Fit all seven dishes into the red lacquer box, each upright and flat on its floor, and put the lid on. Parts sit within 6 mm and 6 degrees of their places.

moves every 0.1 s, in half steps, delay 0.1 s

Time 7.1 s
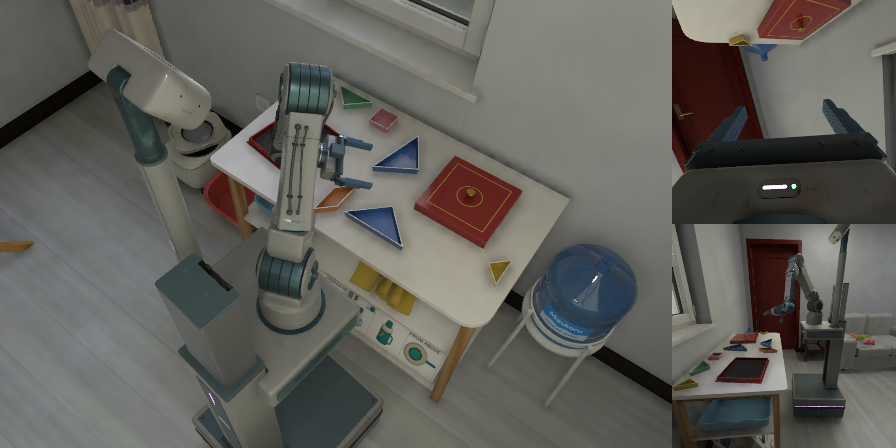C555 R526779500595531502503487599110e487683462

hold
B496500500
B485500500
B470500500
B456500500
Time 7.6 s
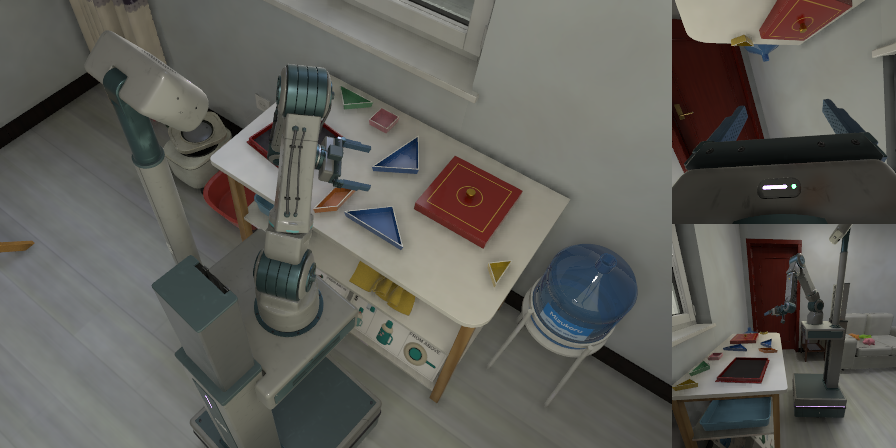C555 R523779497595531502503487599110e485683460

B446500499
B441500499
B441500499
B445500499
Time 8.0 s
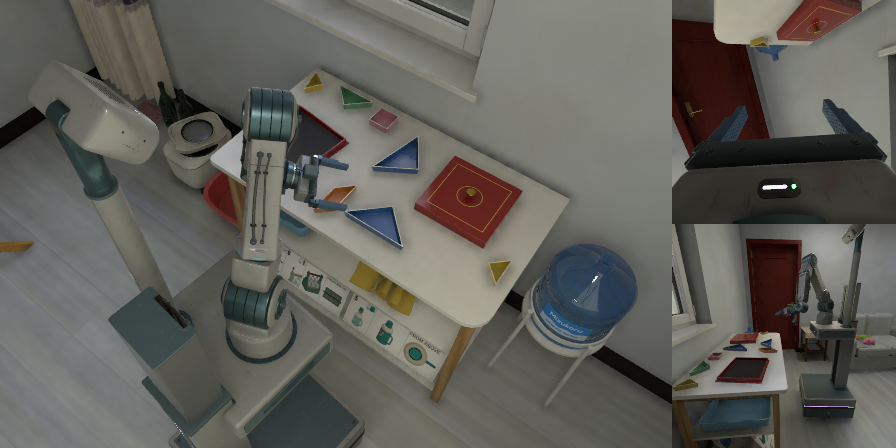C555 R505779477595531502503487599110e466683440

B453500499
B464500500
B479500500
B493500501
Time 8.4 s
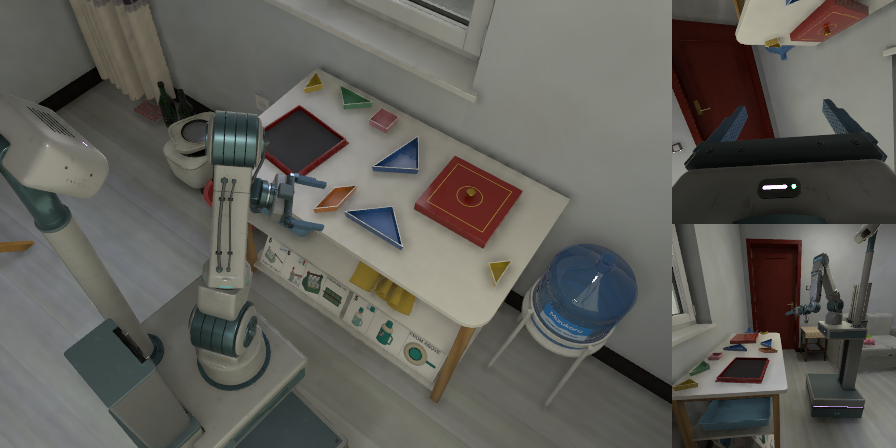C555 R494779466595531502503486599110e457683429

B500500505
B501500512
B501500520
B500500528
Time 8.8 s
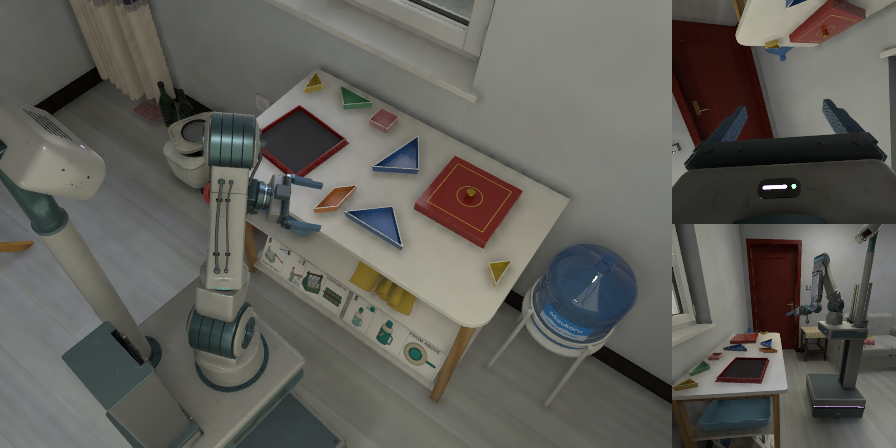C555 R491779467595531504500487599110e454683429

B500500534
R498500501 B500500540
B500500545
B500500551
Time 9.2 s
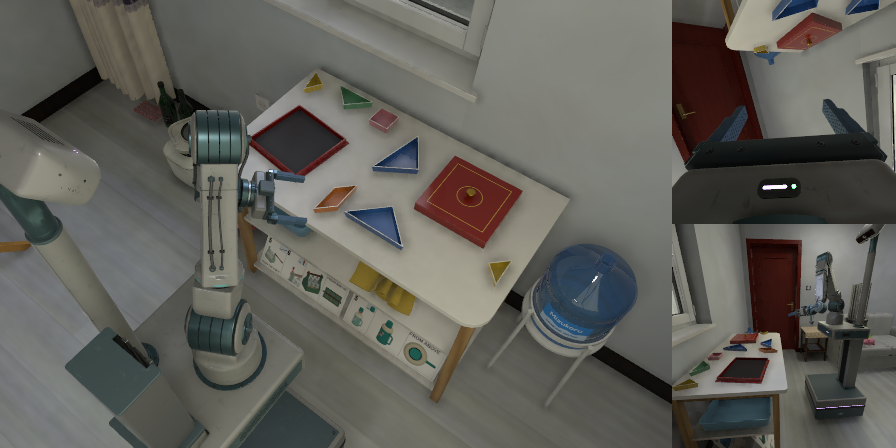C555 R481779472594531513490487599110e449683430

B500500557
B500500562
B500500567
B500500571
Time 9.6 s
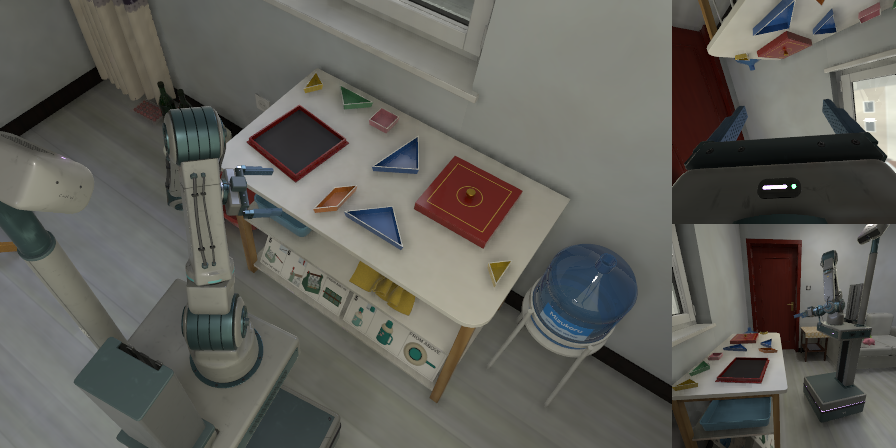C555 R462779479590531529474487596110e438683432

B500500575
R497500499 B500500578
B500500581
B500500584
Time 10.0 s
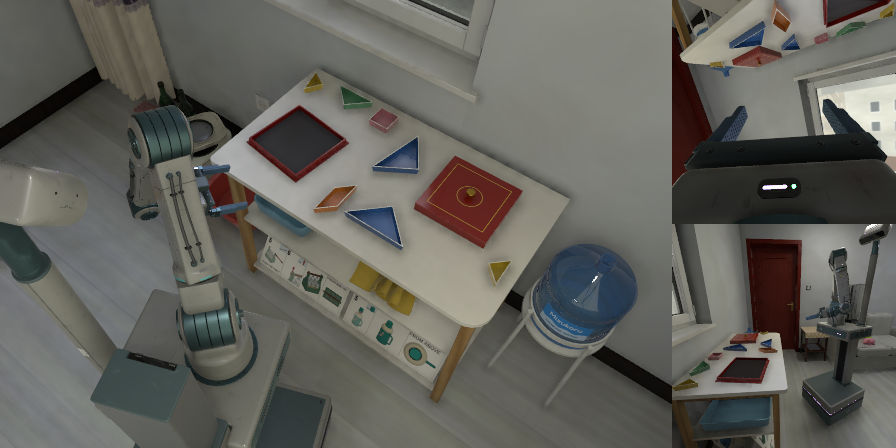C555 R436779482582531549453487587110e423683431

B500500585
B500500586
B500500587
B500500587
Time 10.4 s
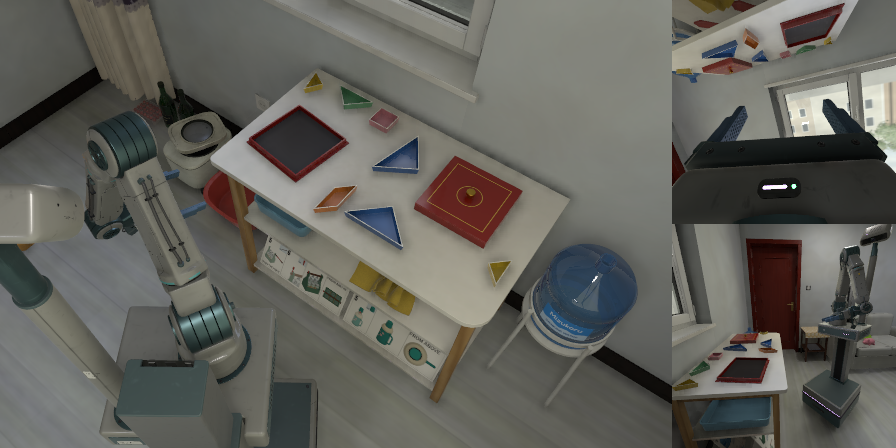C555 R403779478565531570430487570110e403683424

B500500586
B500500584
B500500582
B500500580
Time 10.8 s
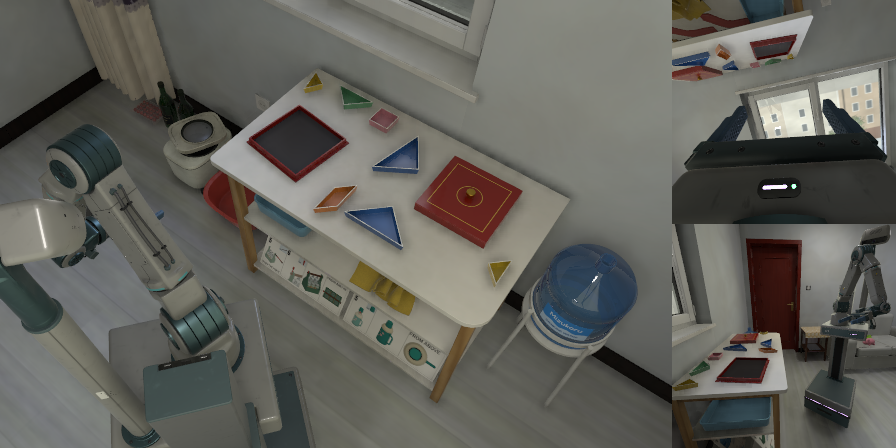C555 R379779468548531582417487553110e393683417

B500500577
B500500573
B500500569
R501498502 B500500564
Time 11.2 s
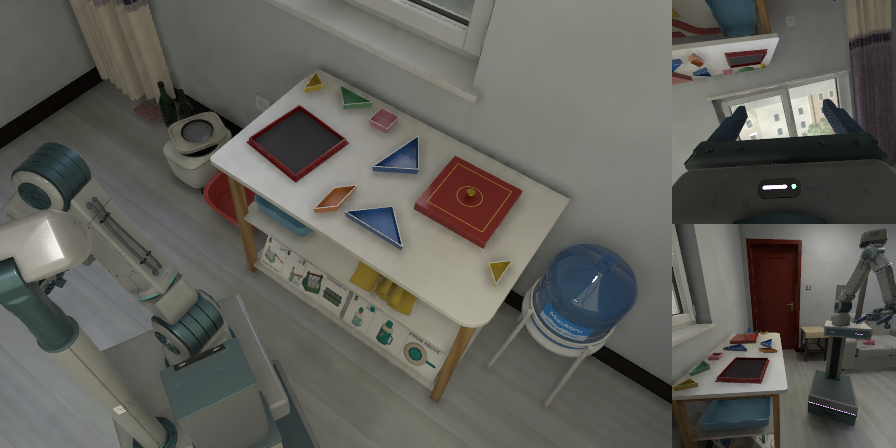C555 R357779453528531591407487533110e382683406

B500500559
B500500553
B500500548
B500500542
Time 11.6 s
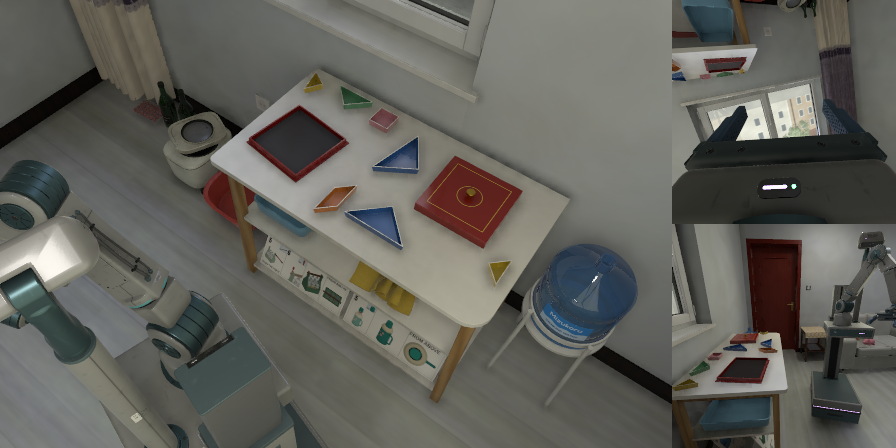C555 R343779439512531594402487517110e376683396

R503500501 B500500535
B500500528
B500500521
B500500515
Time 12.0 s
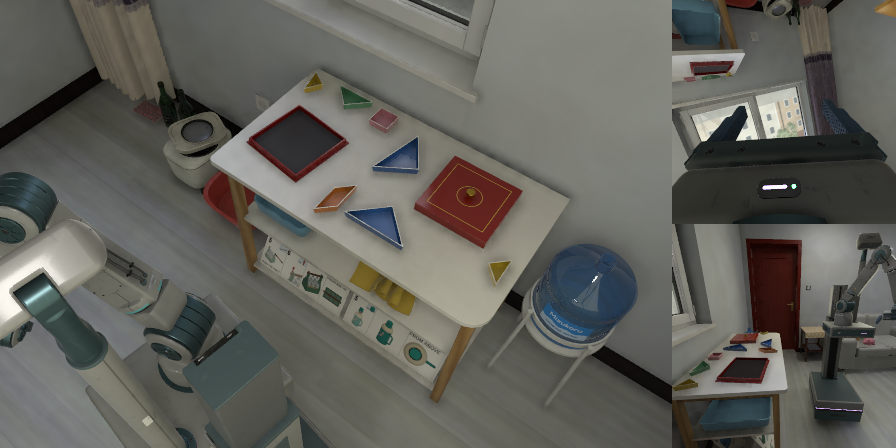C555 R337779429503531595401487507110e373683390

R501500502 B500500508
B501500501
B503500493
B507500485
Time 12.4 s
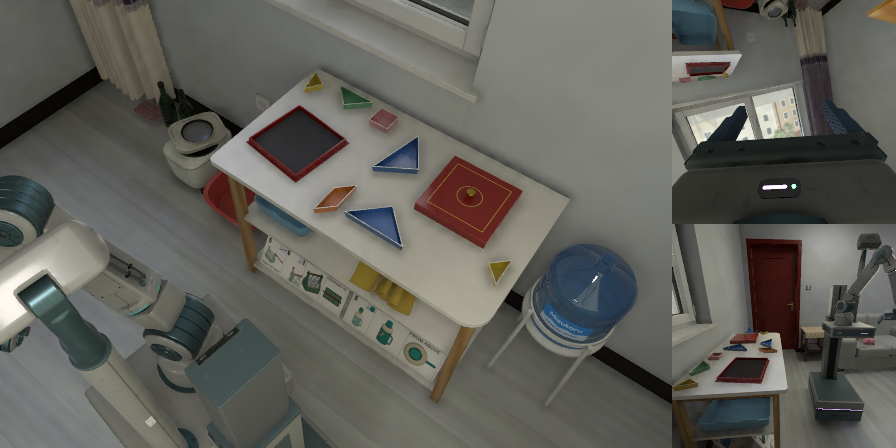C555 R335779428501531595401487505110e372683388

B510500477
B514500470
R501500502 B517500463
B521499456
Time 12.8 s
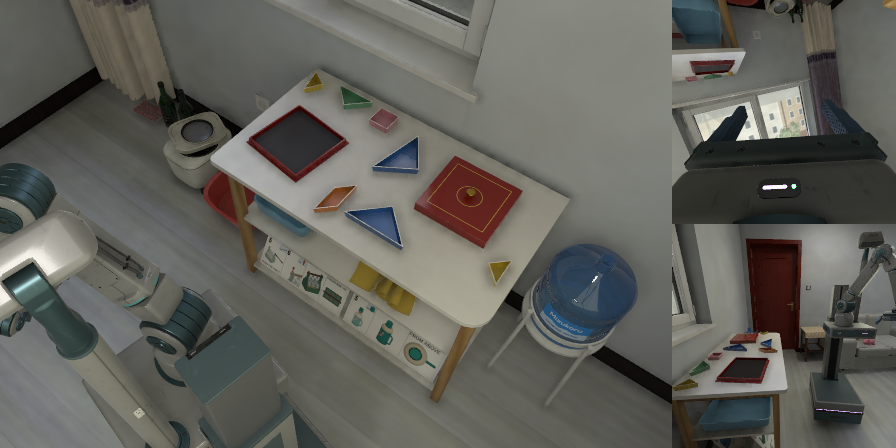C555 R337779440509531595402487513110e370683398

B524499450
R501502502 B527499445
B529499441
B532498434
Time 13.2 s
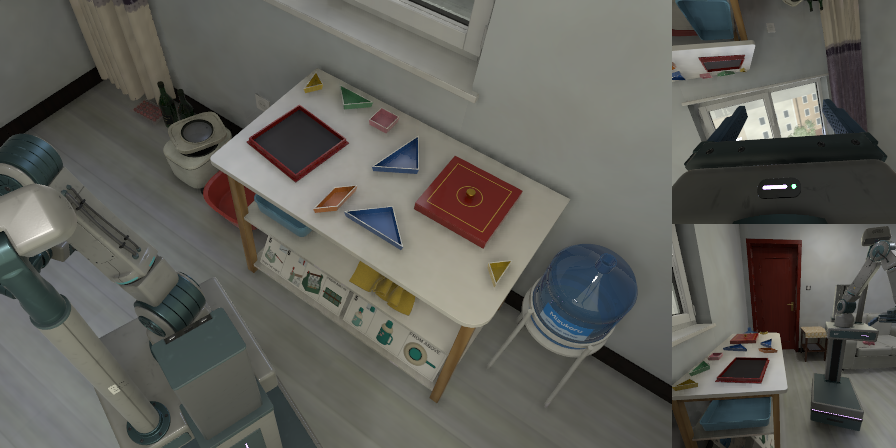C555 R342779460522531593405487527110e369683411

B534498429
B536497425
R503500501 B537497422
B539497419
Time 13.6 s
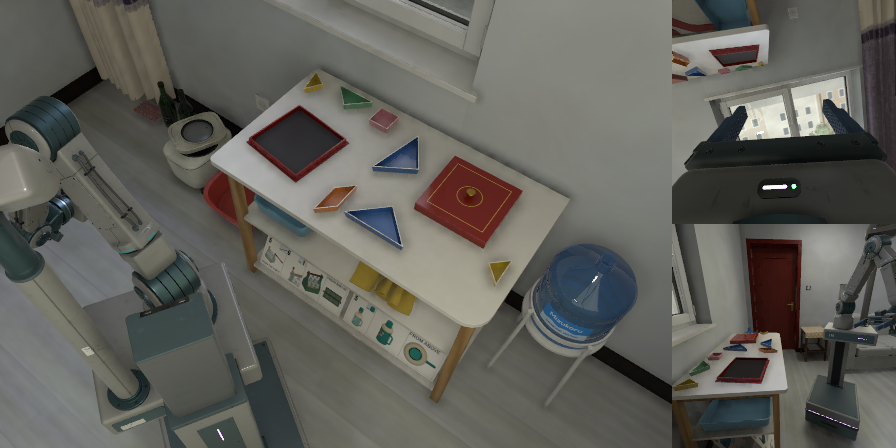C555 R354779489541531586412487546110e370683434

B540497418
B541497416
B541496415
B542496415
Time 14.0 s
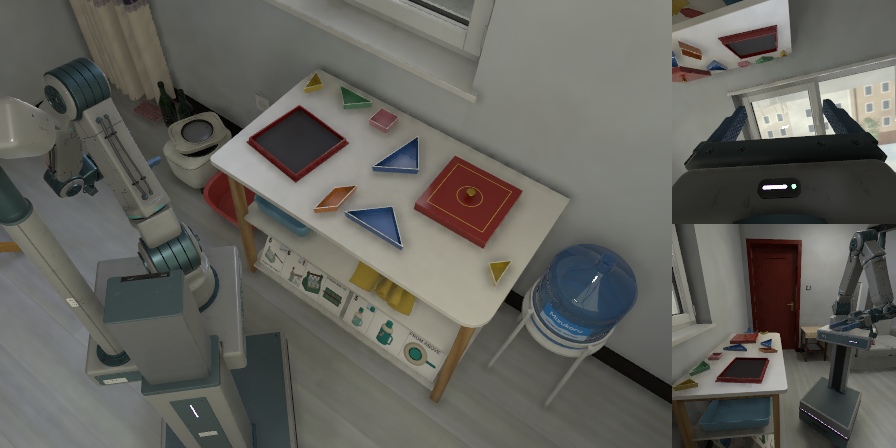C555 R377779518561531573427487566110e378683461

B541496416
B541496418
B540496419
B539497422
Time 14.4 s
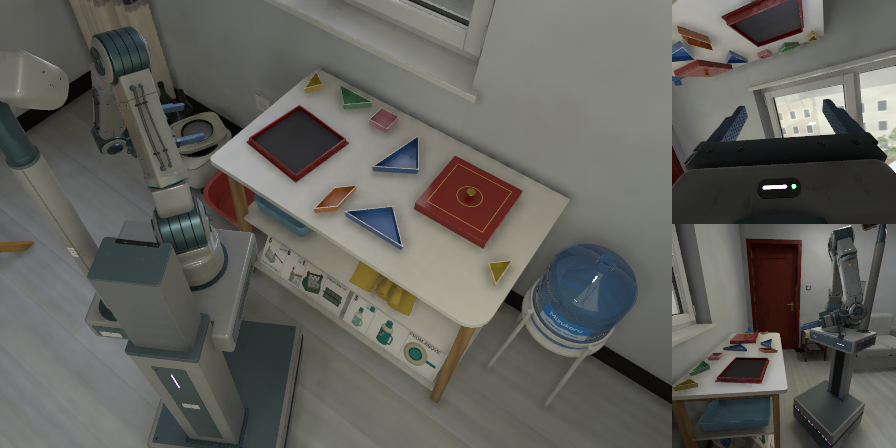C555 R406779542577531555446487583110e393683486

B537497426
R499498498 B536497428
B534497431
B532497436
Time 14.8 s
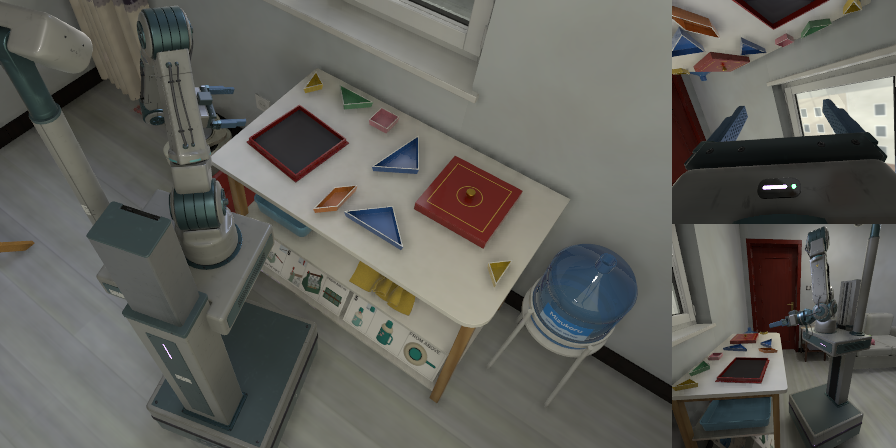C555 R437779556588531536466487593110e412683505

B529498442
B526498448
B523498454
B520498459
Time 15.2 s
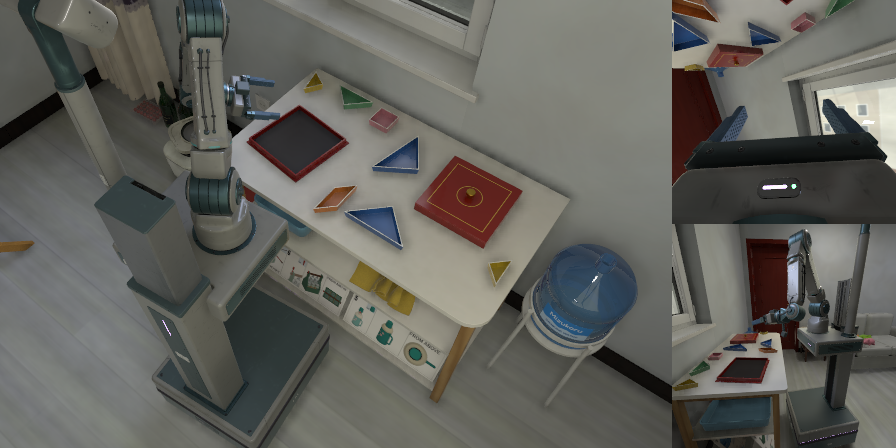C555 R462779562593531521483487598110e429683516

B517499466
B514499472
R498500501 B510499478
R498500501 B507499484
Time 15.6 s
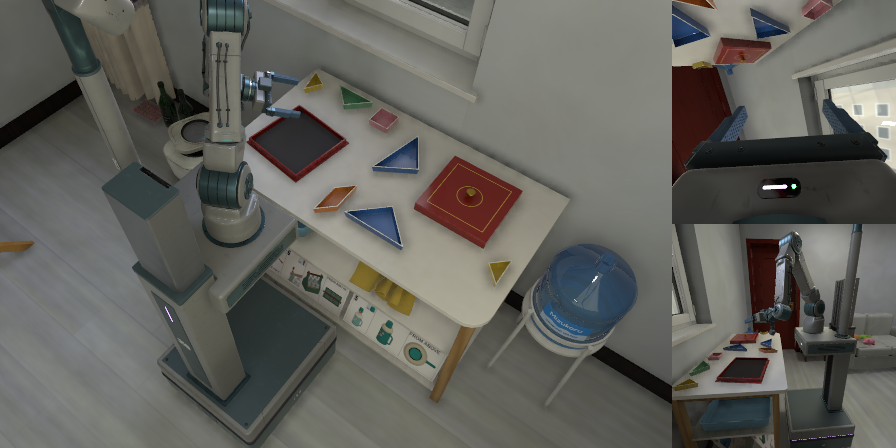C555 R476779564594531512492487599110e441683522

hold
hold
hold
hold
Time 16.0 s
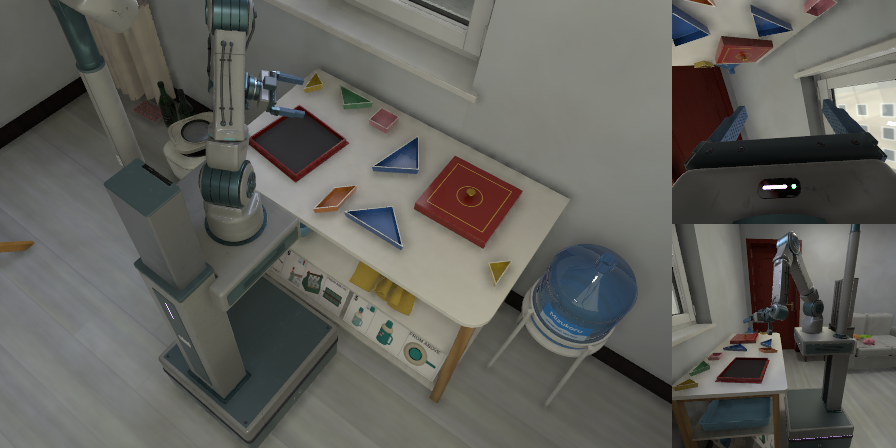C555 R479779564595531510494487599110e443683523

R500500500
hold
hold
hold
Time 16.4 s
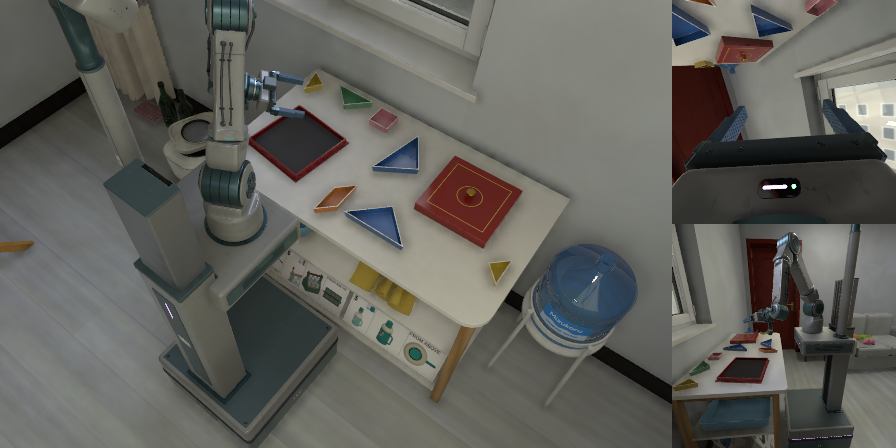C555 R479779564595531510494487599110e443683523

B500500500
R500508500e500508500
R500518500e500518500
R500528500e500528500
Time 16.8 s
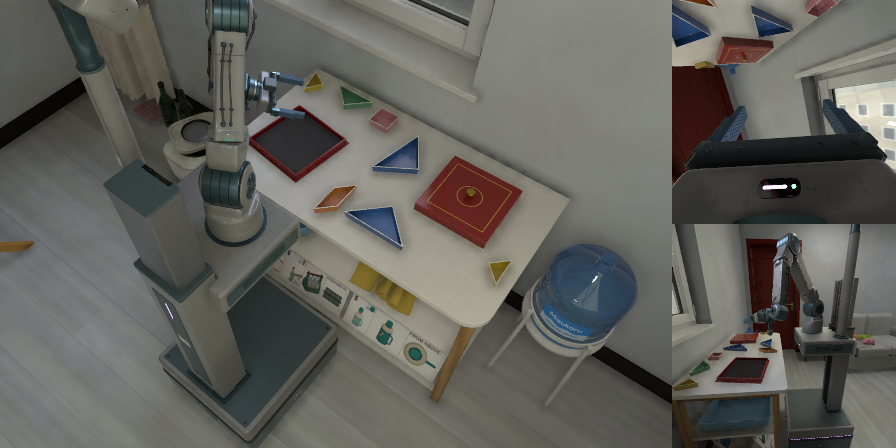C555 R479780564595531510494487599110e443684523

R500538500e501536502
R500548500e500546506
R500552500e501548508
R500546500e501544504
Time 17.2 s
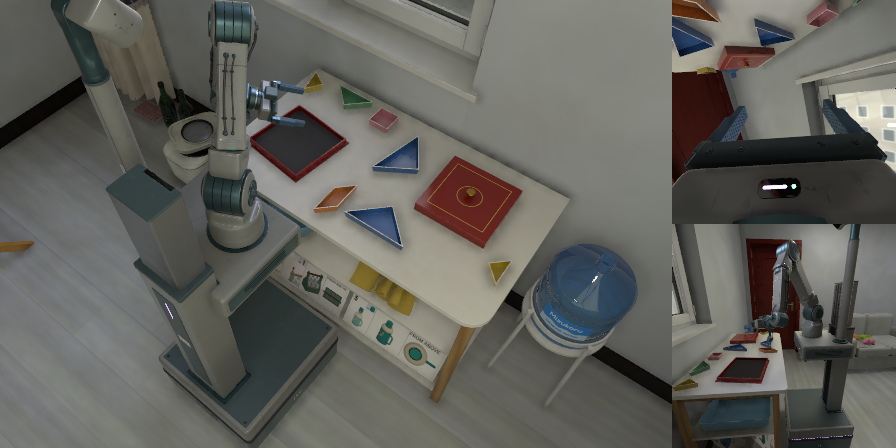C555 R479790564595531510494487599110e443691524

R502542499e500542500
R502540499e499540498
R500542500e500542500
R500542500e500542500
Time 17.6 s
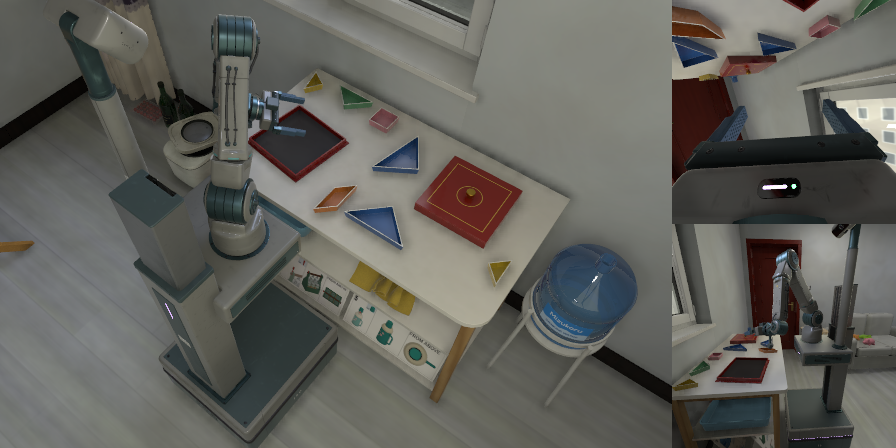C555 R479799564595531510494487599110e443701525

R500540500e499540498
R500540500e499540498
R499542498e500542500
R500540500e501540497
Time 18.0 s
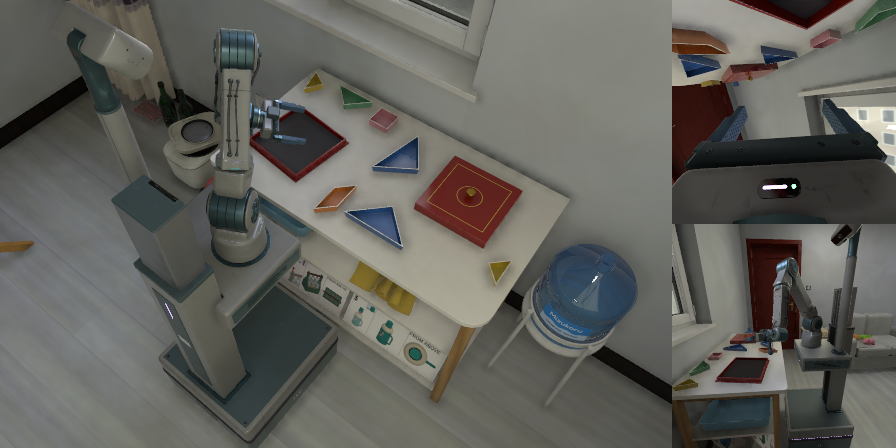C555 R479808564595531510494487599110e443710525

R500542500e500542500
R500542500e500542500
R500542500e500542500
R500540500e501540497
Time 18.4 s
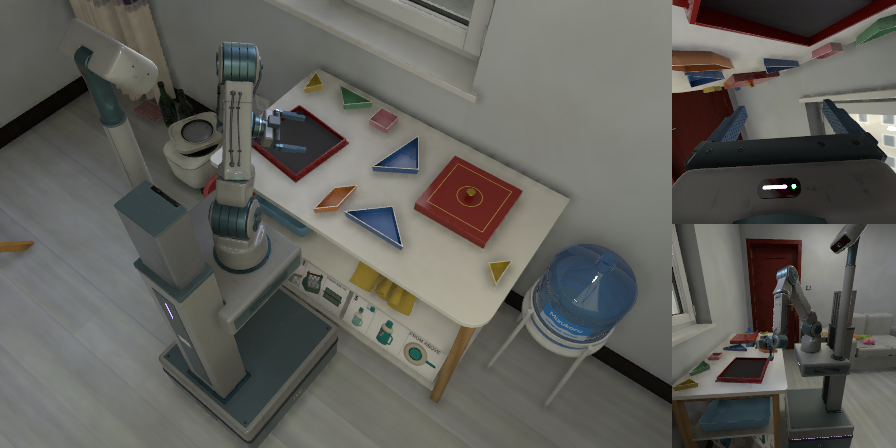C555 R479818564595531510494487599110e443721525

R500542500e500542500
R500540500e499542498
R500536500e500538494
R499528498e500534487
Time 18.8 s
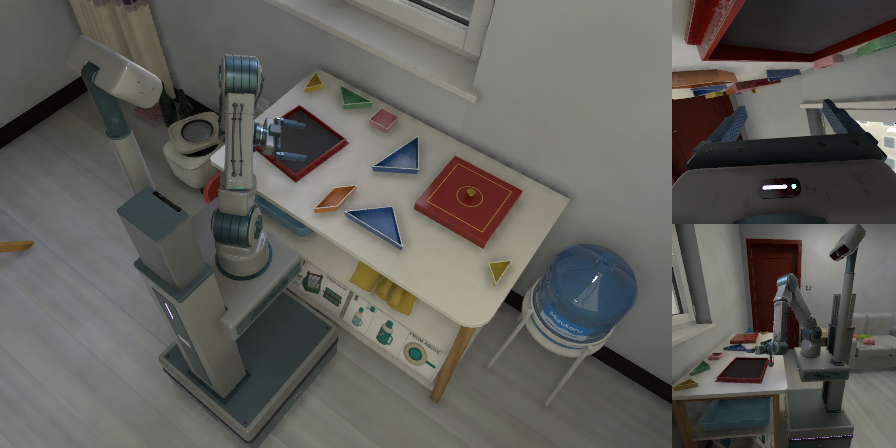C555 R479826564595531510494487599110e443728525

R500518500e499522492
hold
R502502499
hold
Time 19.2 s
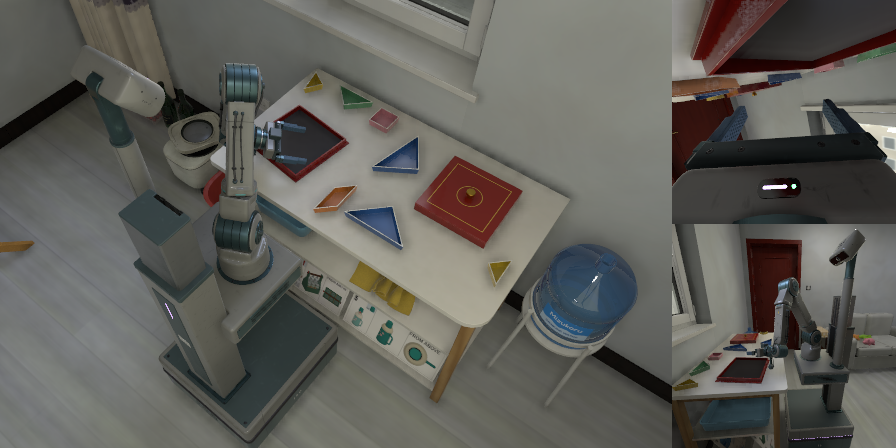C555 R479829564595531510494486599110e443733523

hold
hold
R505498496500504500490
R514494491499510503481
R534486477500524506500
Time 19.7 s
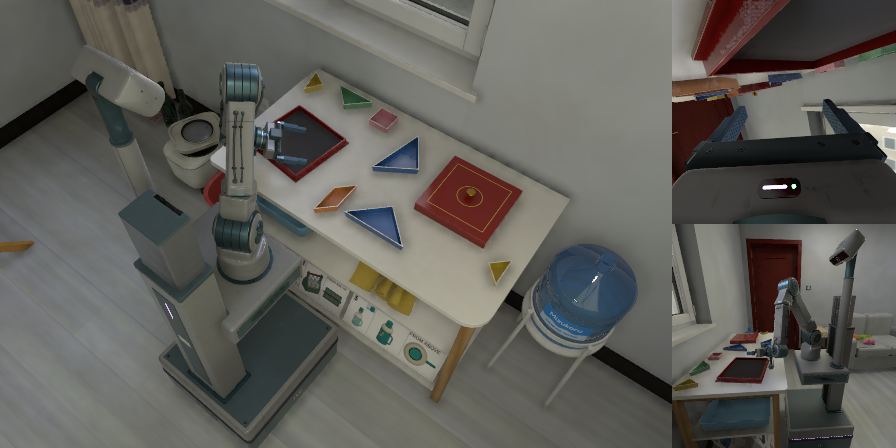C555 R479829563595531509495487599100e443733523

R554482462502540512491
R570482447502556516500
R577484436505566520491
R576486433507570521500
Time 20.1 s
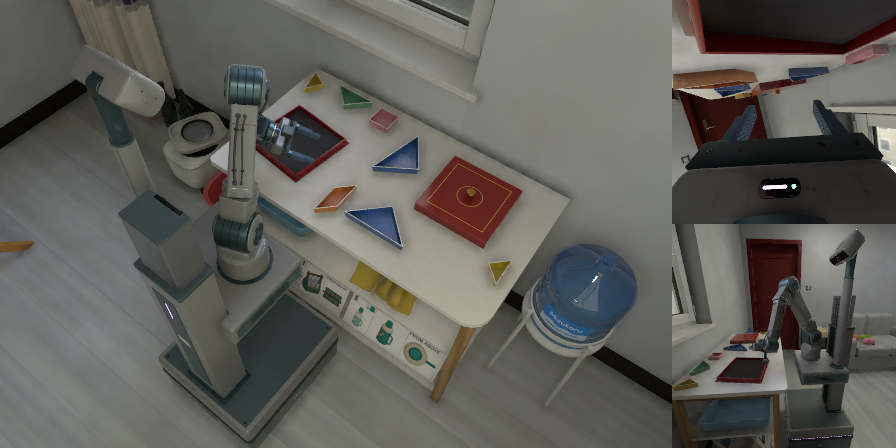C555 R492825554589540477530487595073e450730516

R570488433511570519491
R563490439515568518500
R559492445518568515490
R557494450520566514500
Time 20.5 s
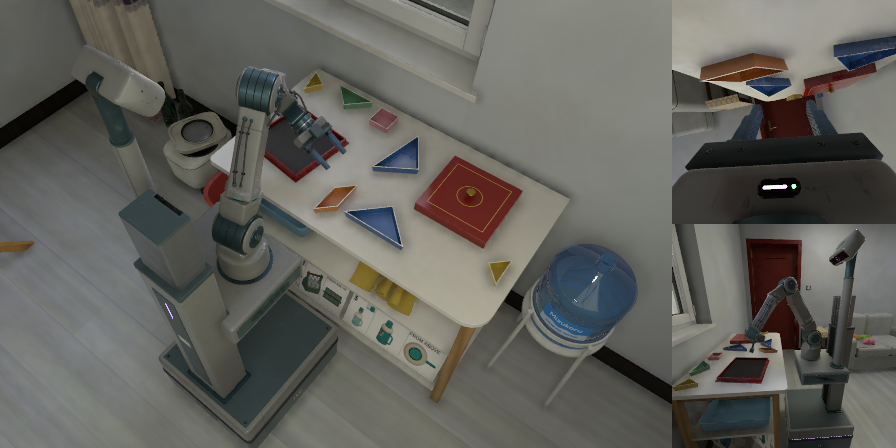C555 R506823542565554446570487570064e457729512

R557498457524564513491
R561500461526564508500
R564502466527562505491
R570506469529560503500
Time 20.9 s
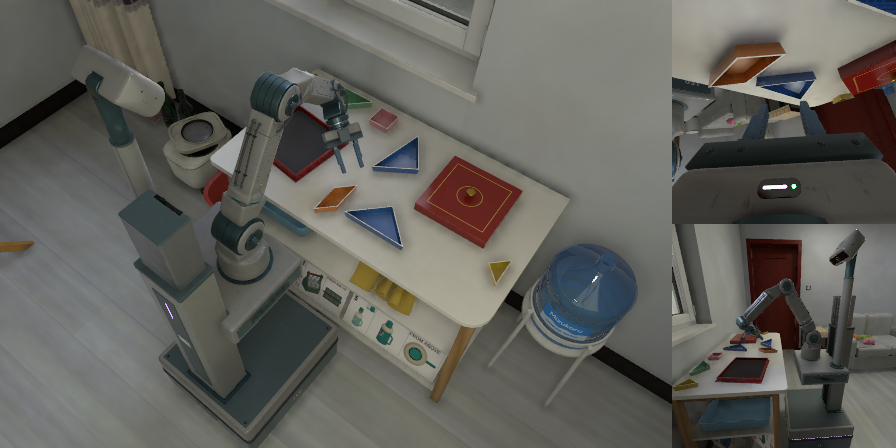C555 R518822532529569433595486527045e467730509

R576506469532558499491
R585508470532558495500
R592510467533556491491
R600514465531554487500
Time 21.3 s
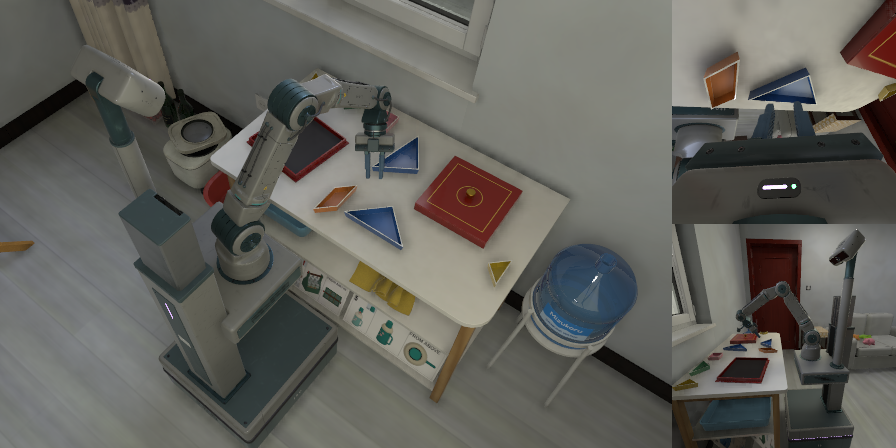C555 R535823525501583445597486480027e477733505

R607514460532552482500
R614516451531550479500
R621516440530548477500e554522455
R626520430529546473500e555524451
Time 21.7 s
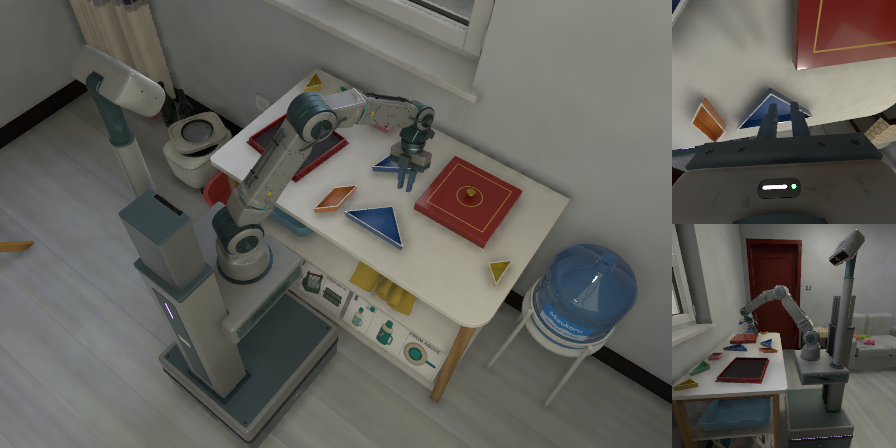C555 R558826516494594467579485441018e489737499

R629522420527546469500
R628522412525544468500
R628524399521542465500
R624528388518540462500
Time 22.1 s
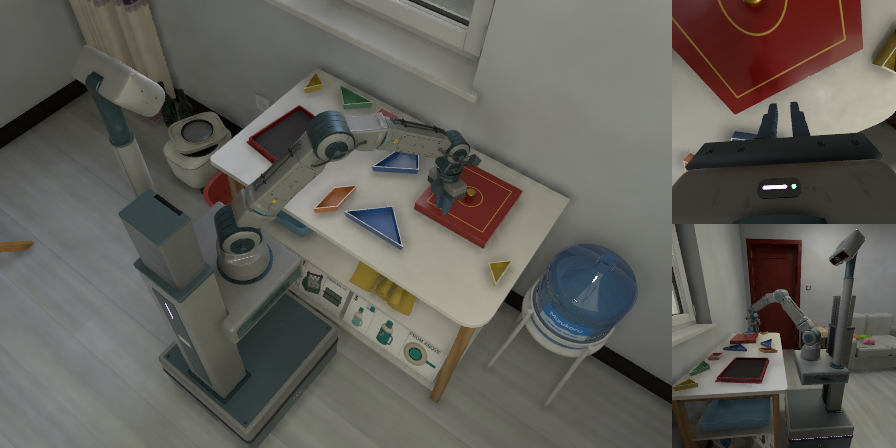C555 R585830499506599487551486415018e501743488

R615528383516536462500
R597526391513530466500
R573526408509524471500
R543518442506516481500
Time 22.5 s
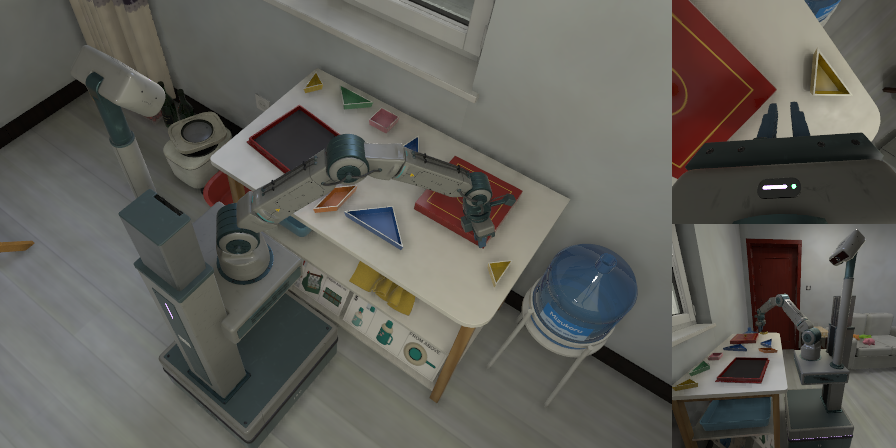C555 R610836474529596495522488403018e509751477

R522512471502506489500
hold
R500504500499500498500
hold
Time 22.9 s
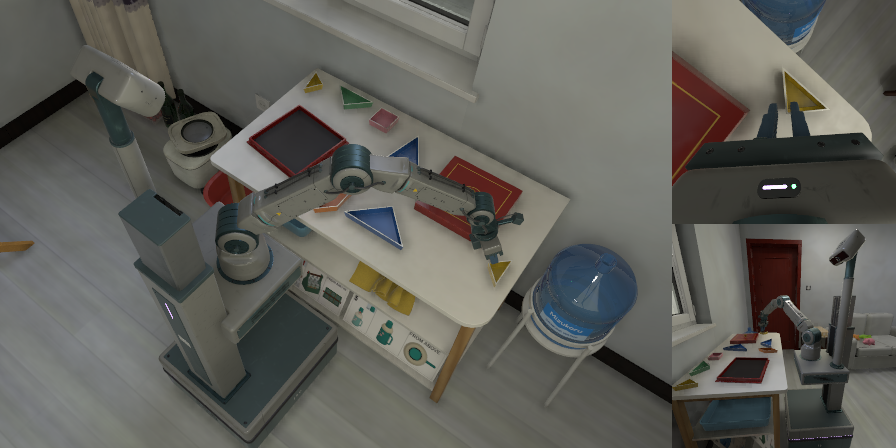C555 R616838466538593495514489402018e512753473

hold
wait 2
R502502499
R506506500
R512514498498498501500
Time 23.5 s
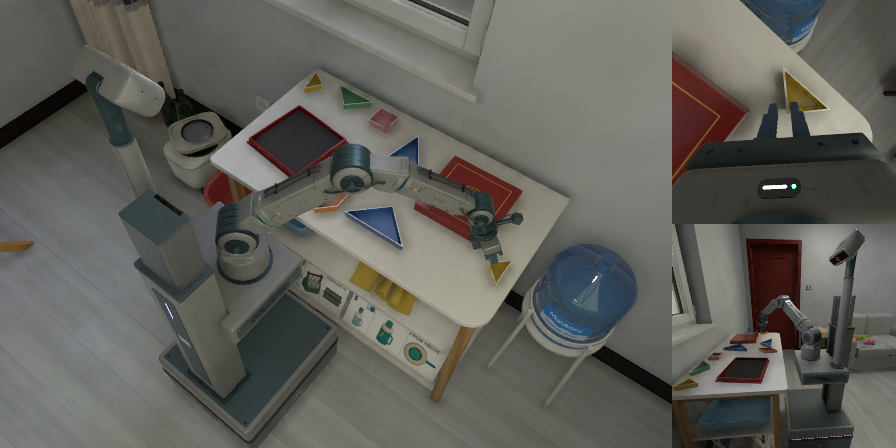C555 R616839466538592495514489402018e512753473

R516522497
R514526497
R512528498
R508518499
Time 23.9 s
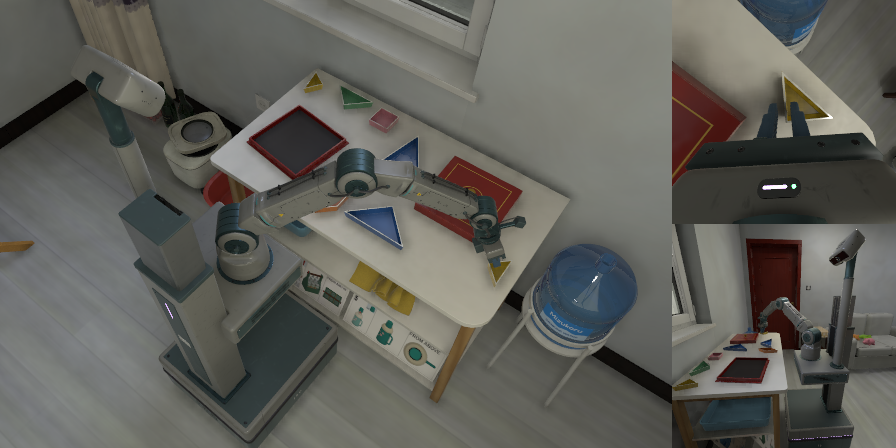C555 R619843466537593494515488402018e515757473

R504512499
R502502499
hold
R500500500500500500482
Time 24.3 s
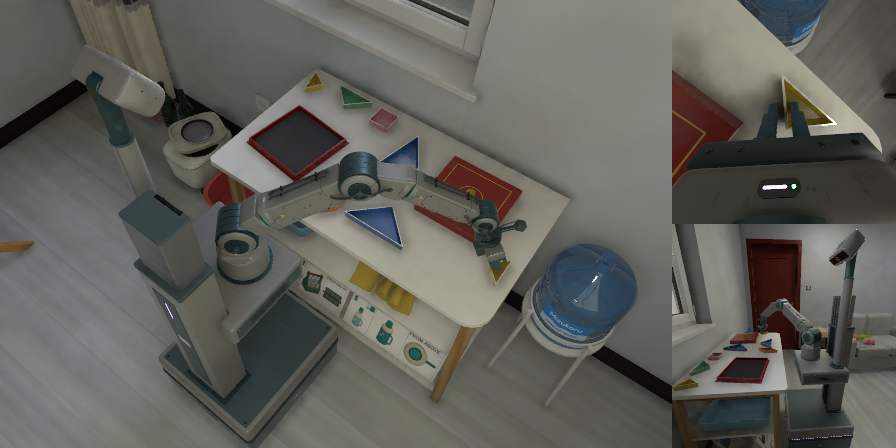C555 R620846465537593494515488402018e516759473

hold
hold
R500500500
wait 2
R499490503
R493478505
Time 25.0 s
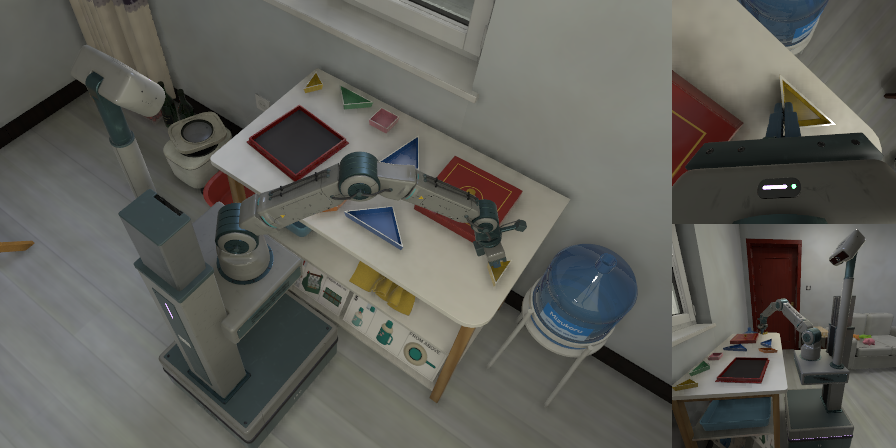C555 R620846465537593494515488402002e516759473

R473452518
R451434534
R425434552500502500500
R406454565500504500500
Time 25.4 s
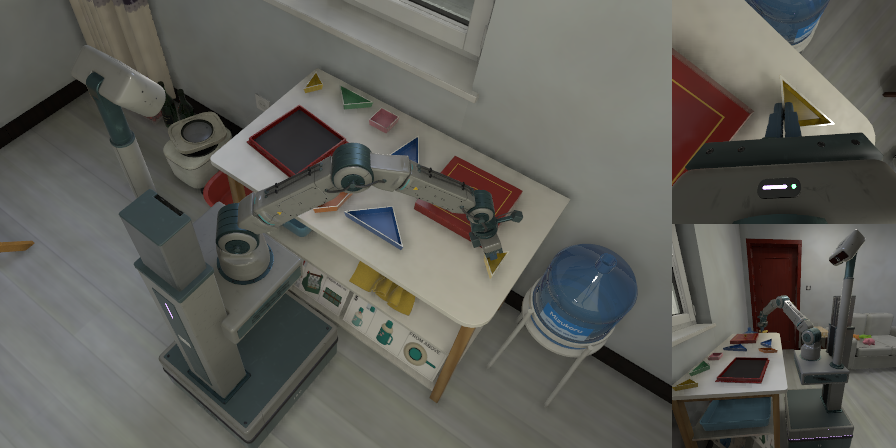C555 R614837469538592495515488402004e510751475

R396474573500504500500
R393490574
R392500572499504503500
R394500572
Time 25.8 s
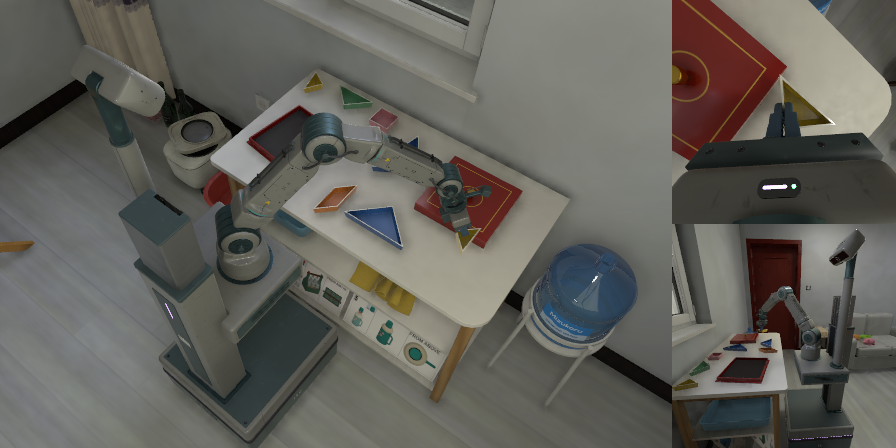C555 R593830484538592494512489401002e493736483

R395500574500504500500
R394500572500504500500
R393500574
R395500574499504503500
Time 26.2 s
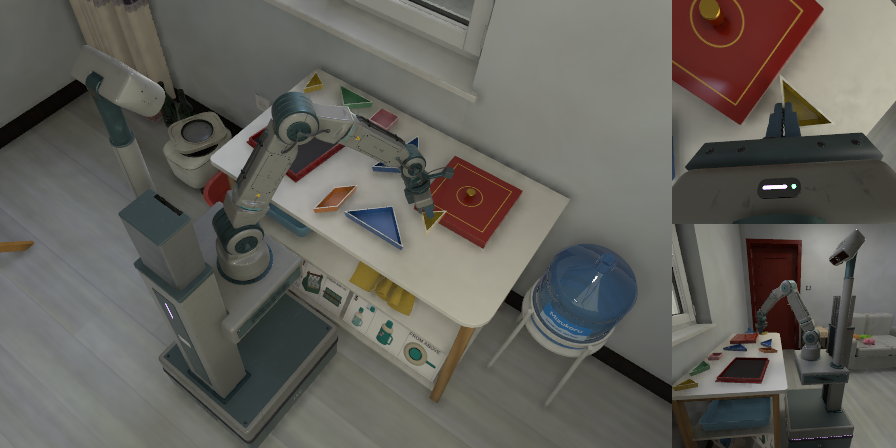C555 R570831500538592493510489401002e476728490

R395500574
R396500571
R396498571500504500500
R394498572
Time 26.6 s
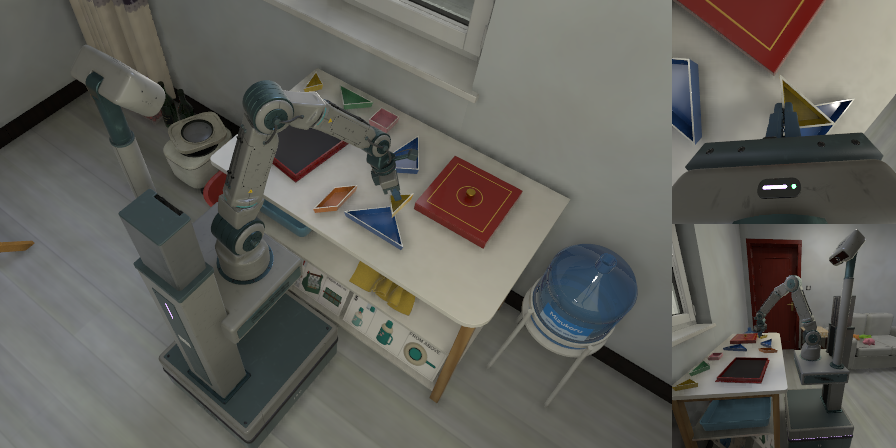C555 R548831516537592492508489401002e461723493

R395500574498504501500
R396500573
R396500573501504502500
R396500571
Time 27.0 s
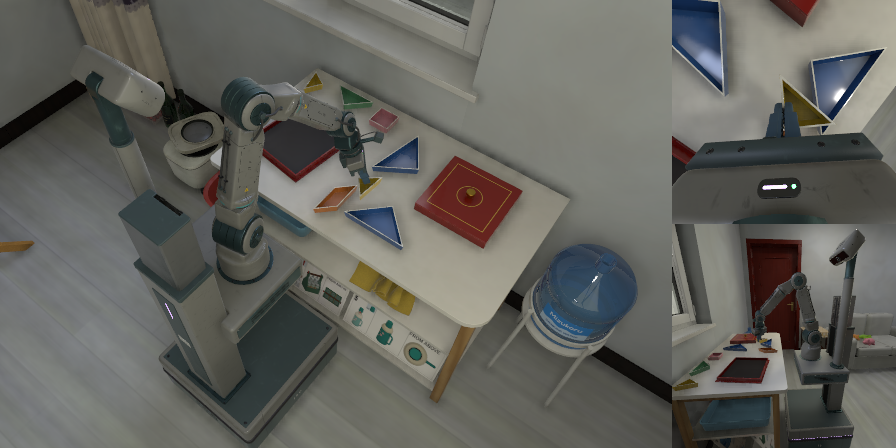C555 R525831532537592491505488401002e451721493

R396500573500502500500
R396500573500504500500
R396500573
R398500572500502500500
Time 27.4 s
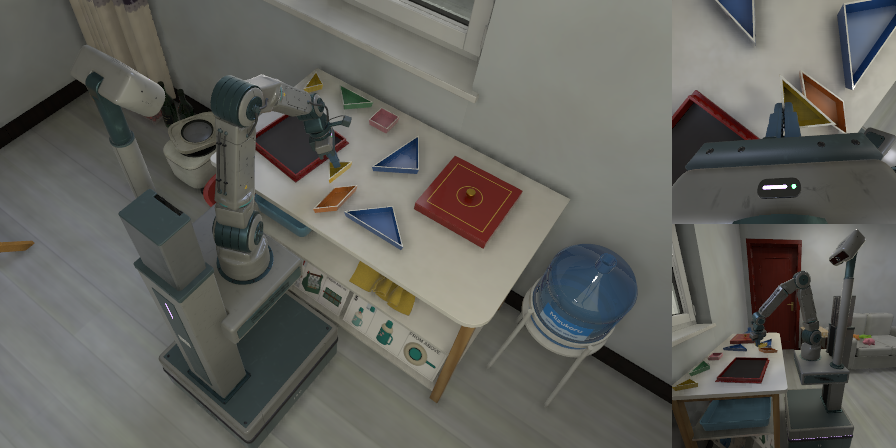C555 R502831548537592491502489401002e445720495

R408502564500502500500
R423504553
R451514534501502502500
R474522518e502510525
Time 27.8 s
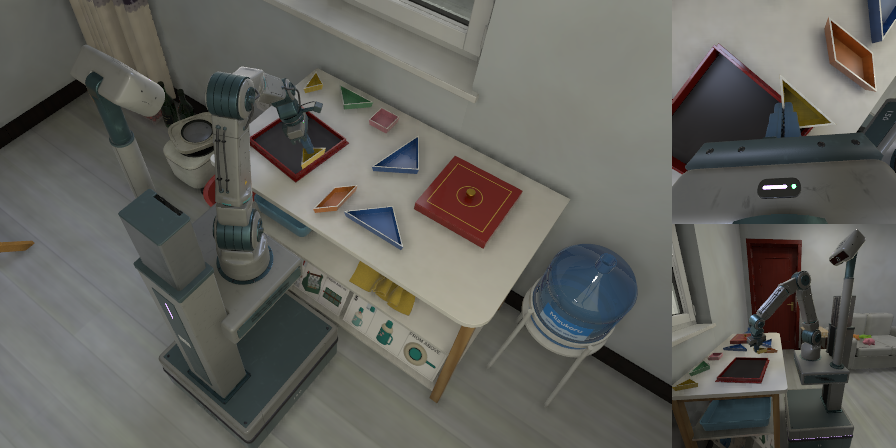C555 R482831561537592490501489401002e441722501

R492522507e506508517
R498516501500500500500
hold
R500502500
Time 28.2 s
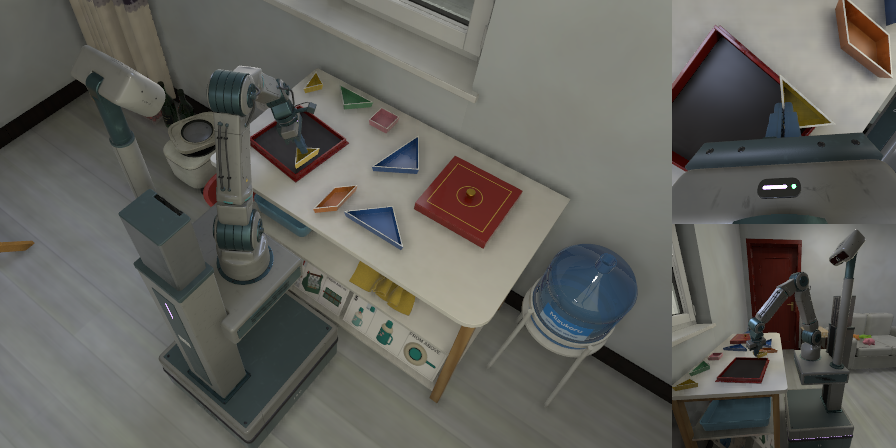C555 R478835564536593490500489401002e441724505

hold
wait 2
R501502504
R501504510500498500500
R501508510
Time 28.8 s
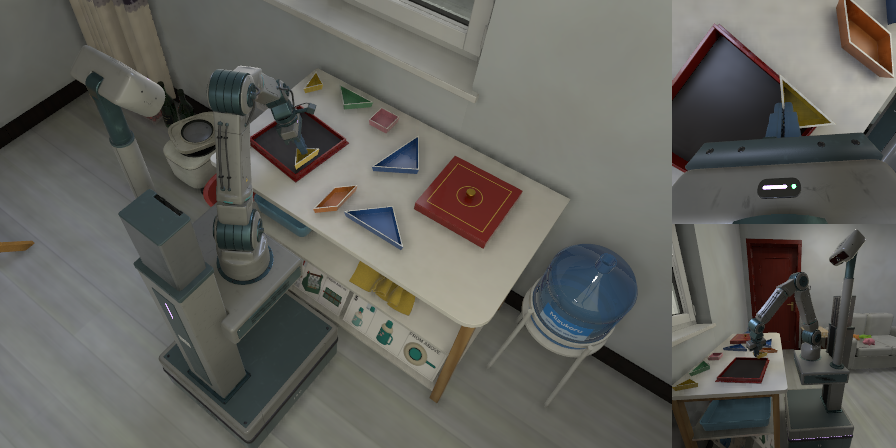C555 R478836564536593490500489401002e441724506

R500510506502498499500
R499514503
R500520500
R500522500
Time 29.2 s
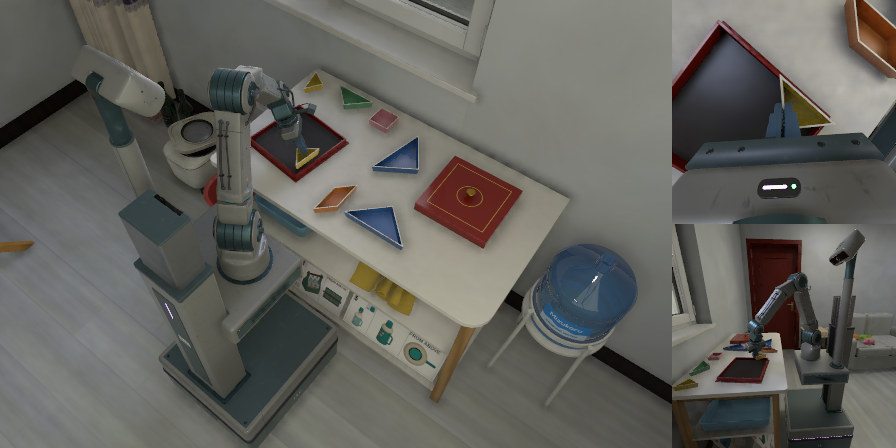C555 R478839566537593491502490401002e441725509

R500522500
R500518500
R500516500
R499512498
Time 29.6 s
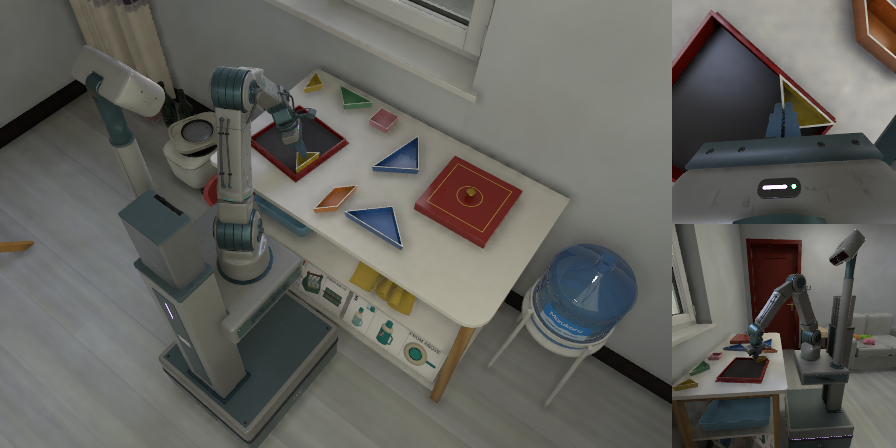C555 R479843566537593491502490401002e441726511

R499508498
hold
R500502500500500500514
hold
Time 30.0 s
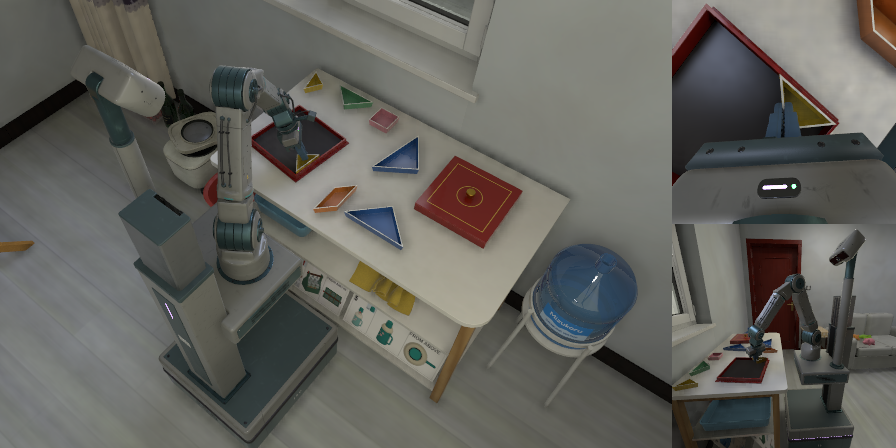C555 R478845566537593491502490401002e441727512

hold
hold
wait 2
R500490500
R503478501
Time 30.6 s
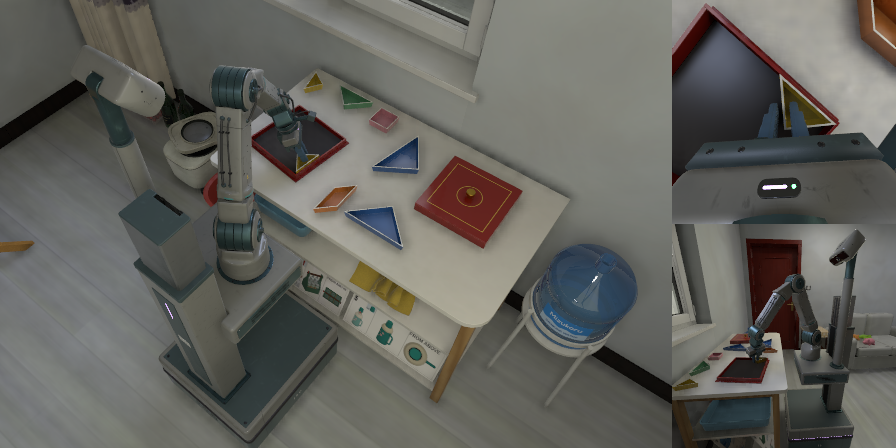C555 R478845566537593491502490401016e441727512

R503460503501498502500
R509448507501496502500
R526454525504486505500
R548472546509474507500
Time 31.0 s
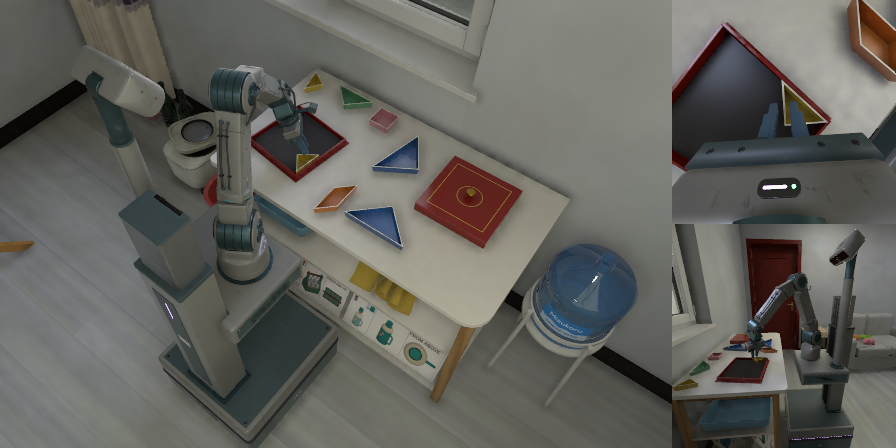C555 R480836567536593493505491401016e441724507

R569490569517462513500
R581498584525452517500
R591500589524448513500
R595500589517450505500
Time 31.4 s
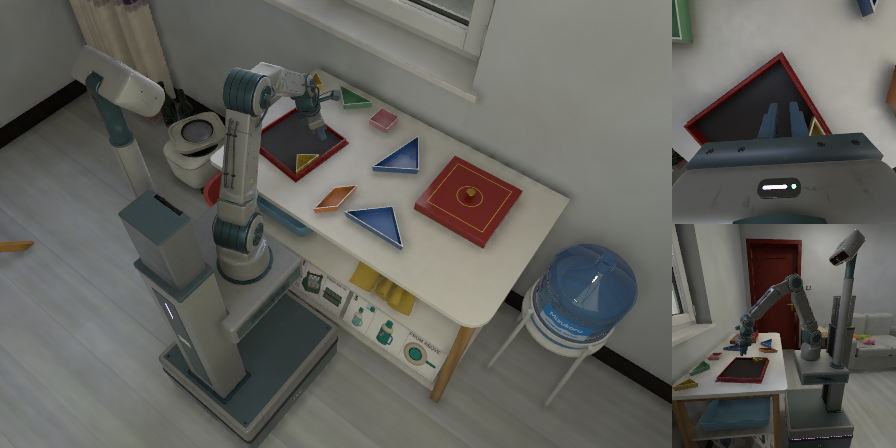C555 R495833582526596514534505406016e449725508

R597500587504454494500
R597502582493460486500
R596502580487464481500
R596502578484464480500
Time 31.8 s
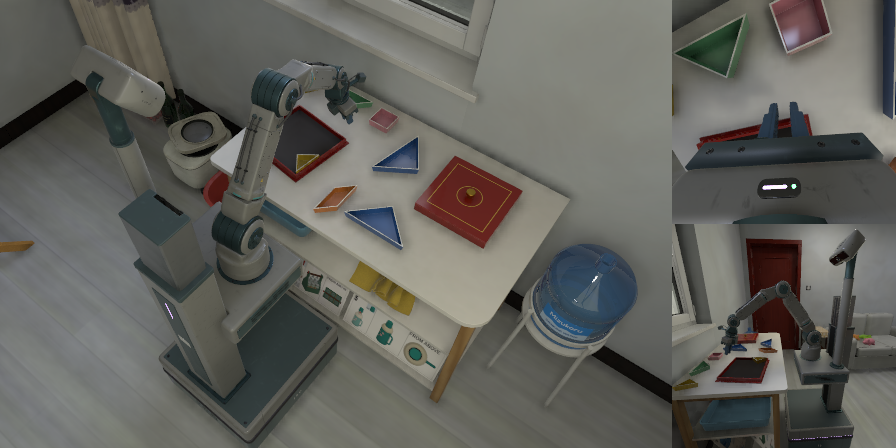C555 R516833600525594522562502422016e464734517

R587502571490468482500
R569504558496472489500
R543512538498482494500
R522520520501490496503
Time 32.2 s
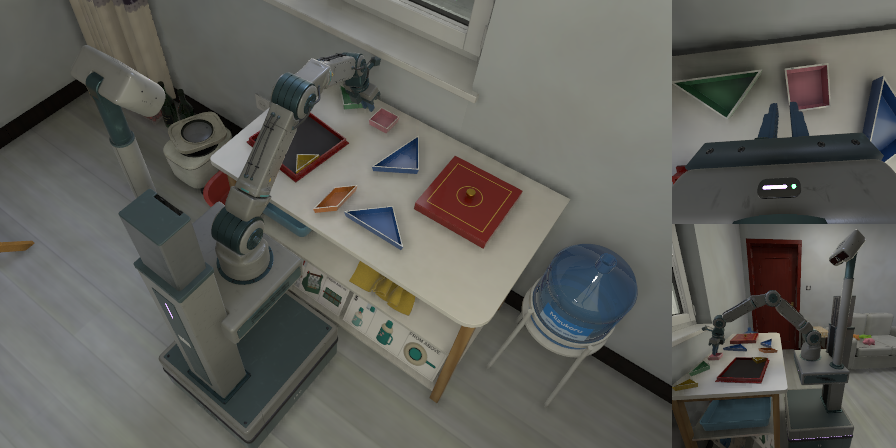C555 R533834614530593521578489438016e475747528

R505520509
R501514502
hold
hold
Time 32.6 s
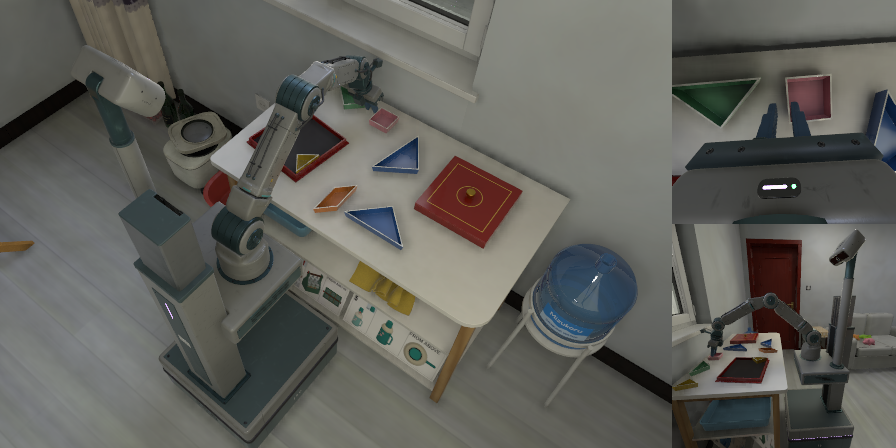C555 R535838615531593522579488440019e477750531

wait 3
R502502499
R506508498
R510518499
R515528499500498500500
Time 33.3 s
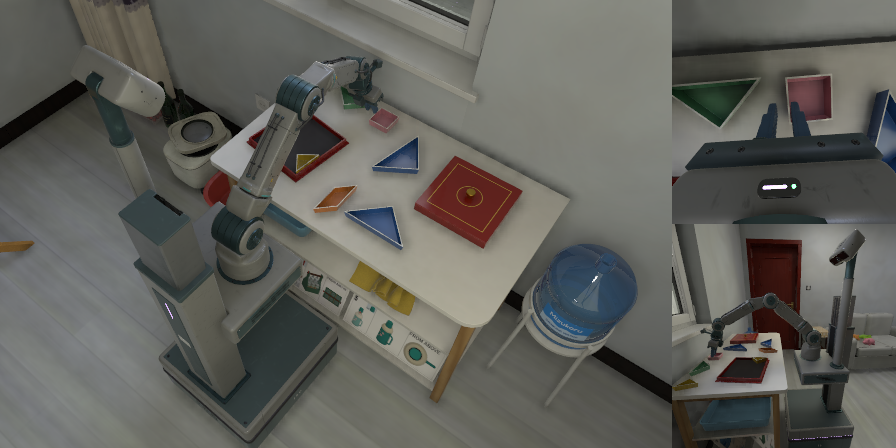C555 R535838615531592523579488440019e477751531

R513532502
R512528504
R508520504
R505512502
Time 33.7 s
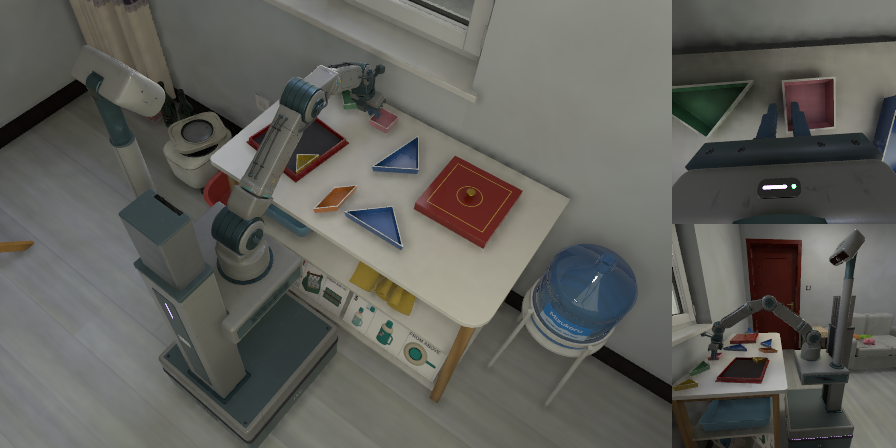C555 R538844616530593523580488441019e480754533

hold
hold
R500500500500500500481
hold
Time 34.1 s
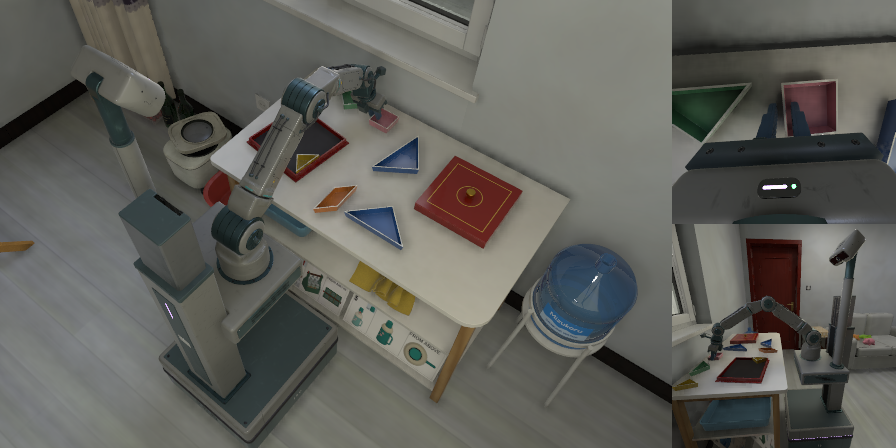C555 R538846616530592523580488441018e480755533

hold
hold
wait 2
R497490499500502500500
R490476495500504500500
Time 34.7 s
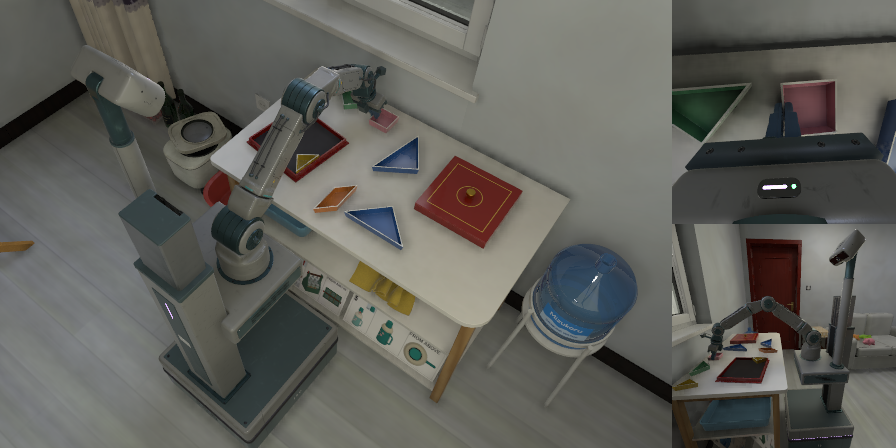C555 R538846616530593523579489440003e480755533

R469452484499514498500
R444436469499526498500e447444476
R414442456500540500500e425436474
R397462443498548501500
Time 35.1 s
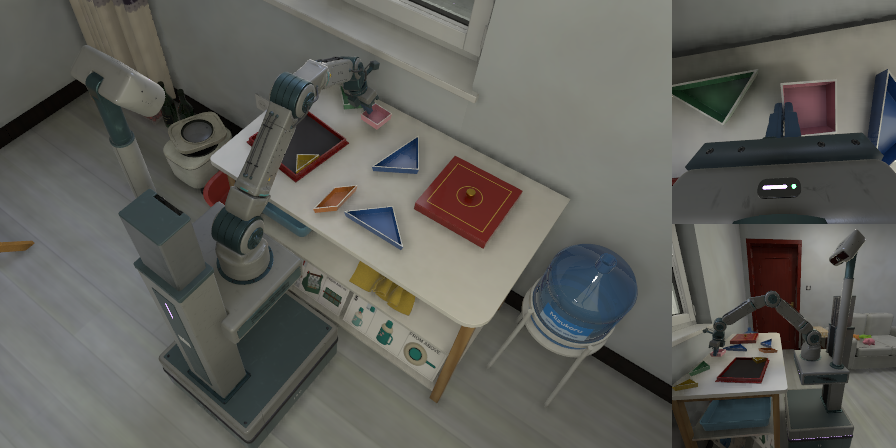C555 R527834610534592517567489427003e469744529

R384480437498552501500
R384492435497556499500
R384498435497556499500
R382500438498554501500
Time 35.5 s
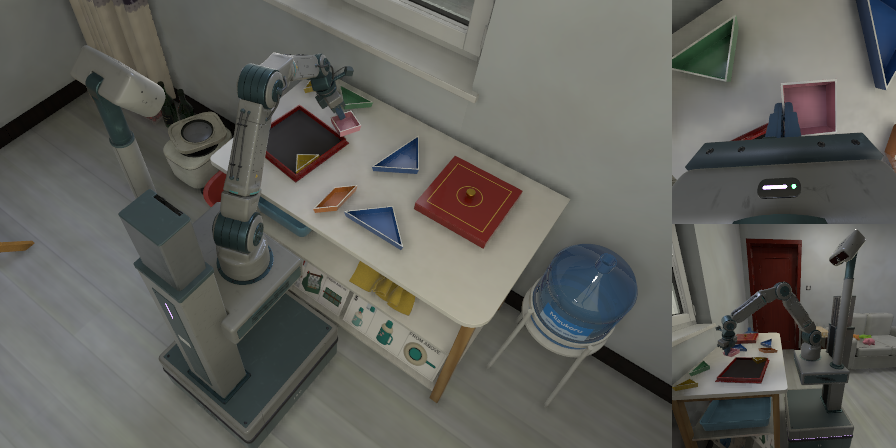C555 R505832599538592505538489408003e455736525

R392498441498550501500
R408502450498542501500
R437510467498528501500
R468518482499516498500
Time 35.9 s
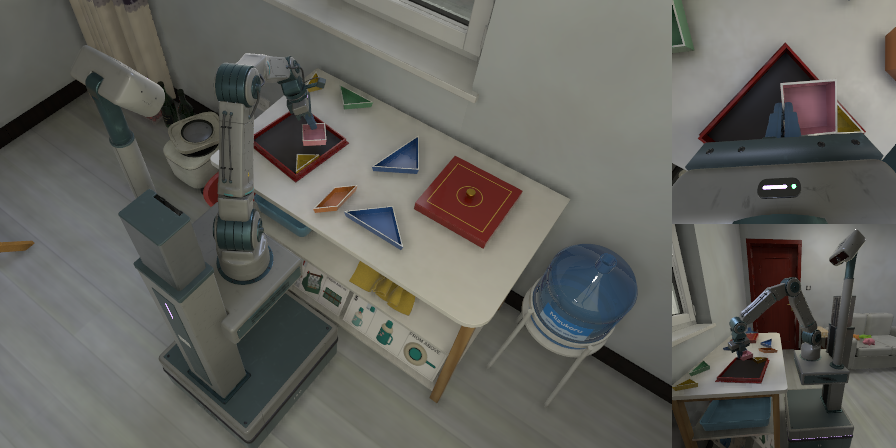C555 R483833587536593492505489401003e441731520

R487518494
R495514498498502501500
hold
hold
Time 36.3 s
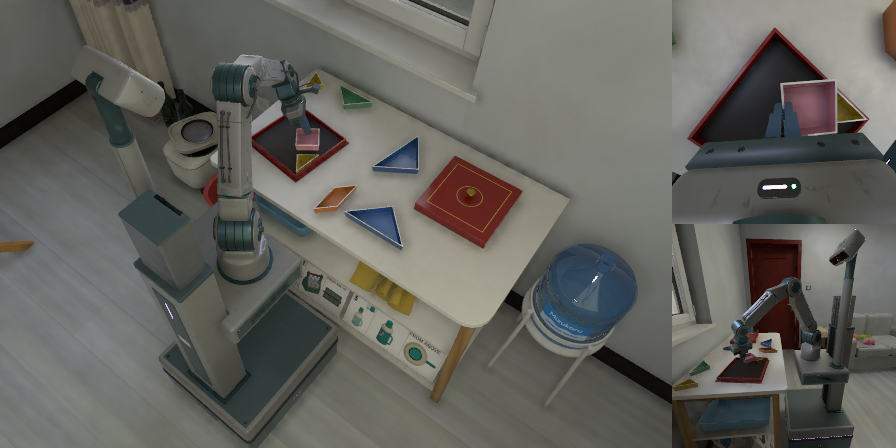C555 R481836586536593490501489401003e440732522

hold
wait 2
R503502497502500499500
R505504496
R503506497503500501500
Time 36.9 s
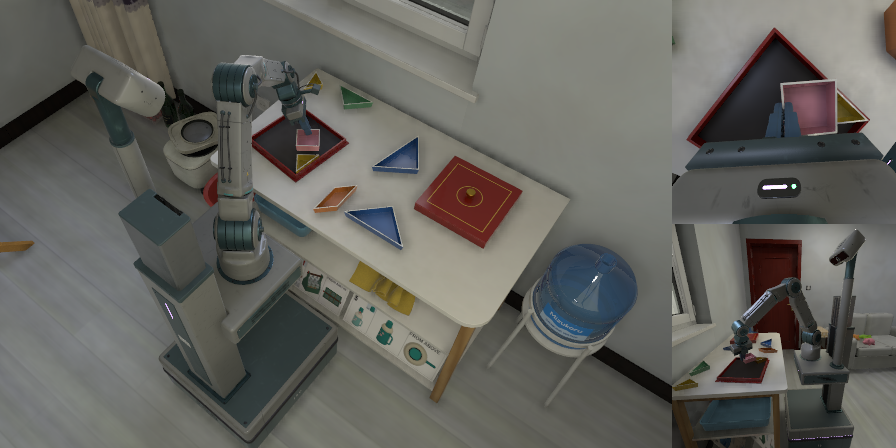C555 R481836585536593491501489401003e440732522

R501508497
R501514497
R501518497
R500522500
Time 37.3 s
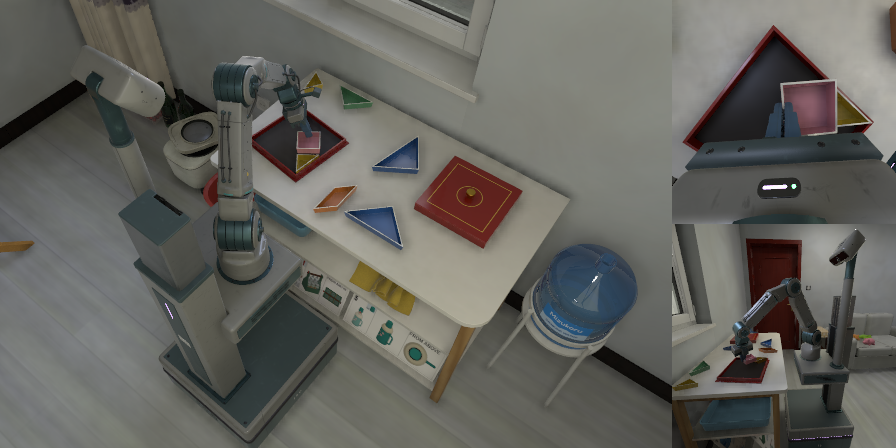C555 R482839585536593492501490400003e440732522

R500520500
R500520500
R500516500
R500510500
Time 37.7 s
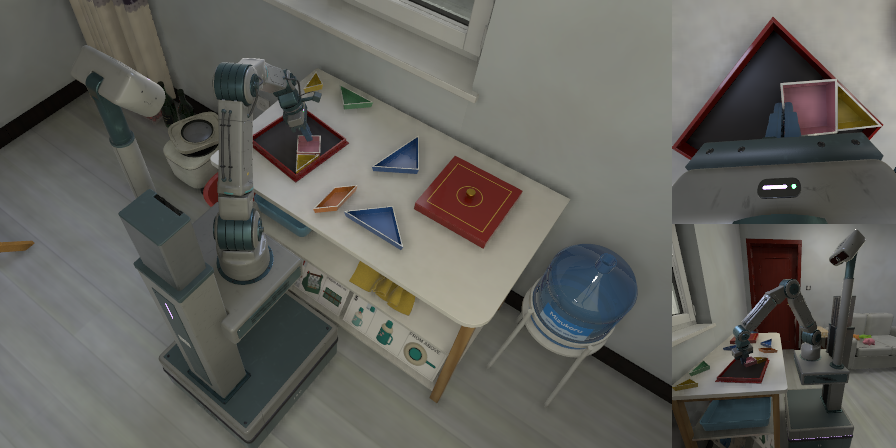C555 R482843585536593491501490400003e440734524

R500506500
hold
R500502500500500500514
hold
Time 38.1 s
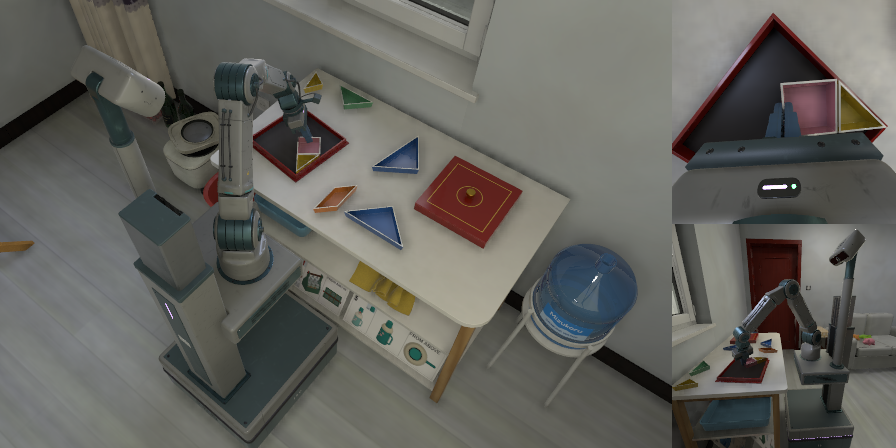C555 R482845585536593491502490400003e440734525

hold
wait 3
R500492500
R500480500
R501462504500498500500
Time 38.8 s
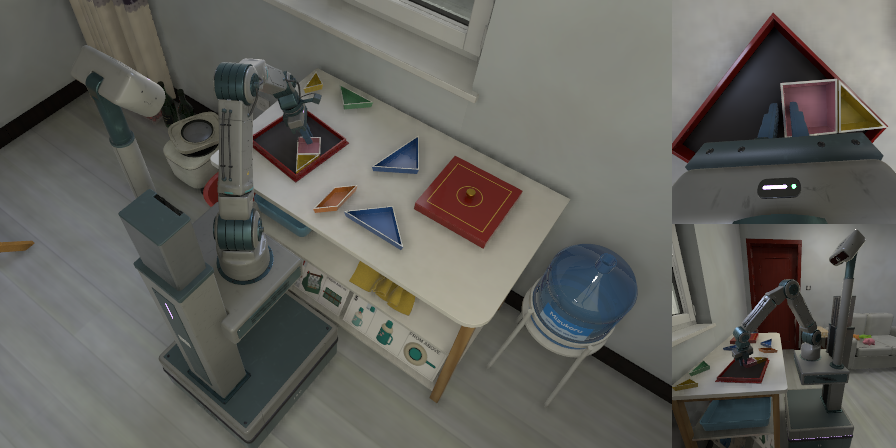C555 R482844585536593491502490400017e440734525

R500450511501494502500
R497456533504484505500
R496472561507470508500
R493490594515454514500
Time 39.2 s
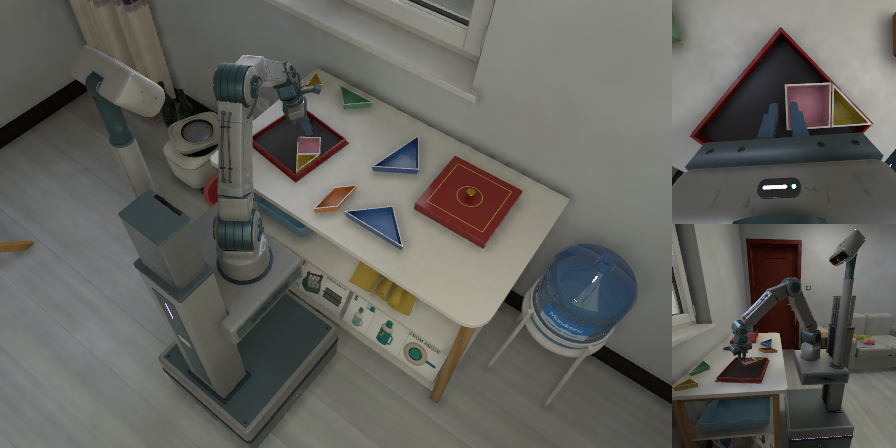C555 R481835588535594495507492401017e441732521

R491500618524440519500
R490500627525436517500
R491500629520436508500
R490500627507440495500
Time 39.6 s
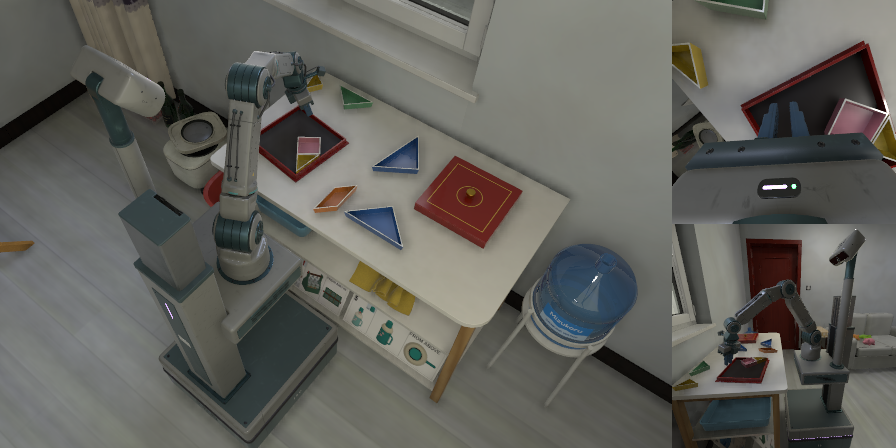C555 R480834611522596519546507411017e449735525

R495502623495446485500
R496502620490450478500
R497502616491454476500
R496502601495460479500
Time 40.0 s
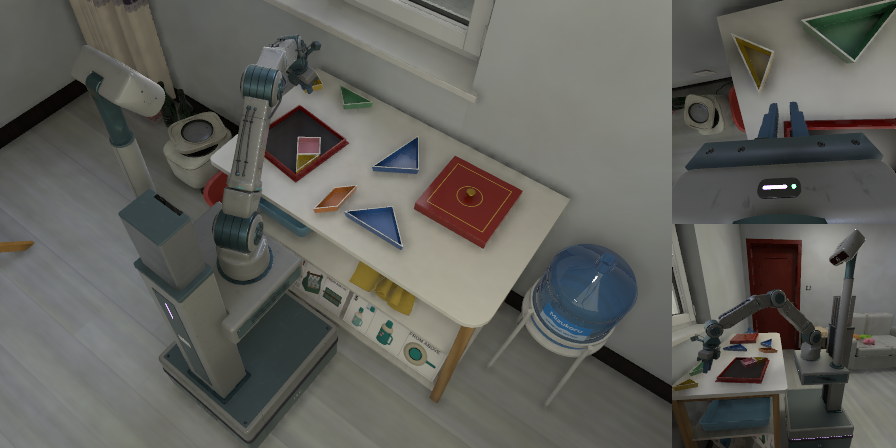C555 R478834638521594526578500437017e454749540

R497506582499466485500
R499512551502478493500
R500518525501488497500
R498516511
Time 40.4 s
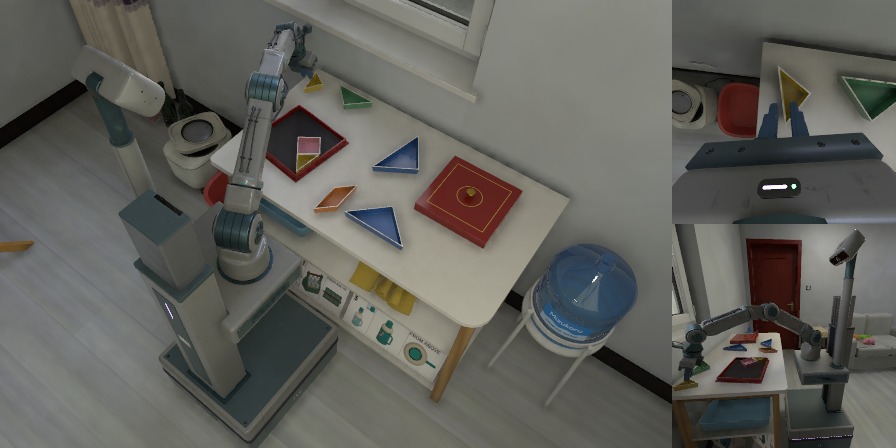C555 R478835655524593529590489458017e453765552

R499512504
R500506500
hold
hold
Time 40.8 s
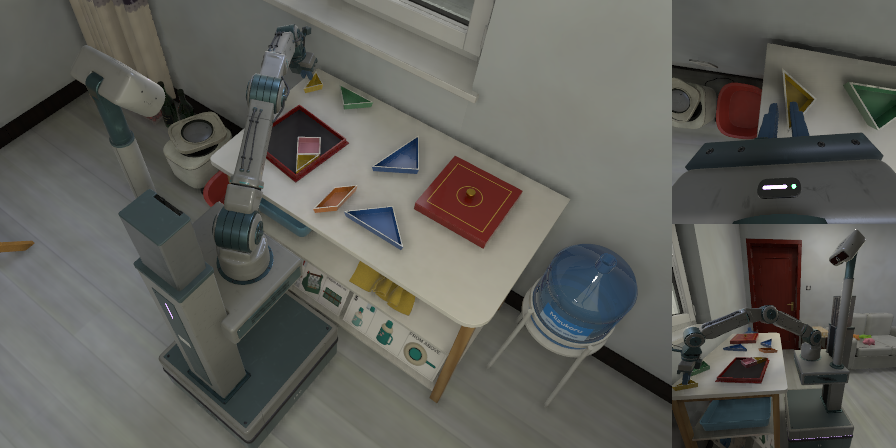C555 R478838656524592529591489460017e453767553

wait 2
R502502499
R503506501
R505518502
R508526506501498497500
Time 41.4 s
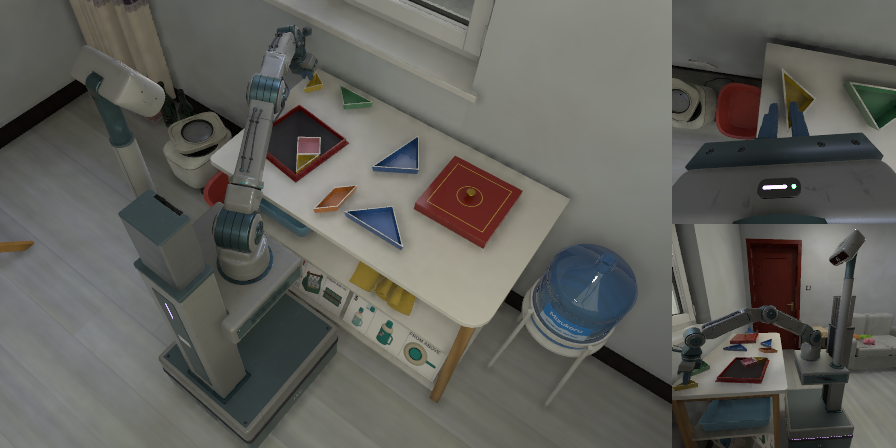C555 R478838656524592529591489460017e454768553

R511530507
R507528508500500500500
R506520506
R503512503
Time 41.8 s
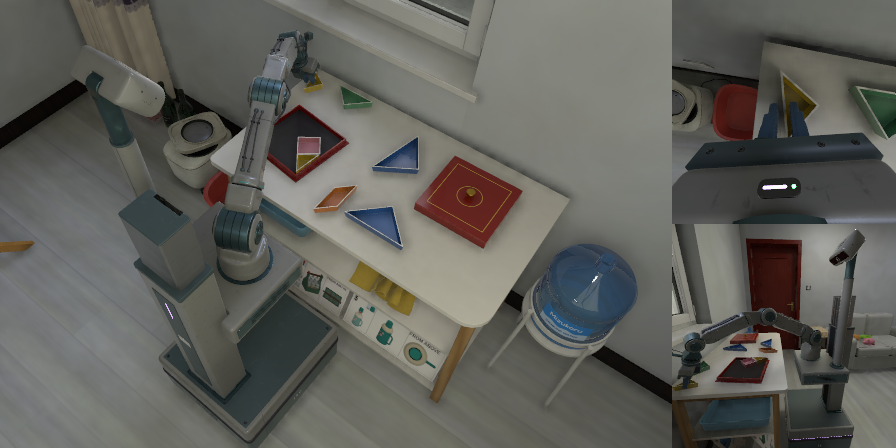C555 R480844658525592530591488460017e454771555

hold
hold
R500500500500500500484
hold
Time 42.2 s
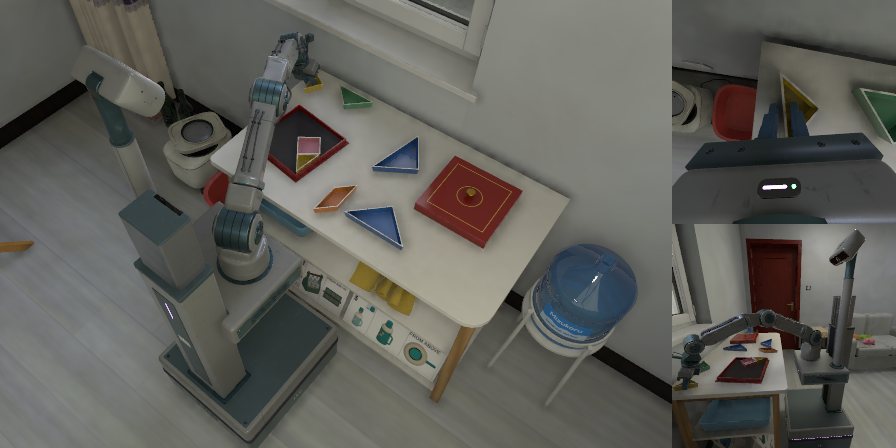C555 R480846658525592530591489460017e455773556

hold
hold
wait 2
R499490498
R501478496500504500500
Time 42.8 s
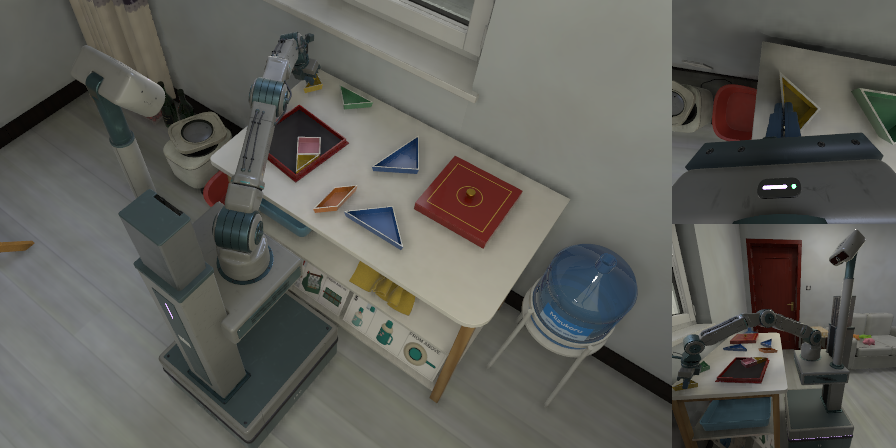C555 R480846658525592530591489460002e455773556

R502454482500516500500
R503440467500528500500
R503446450500544500500
R503466437499554498500
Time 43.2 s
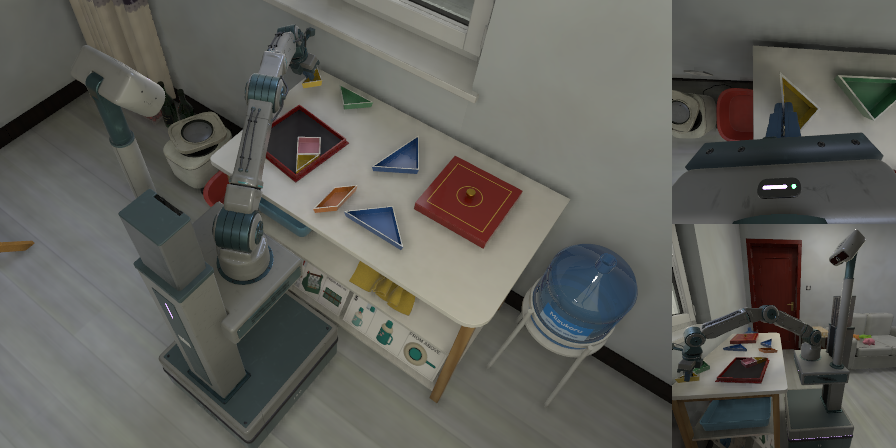C555 R481836653529592526584489447002e453767553

R503484431497560499500e476460479
R504492428497562499500e479470482
R504500428497562499500
R501500430500562500500
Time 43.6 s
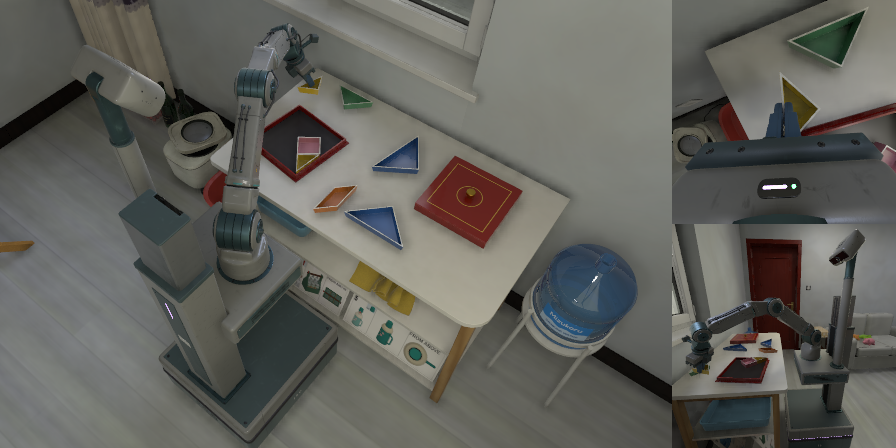C555 R481833639537592511553489416002e447758548

R501498430500562500500
R500498428498560501500
R500500428497560499500
R498500429497562499500
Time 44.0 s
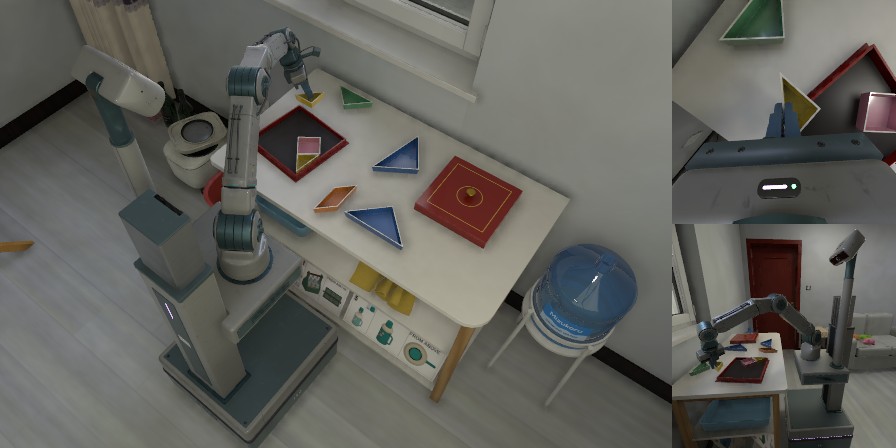C555 R481833623538592494510489401002e443753545

R499498430500562500500
R497498431500562500500
R496498429498562501500
R497500431498560501500
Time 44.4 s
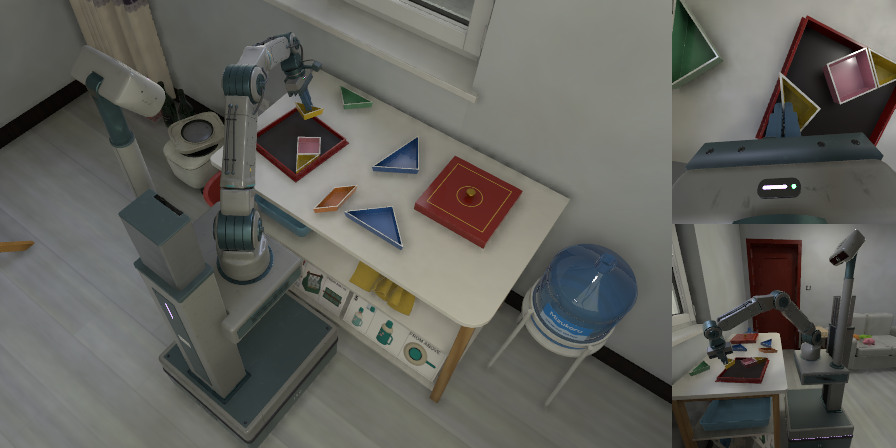C555 R481833608531592478465489407002e441749542

R497500437498554501500
R497500450499544498500
R497508467499530498500
R498516484500516500500
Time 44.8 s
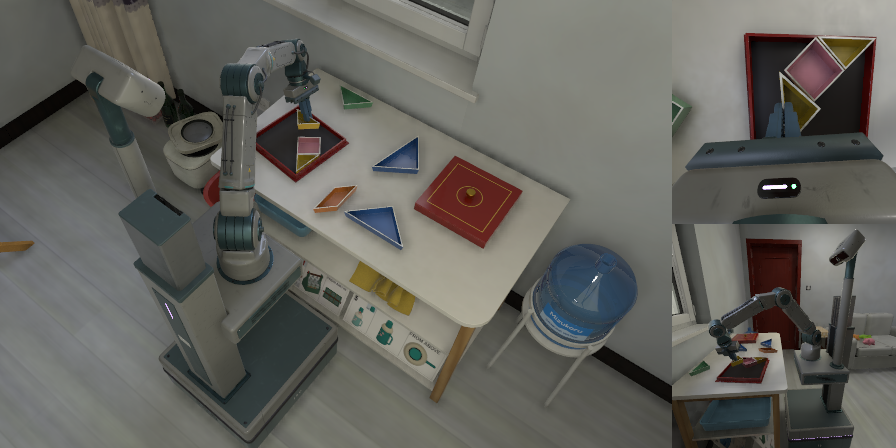C555 R480833596521592468434489426002e441746539

R500516494
R501510497
R500506500
hold
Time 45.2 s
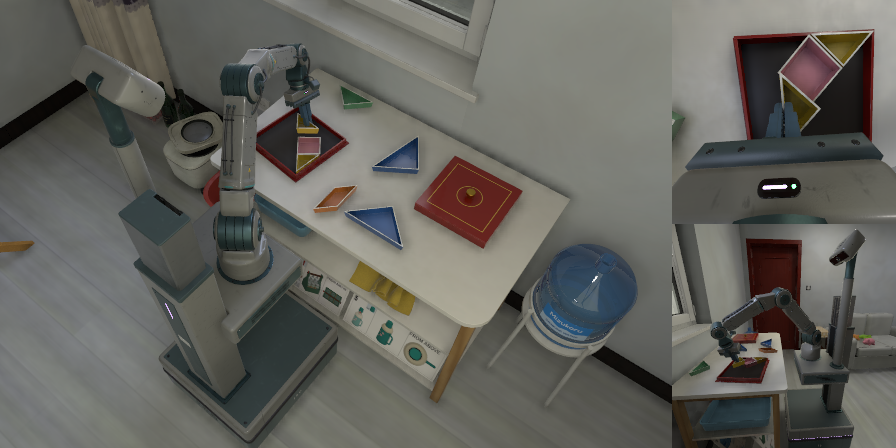C555 R480836595519592467430489429002e441746539

R500500500
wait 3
R502502499
R503504497
R503506497501500502500
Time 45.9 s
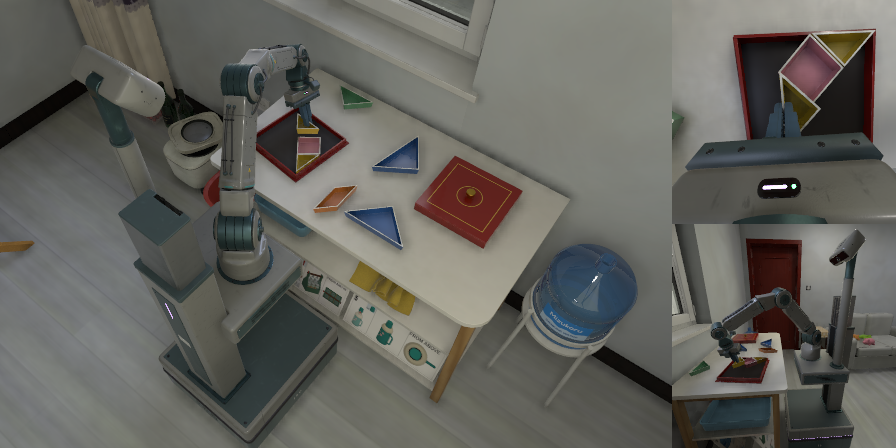C555 R480837595519592467431489429002e441746539

R503508497
R502514499
R500518500
R500520500
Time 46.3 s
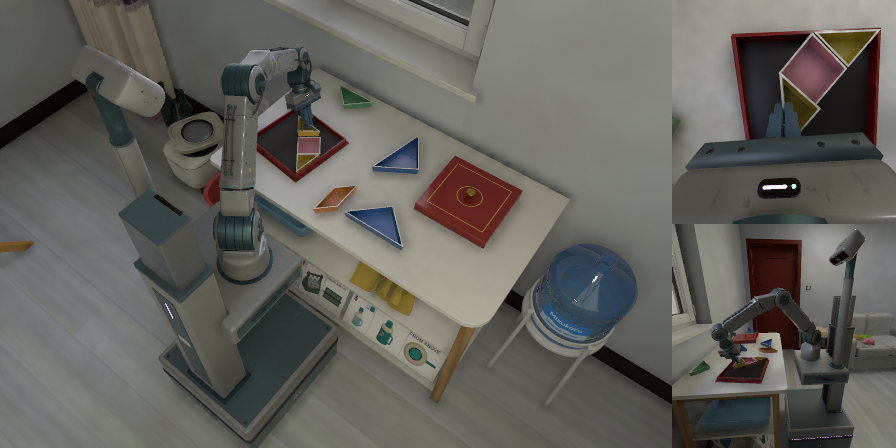C555 R481839594519593467431489429002e442746539

R500520500
R500518500
R500514500
R500510500
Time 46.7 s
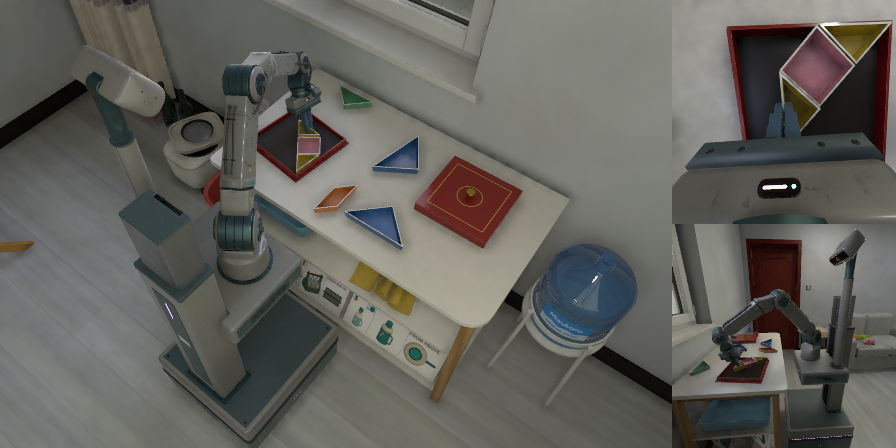C555 R481843594519593467431489429002e442748541

R500508500
hold
R500502500502500499514
hold
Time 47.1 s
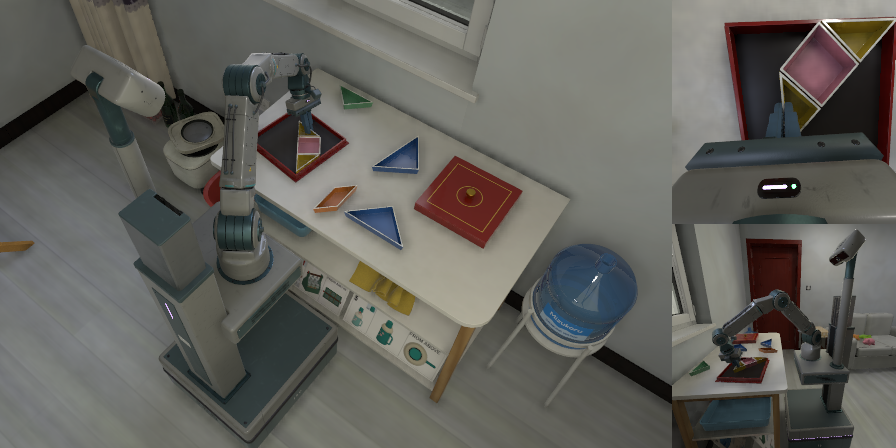C555 R481845594519593468431489429002e442749541

hold
hold
hold
hold
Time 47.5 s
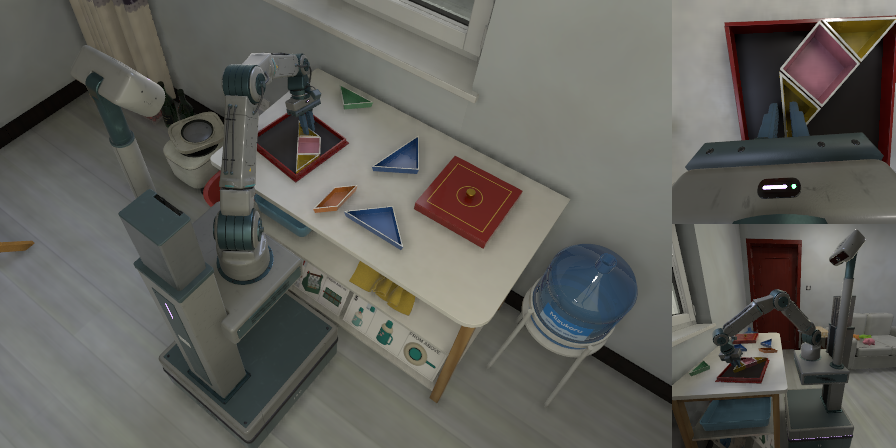C555 R481845594519593468431490429016e442748541

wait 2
R500490500
R499476498
R502456495500498500500
R508446487503492501500
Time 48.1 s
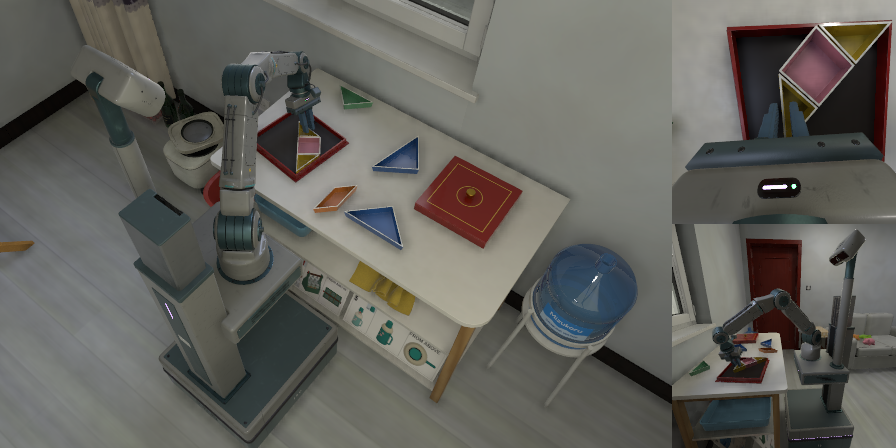C555 R481842594519593468431490429016e441747540

R518456462512480504500
R530476434524466506500
R541492413541452507500
R545498401549442506500
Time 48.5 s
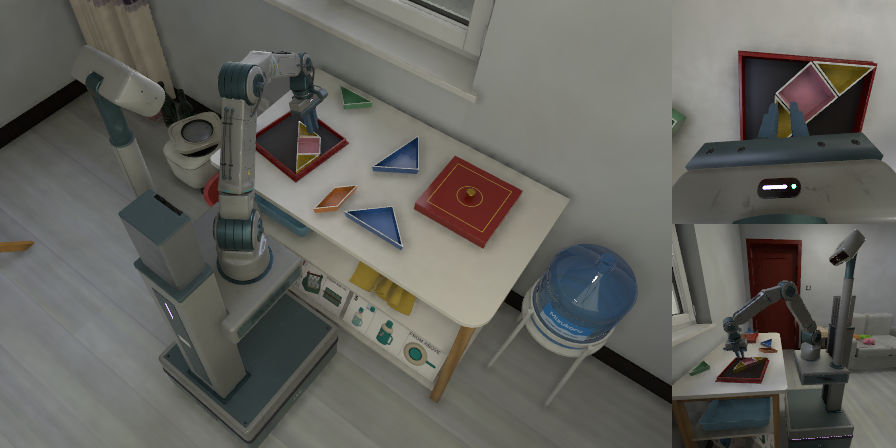C555 R486834584521597484446498416016e443736527

R547498388532442501500
R548498383506448494500
R548500379479454488500
R551500374461458486500
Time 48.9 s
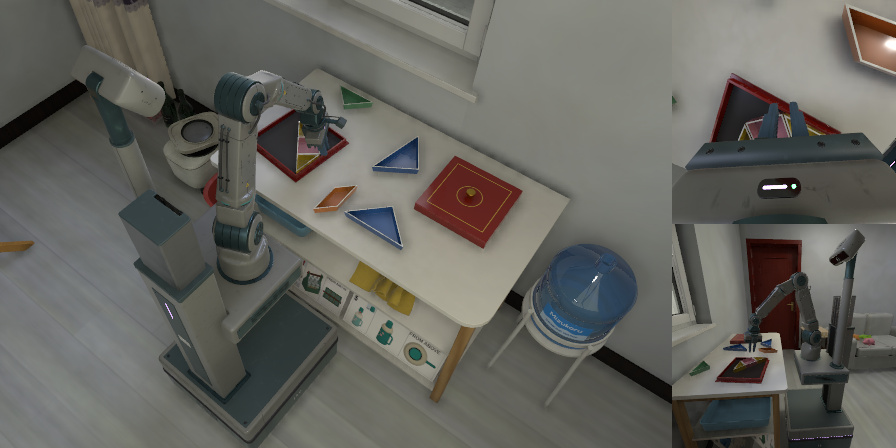C555 R496834560523597509484512402016e446722499

R548500383464464487500
R542502402473468490500
R528510435485478495500
R514518467493488498500
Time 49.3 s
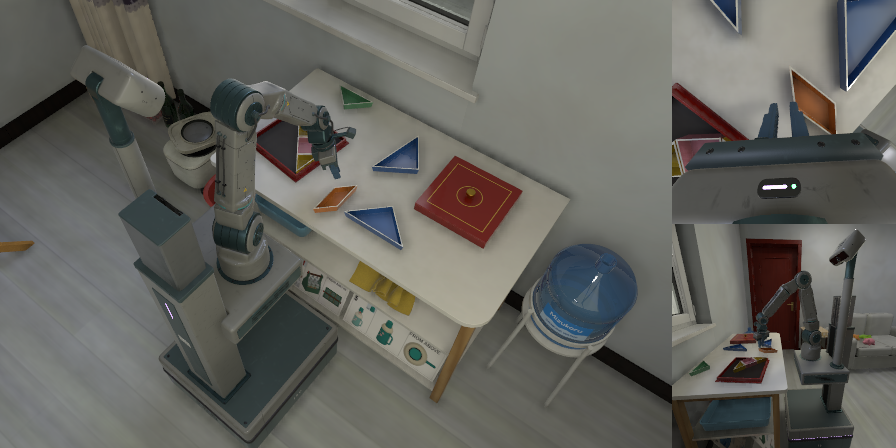C555 R506834537531595494511490401016e446720491

R506518487
R503512497
R500506500
hold
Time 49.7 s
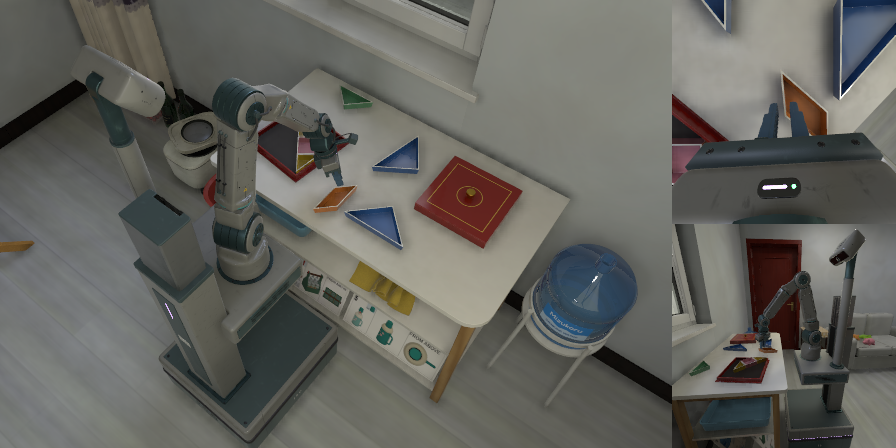C555 R507838535531595494514489402016e447720491

R500500500
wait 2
R500504500
R502508499
R506518500500498500500
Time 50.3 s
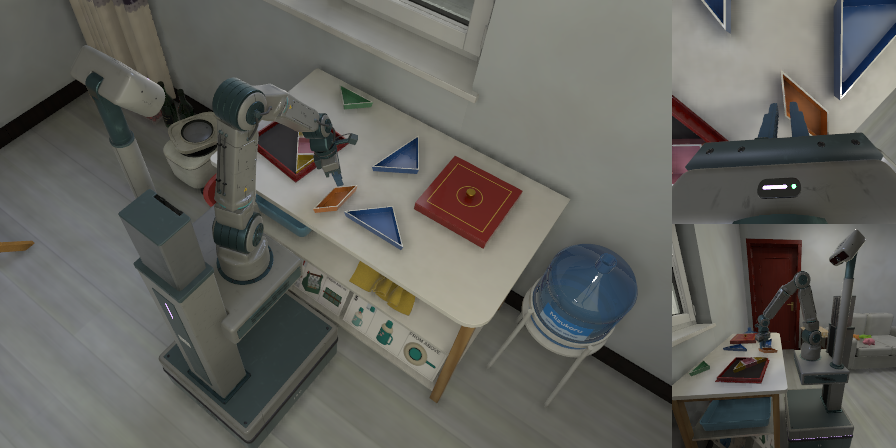C555 R507838535531595493514489402016e447720492

R510528499
R512534498
R511530496
R508522497
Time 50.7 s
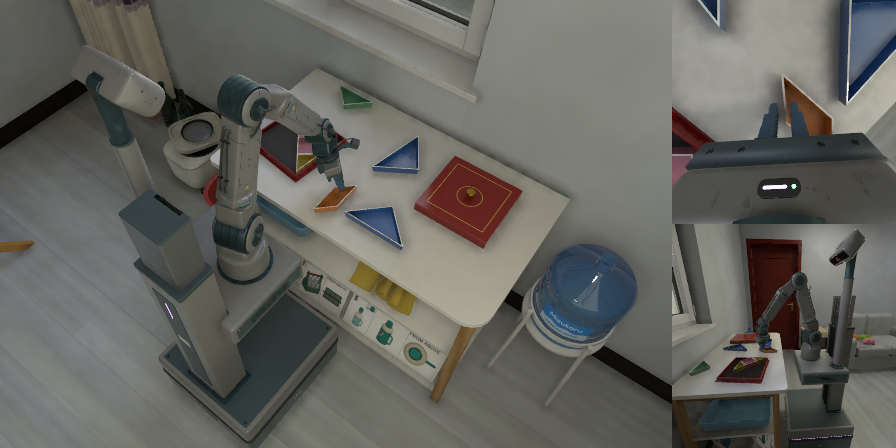C555 R509843535531595494515489402016e450722497

R504512499
hold
hold
R501498502499500498484
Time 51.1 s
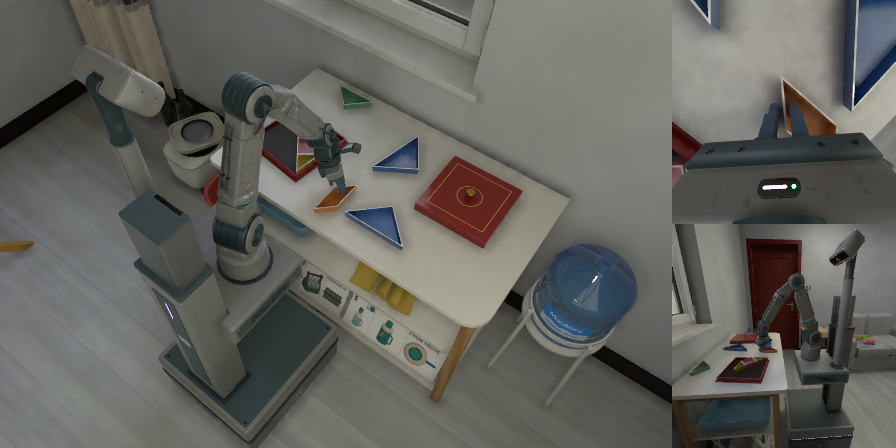C555 R510847534531595494515489402016e451723500

R501500502
R500500500
hold
hold
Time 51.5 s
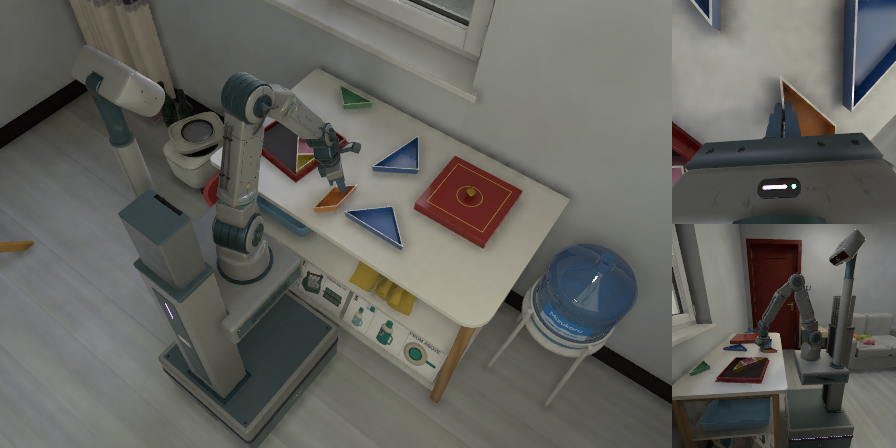C555 R510846534532595493514488402003e451723500

hold
R499492503
R496480508500496500500
R489456527500484500500
R478436552501472502500
R465438580501458502500
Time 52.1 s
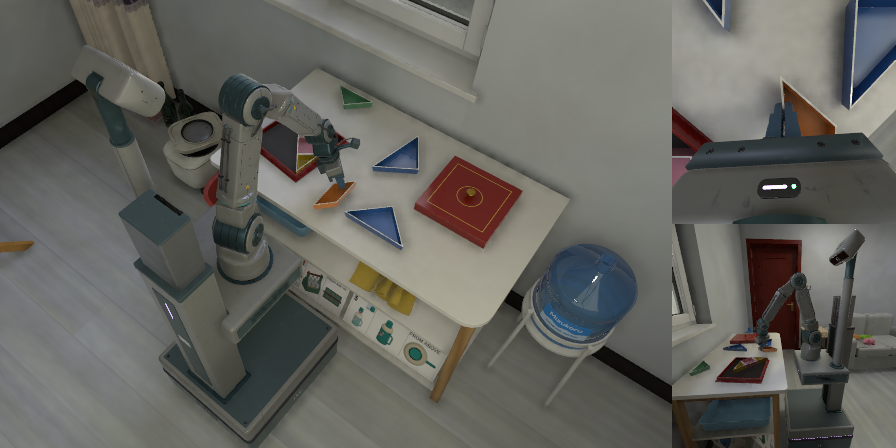C555 R509842537532595495519488403003e449721496

R456454603500448500500
R451476613500442500500
R448492616501440502500
R448500616501440502500
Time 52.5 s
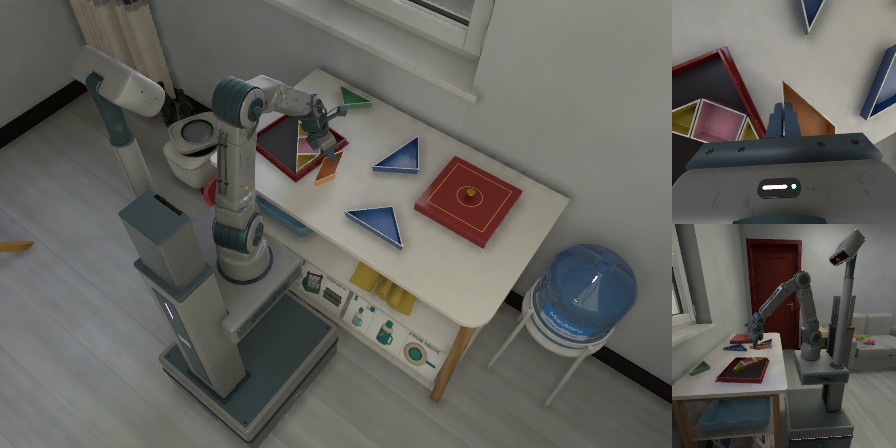C555 R500831557532595507553488416003e446721494

R448500616501440502500
R447500614501440502500
R447500614503440501500
R445502613503440501500
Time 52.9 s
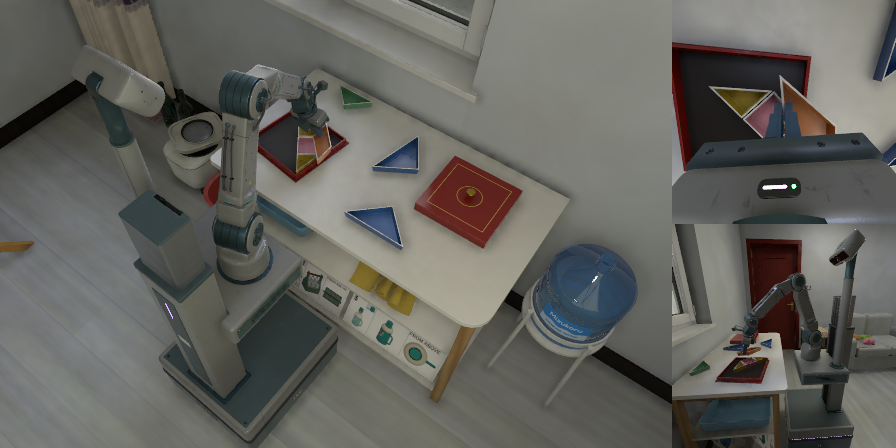C555 R488831582525595519584488447003e448724504

R446500611501440502500
R453502600500446500500
R460504584500456500500
R474514554503472501500
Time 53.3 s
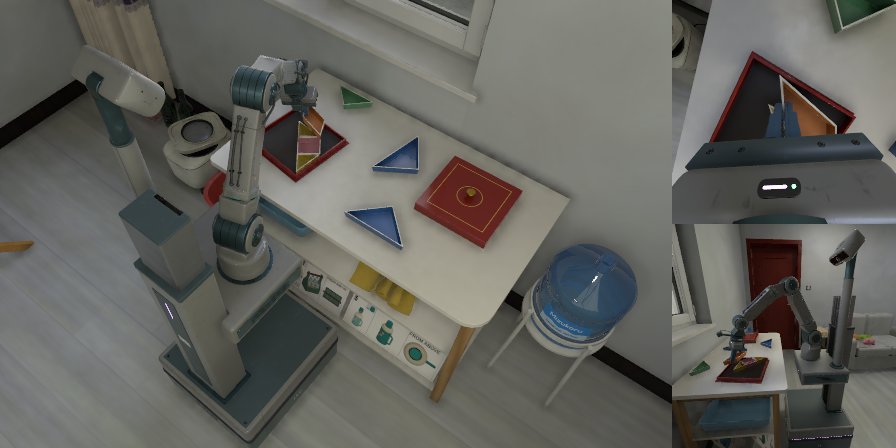C555 R476832606514595528599489488003e453730516

R488522526503486501500
R496522508
R499516503
hold
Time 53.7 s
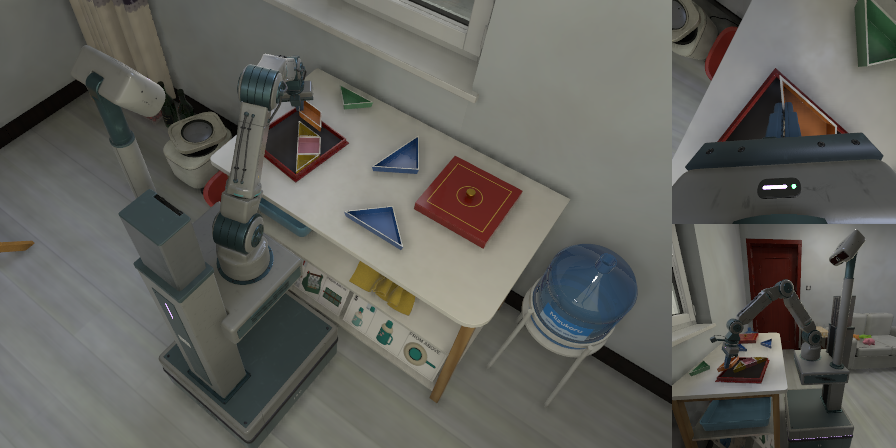C555 R473836613510595530599489501003e456734522

hold
hold
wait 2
R499502498499500498500
R499504496
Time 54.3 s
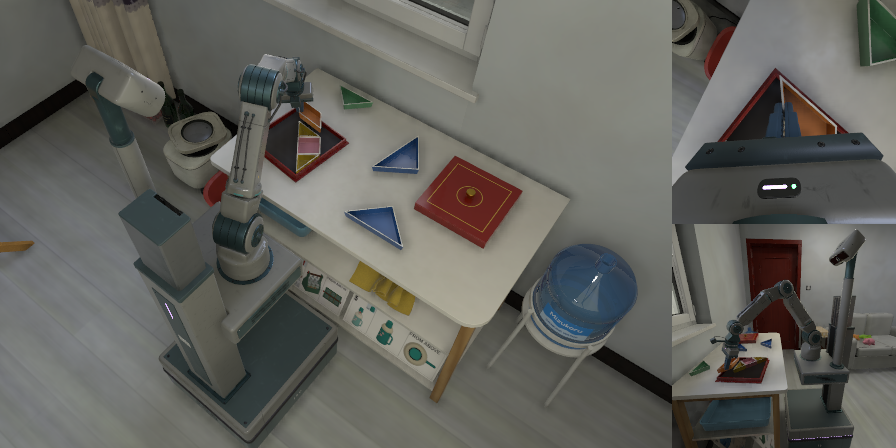C555 R473837613510595530599489501003e455734522

R497508497499500498500
R499510498
R500514500
R502518499
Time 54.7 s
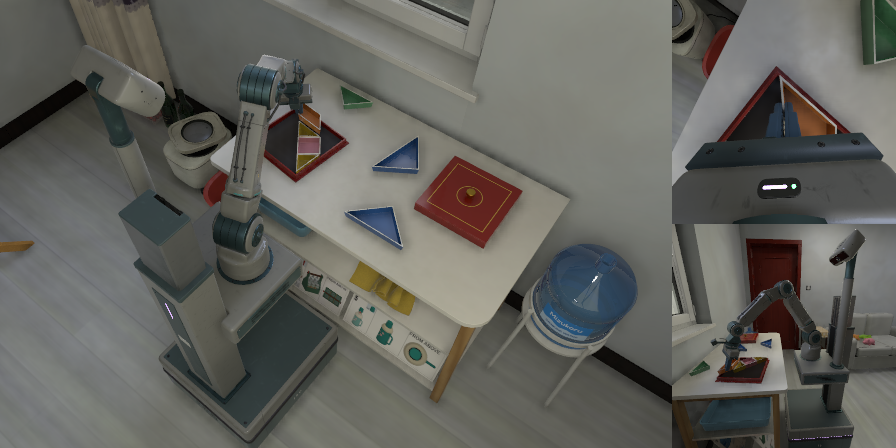C555 R472838613511595530599488501003e455734522

R502520499
R499520498
R500516500
R500512500
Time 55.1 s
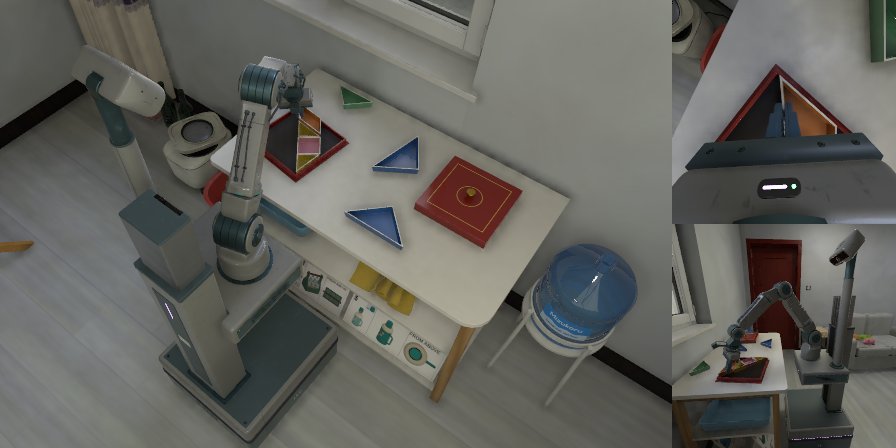C555 R472843613511595530599488501003e455736524

R500510500
R500506500
R500504500
R500502500500500500514
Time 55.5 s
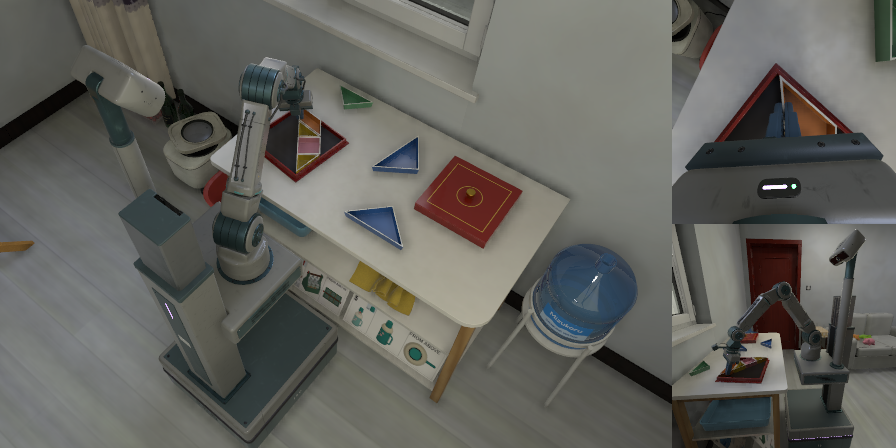C555 R472845613511595530599488501003e455737525

hold
hold
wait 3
R500490500
R500478500
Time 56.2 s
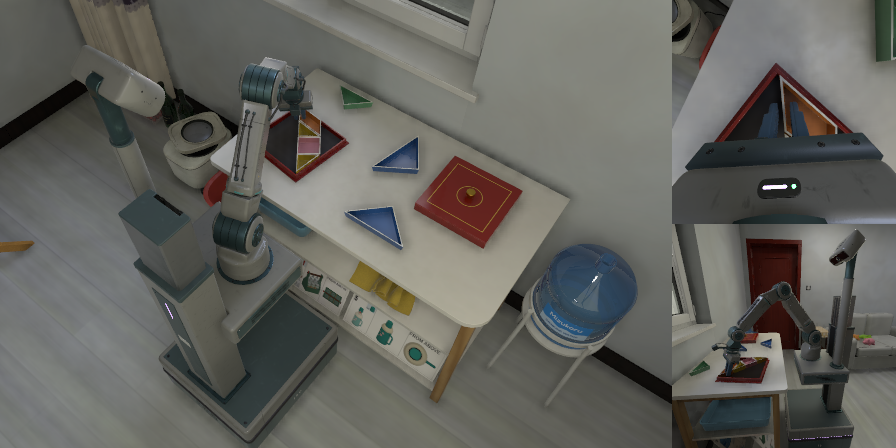C555 R472845613511595530599488501017e455737526

R502458499
R507448502501504502500
R522456507500518506500
R538476512500530511500
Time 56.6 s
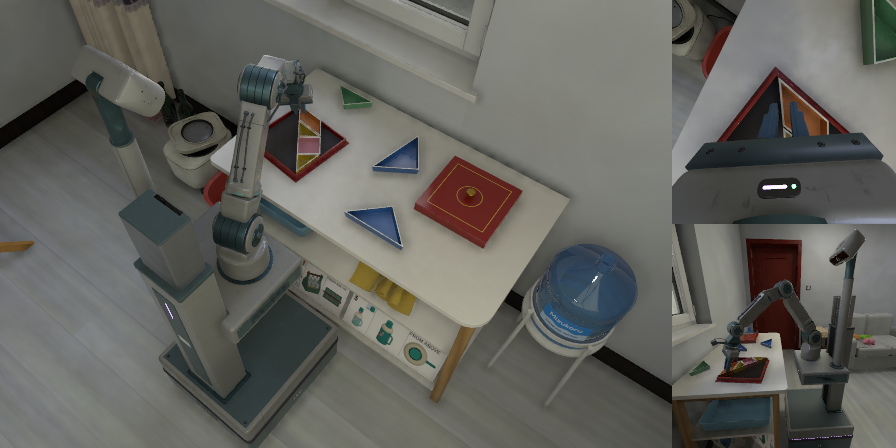C555 R473836613511595530599489498017e455734522

R551490518501542515500
R560496519502550518500
R565500521504556518500
R569502522506558517500
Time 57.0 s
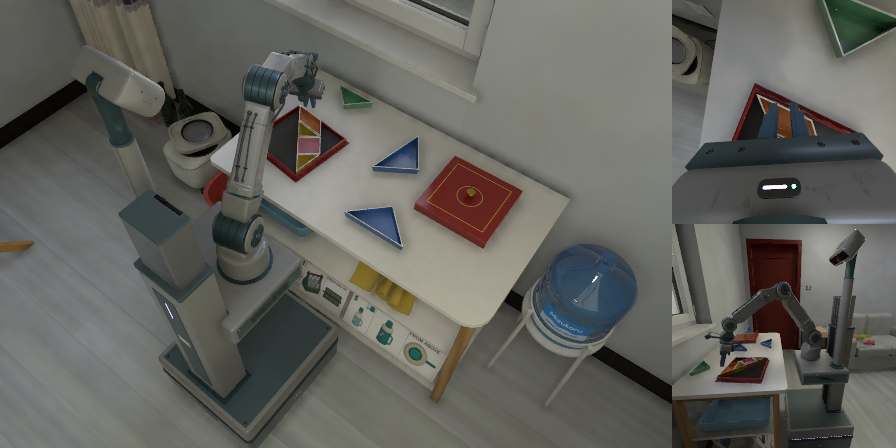C555 R485834617509596528594501466017e460738526

R566500523503558516500
R568500523502558516500
R565500521498558518500
R566502519494558519500
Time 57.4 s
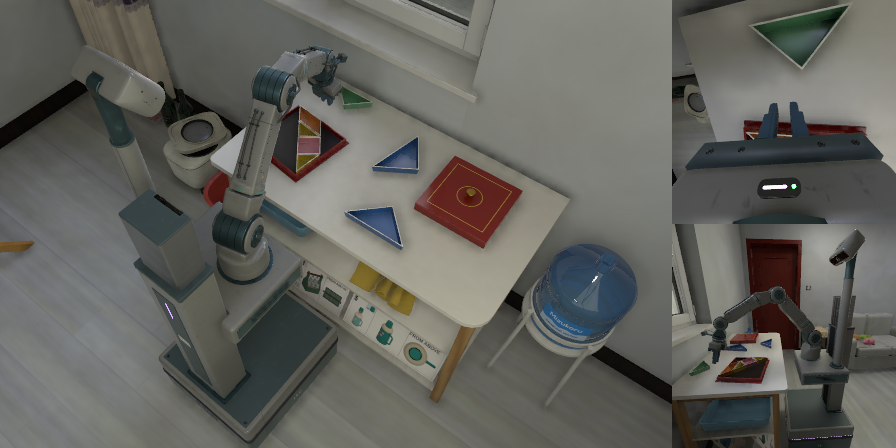C555 R498834621509596526574511434017e463743530

R566502519488558521500
R564502520487556522500
R557502518488550519500
R548502515490542514500
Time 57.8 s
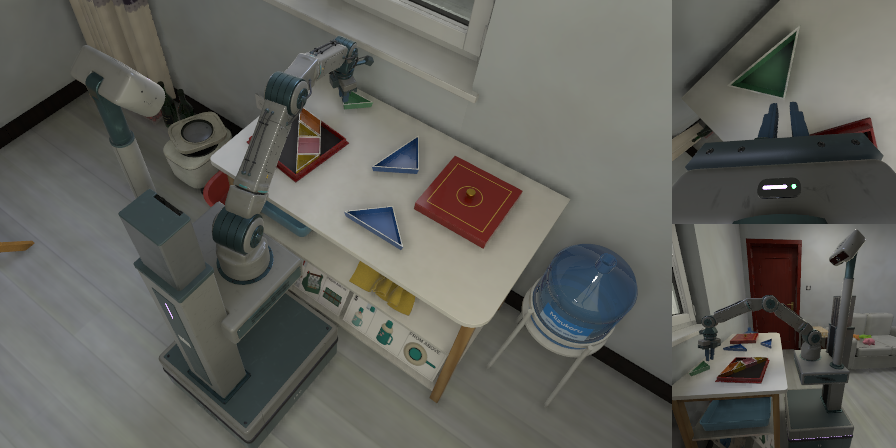C555 R512834625503599516537514408017e470756540

R531508510494528508500
R517514505497514503500
R504514501498506501500
R501510502
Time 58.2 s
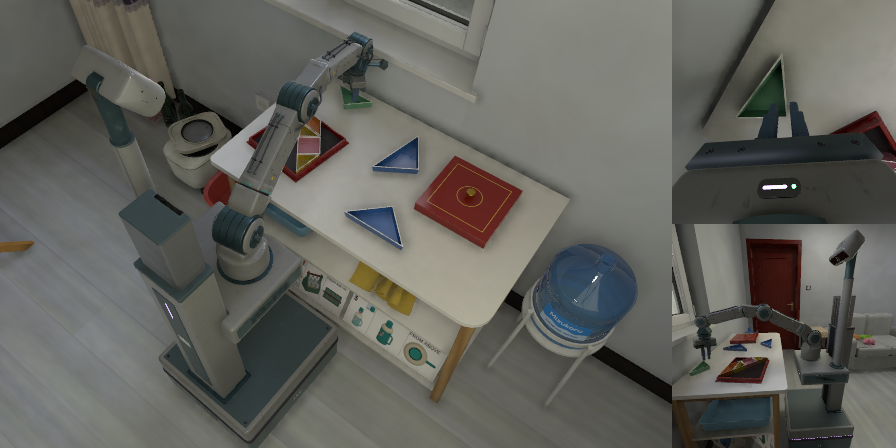C555 R519836627498599511514511402017e476767545

hold
hold
hold
hold
hold
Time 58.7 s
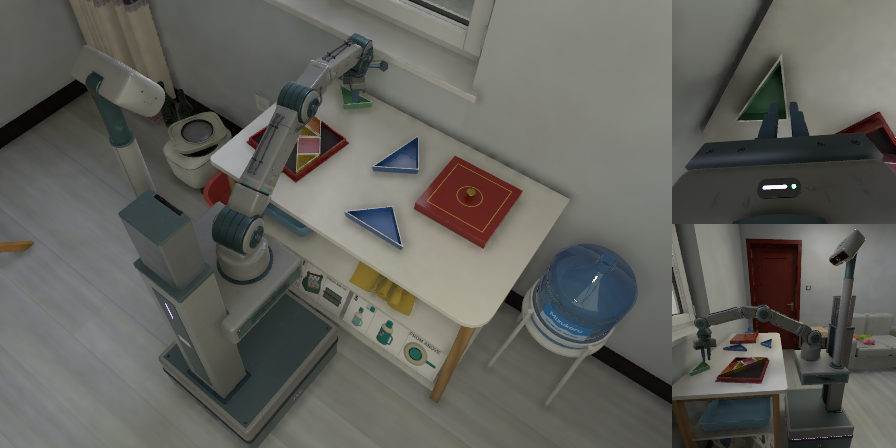C555 R519837628498599511513511401017e476768546

R499502498
R499506498
R497514499502498499500
R496522499
R496526501
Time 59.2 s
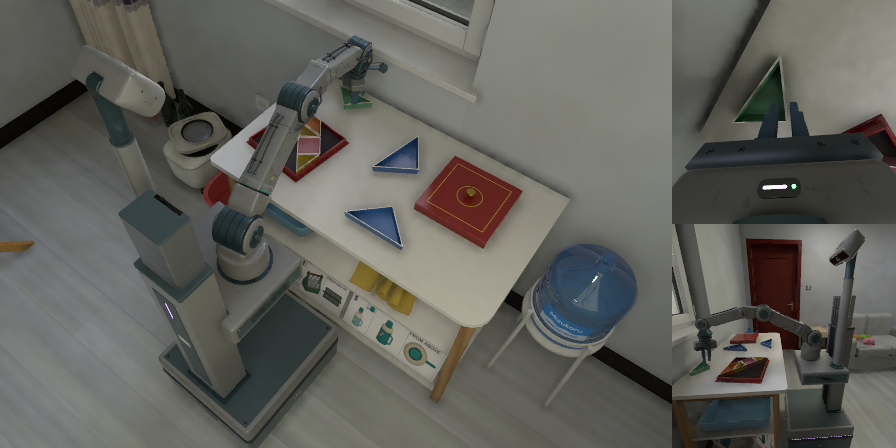C555 R518840627499599512514512402017e476767545

R499524503
R501518502
R500510500
hold
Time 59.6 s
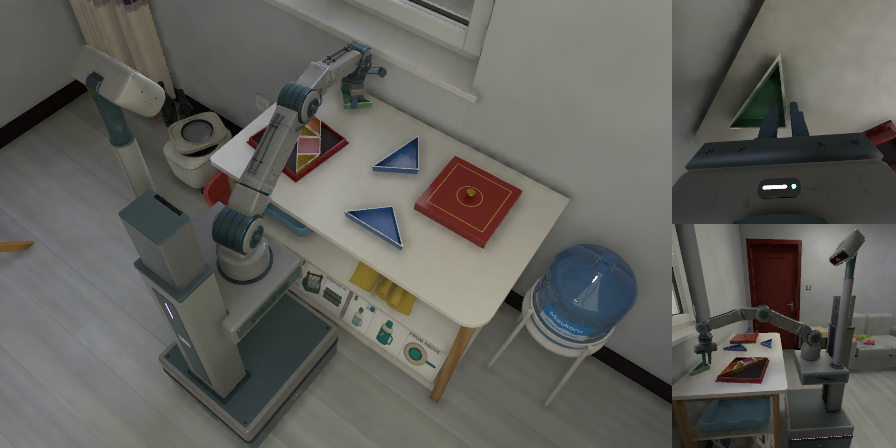C555 R518844628499599512514512402017e476769546

hold
R500498500500500500484
hold
hold
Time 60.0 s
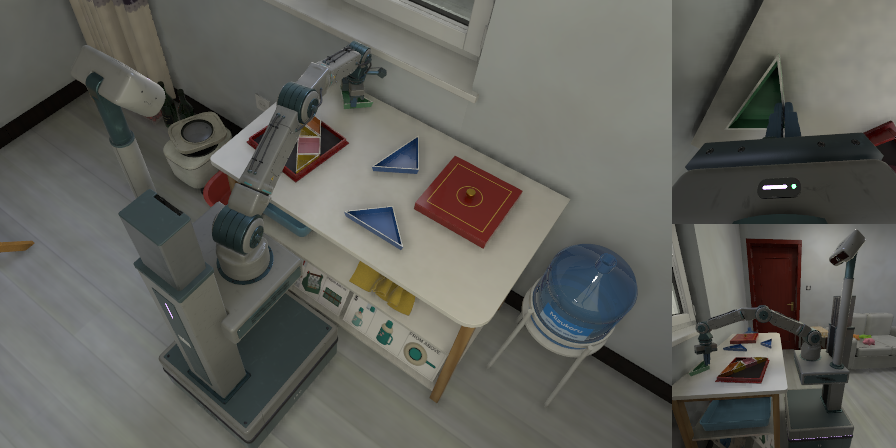C555 R518844628499599511514512402003e476769546

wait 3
R500490500500498500500
R499476498500494500500
R497456491500484500500
R494442483500470500500
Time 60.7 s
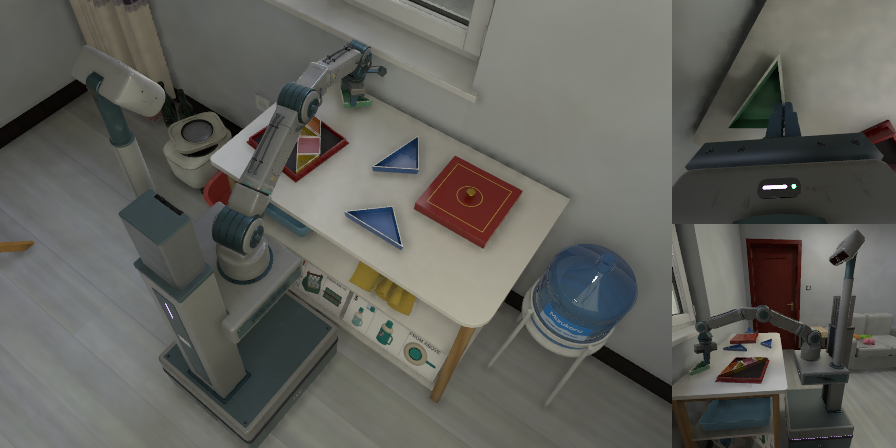C555 R518842628498599511516511402003e476768546

R489450476500456500500
R486470471501444502500
R484488467501440502500
R485494465501438502500
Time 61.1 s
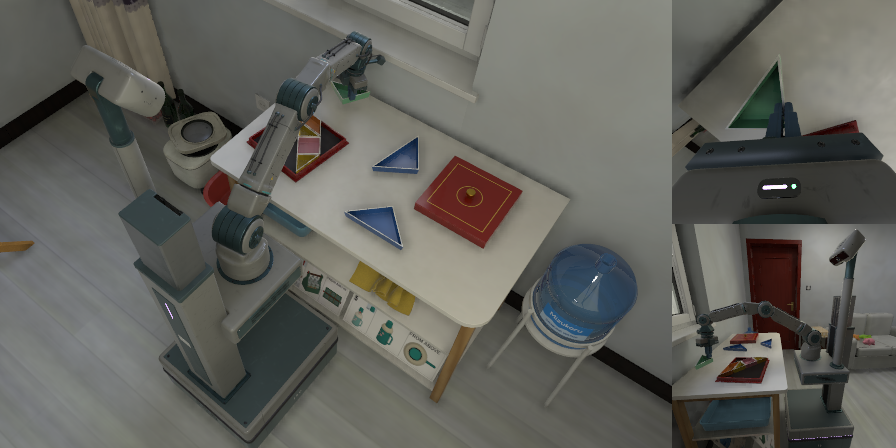C555 R516832623495599510545511412003e476761541

R484498466500438500500
R485500465500438500500
R485500465501438502500
R485498465501438502500
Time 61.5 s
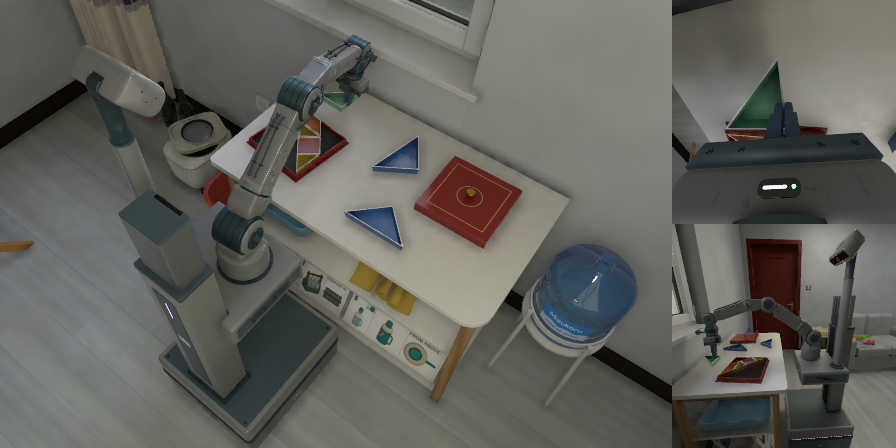C555 R513832615491599507580511441003e477755536

R484498467500438500500
R484498467500438500500
R486498467501438502500e512482474
R487498464501438502500e511482473
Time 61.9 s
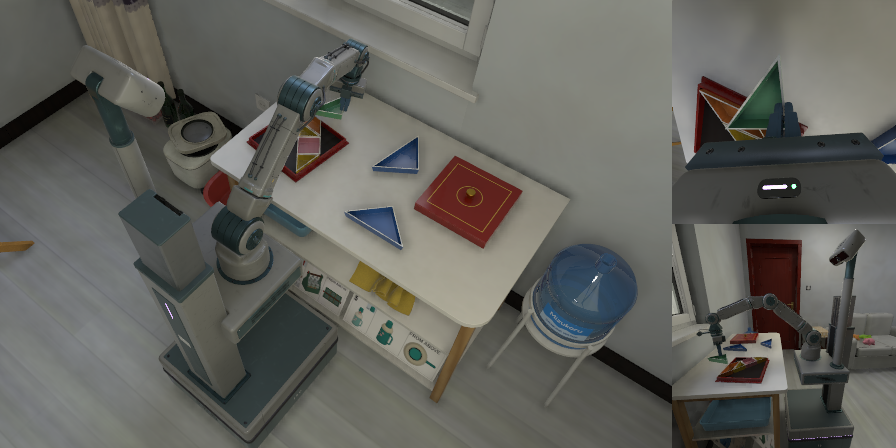C555 R509832607489599501599511490003e479750529

R487498464501438502500
R485498465500438500500
R487498464500438500500
R488500466501438502500
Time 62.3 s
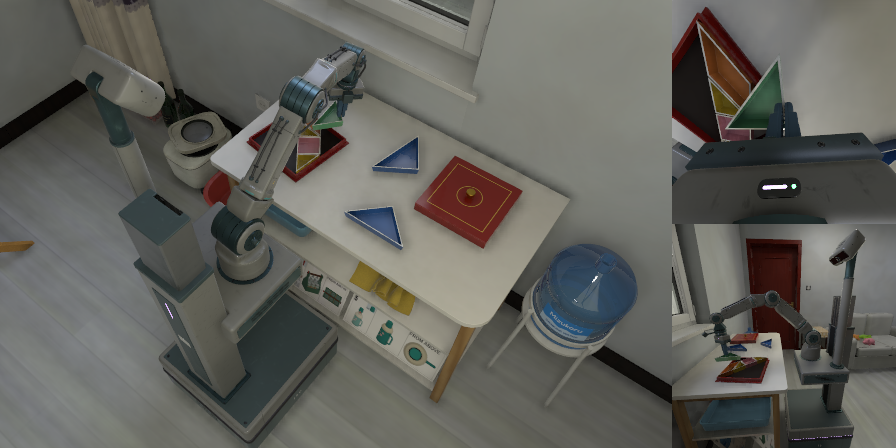C555 R507832601489599497595511530003e480747525

R489500470501444502500
R491500474500454500500
R493504481500468500500
R495510491500482500500
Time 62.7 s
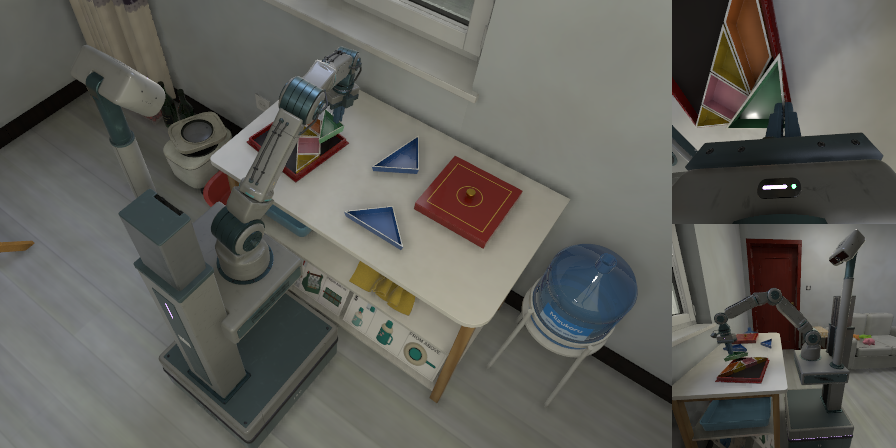C555 R504832594492599493575511565003e480744521

R499510496
R500506500
hold
hold
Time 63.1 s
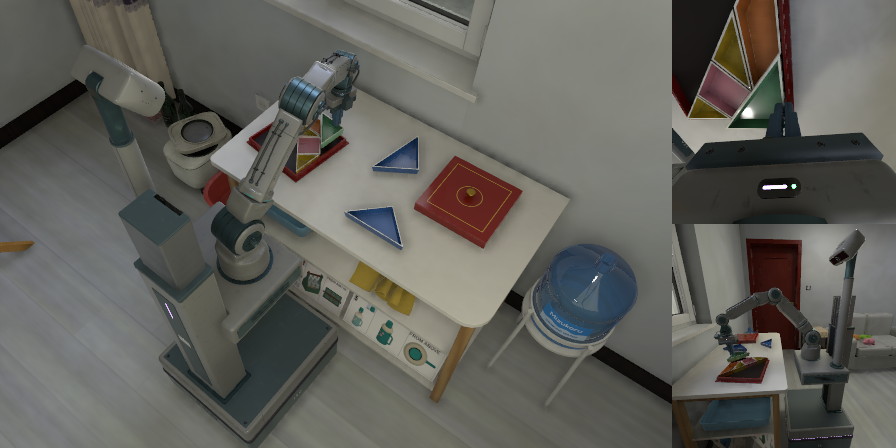C555 R504834593493599492569511571003e480744521

hold
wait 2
R500502494
R499504492
R499506492
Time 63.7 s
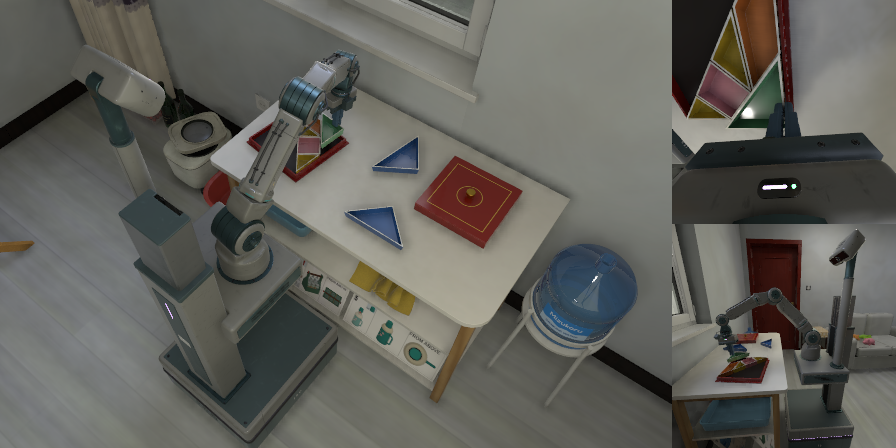C555 R504834593493599492569511571003e480743520

R500508494
R501514497
R500518500
R500522500
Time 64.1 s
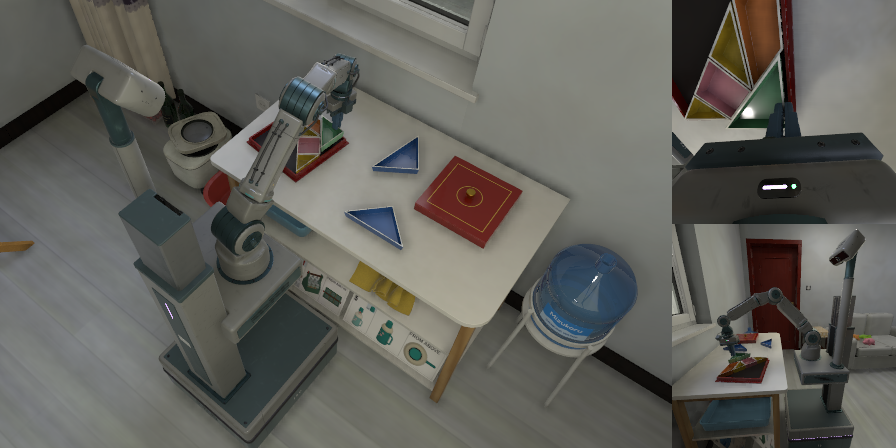C555 R504836591493599492569511571003e481743520

R499522498
R500518500
R500514500
R500510500
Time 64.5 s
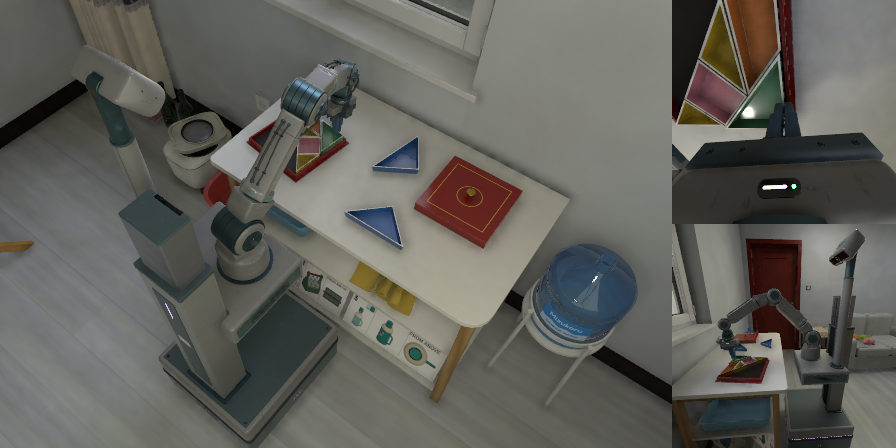C555 R504841591492599492569511571003e481745521

R500506500
R500502500
R500502500502500499514
hold
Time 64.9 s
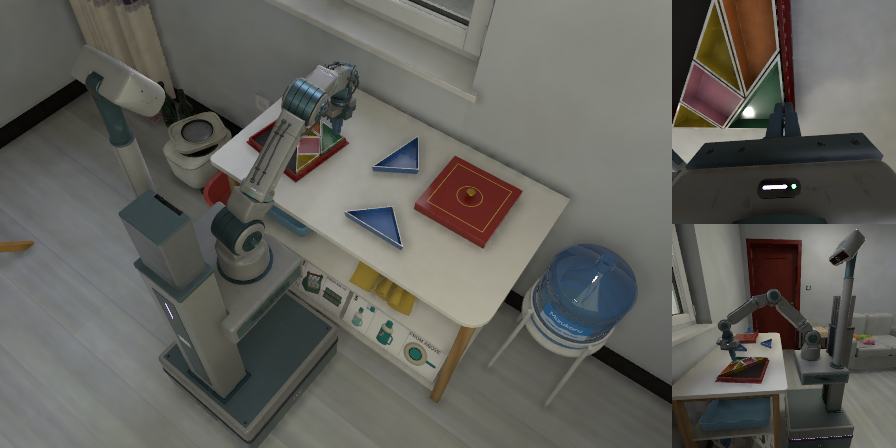C555 R504843591493599492569511571003e482745522

R500502500500500500500
hold
hold
hold
R500492500
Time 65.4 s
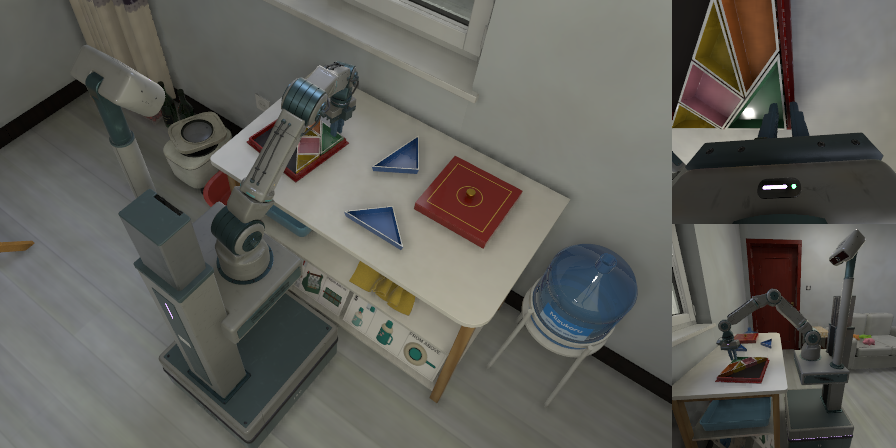C555 R504843591493599493569510571017e482745522

R502482499
R510468492501496497500
R524460483504492494500
R547468466514482485500
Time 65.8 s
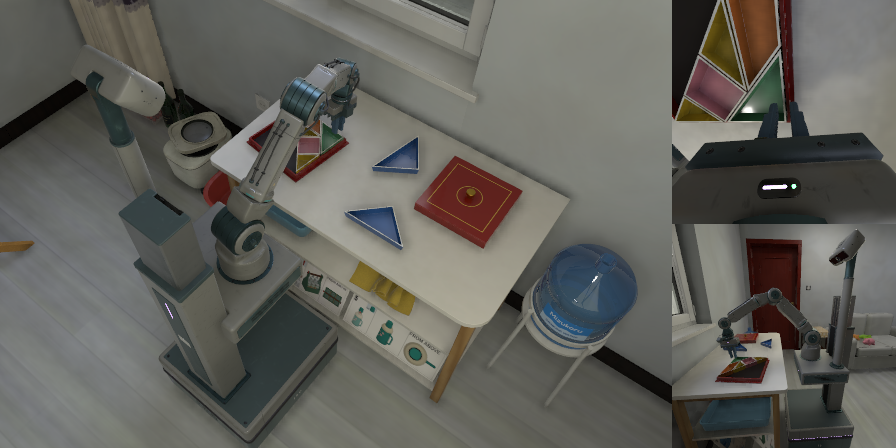C555 R505838590494600493568509573017e481744520

R572486451523472475500
R589494439527464469500
R597498434525460468500
R600498428511460473500
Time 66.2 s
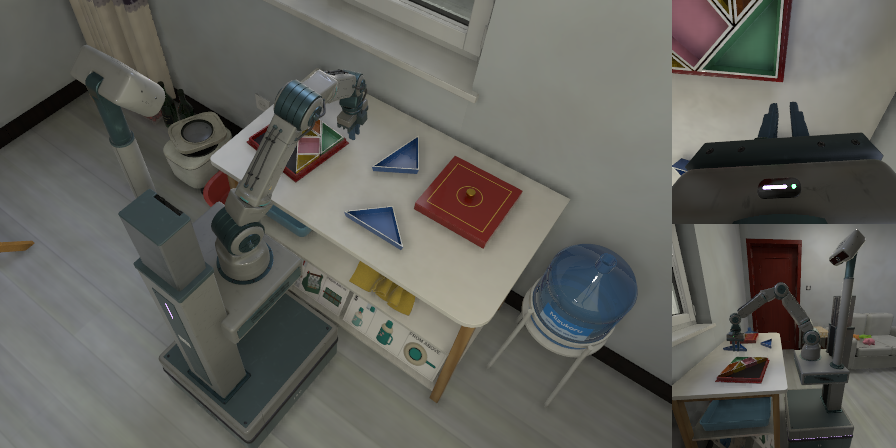C555 R521835580513599510550485585017e479735507

R597498425496464478500
R596500423484466480500
R593500422479470482500
R582502433483474483500
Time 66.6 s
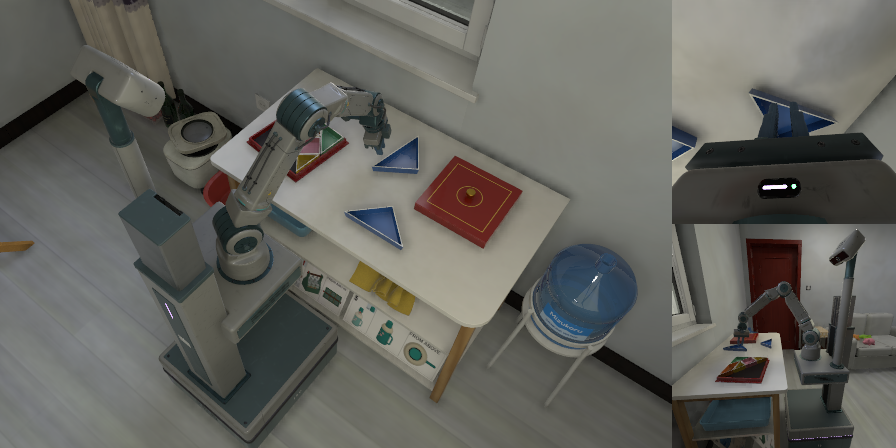C555 R543835563526596511522483596017e482732497

R566504447490480482500
R541510466493488487500
R520516484498494494500
R509516495
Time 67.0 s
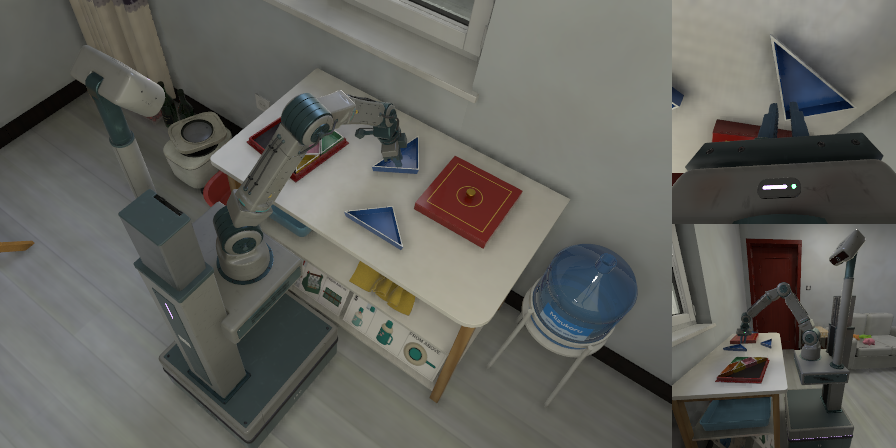C555 R555836553534594508508489599017e485733494

R503510497499500498500
hold
hold
hold
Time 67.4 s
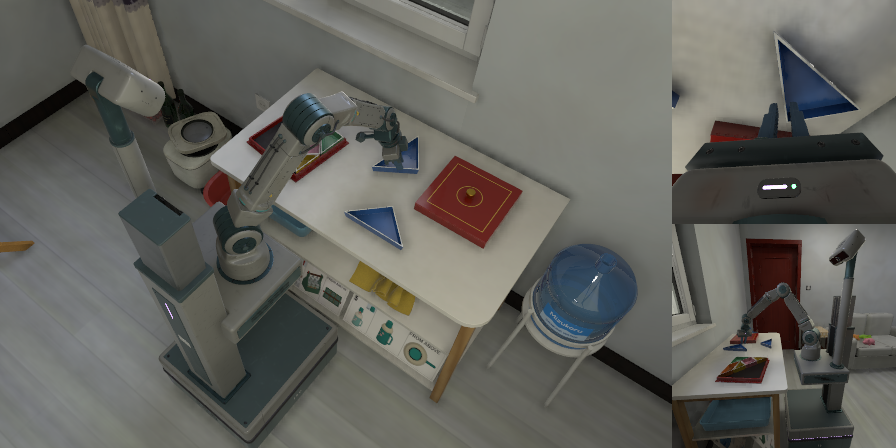C555 R555838553535593508507489599017e486734495

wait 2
R501502502
R504506501502498499500
R509516501
R511526502
R512530504
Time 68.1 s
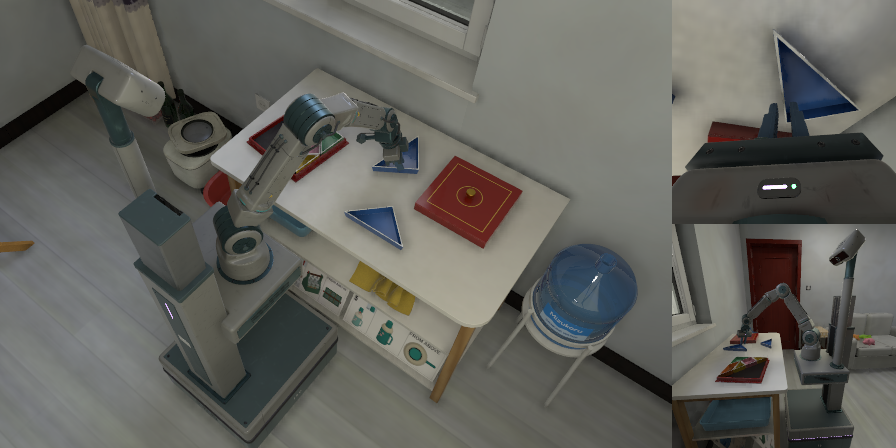C555 R556840553535593509507488599017e487735495

R511528502
R509520501
R504510501
hold
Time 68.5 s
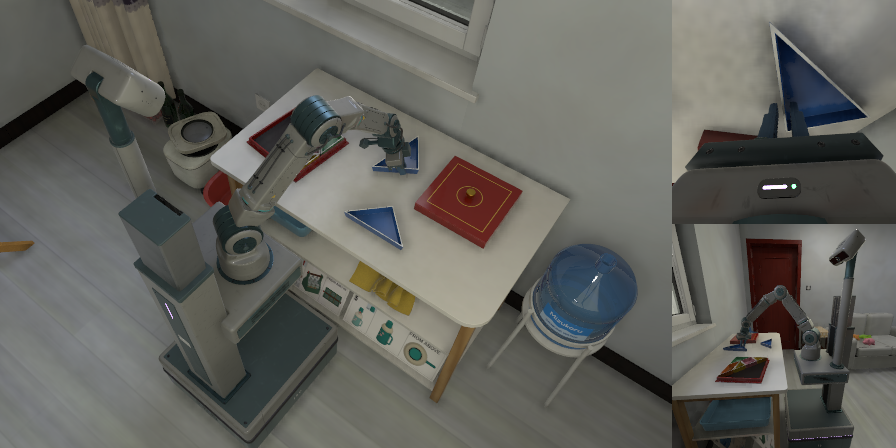C555 R559846554535593509507488599017e490738497

R500502500
R500500500500498500484
R500500500
hold
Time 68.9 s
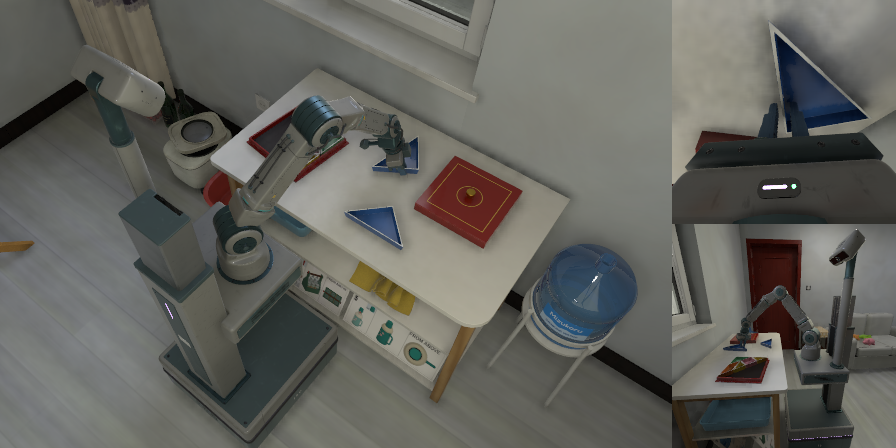C555 R559846554535593509506488599005e490738497

hold
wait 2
R498490501
R491476503
R468452511
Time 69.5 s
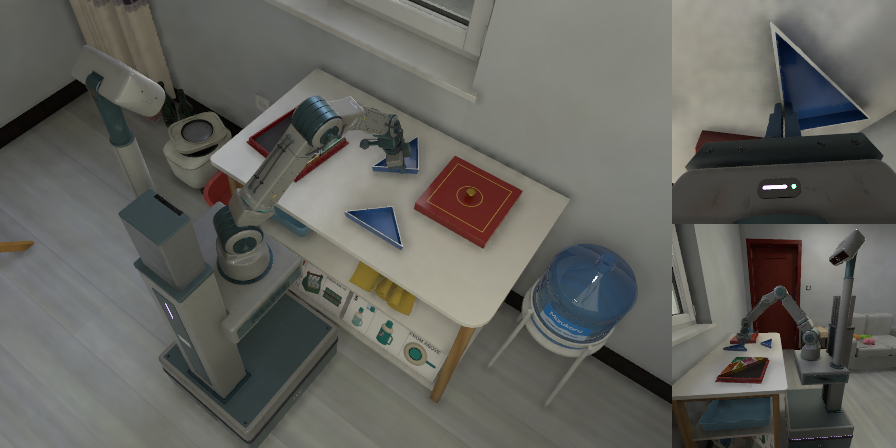C555 R559846554535593509506488599003e490738497

R443436518
R413440529
R389458535500498500500
R378480539500496500500
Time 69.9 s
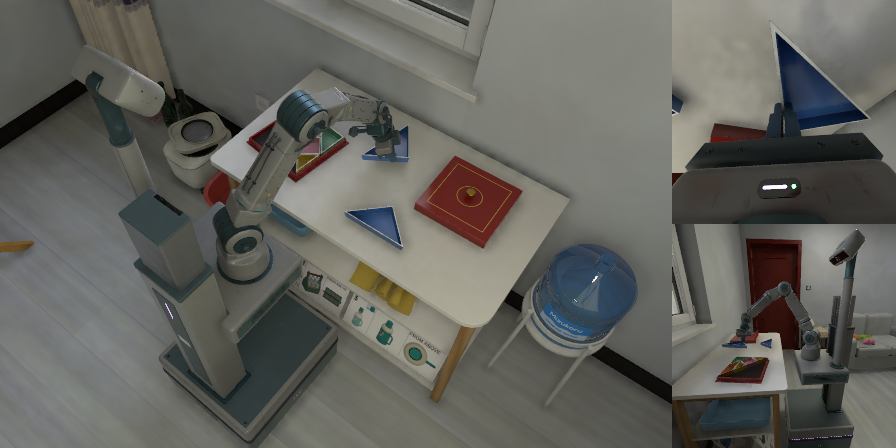C555 R547834558535593509506488599003e480731495

R378494539
R378500539500498500500
R376498540498498501500
R376498540
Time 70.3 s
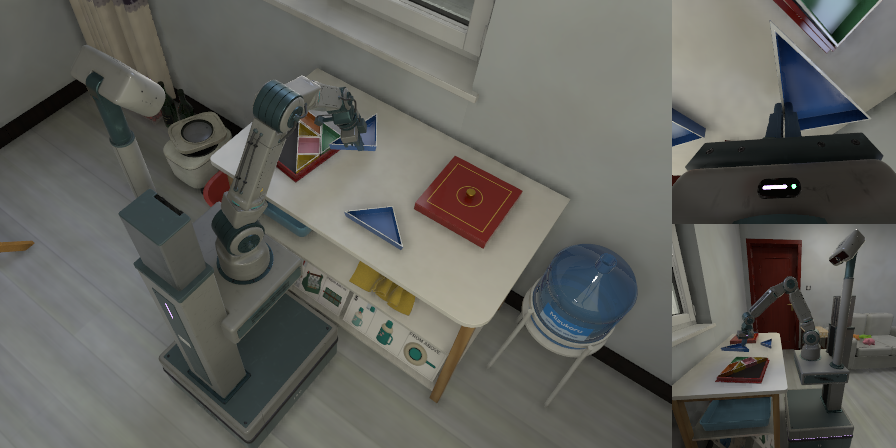C555 R521832566535593510504488599003e467726497

R378500539501498502500
R379498541501496502500
R378498539500496500500
R379500541
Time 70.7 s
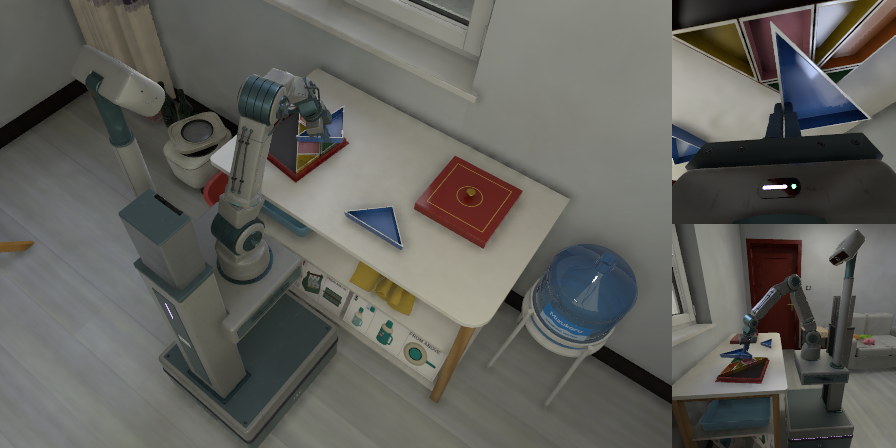C555 R494832575535593510502489599003e458724500

R381500540500498500500
R392500536
R409502530501498502500
R439512520
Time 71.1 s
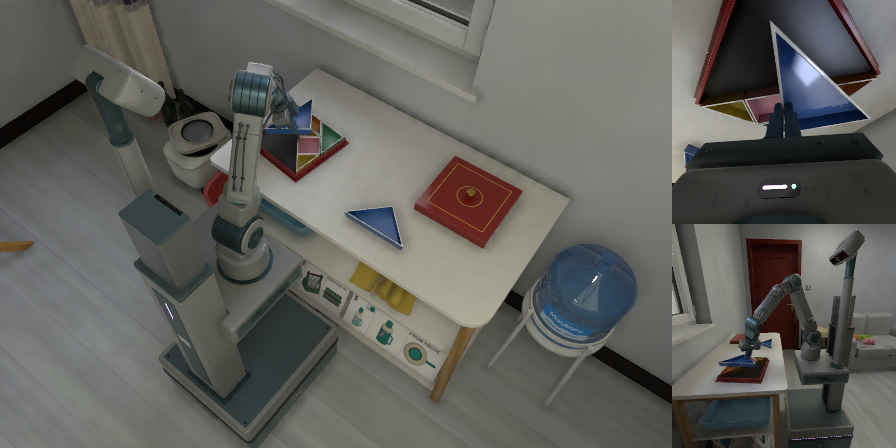C555 R468832583535593510500489599003e452725507

R469522509500498500500
R491522503
R498516501
hold
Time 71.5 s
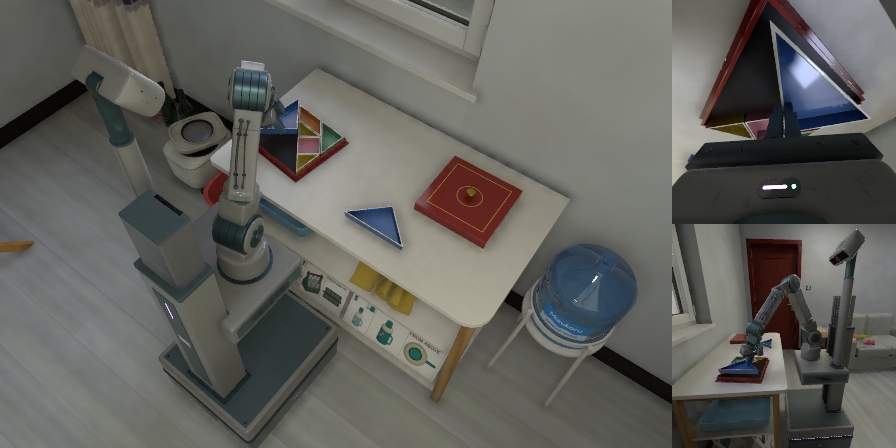C555 R459836586534593510499489599003e451727512

R500502500
hold
R500498500
hold
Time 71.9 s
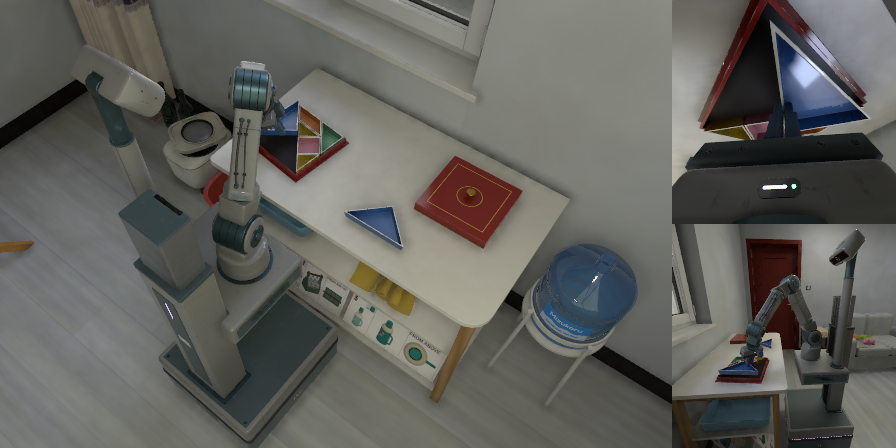C555 R459837586534593510499489599003e451728512

hold
hold
R499502503504500499500
R497504503
R495506504503498501500
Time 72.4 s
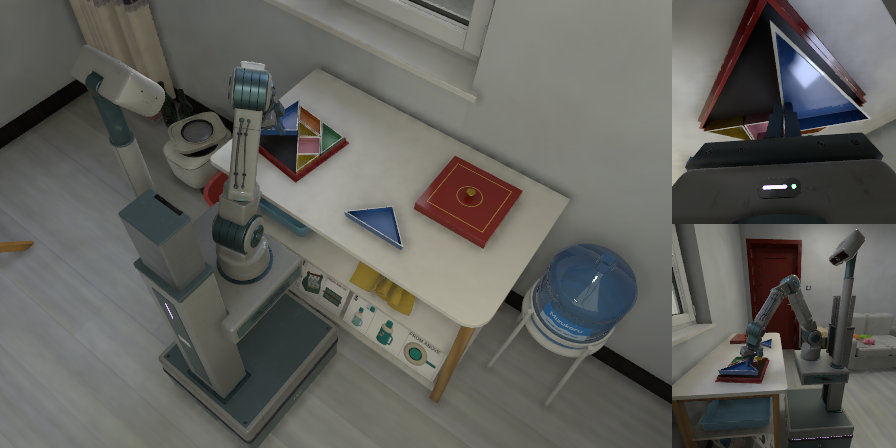C555 R459837587534593511499489599003e451728512

R497508503503498501500
R500512500
R500516500
R500518500
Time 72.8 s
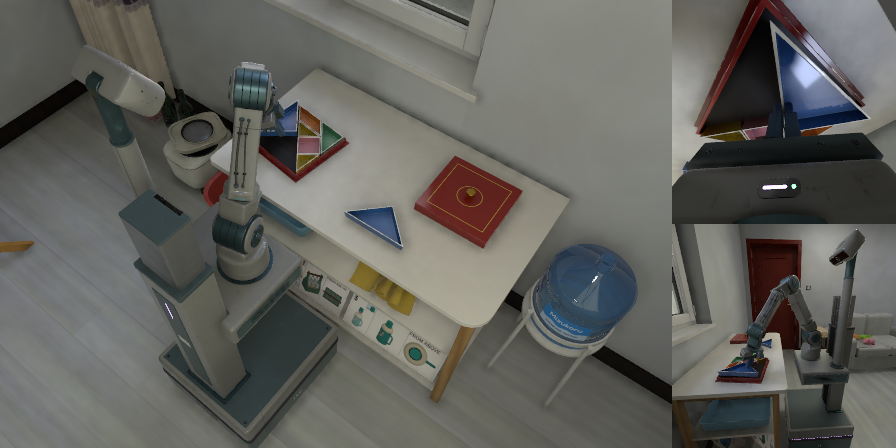C555 R459839587534593513498487599003e451728513

R500516500
R500514500
R500512500
R500510500
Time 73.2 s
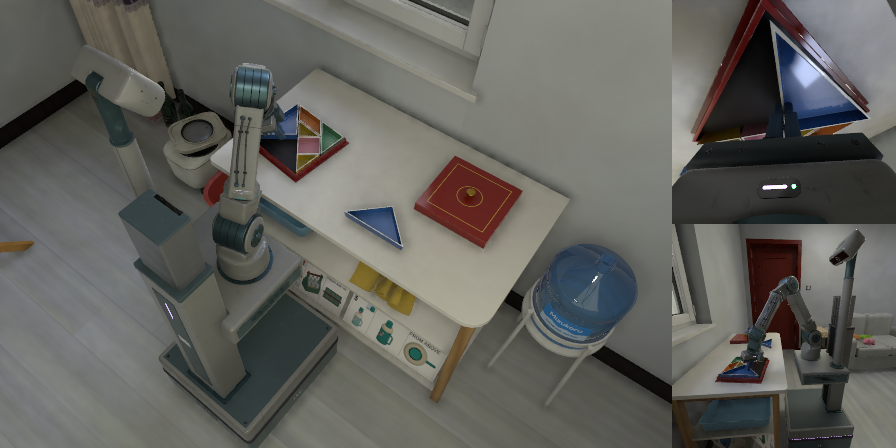C555 R459843587534593513498487599003e451729516

R500506500
hold
R500500500500500500513
hold
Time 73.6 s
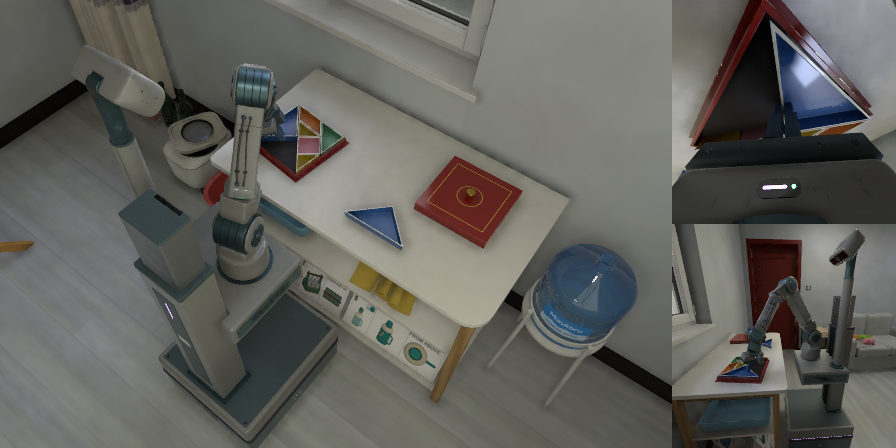C555 R459845587534593513498487599003e451730517

hold
hold
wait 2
R500492500
R501478497
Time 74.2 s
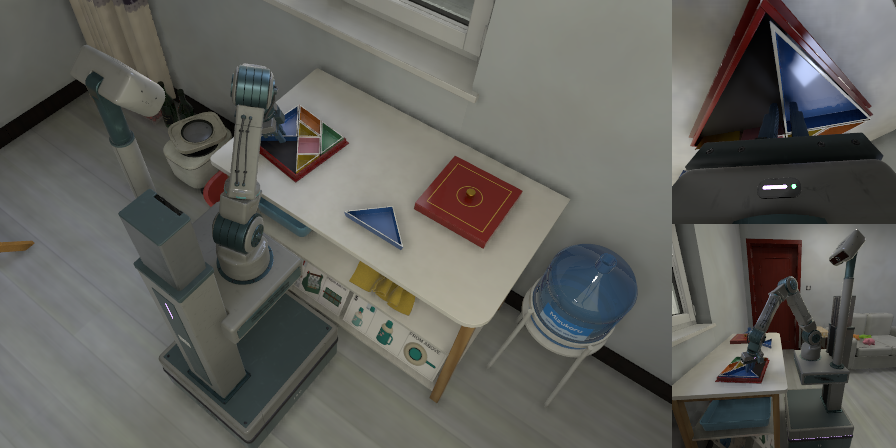C555 R459845587534593513498487599016e451730517

R502456495
R509442488501502502500
R525446470504506505500
R541464447505510509500
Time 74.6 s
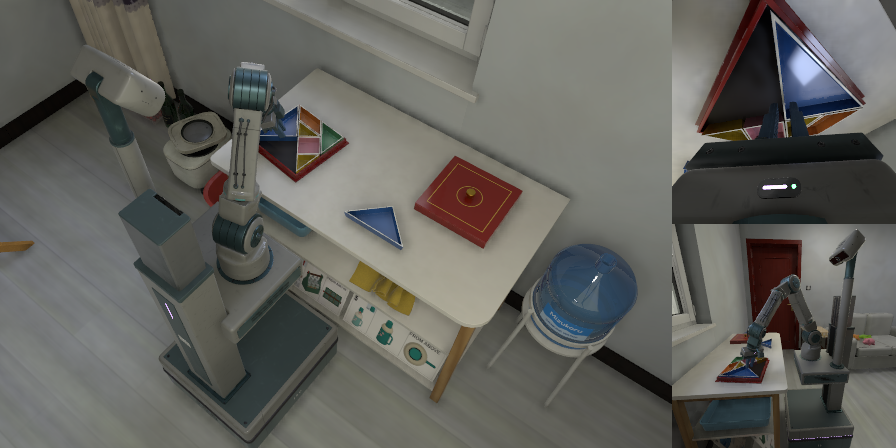C555 R460836586533593513499487599016e451727511

R558482424509512514500
R568496410513512519500
R574500404516514520500
R574500404514516516500
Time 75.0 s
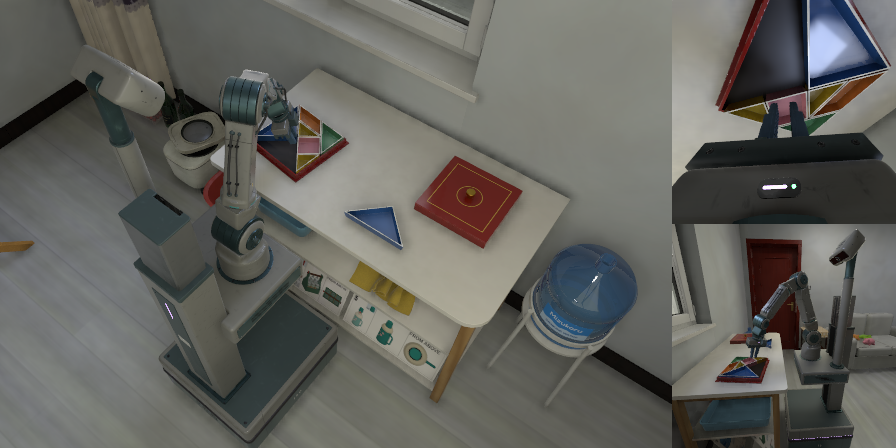C555 R473832568524595518510479597016e448719489

R576500403510516511500
R578500402507518508500
R580500402503520503500
R580500402500520500500
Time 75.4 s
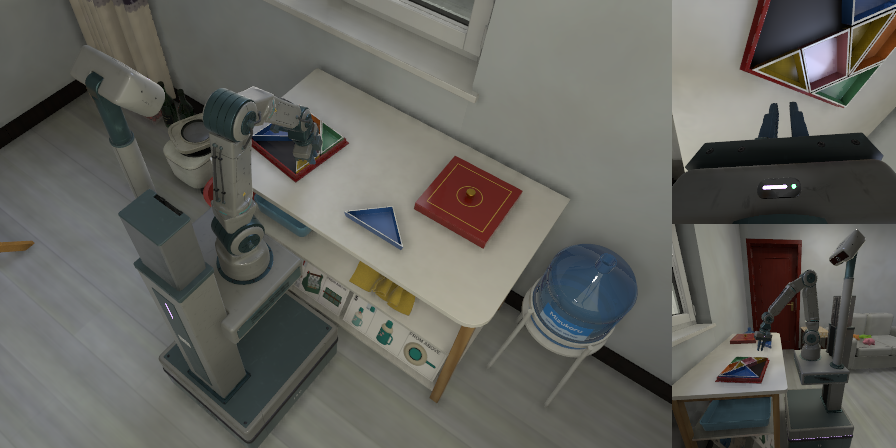C555 R488832550519596523522473594016e443718480

R579500400496522501500
R578500398492522503500
R578500398492522507500
R576500399491520512503
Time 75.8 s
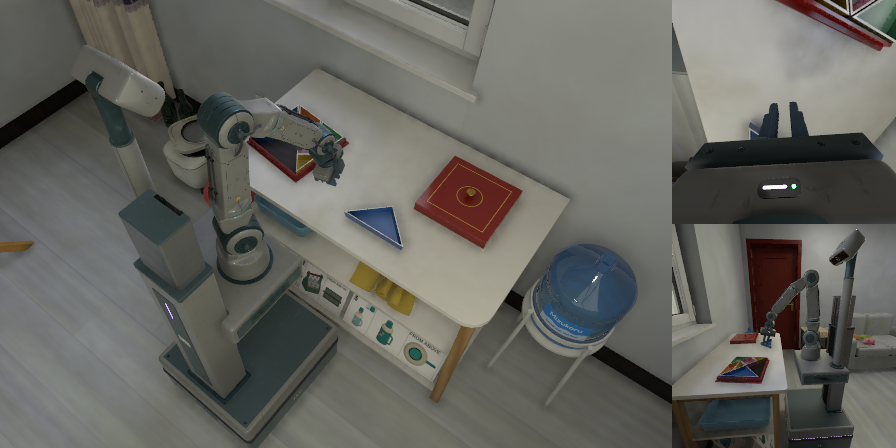C555 R505832528521596518537475589016e442717476

R577502400493520515500
R574500404493520517500
R567502413497518516500
R555504427498514513500
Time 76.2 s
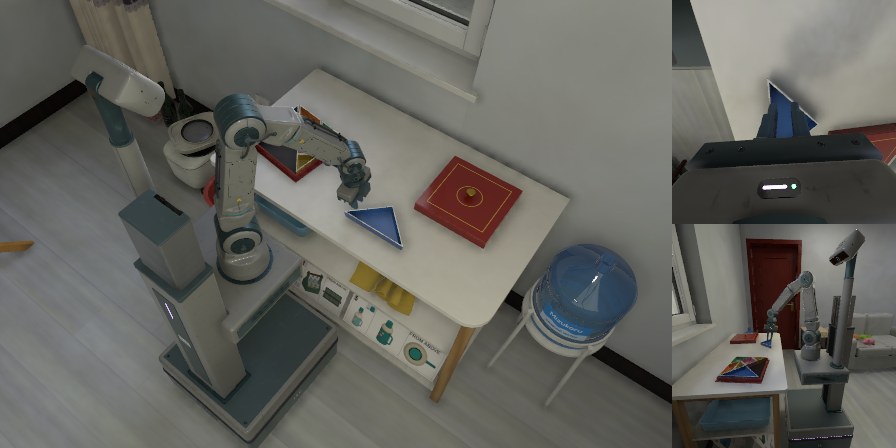C555 R522832506513599510553484584019e451718476

R536514453498508507500
R519524476499504503500
R507522491
R501516497
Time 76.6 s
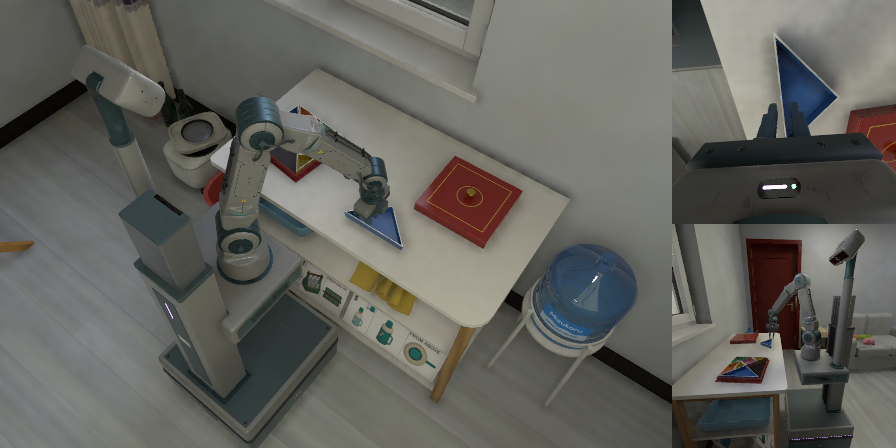C555 R530835495507599509559489580019e460720476

hold
hold
hold
hold
hold
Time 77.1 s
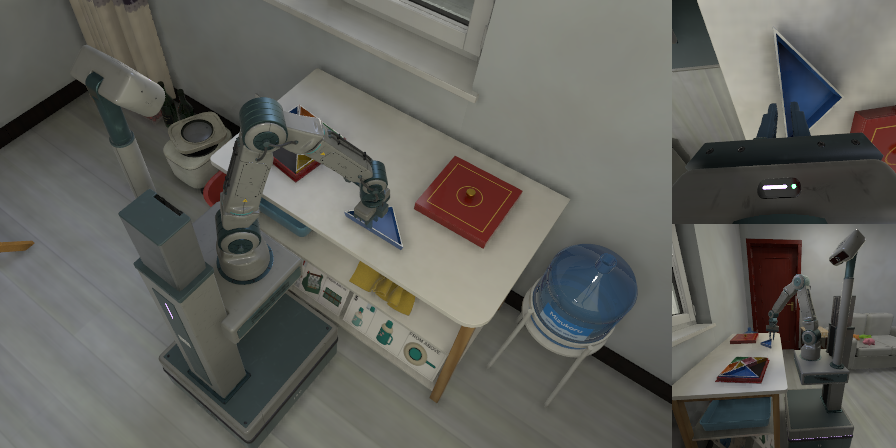C555 R531837495507599509560489580019e462720476

R503504497
R505508496
R507516495500498500500
R507522495
R503528497
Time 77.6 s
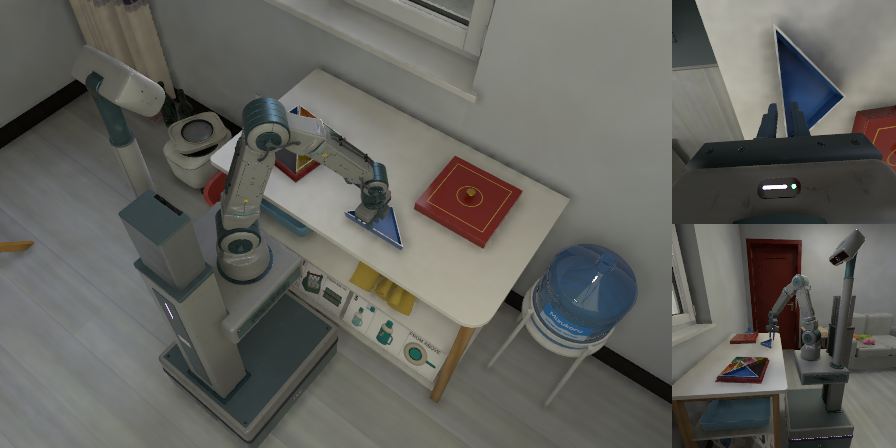C555 R532839494507599509559489580019e464721476

R502528499
R501518502e514506493
R503508501e508504493
R500502500502500499500
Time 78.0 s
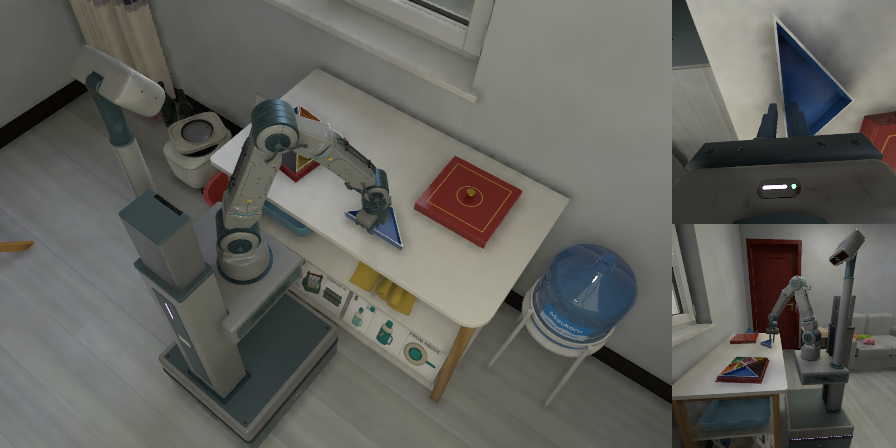C555 R532844494507599509559489580019e468722476

hold
R500500500
hold
R500500500500500500481
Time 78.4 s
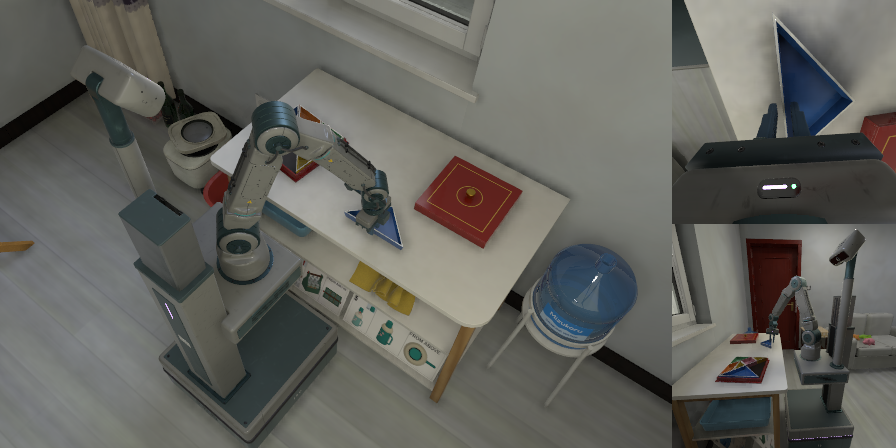C555 R532844494507599510559488580019e468723476

hold
hold
hold
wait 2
R500492500
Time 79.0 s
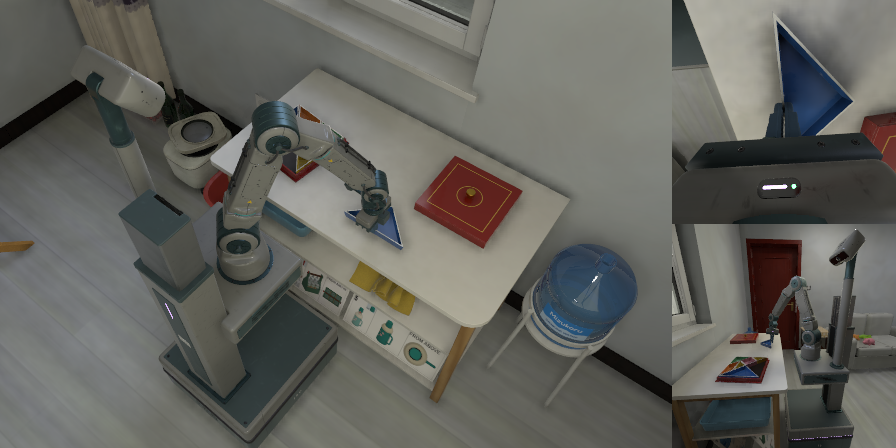C555 R532844494507599510559488580003e468723476

R495480504
R481456517
R461438535500502500500
R439436556
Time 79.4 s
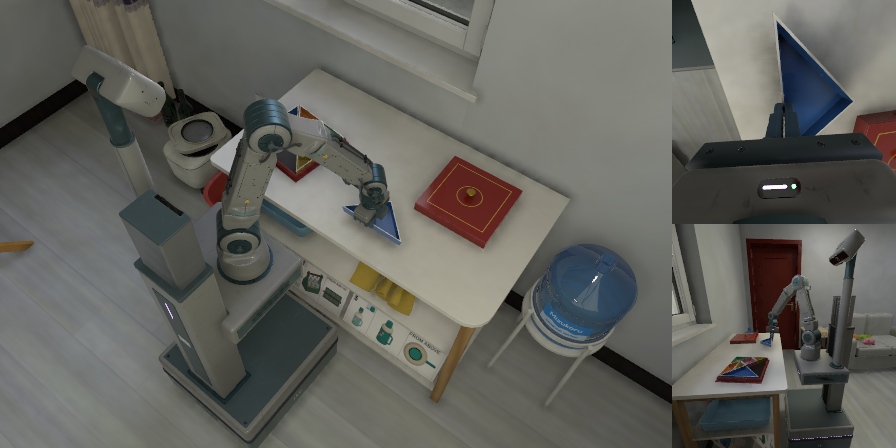C555 R529838496507599510559488580003e464721475

R424448572500504500500
R414470580500504500500
R410488581500504500500
R410498581501504502500
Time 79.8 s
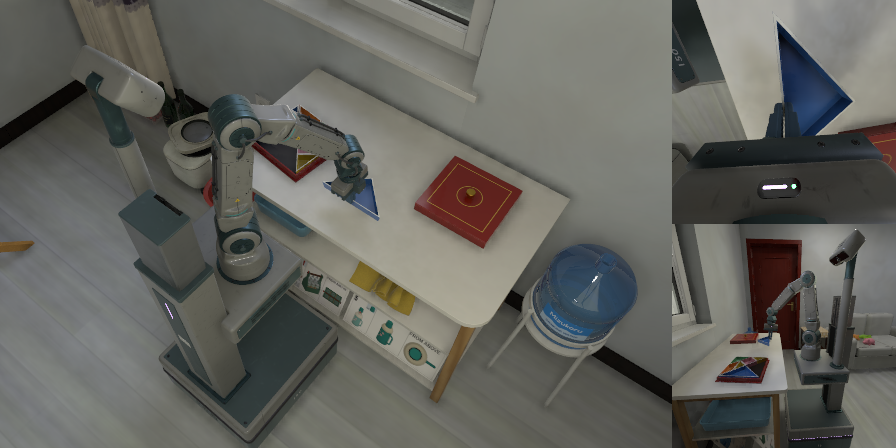C555 R513829512508599509561488578003e447718475

R411500583501506502500
R411500583500506500500
R412500582500504500500
R412500582501504502500
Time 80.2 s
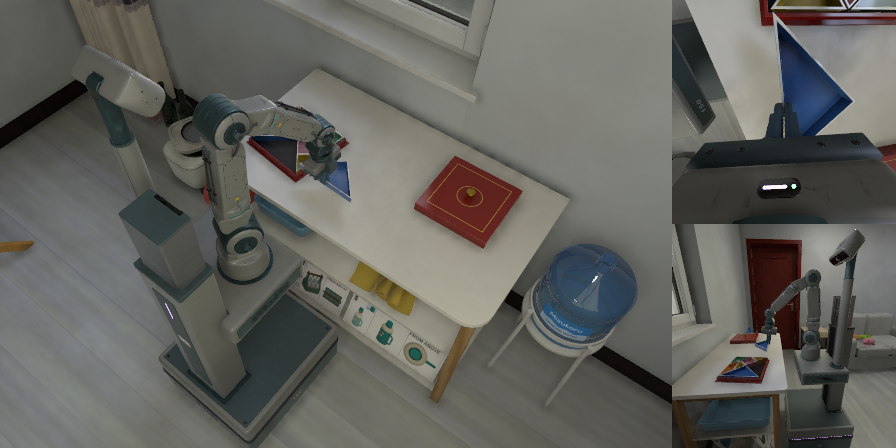C555 R491829532508599508564488576003e439717475

R411500583501504502500
R411500583500504500500
R412498582500504500500
R412498582500504500500
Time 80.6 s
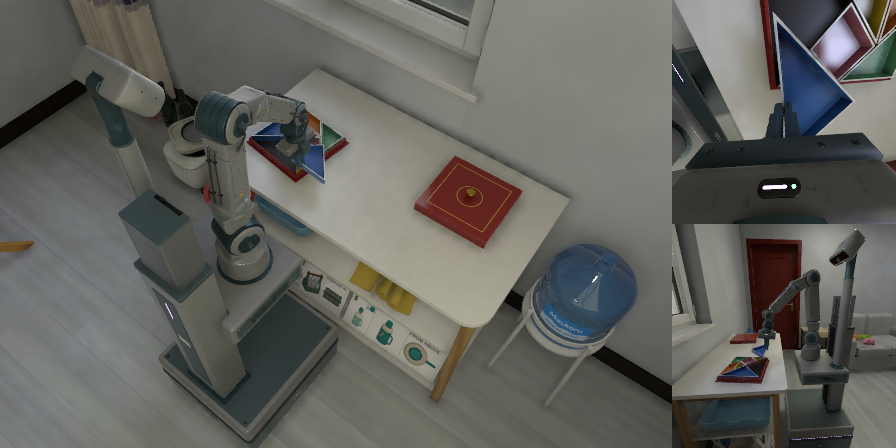C555 R474829548508599508567489574003e440717478

R414500581501504502500
R424502572503504501500
R440504557502504499500
R461512535
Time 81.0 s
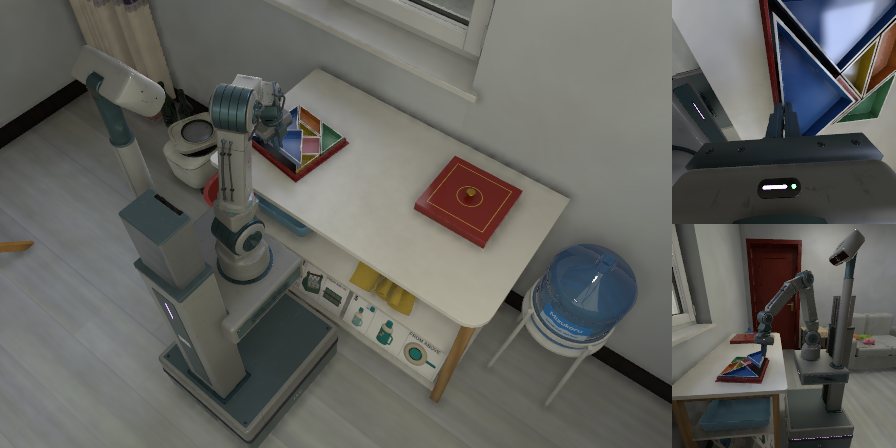C555 R455829565508599508569489571003e446719489

R483522517
R496522506
R498514501
R500506500
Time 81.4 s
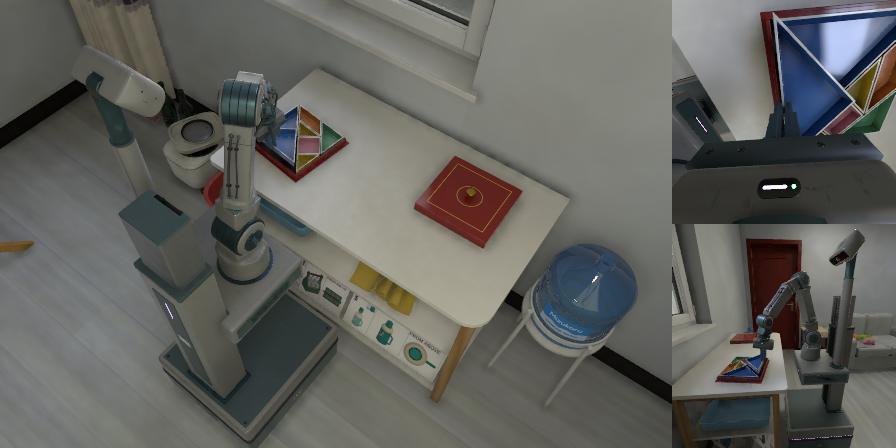C555 R452833568508599508569489571003e448721493

hold
hold
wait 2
R501504497503500501500
R501510497504500501500
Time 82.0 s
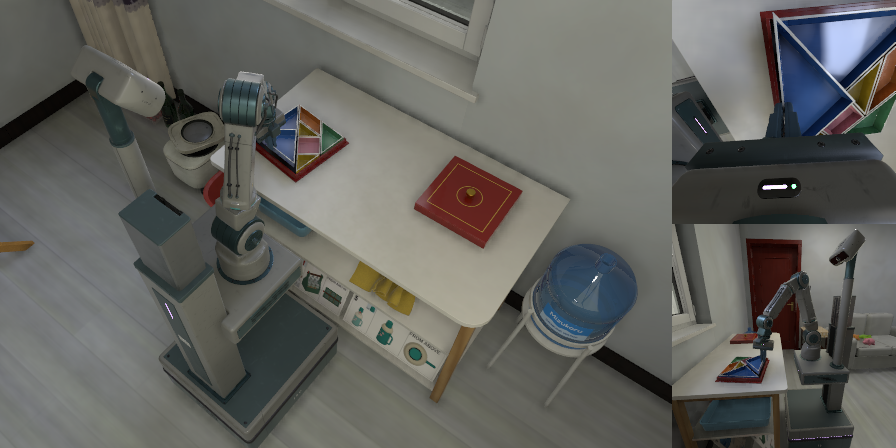C555 R452834568508599508569489571003e449721494

R502514499
R500518500
R500522500
R499522498
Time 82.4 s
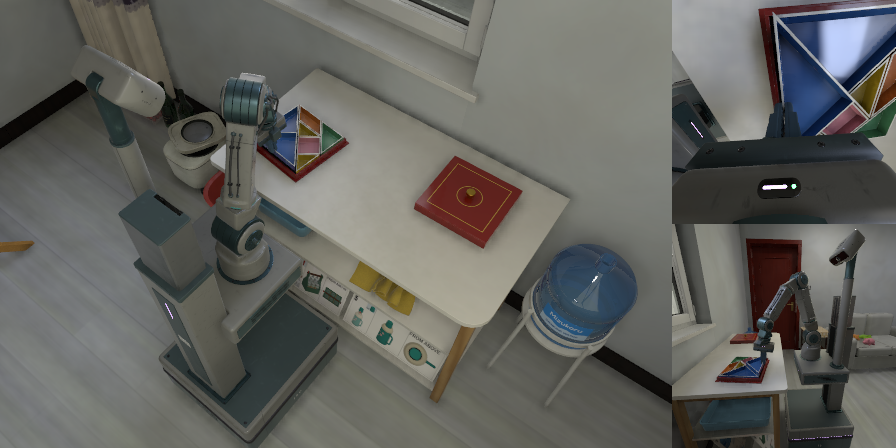C555 R452838567507599510570488571003e449721495

R500520500
R500516500
R502510499
R500506500
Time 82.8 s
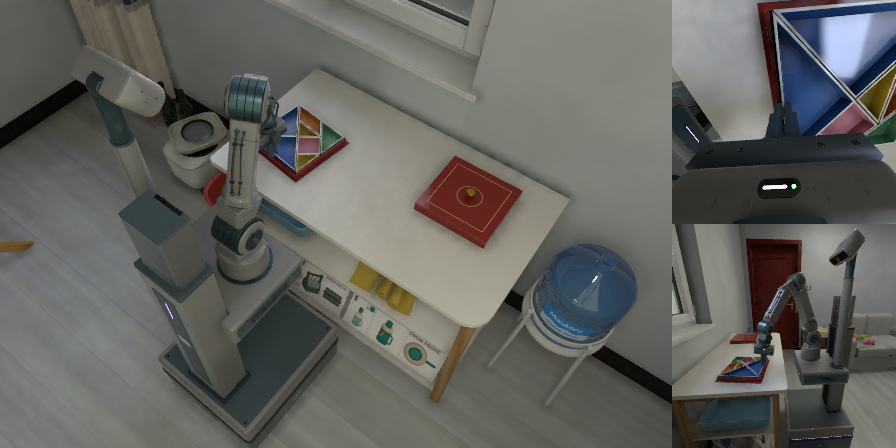C555 R452842567507599510570488571003e451722498

hold
R500502500500500500513
hold
hold
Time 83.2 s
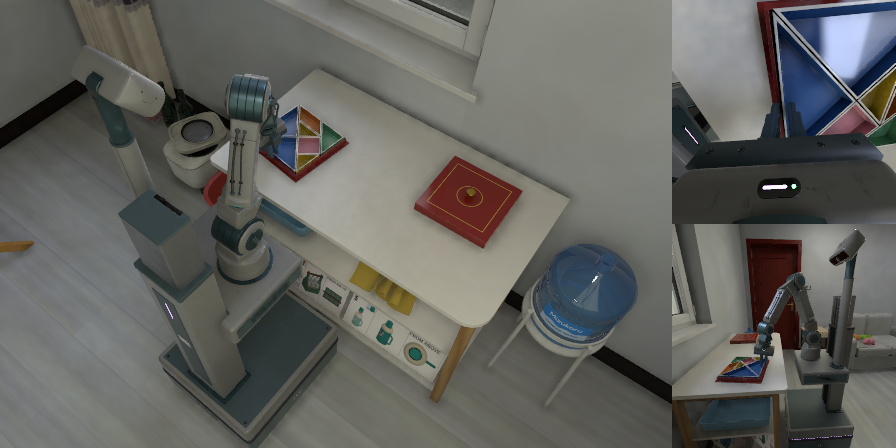C555 R452843567507599510570488571016e452723499

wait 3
R500492500
R502480499
R509456497502502499500
R521436495502506499500
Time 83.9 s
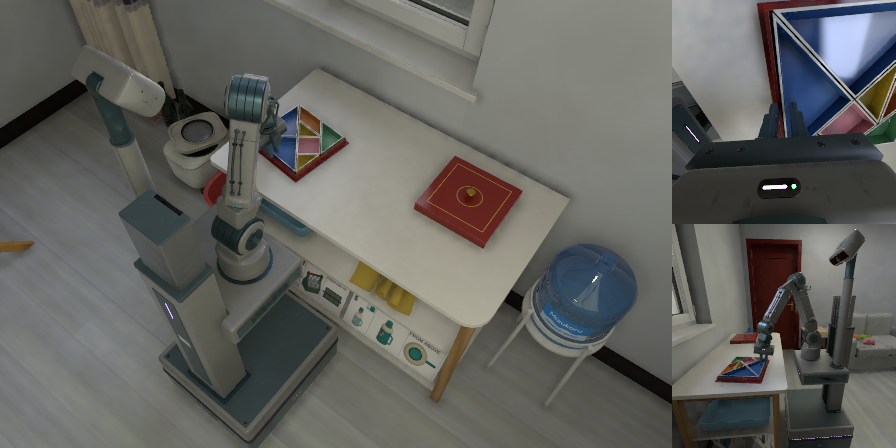C555 R453841567507599510569488571016e451722498

R548428487504514501500
R577436479506522500500
R603458472509528501500
R615482470511532500504
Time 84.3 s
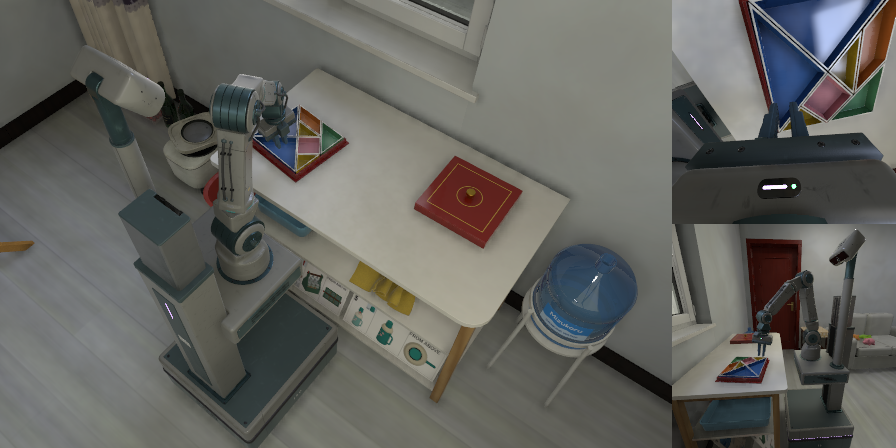C555 R466826564509599513578485561016e444718484

R620496468513534500500
R620498466514534497503
R621498465513534495500
R621500465511536496503
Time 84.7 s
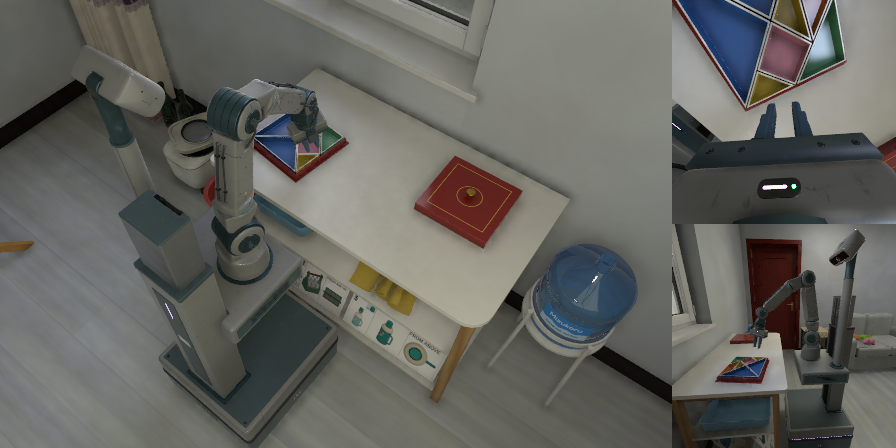C555 R488824557513597519589480541023e446718482

R621500465509536497500
R621500465508536497504
R621500465506534498500
R621500465506534498503
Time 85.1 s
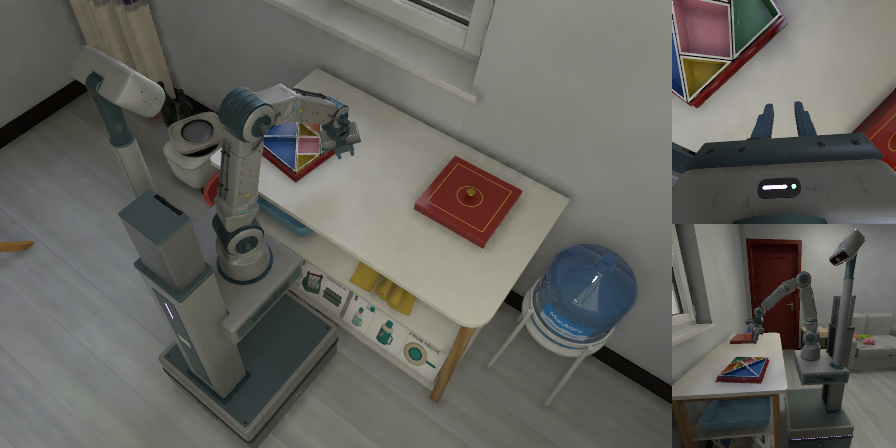C555 R515824550520596522596477515030e453719483

R621500463504534499500e561516506
R619500464504534501503
R619500464506534504500
R617500465506532506503
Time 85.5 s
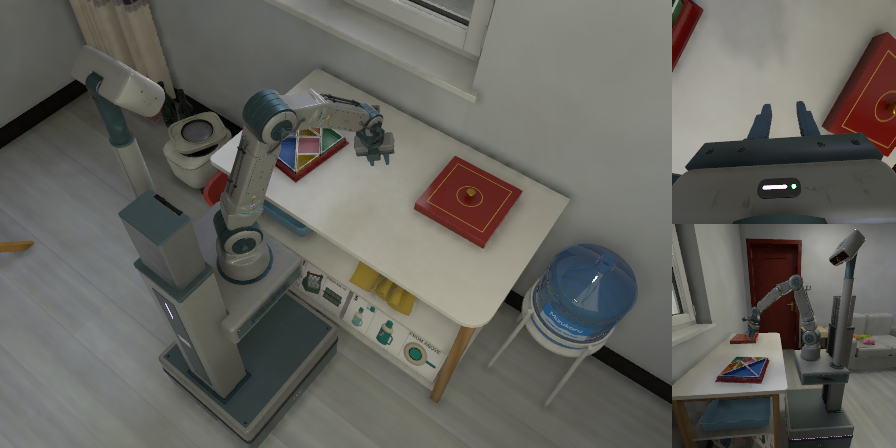C555 R541824542525595520597477489036e466723485

R619500464509532507500
R620500466512532509504
R618500467513532508500
R618500469513530508503
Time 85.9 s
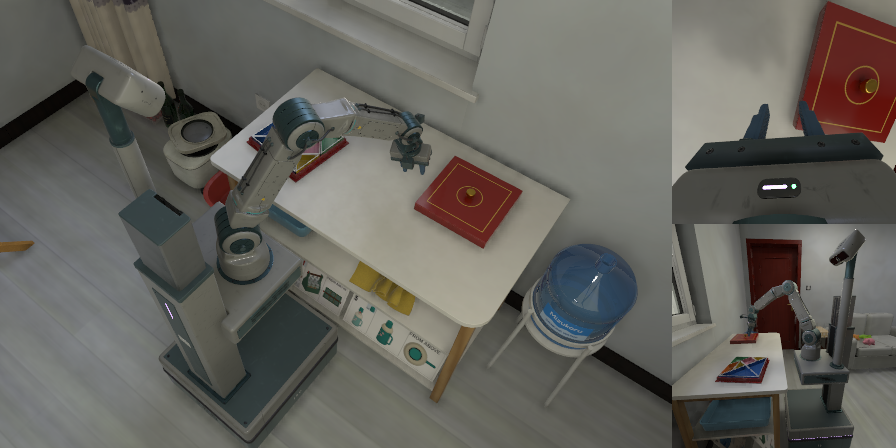C555 R566824534524595520592484465043e483730485

R620500466514530510500
R616502467513528508503
R603502472513524506500
R583504477510522503503
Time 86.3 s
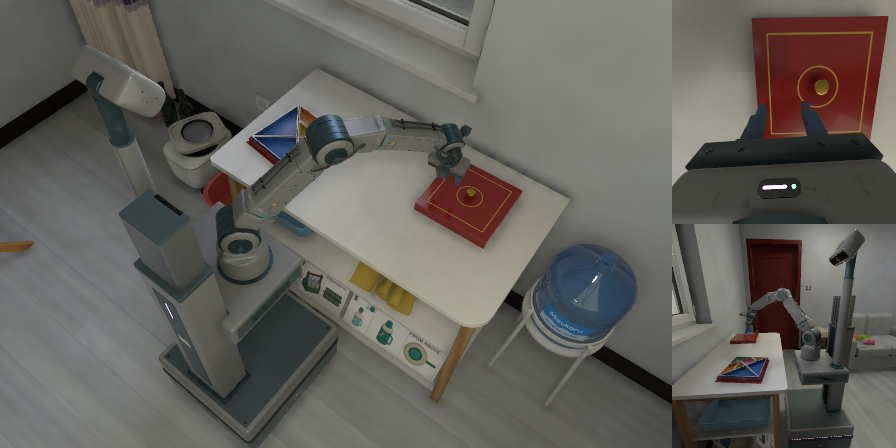C555 R592824526522595524583495445049e500742484

R554514485507514502500
R527522493504506501504
R509520497
R503514501499502498500
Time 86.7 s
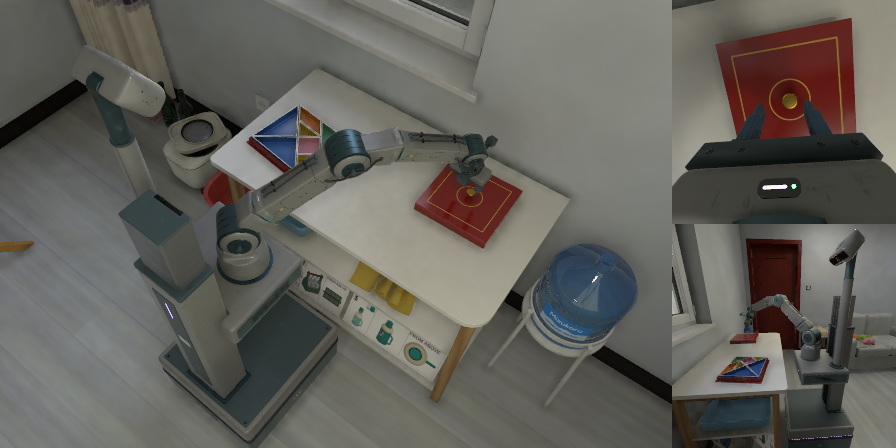C555 R605828523522594527577501436056e510752483

R499506503
R498502501
hold
hold
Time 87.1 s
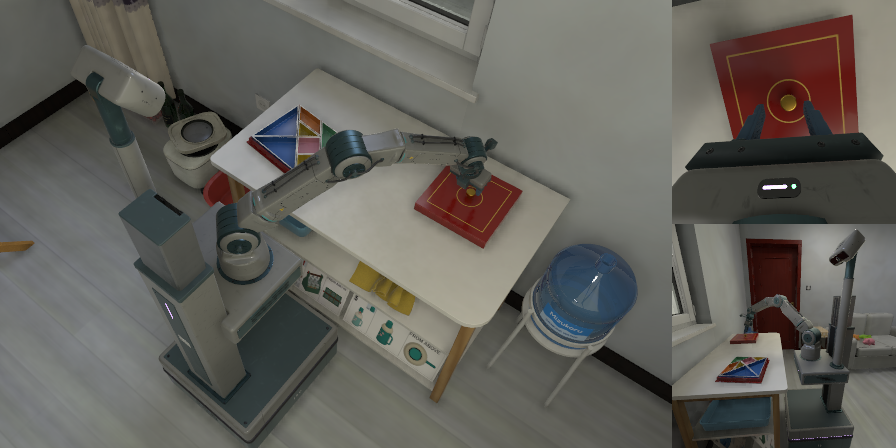C555 R605829523523594527576500435056e510752484

hold
R502504499
R503510497499498498500
R508522497
R508532499
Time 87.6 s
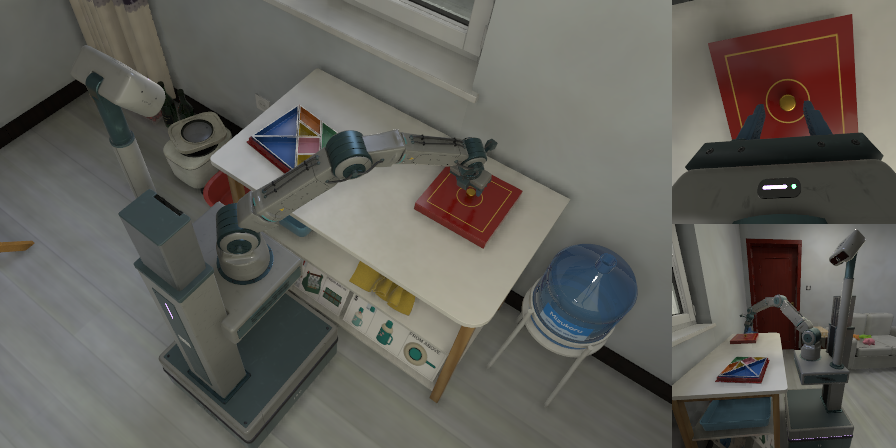C555 R605831522523594526577499436056e510753483

R510538503
R508534506499500498500
R506522506
R503512503
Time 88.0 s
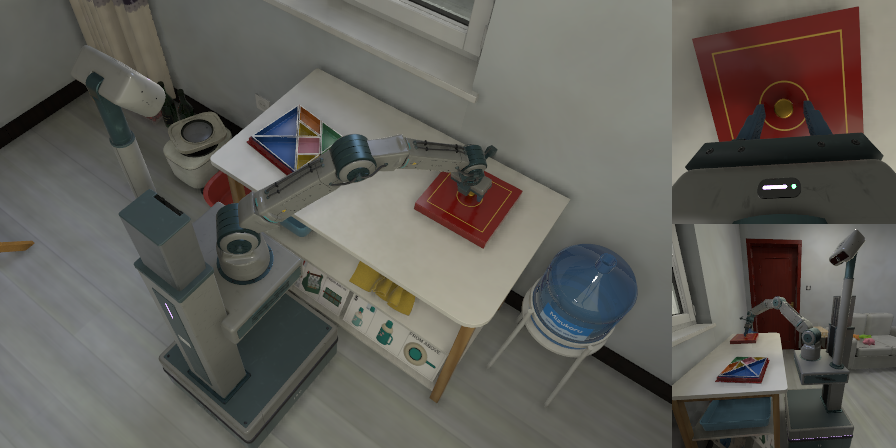C555 R607837523524594526577499436056e513756484

R503504501
hold
hold
R500500500500500500460
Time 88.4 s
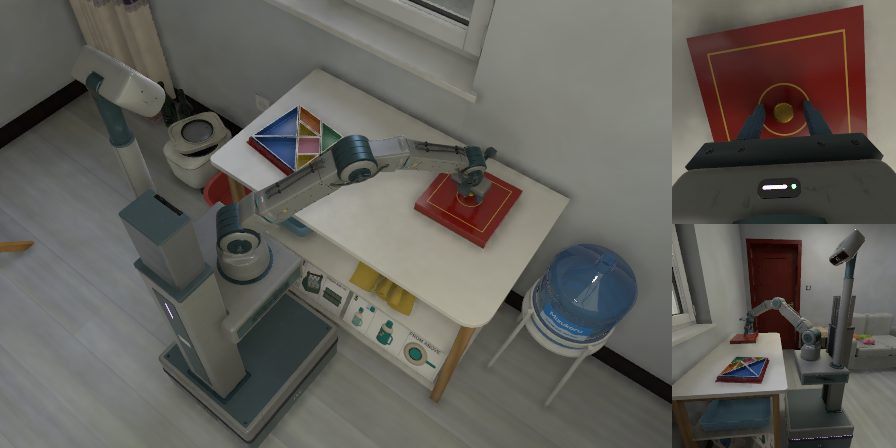C555 R608839524524594526577498436056e513757485

R500500500500500500460
R498500501500500500466
hold
hold
R500500500
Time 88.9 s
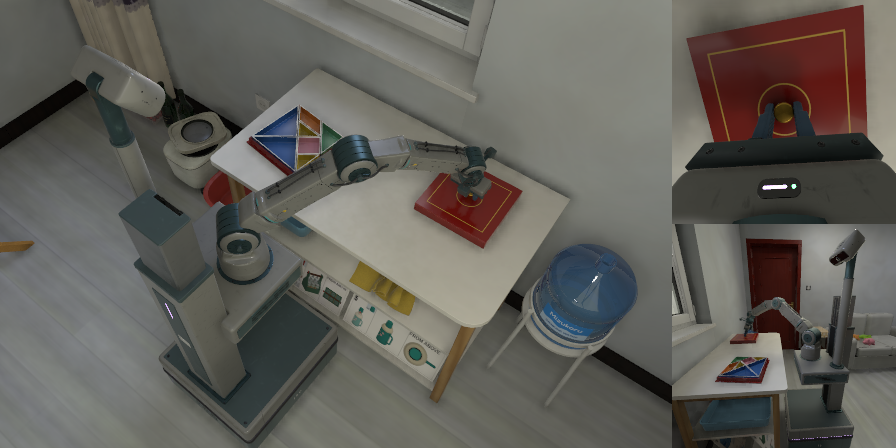C555 R607839524524594526577498436027e513757485

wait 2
R498492501
R492480503
R474454511
R452434521500502500500
R425428535
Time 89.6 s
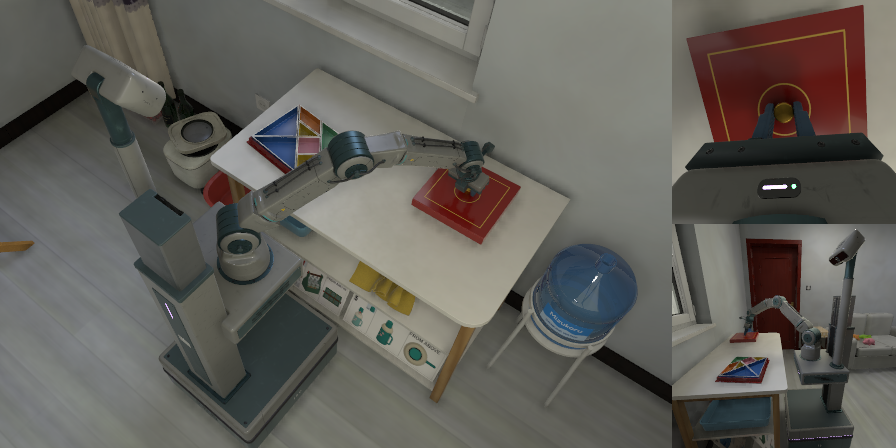C555 R602831526524594526576498435027e508750485

R403442545500502500500
R390466550500504500500
R387486551
R389496552499502503500
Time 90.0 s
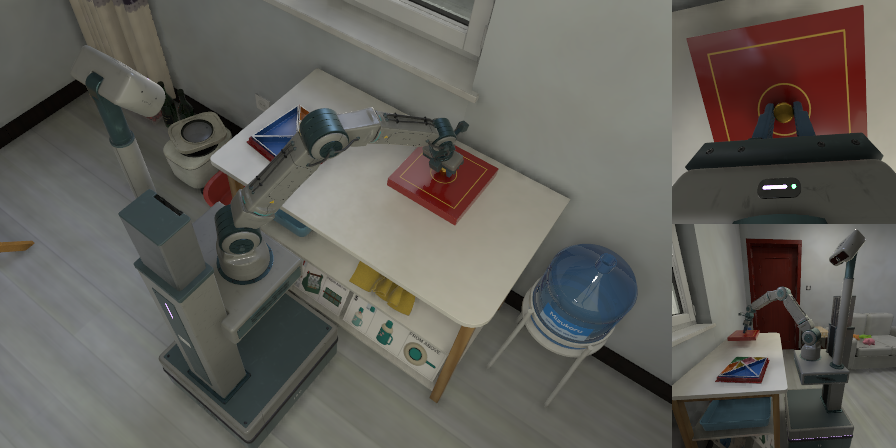C555 R583823535525593526575498434027e495738487

R388498550499502503500
R388498550501504502500
R388496550
R389498552500502500500
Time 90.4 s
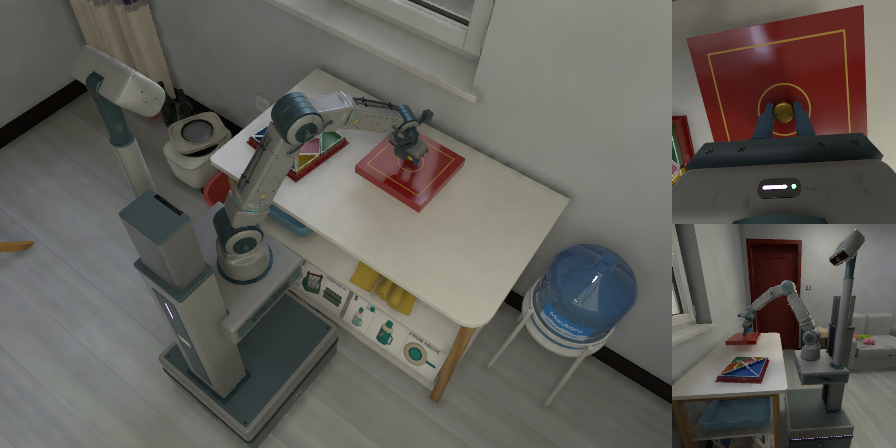C555 R559823546525593525573499432027e479729490

R387498553498502501500
R387498551498504501500
R390498550
R390498550501502502500
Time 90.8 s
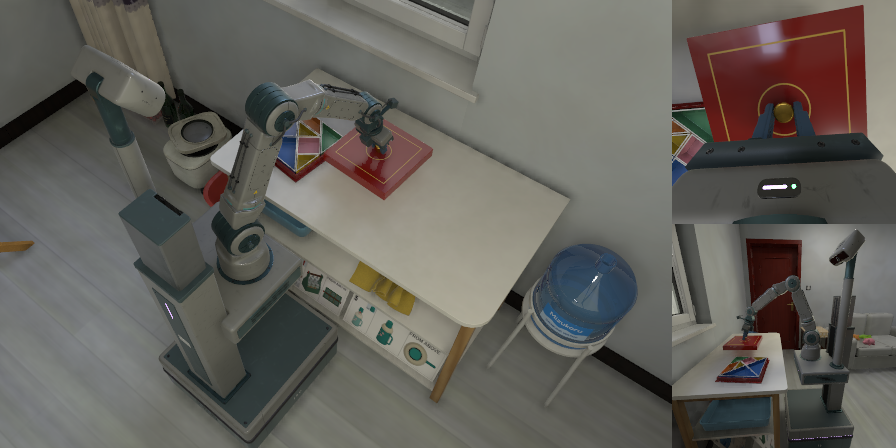C555 R535823558526594524571499430027e465724492

R388498550501502502500
R388498550500502500500
R388498550500504500500
R389498552
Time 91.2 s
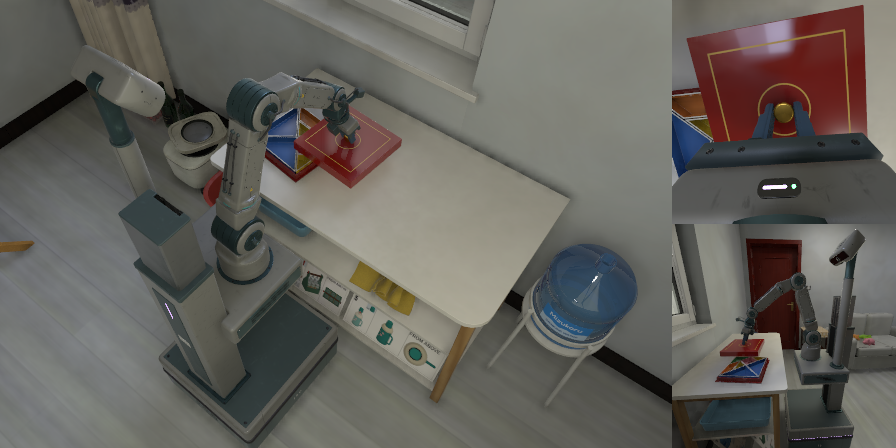C555 R511823569526593524570499428027e455721493

R391498551498502501500
R391498551500502500500
R392498549500504500500
R405500542
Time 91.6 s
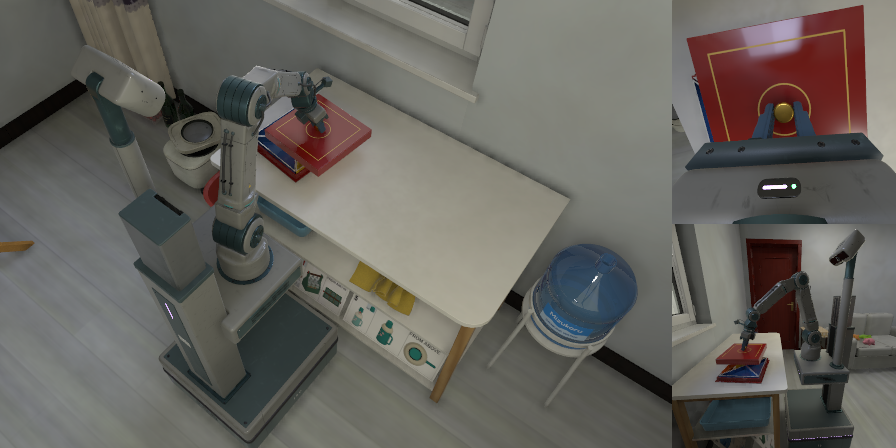C555 R487823580526594523568499427027e448721495

R424504536
R453514523501500502500
R476522511
R492520503
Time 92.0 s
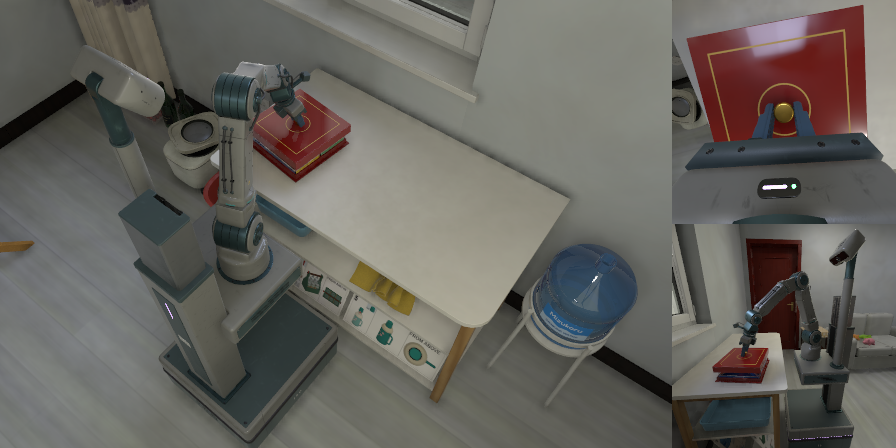C555 R473825587526594523567500426027e445722500

R498512501
R500506500
hold
R499498498
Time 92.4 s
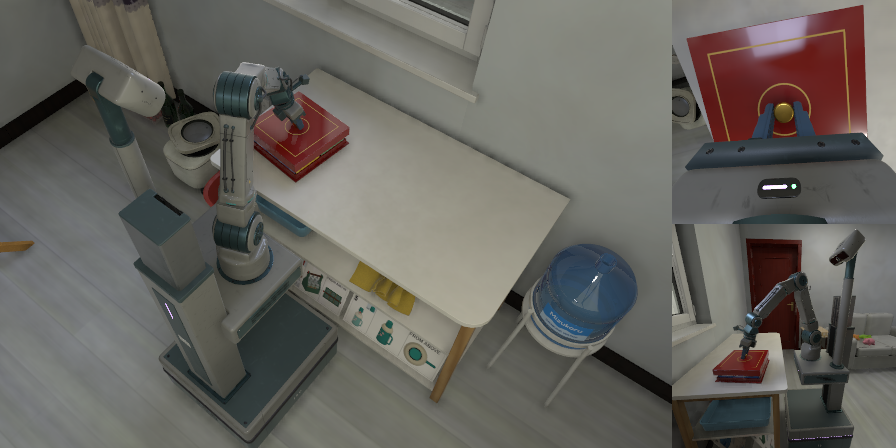C555 R472828587526594523567500426027e445723502

hold
hold
hold
R501500497502500499500
R501502497
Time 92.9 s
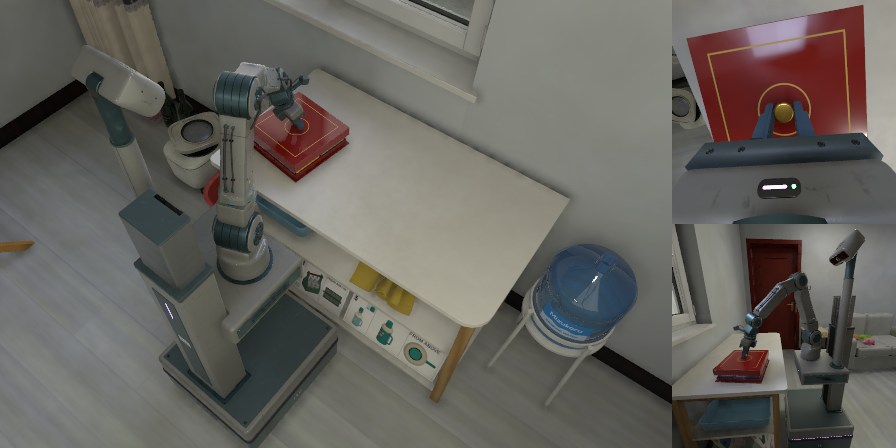C555 R472828587526594523567500426027e445723502

R499506498
R499510498
R499514498
R499518498
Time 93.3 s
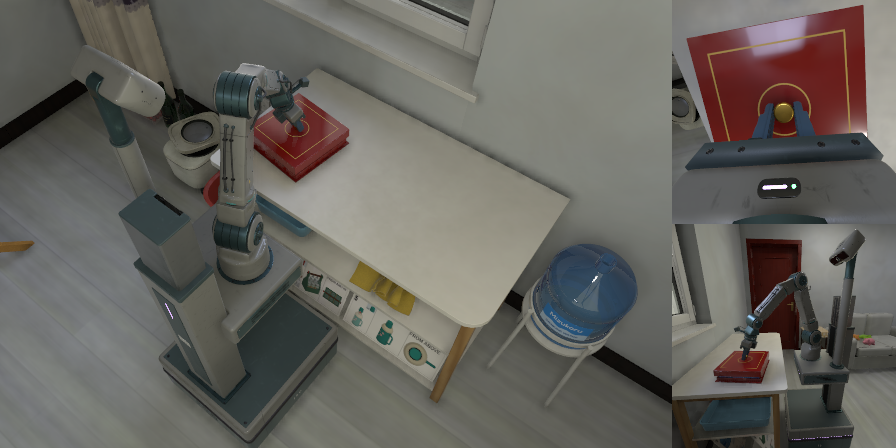C555 R472830587526594524567500426027e445723503

R500522500
R500522500
R499520498
R499516498502500499500
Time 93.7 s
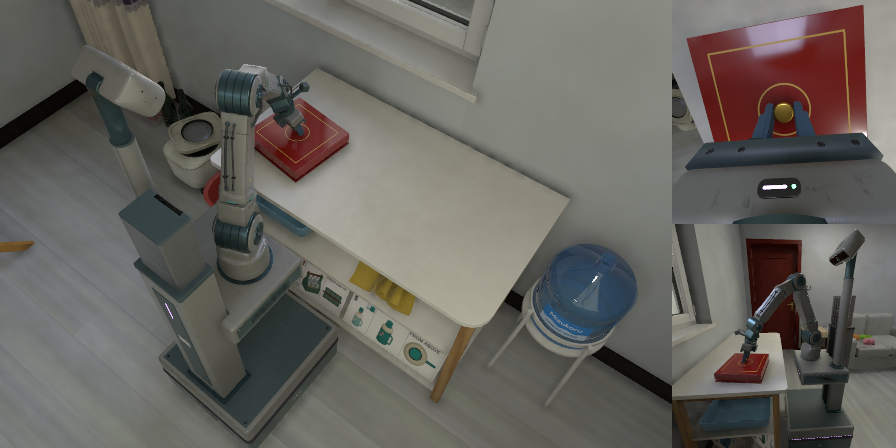C555 R472835587526594524567500426027e445724505

R500510500
R500506500
hold
hold
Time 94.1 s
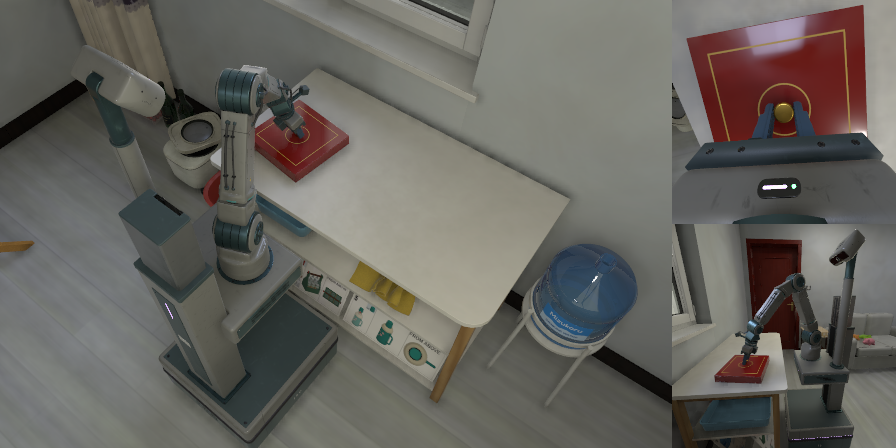C555 R472838587526593524567501426027e445725507

hold
R500500500500500500528
hold
hold
hold
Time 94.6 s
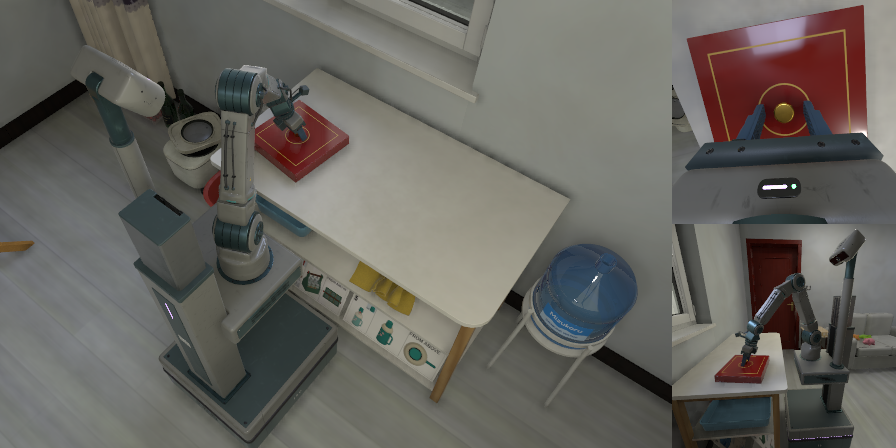C555 R472838587526593524567500426055e445725507

R499498498
R498492494
R492476488
R484454478
R476430468
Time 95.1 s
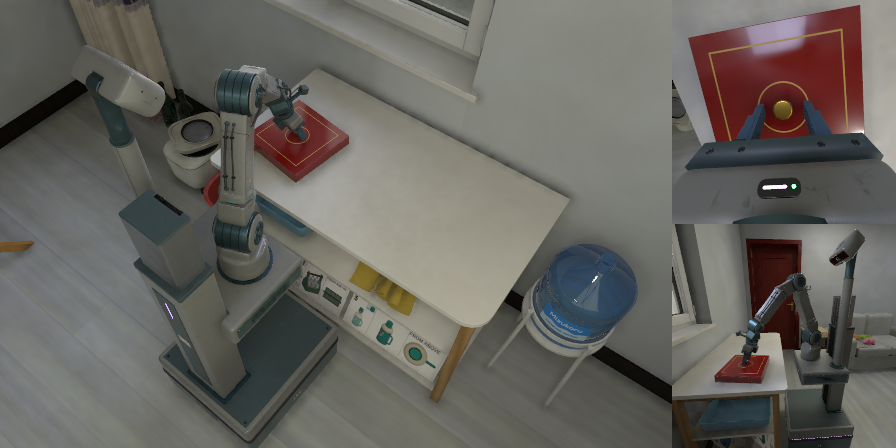C555 R471835585526593524567500426055e445724505

R469412460
R468410458
R472422463
R480444473
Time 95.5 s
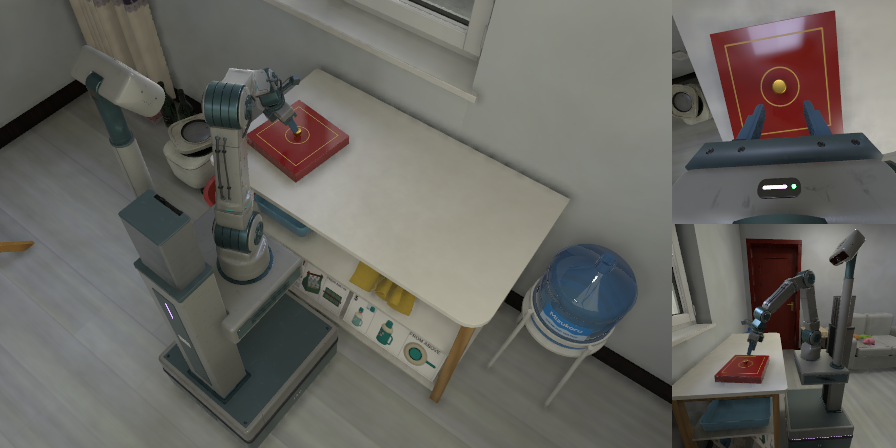C555 R465818577526593525567501426055e440719488

R488468485
R494486494
hold
R500498500
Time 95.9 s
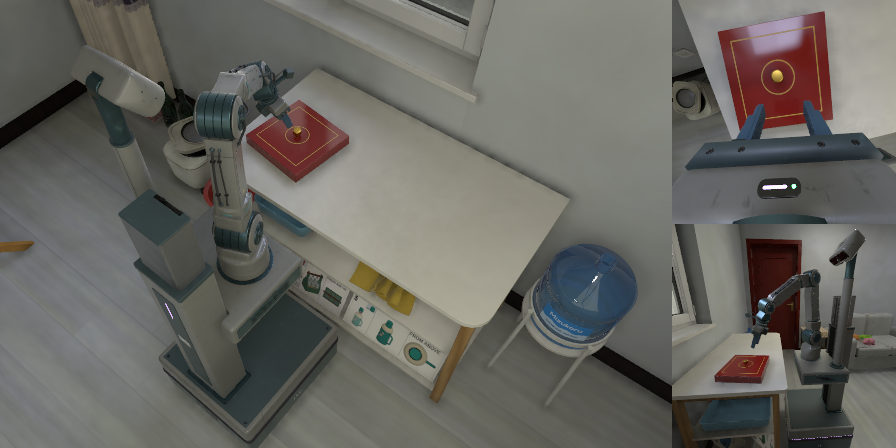C555 R462810573526593524567501426055e438718480

hold
hold
hold
hold
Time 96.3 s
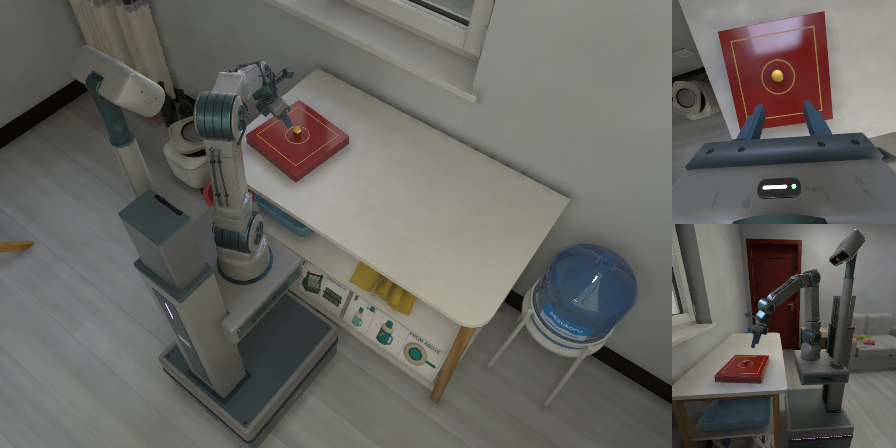C555 R462810573526593524567500426055e438718480

hold
hold
hold
hold
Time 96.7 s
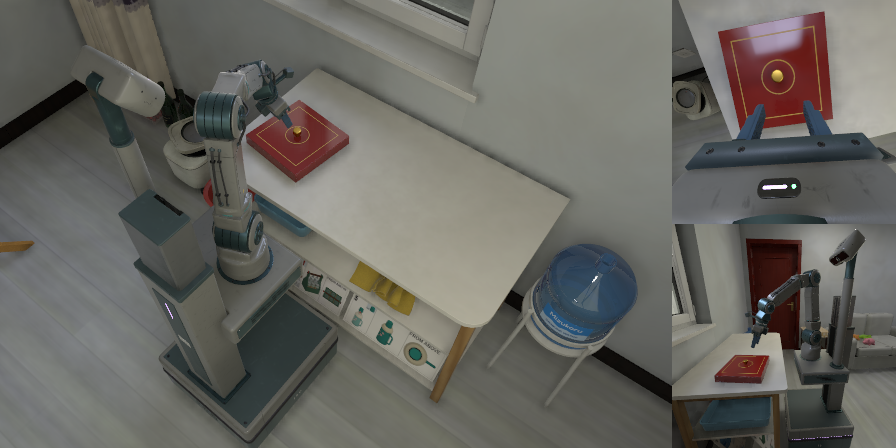C555 R462810573526593524567500426055e438718480

done
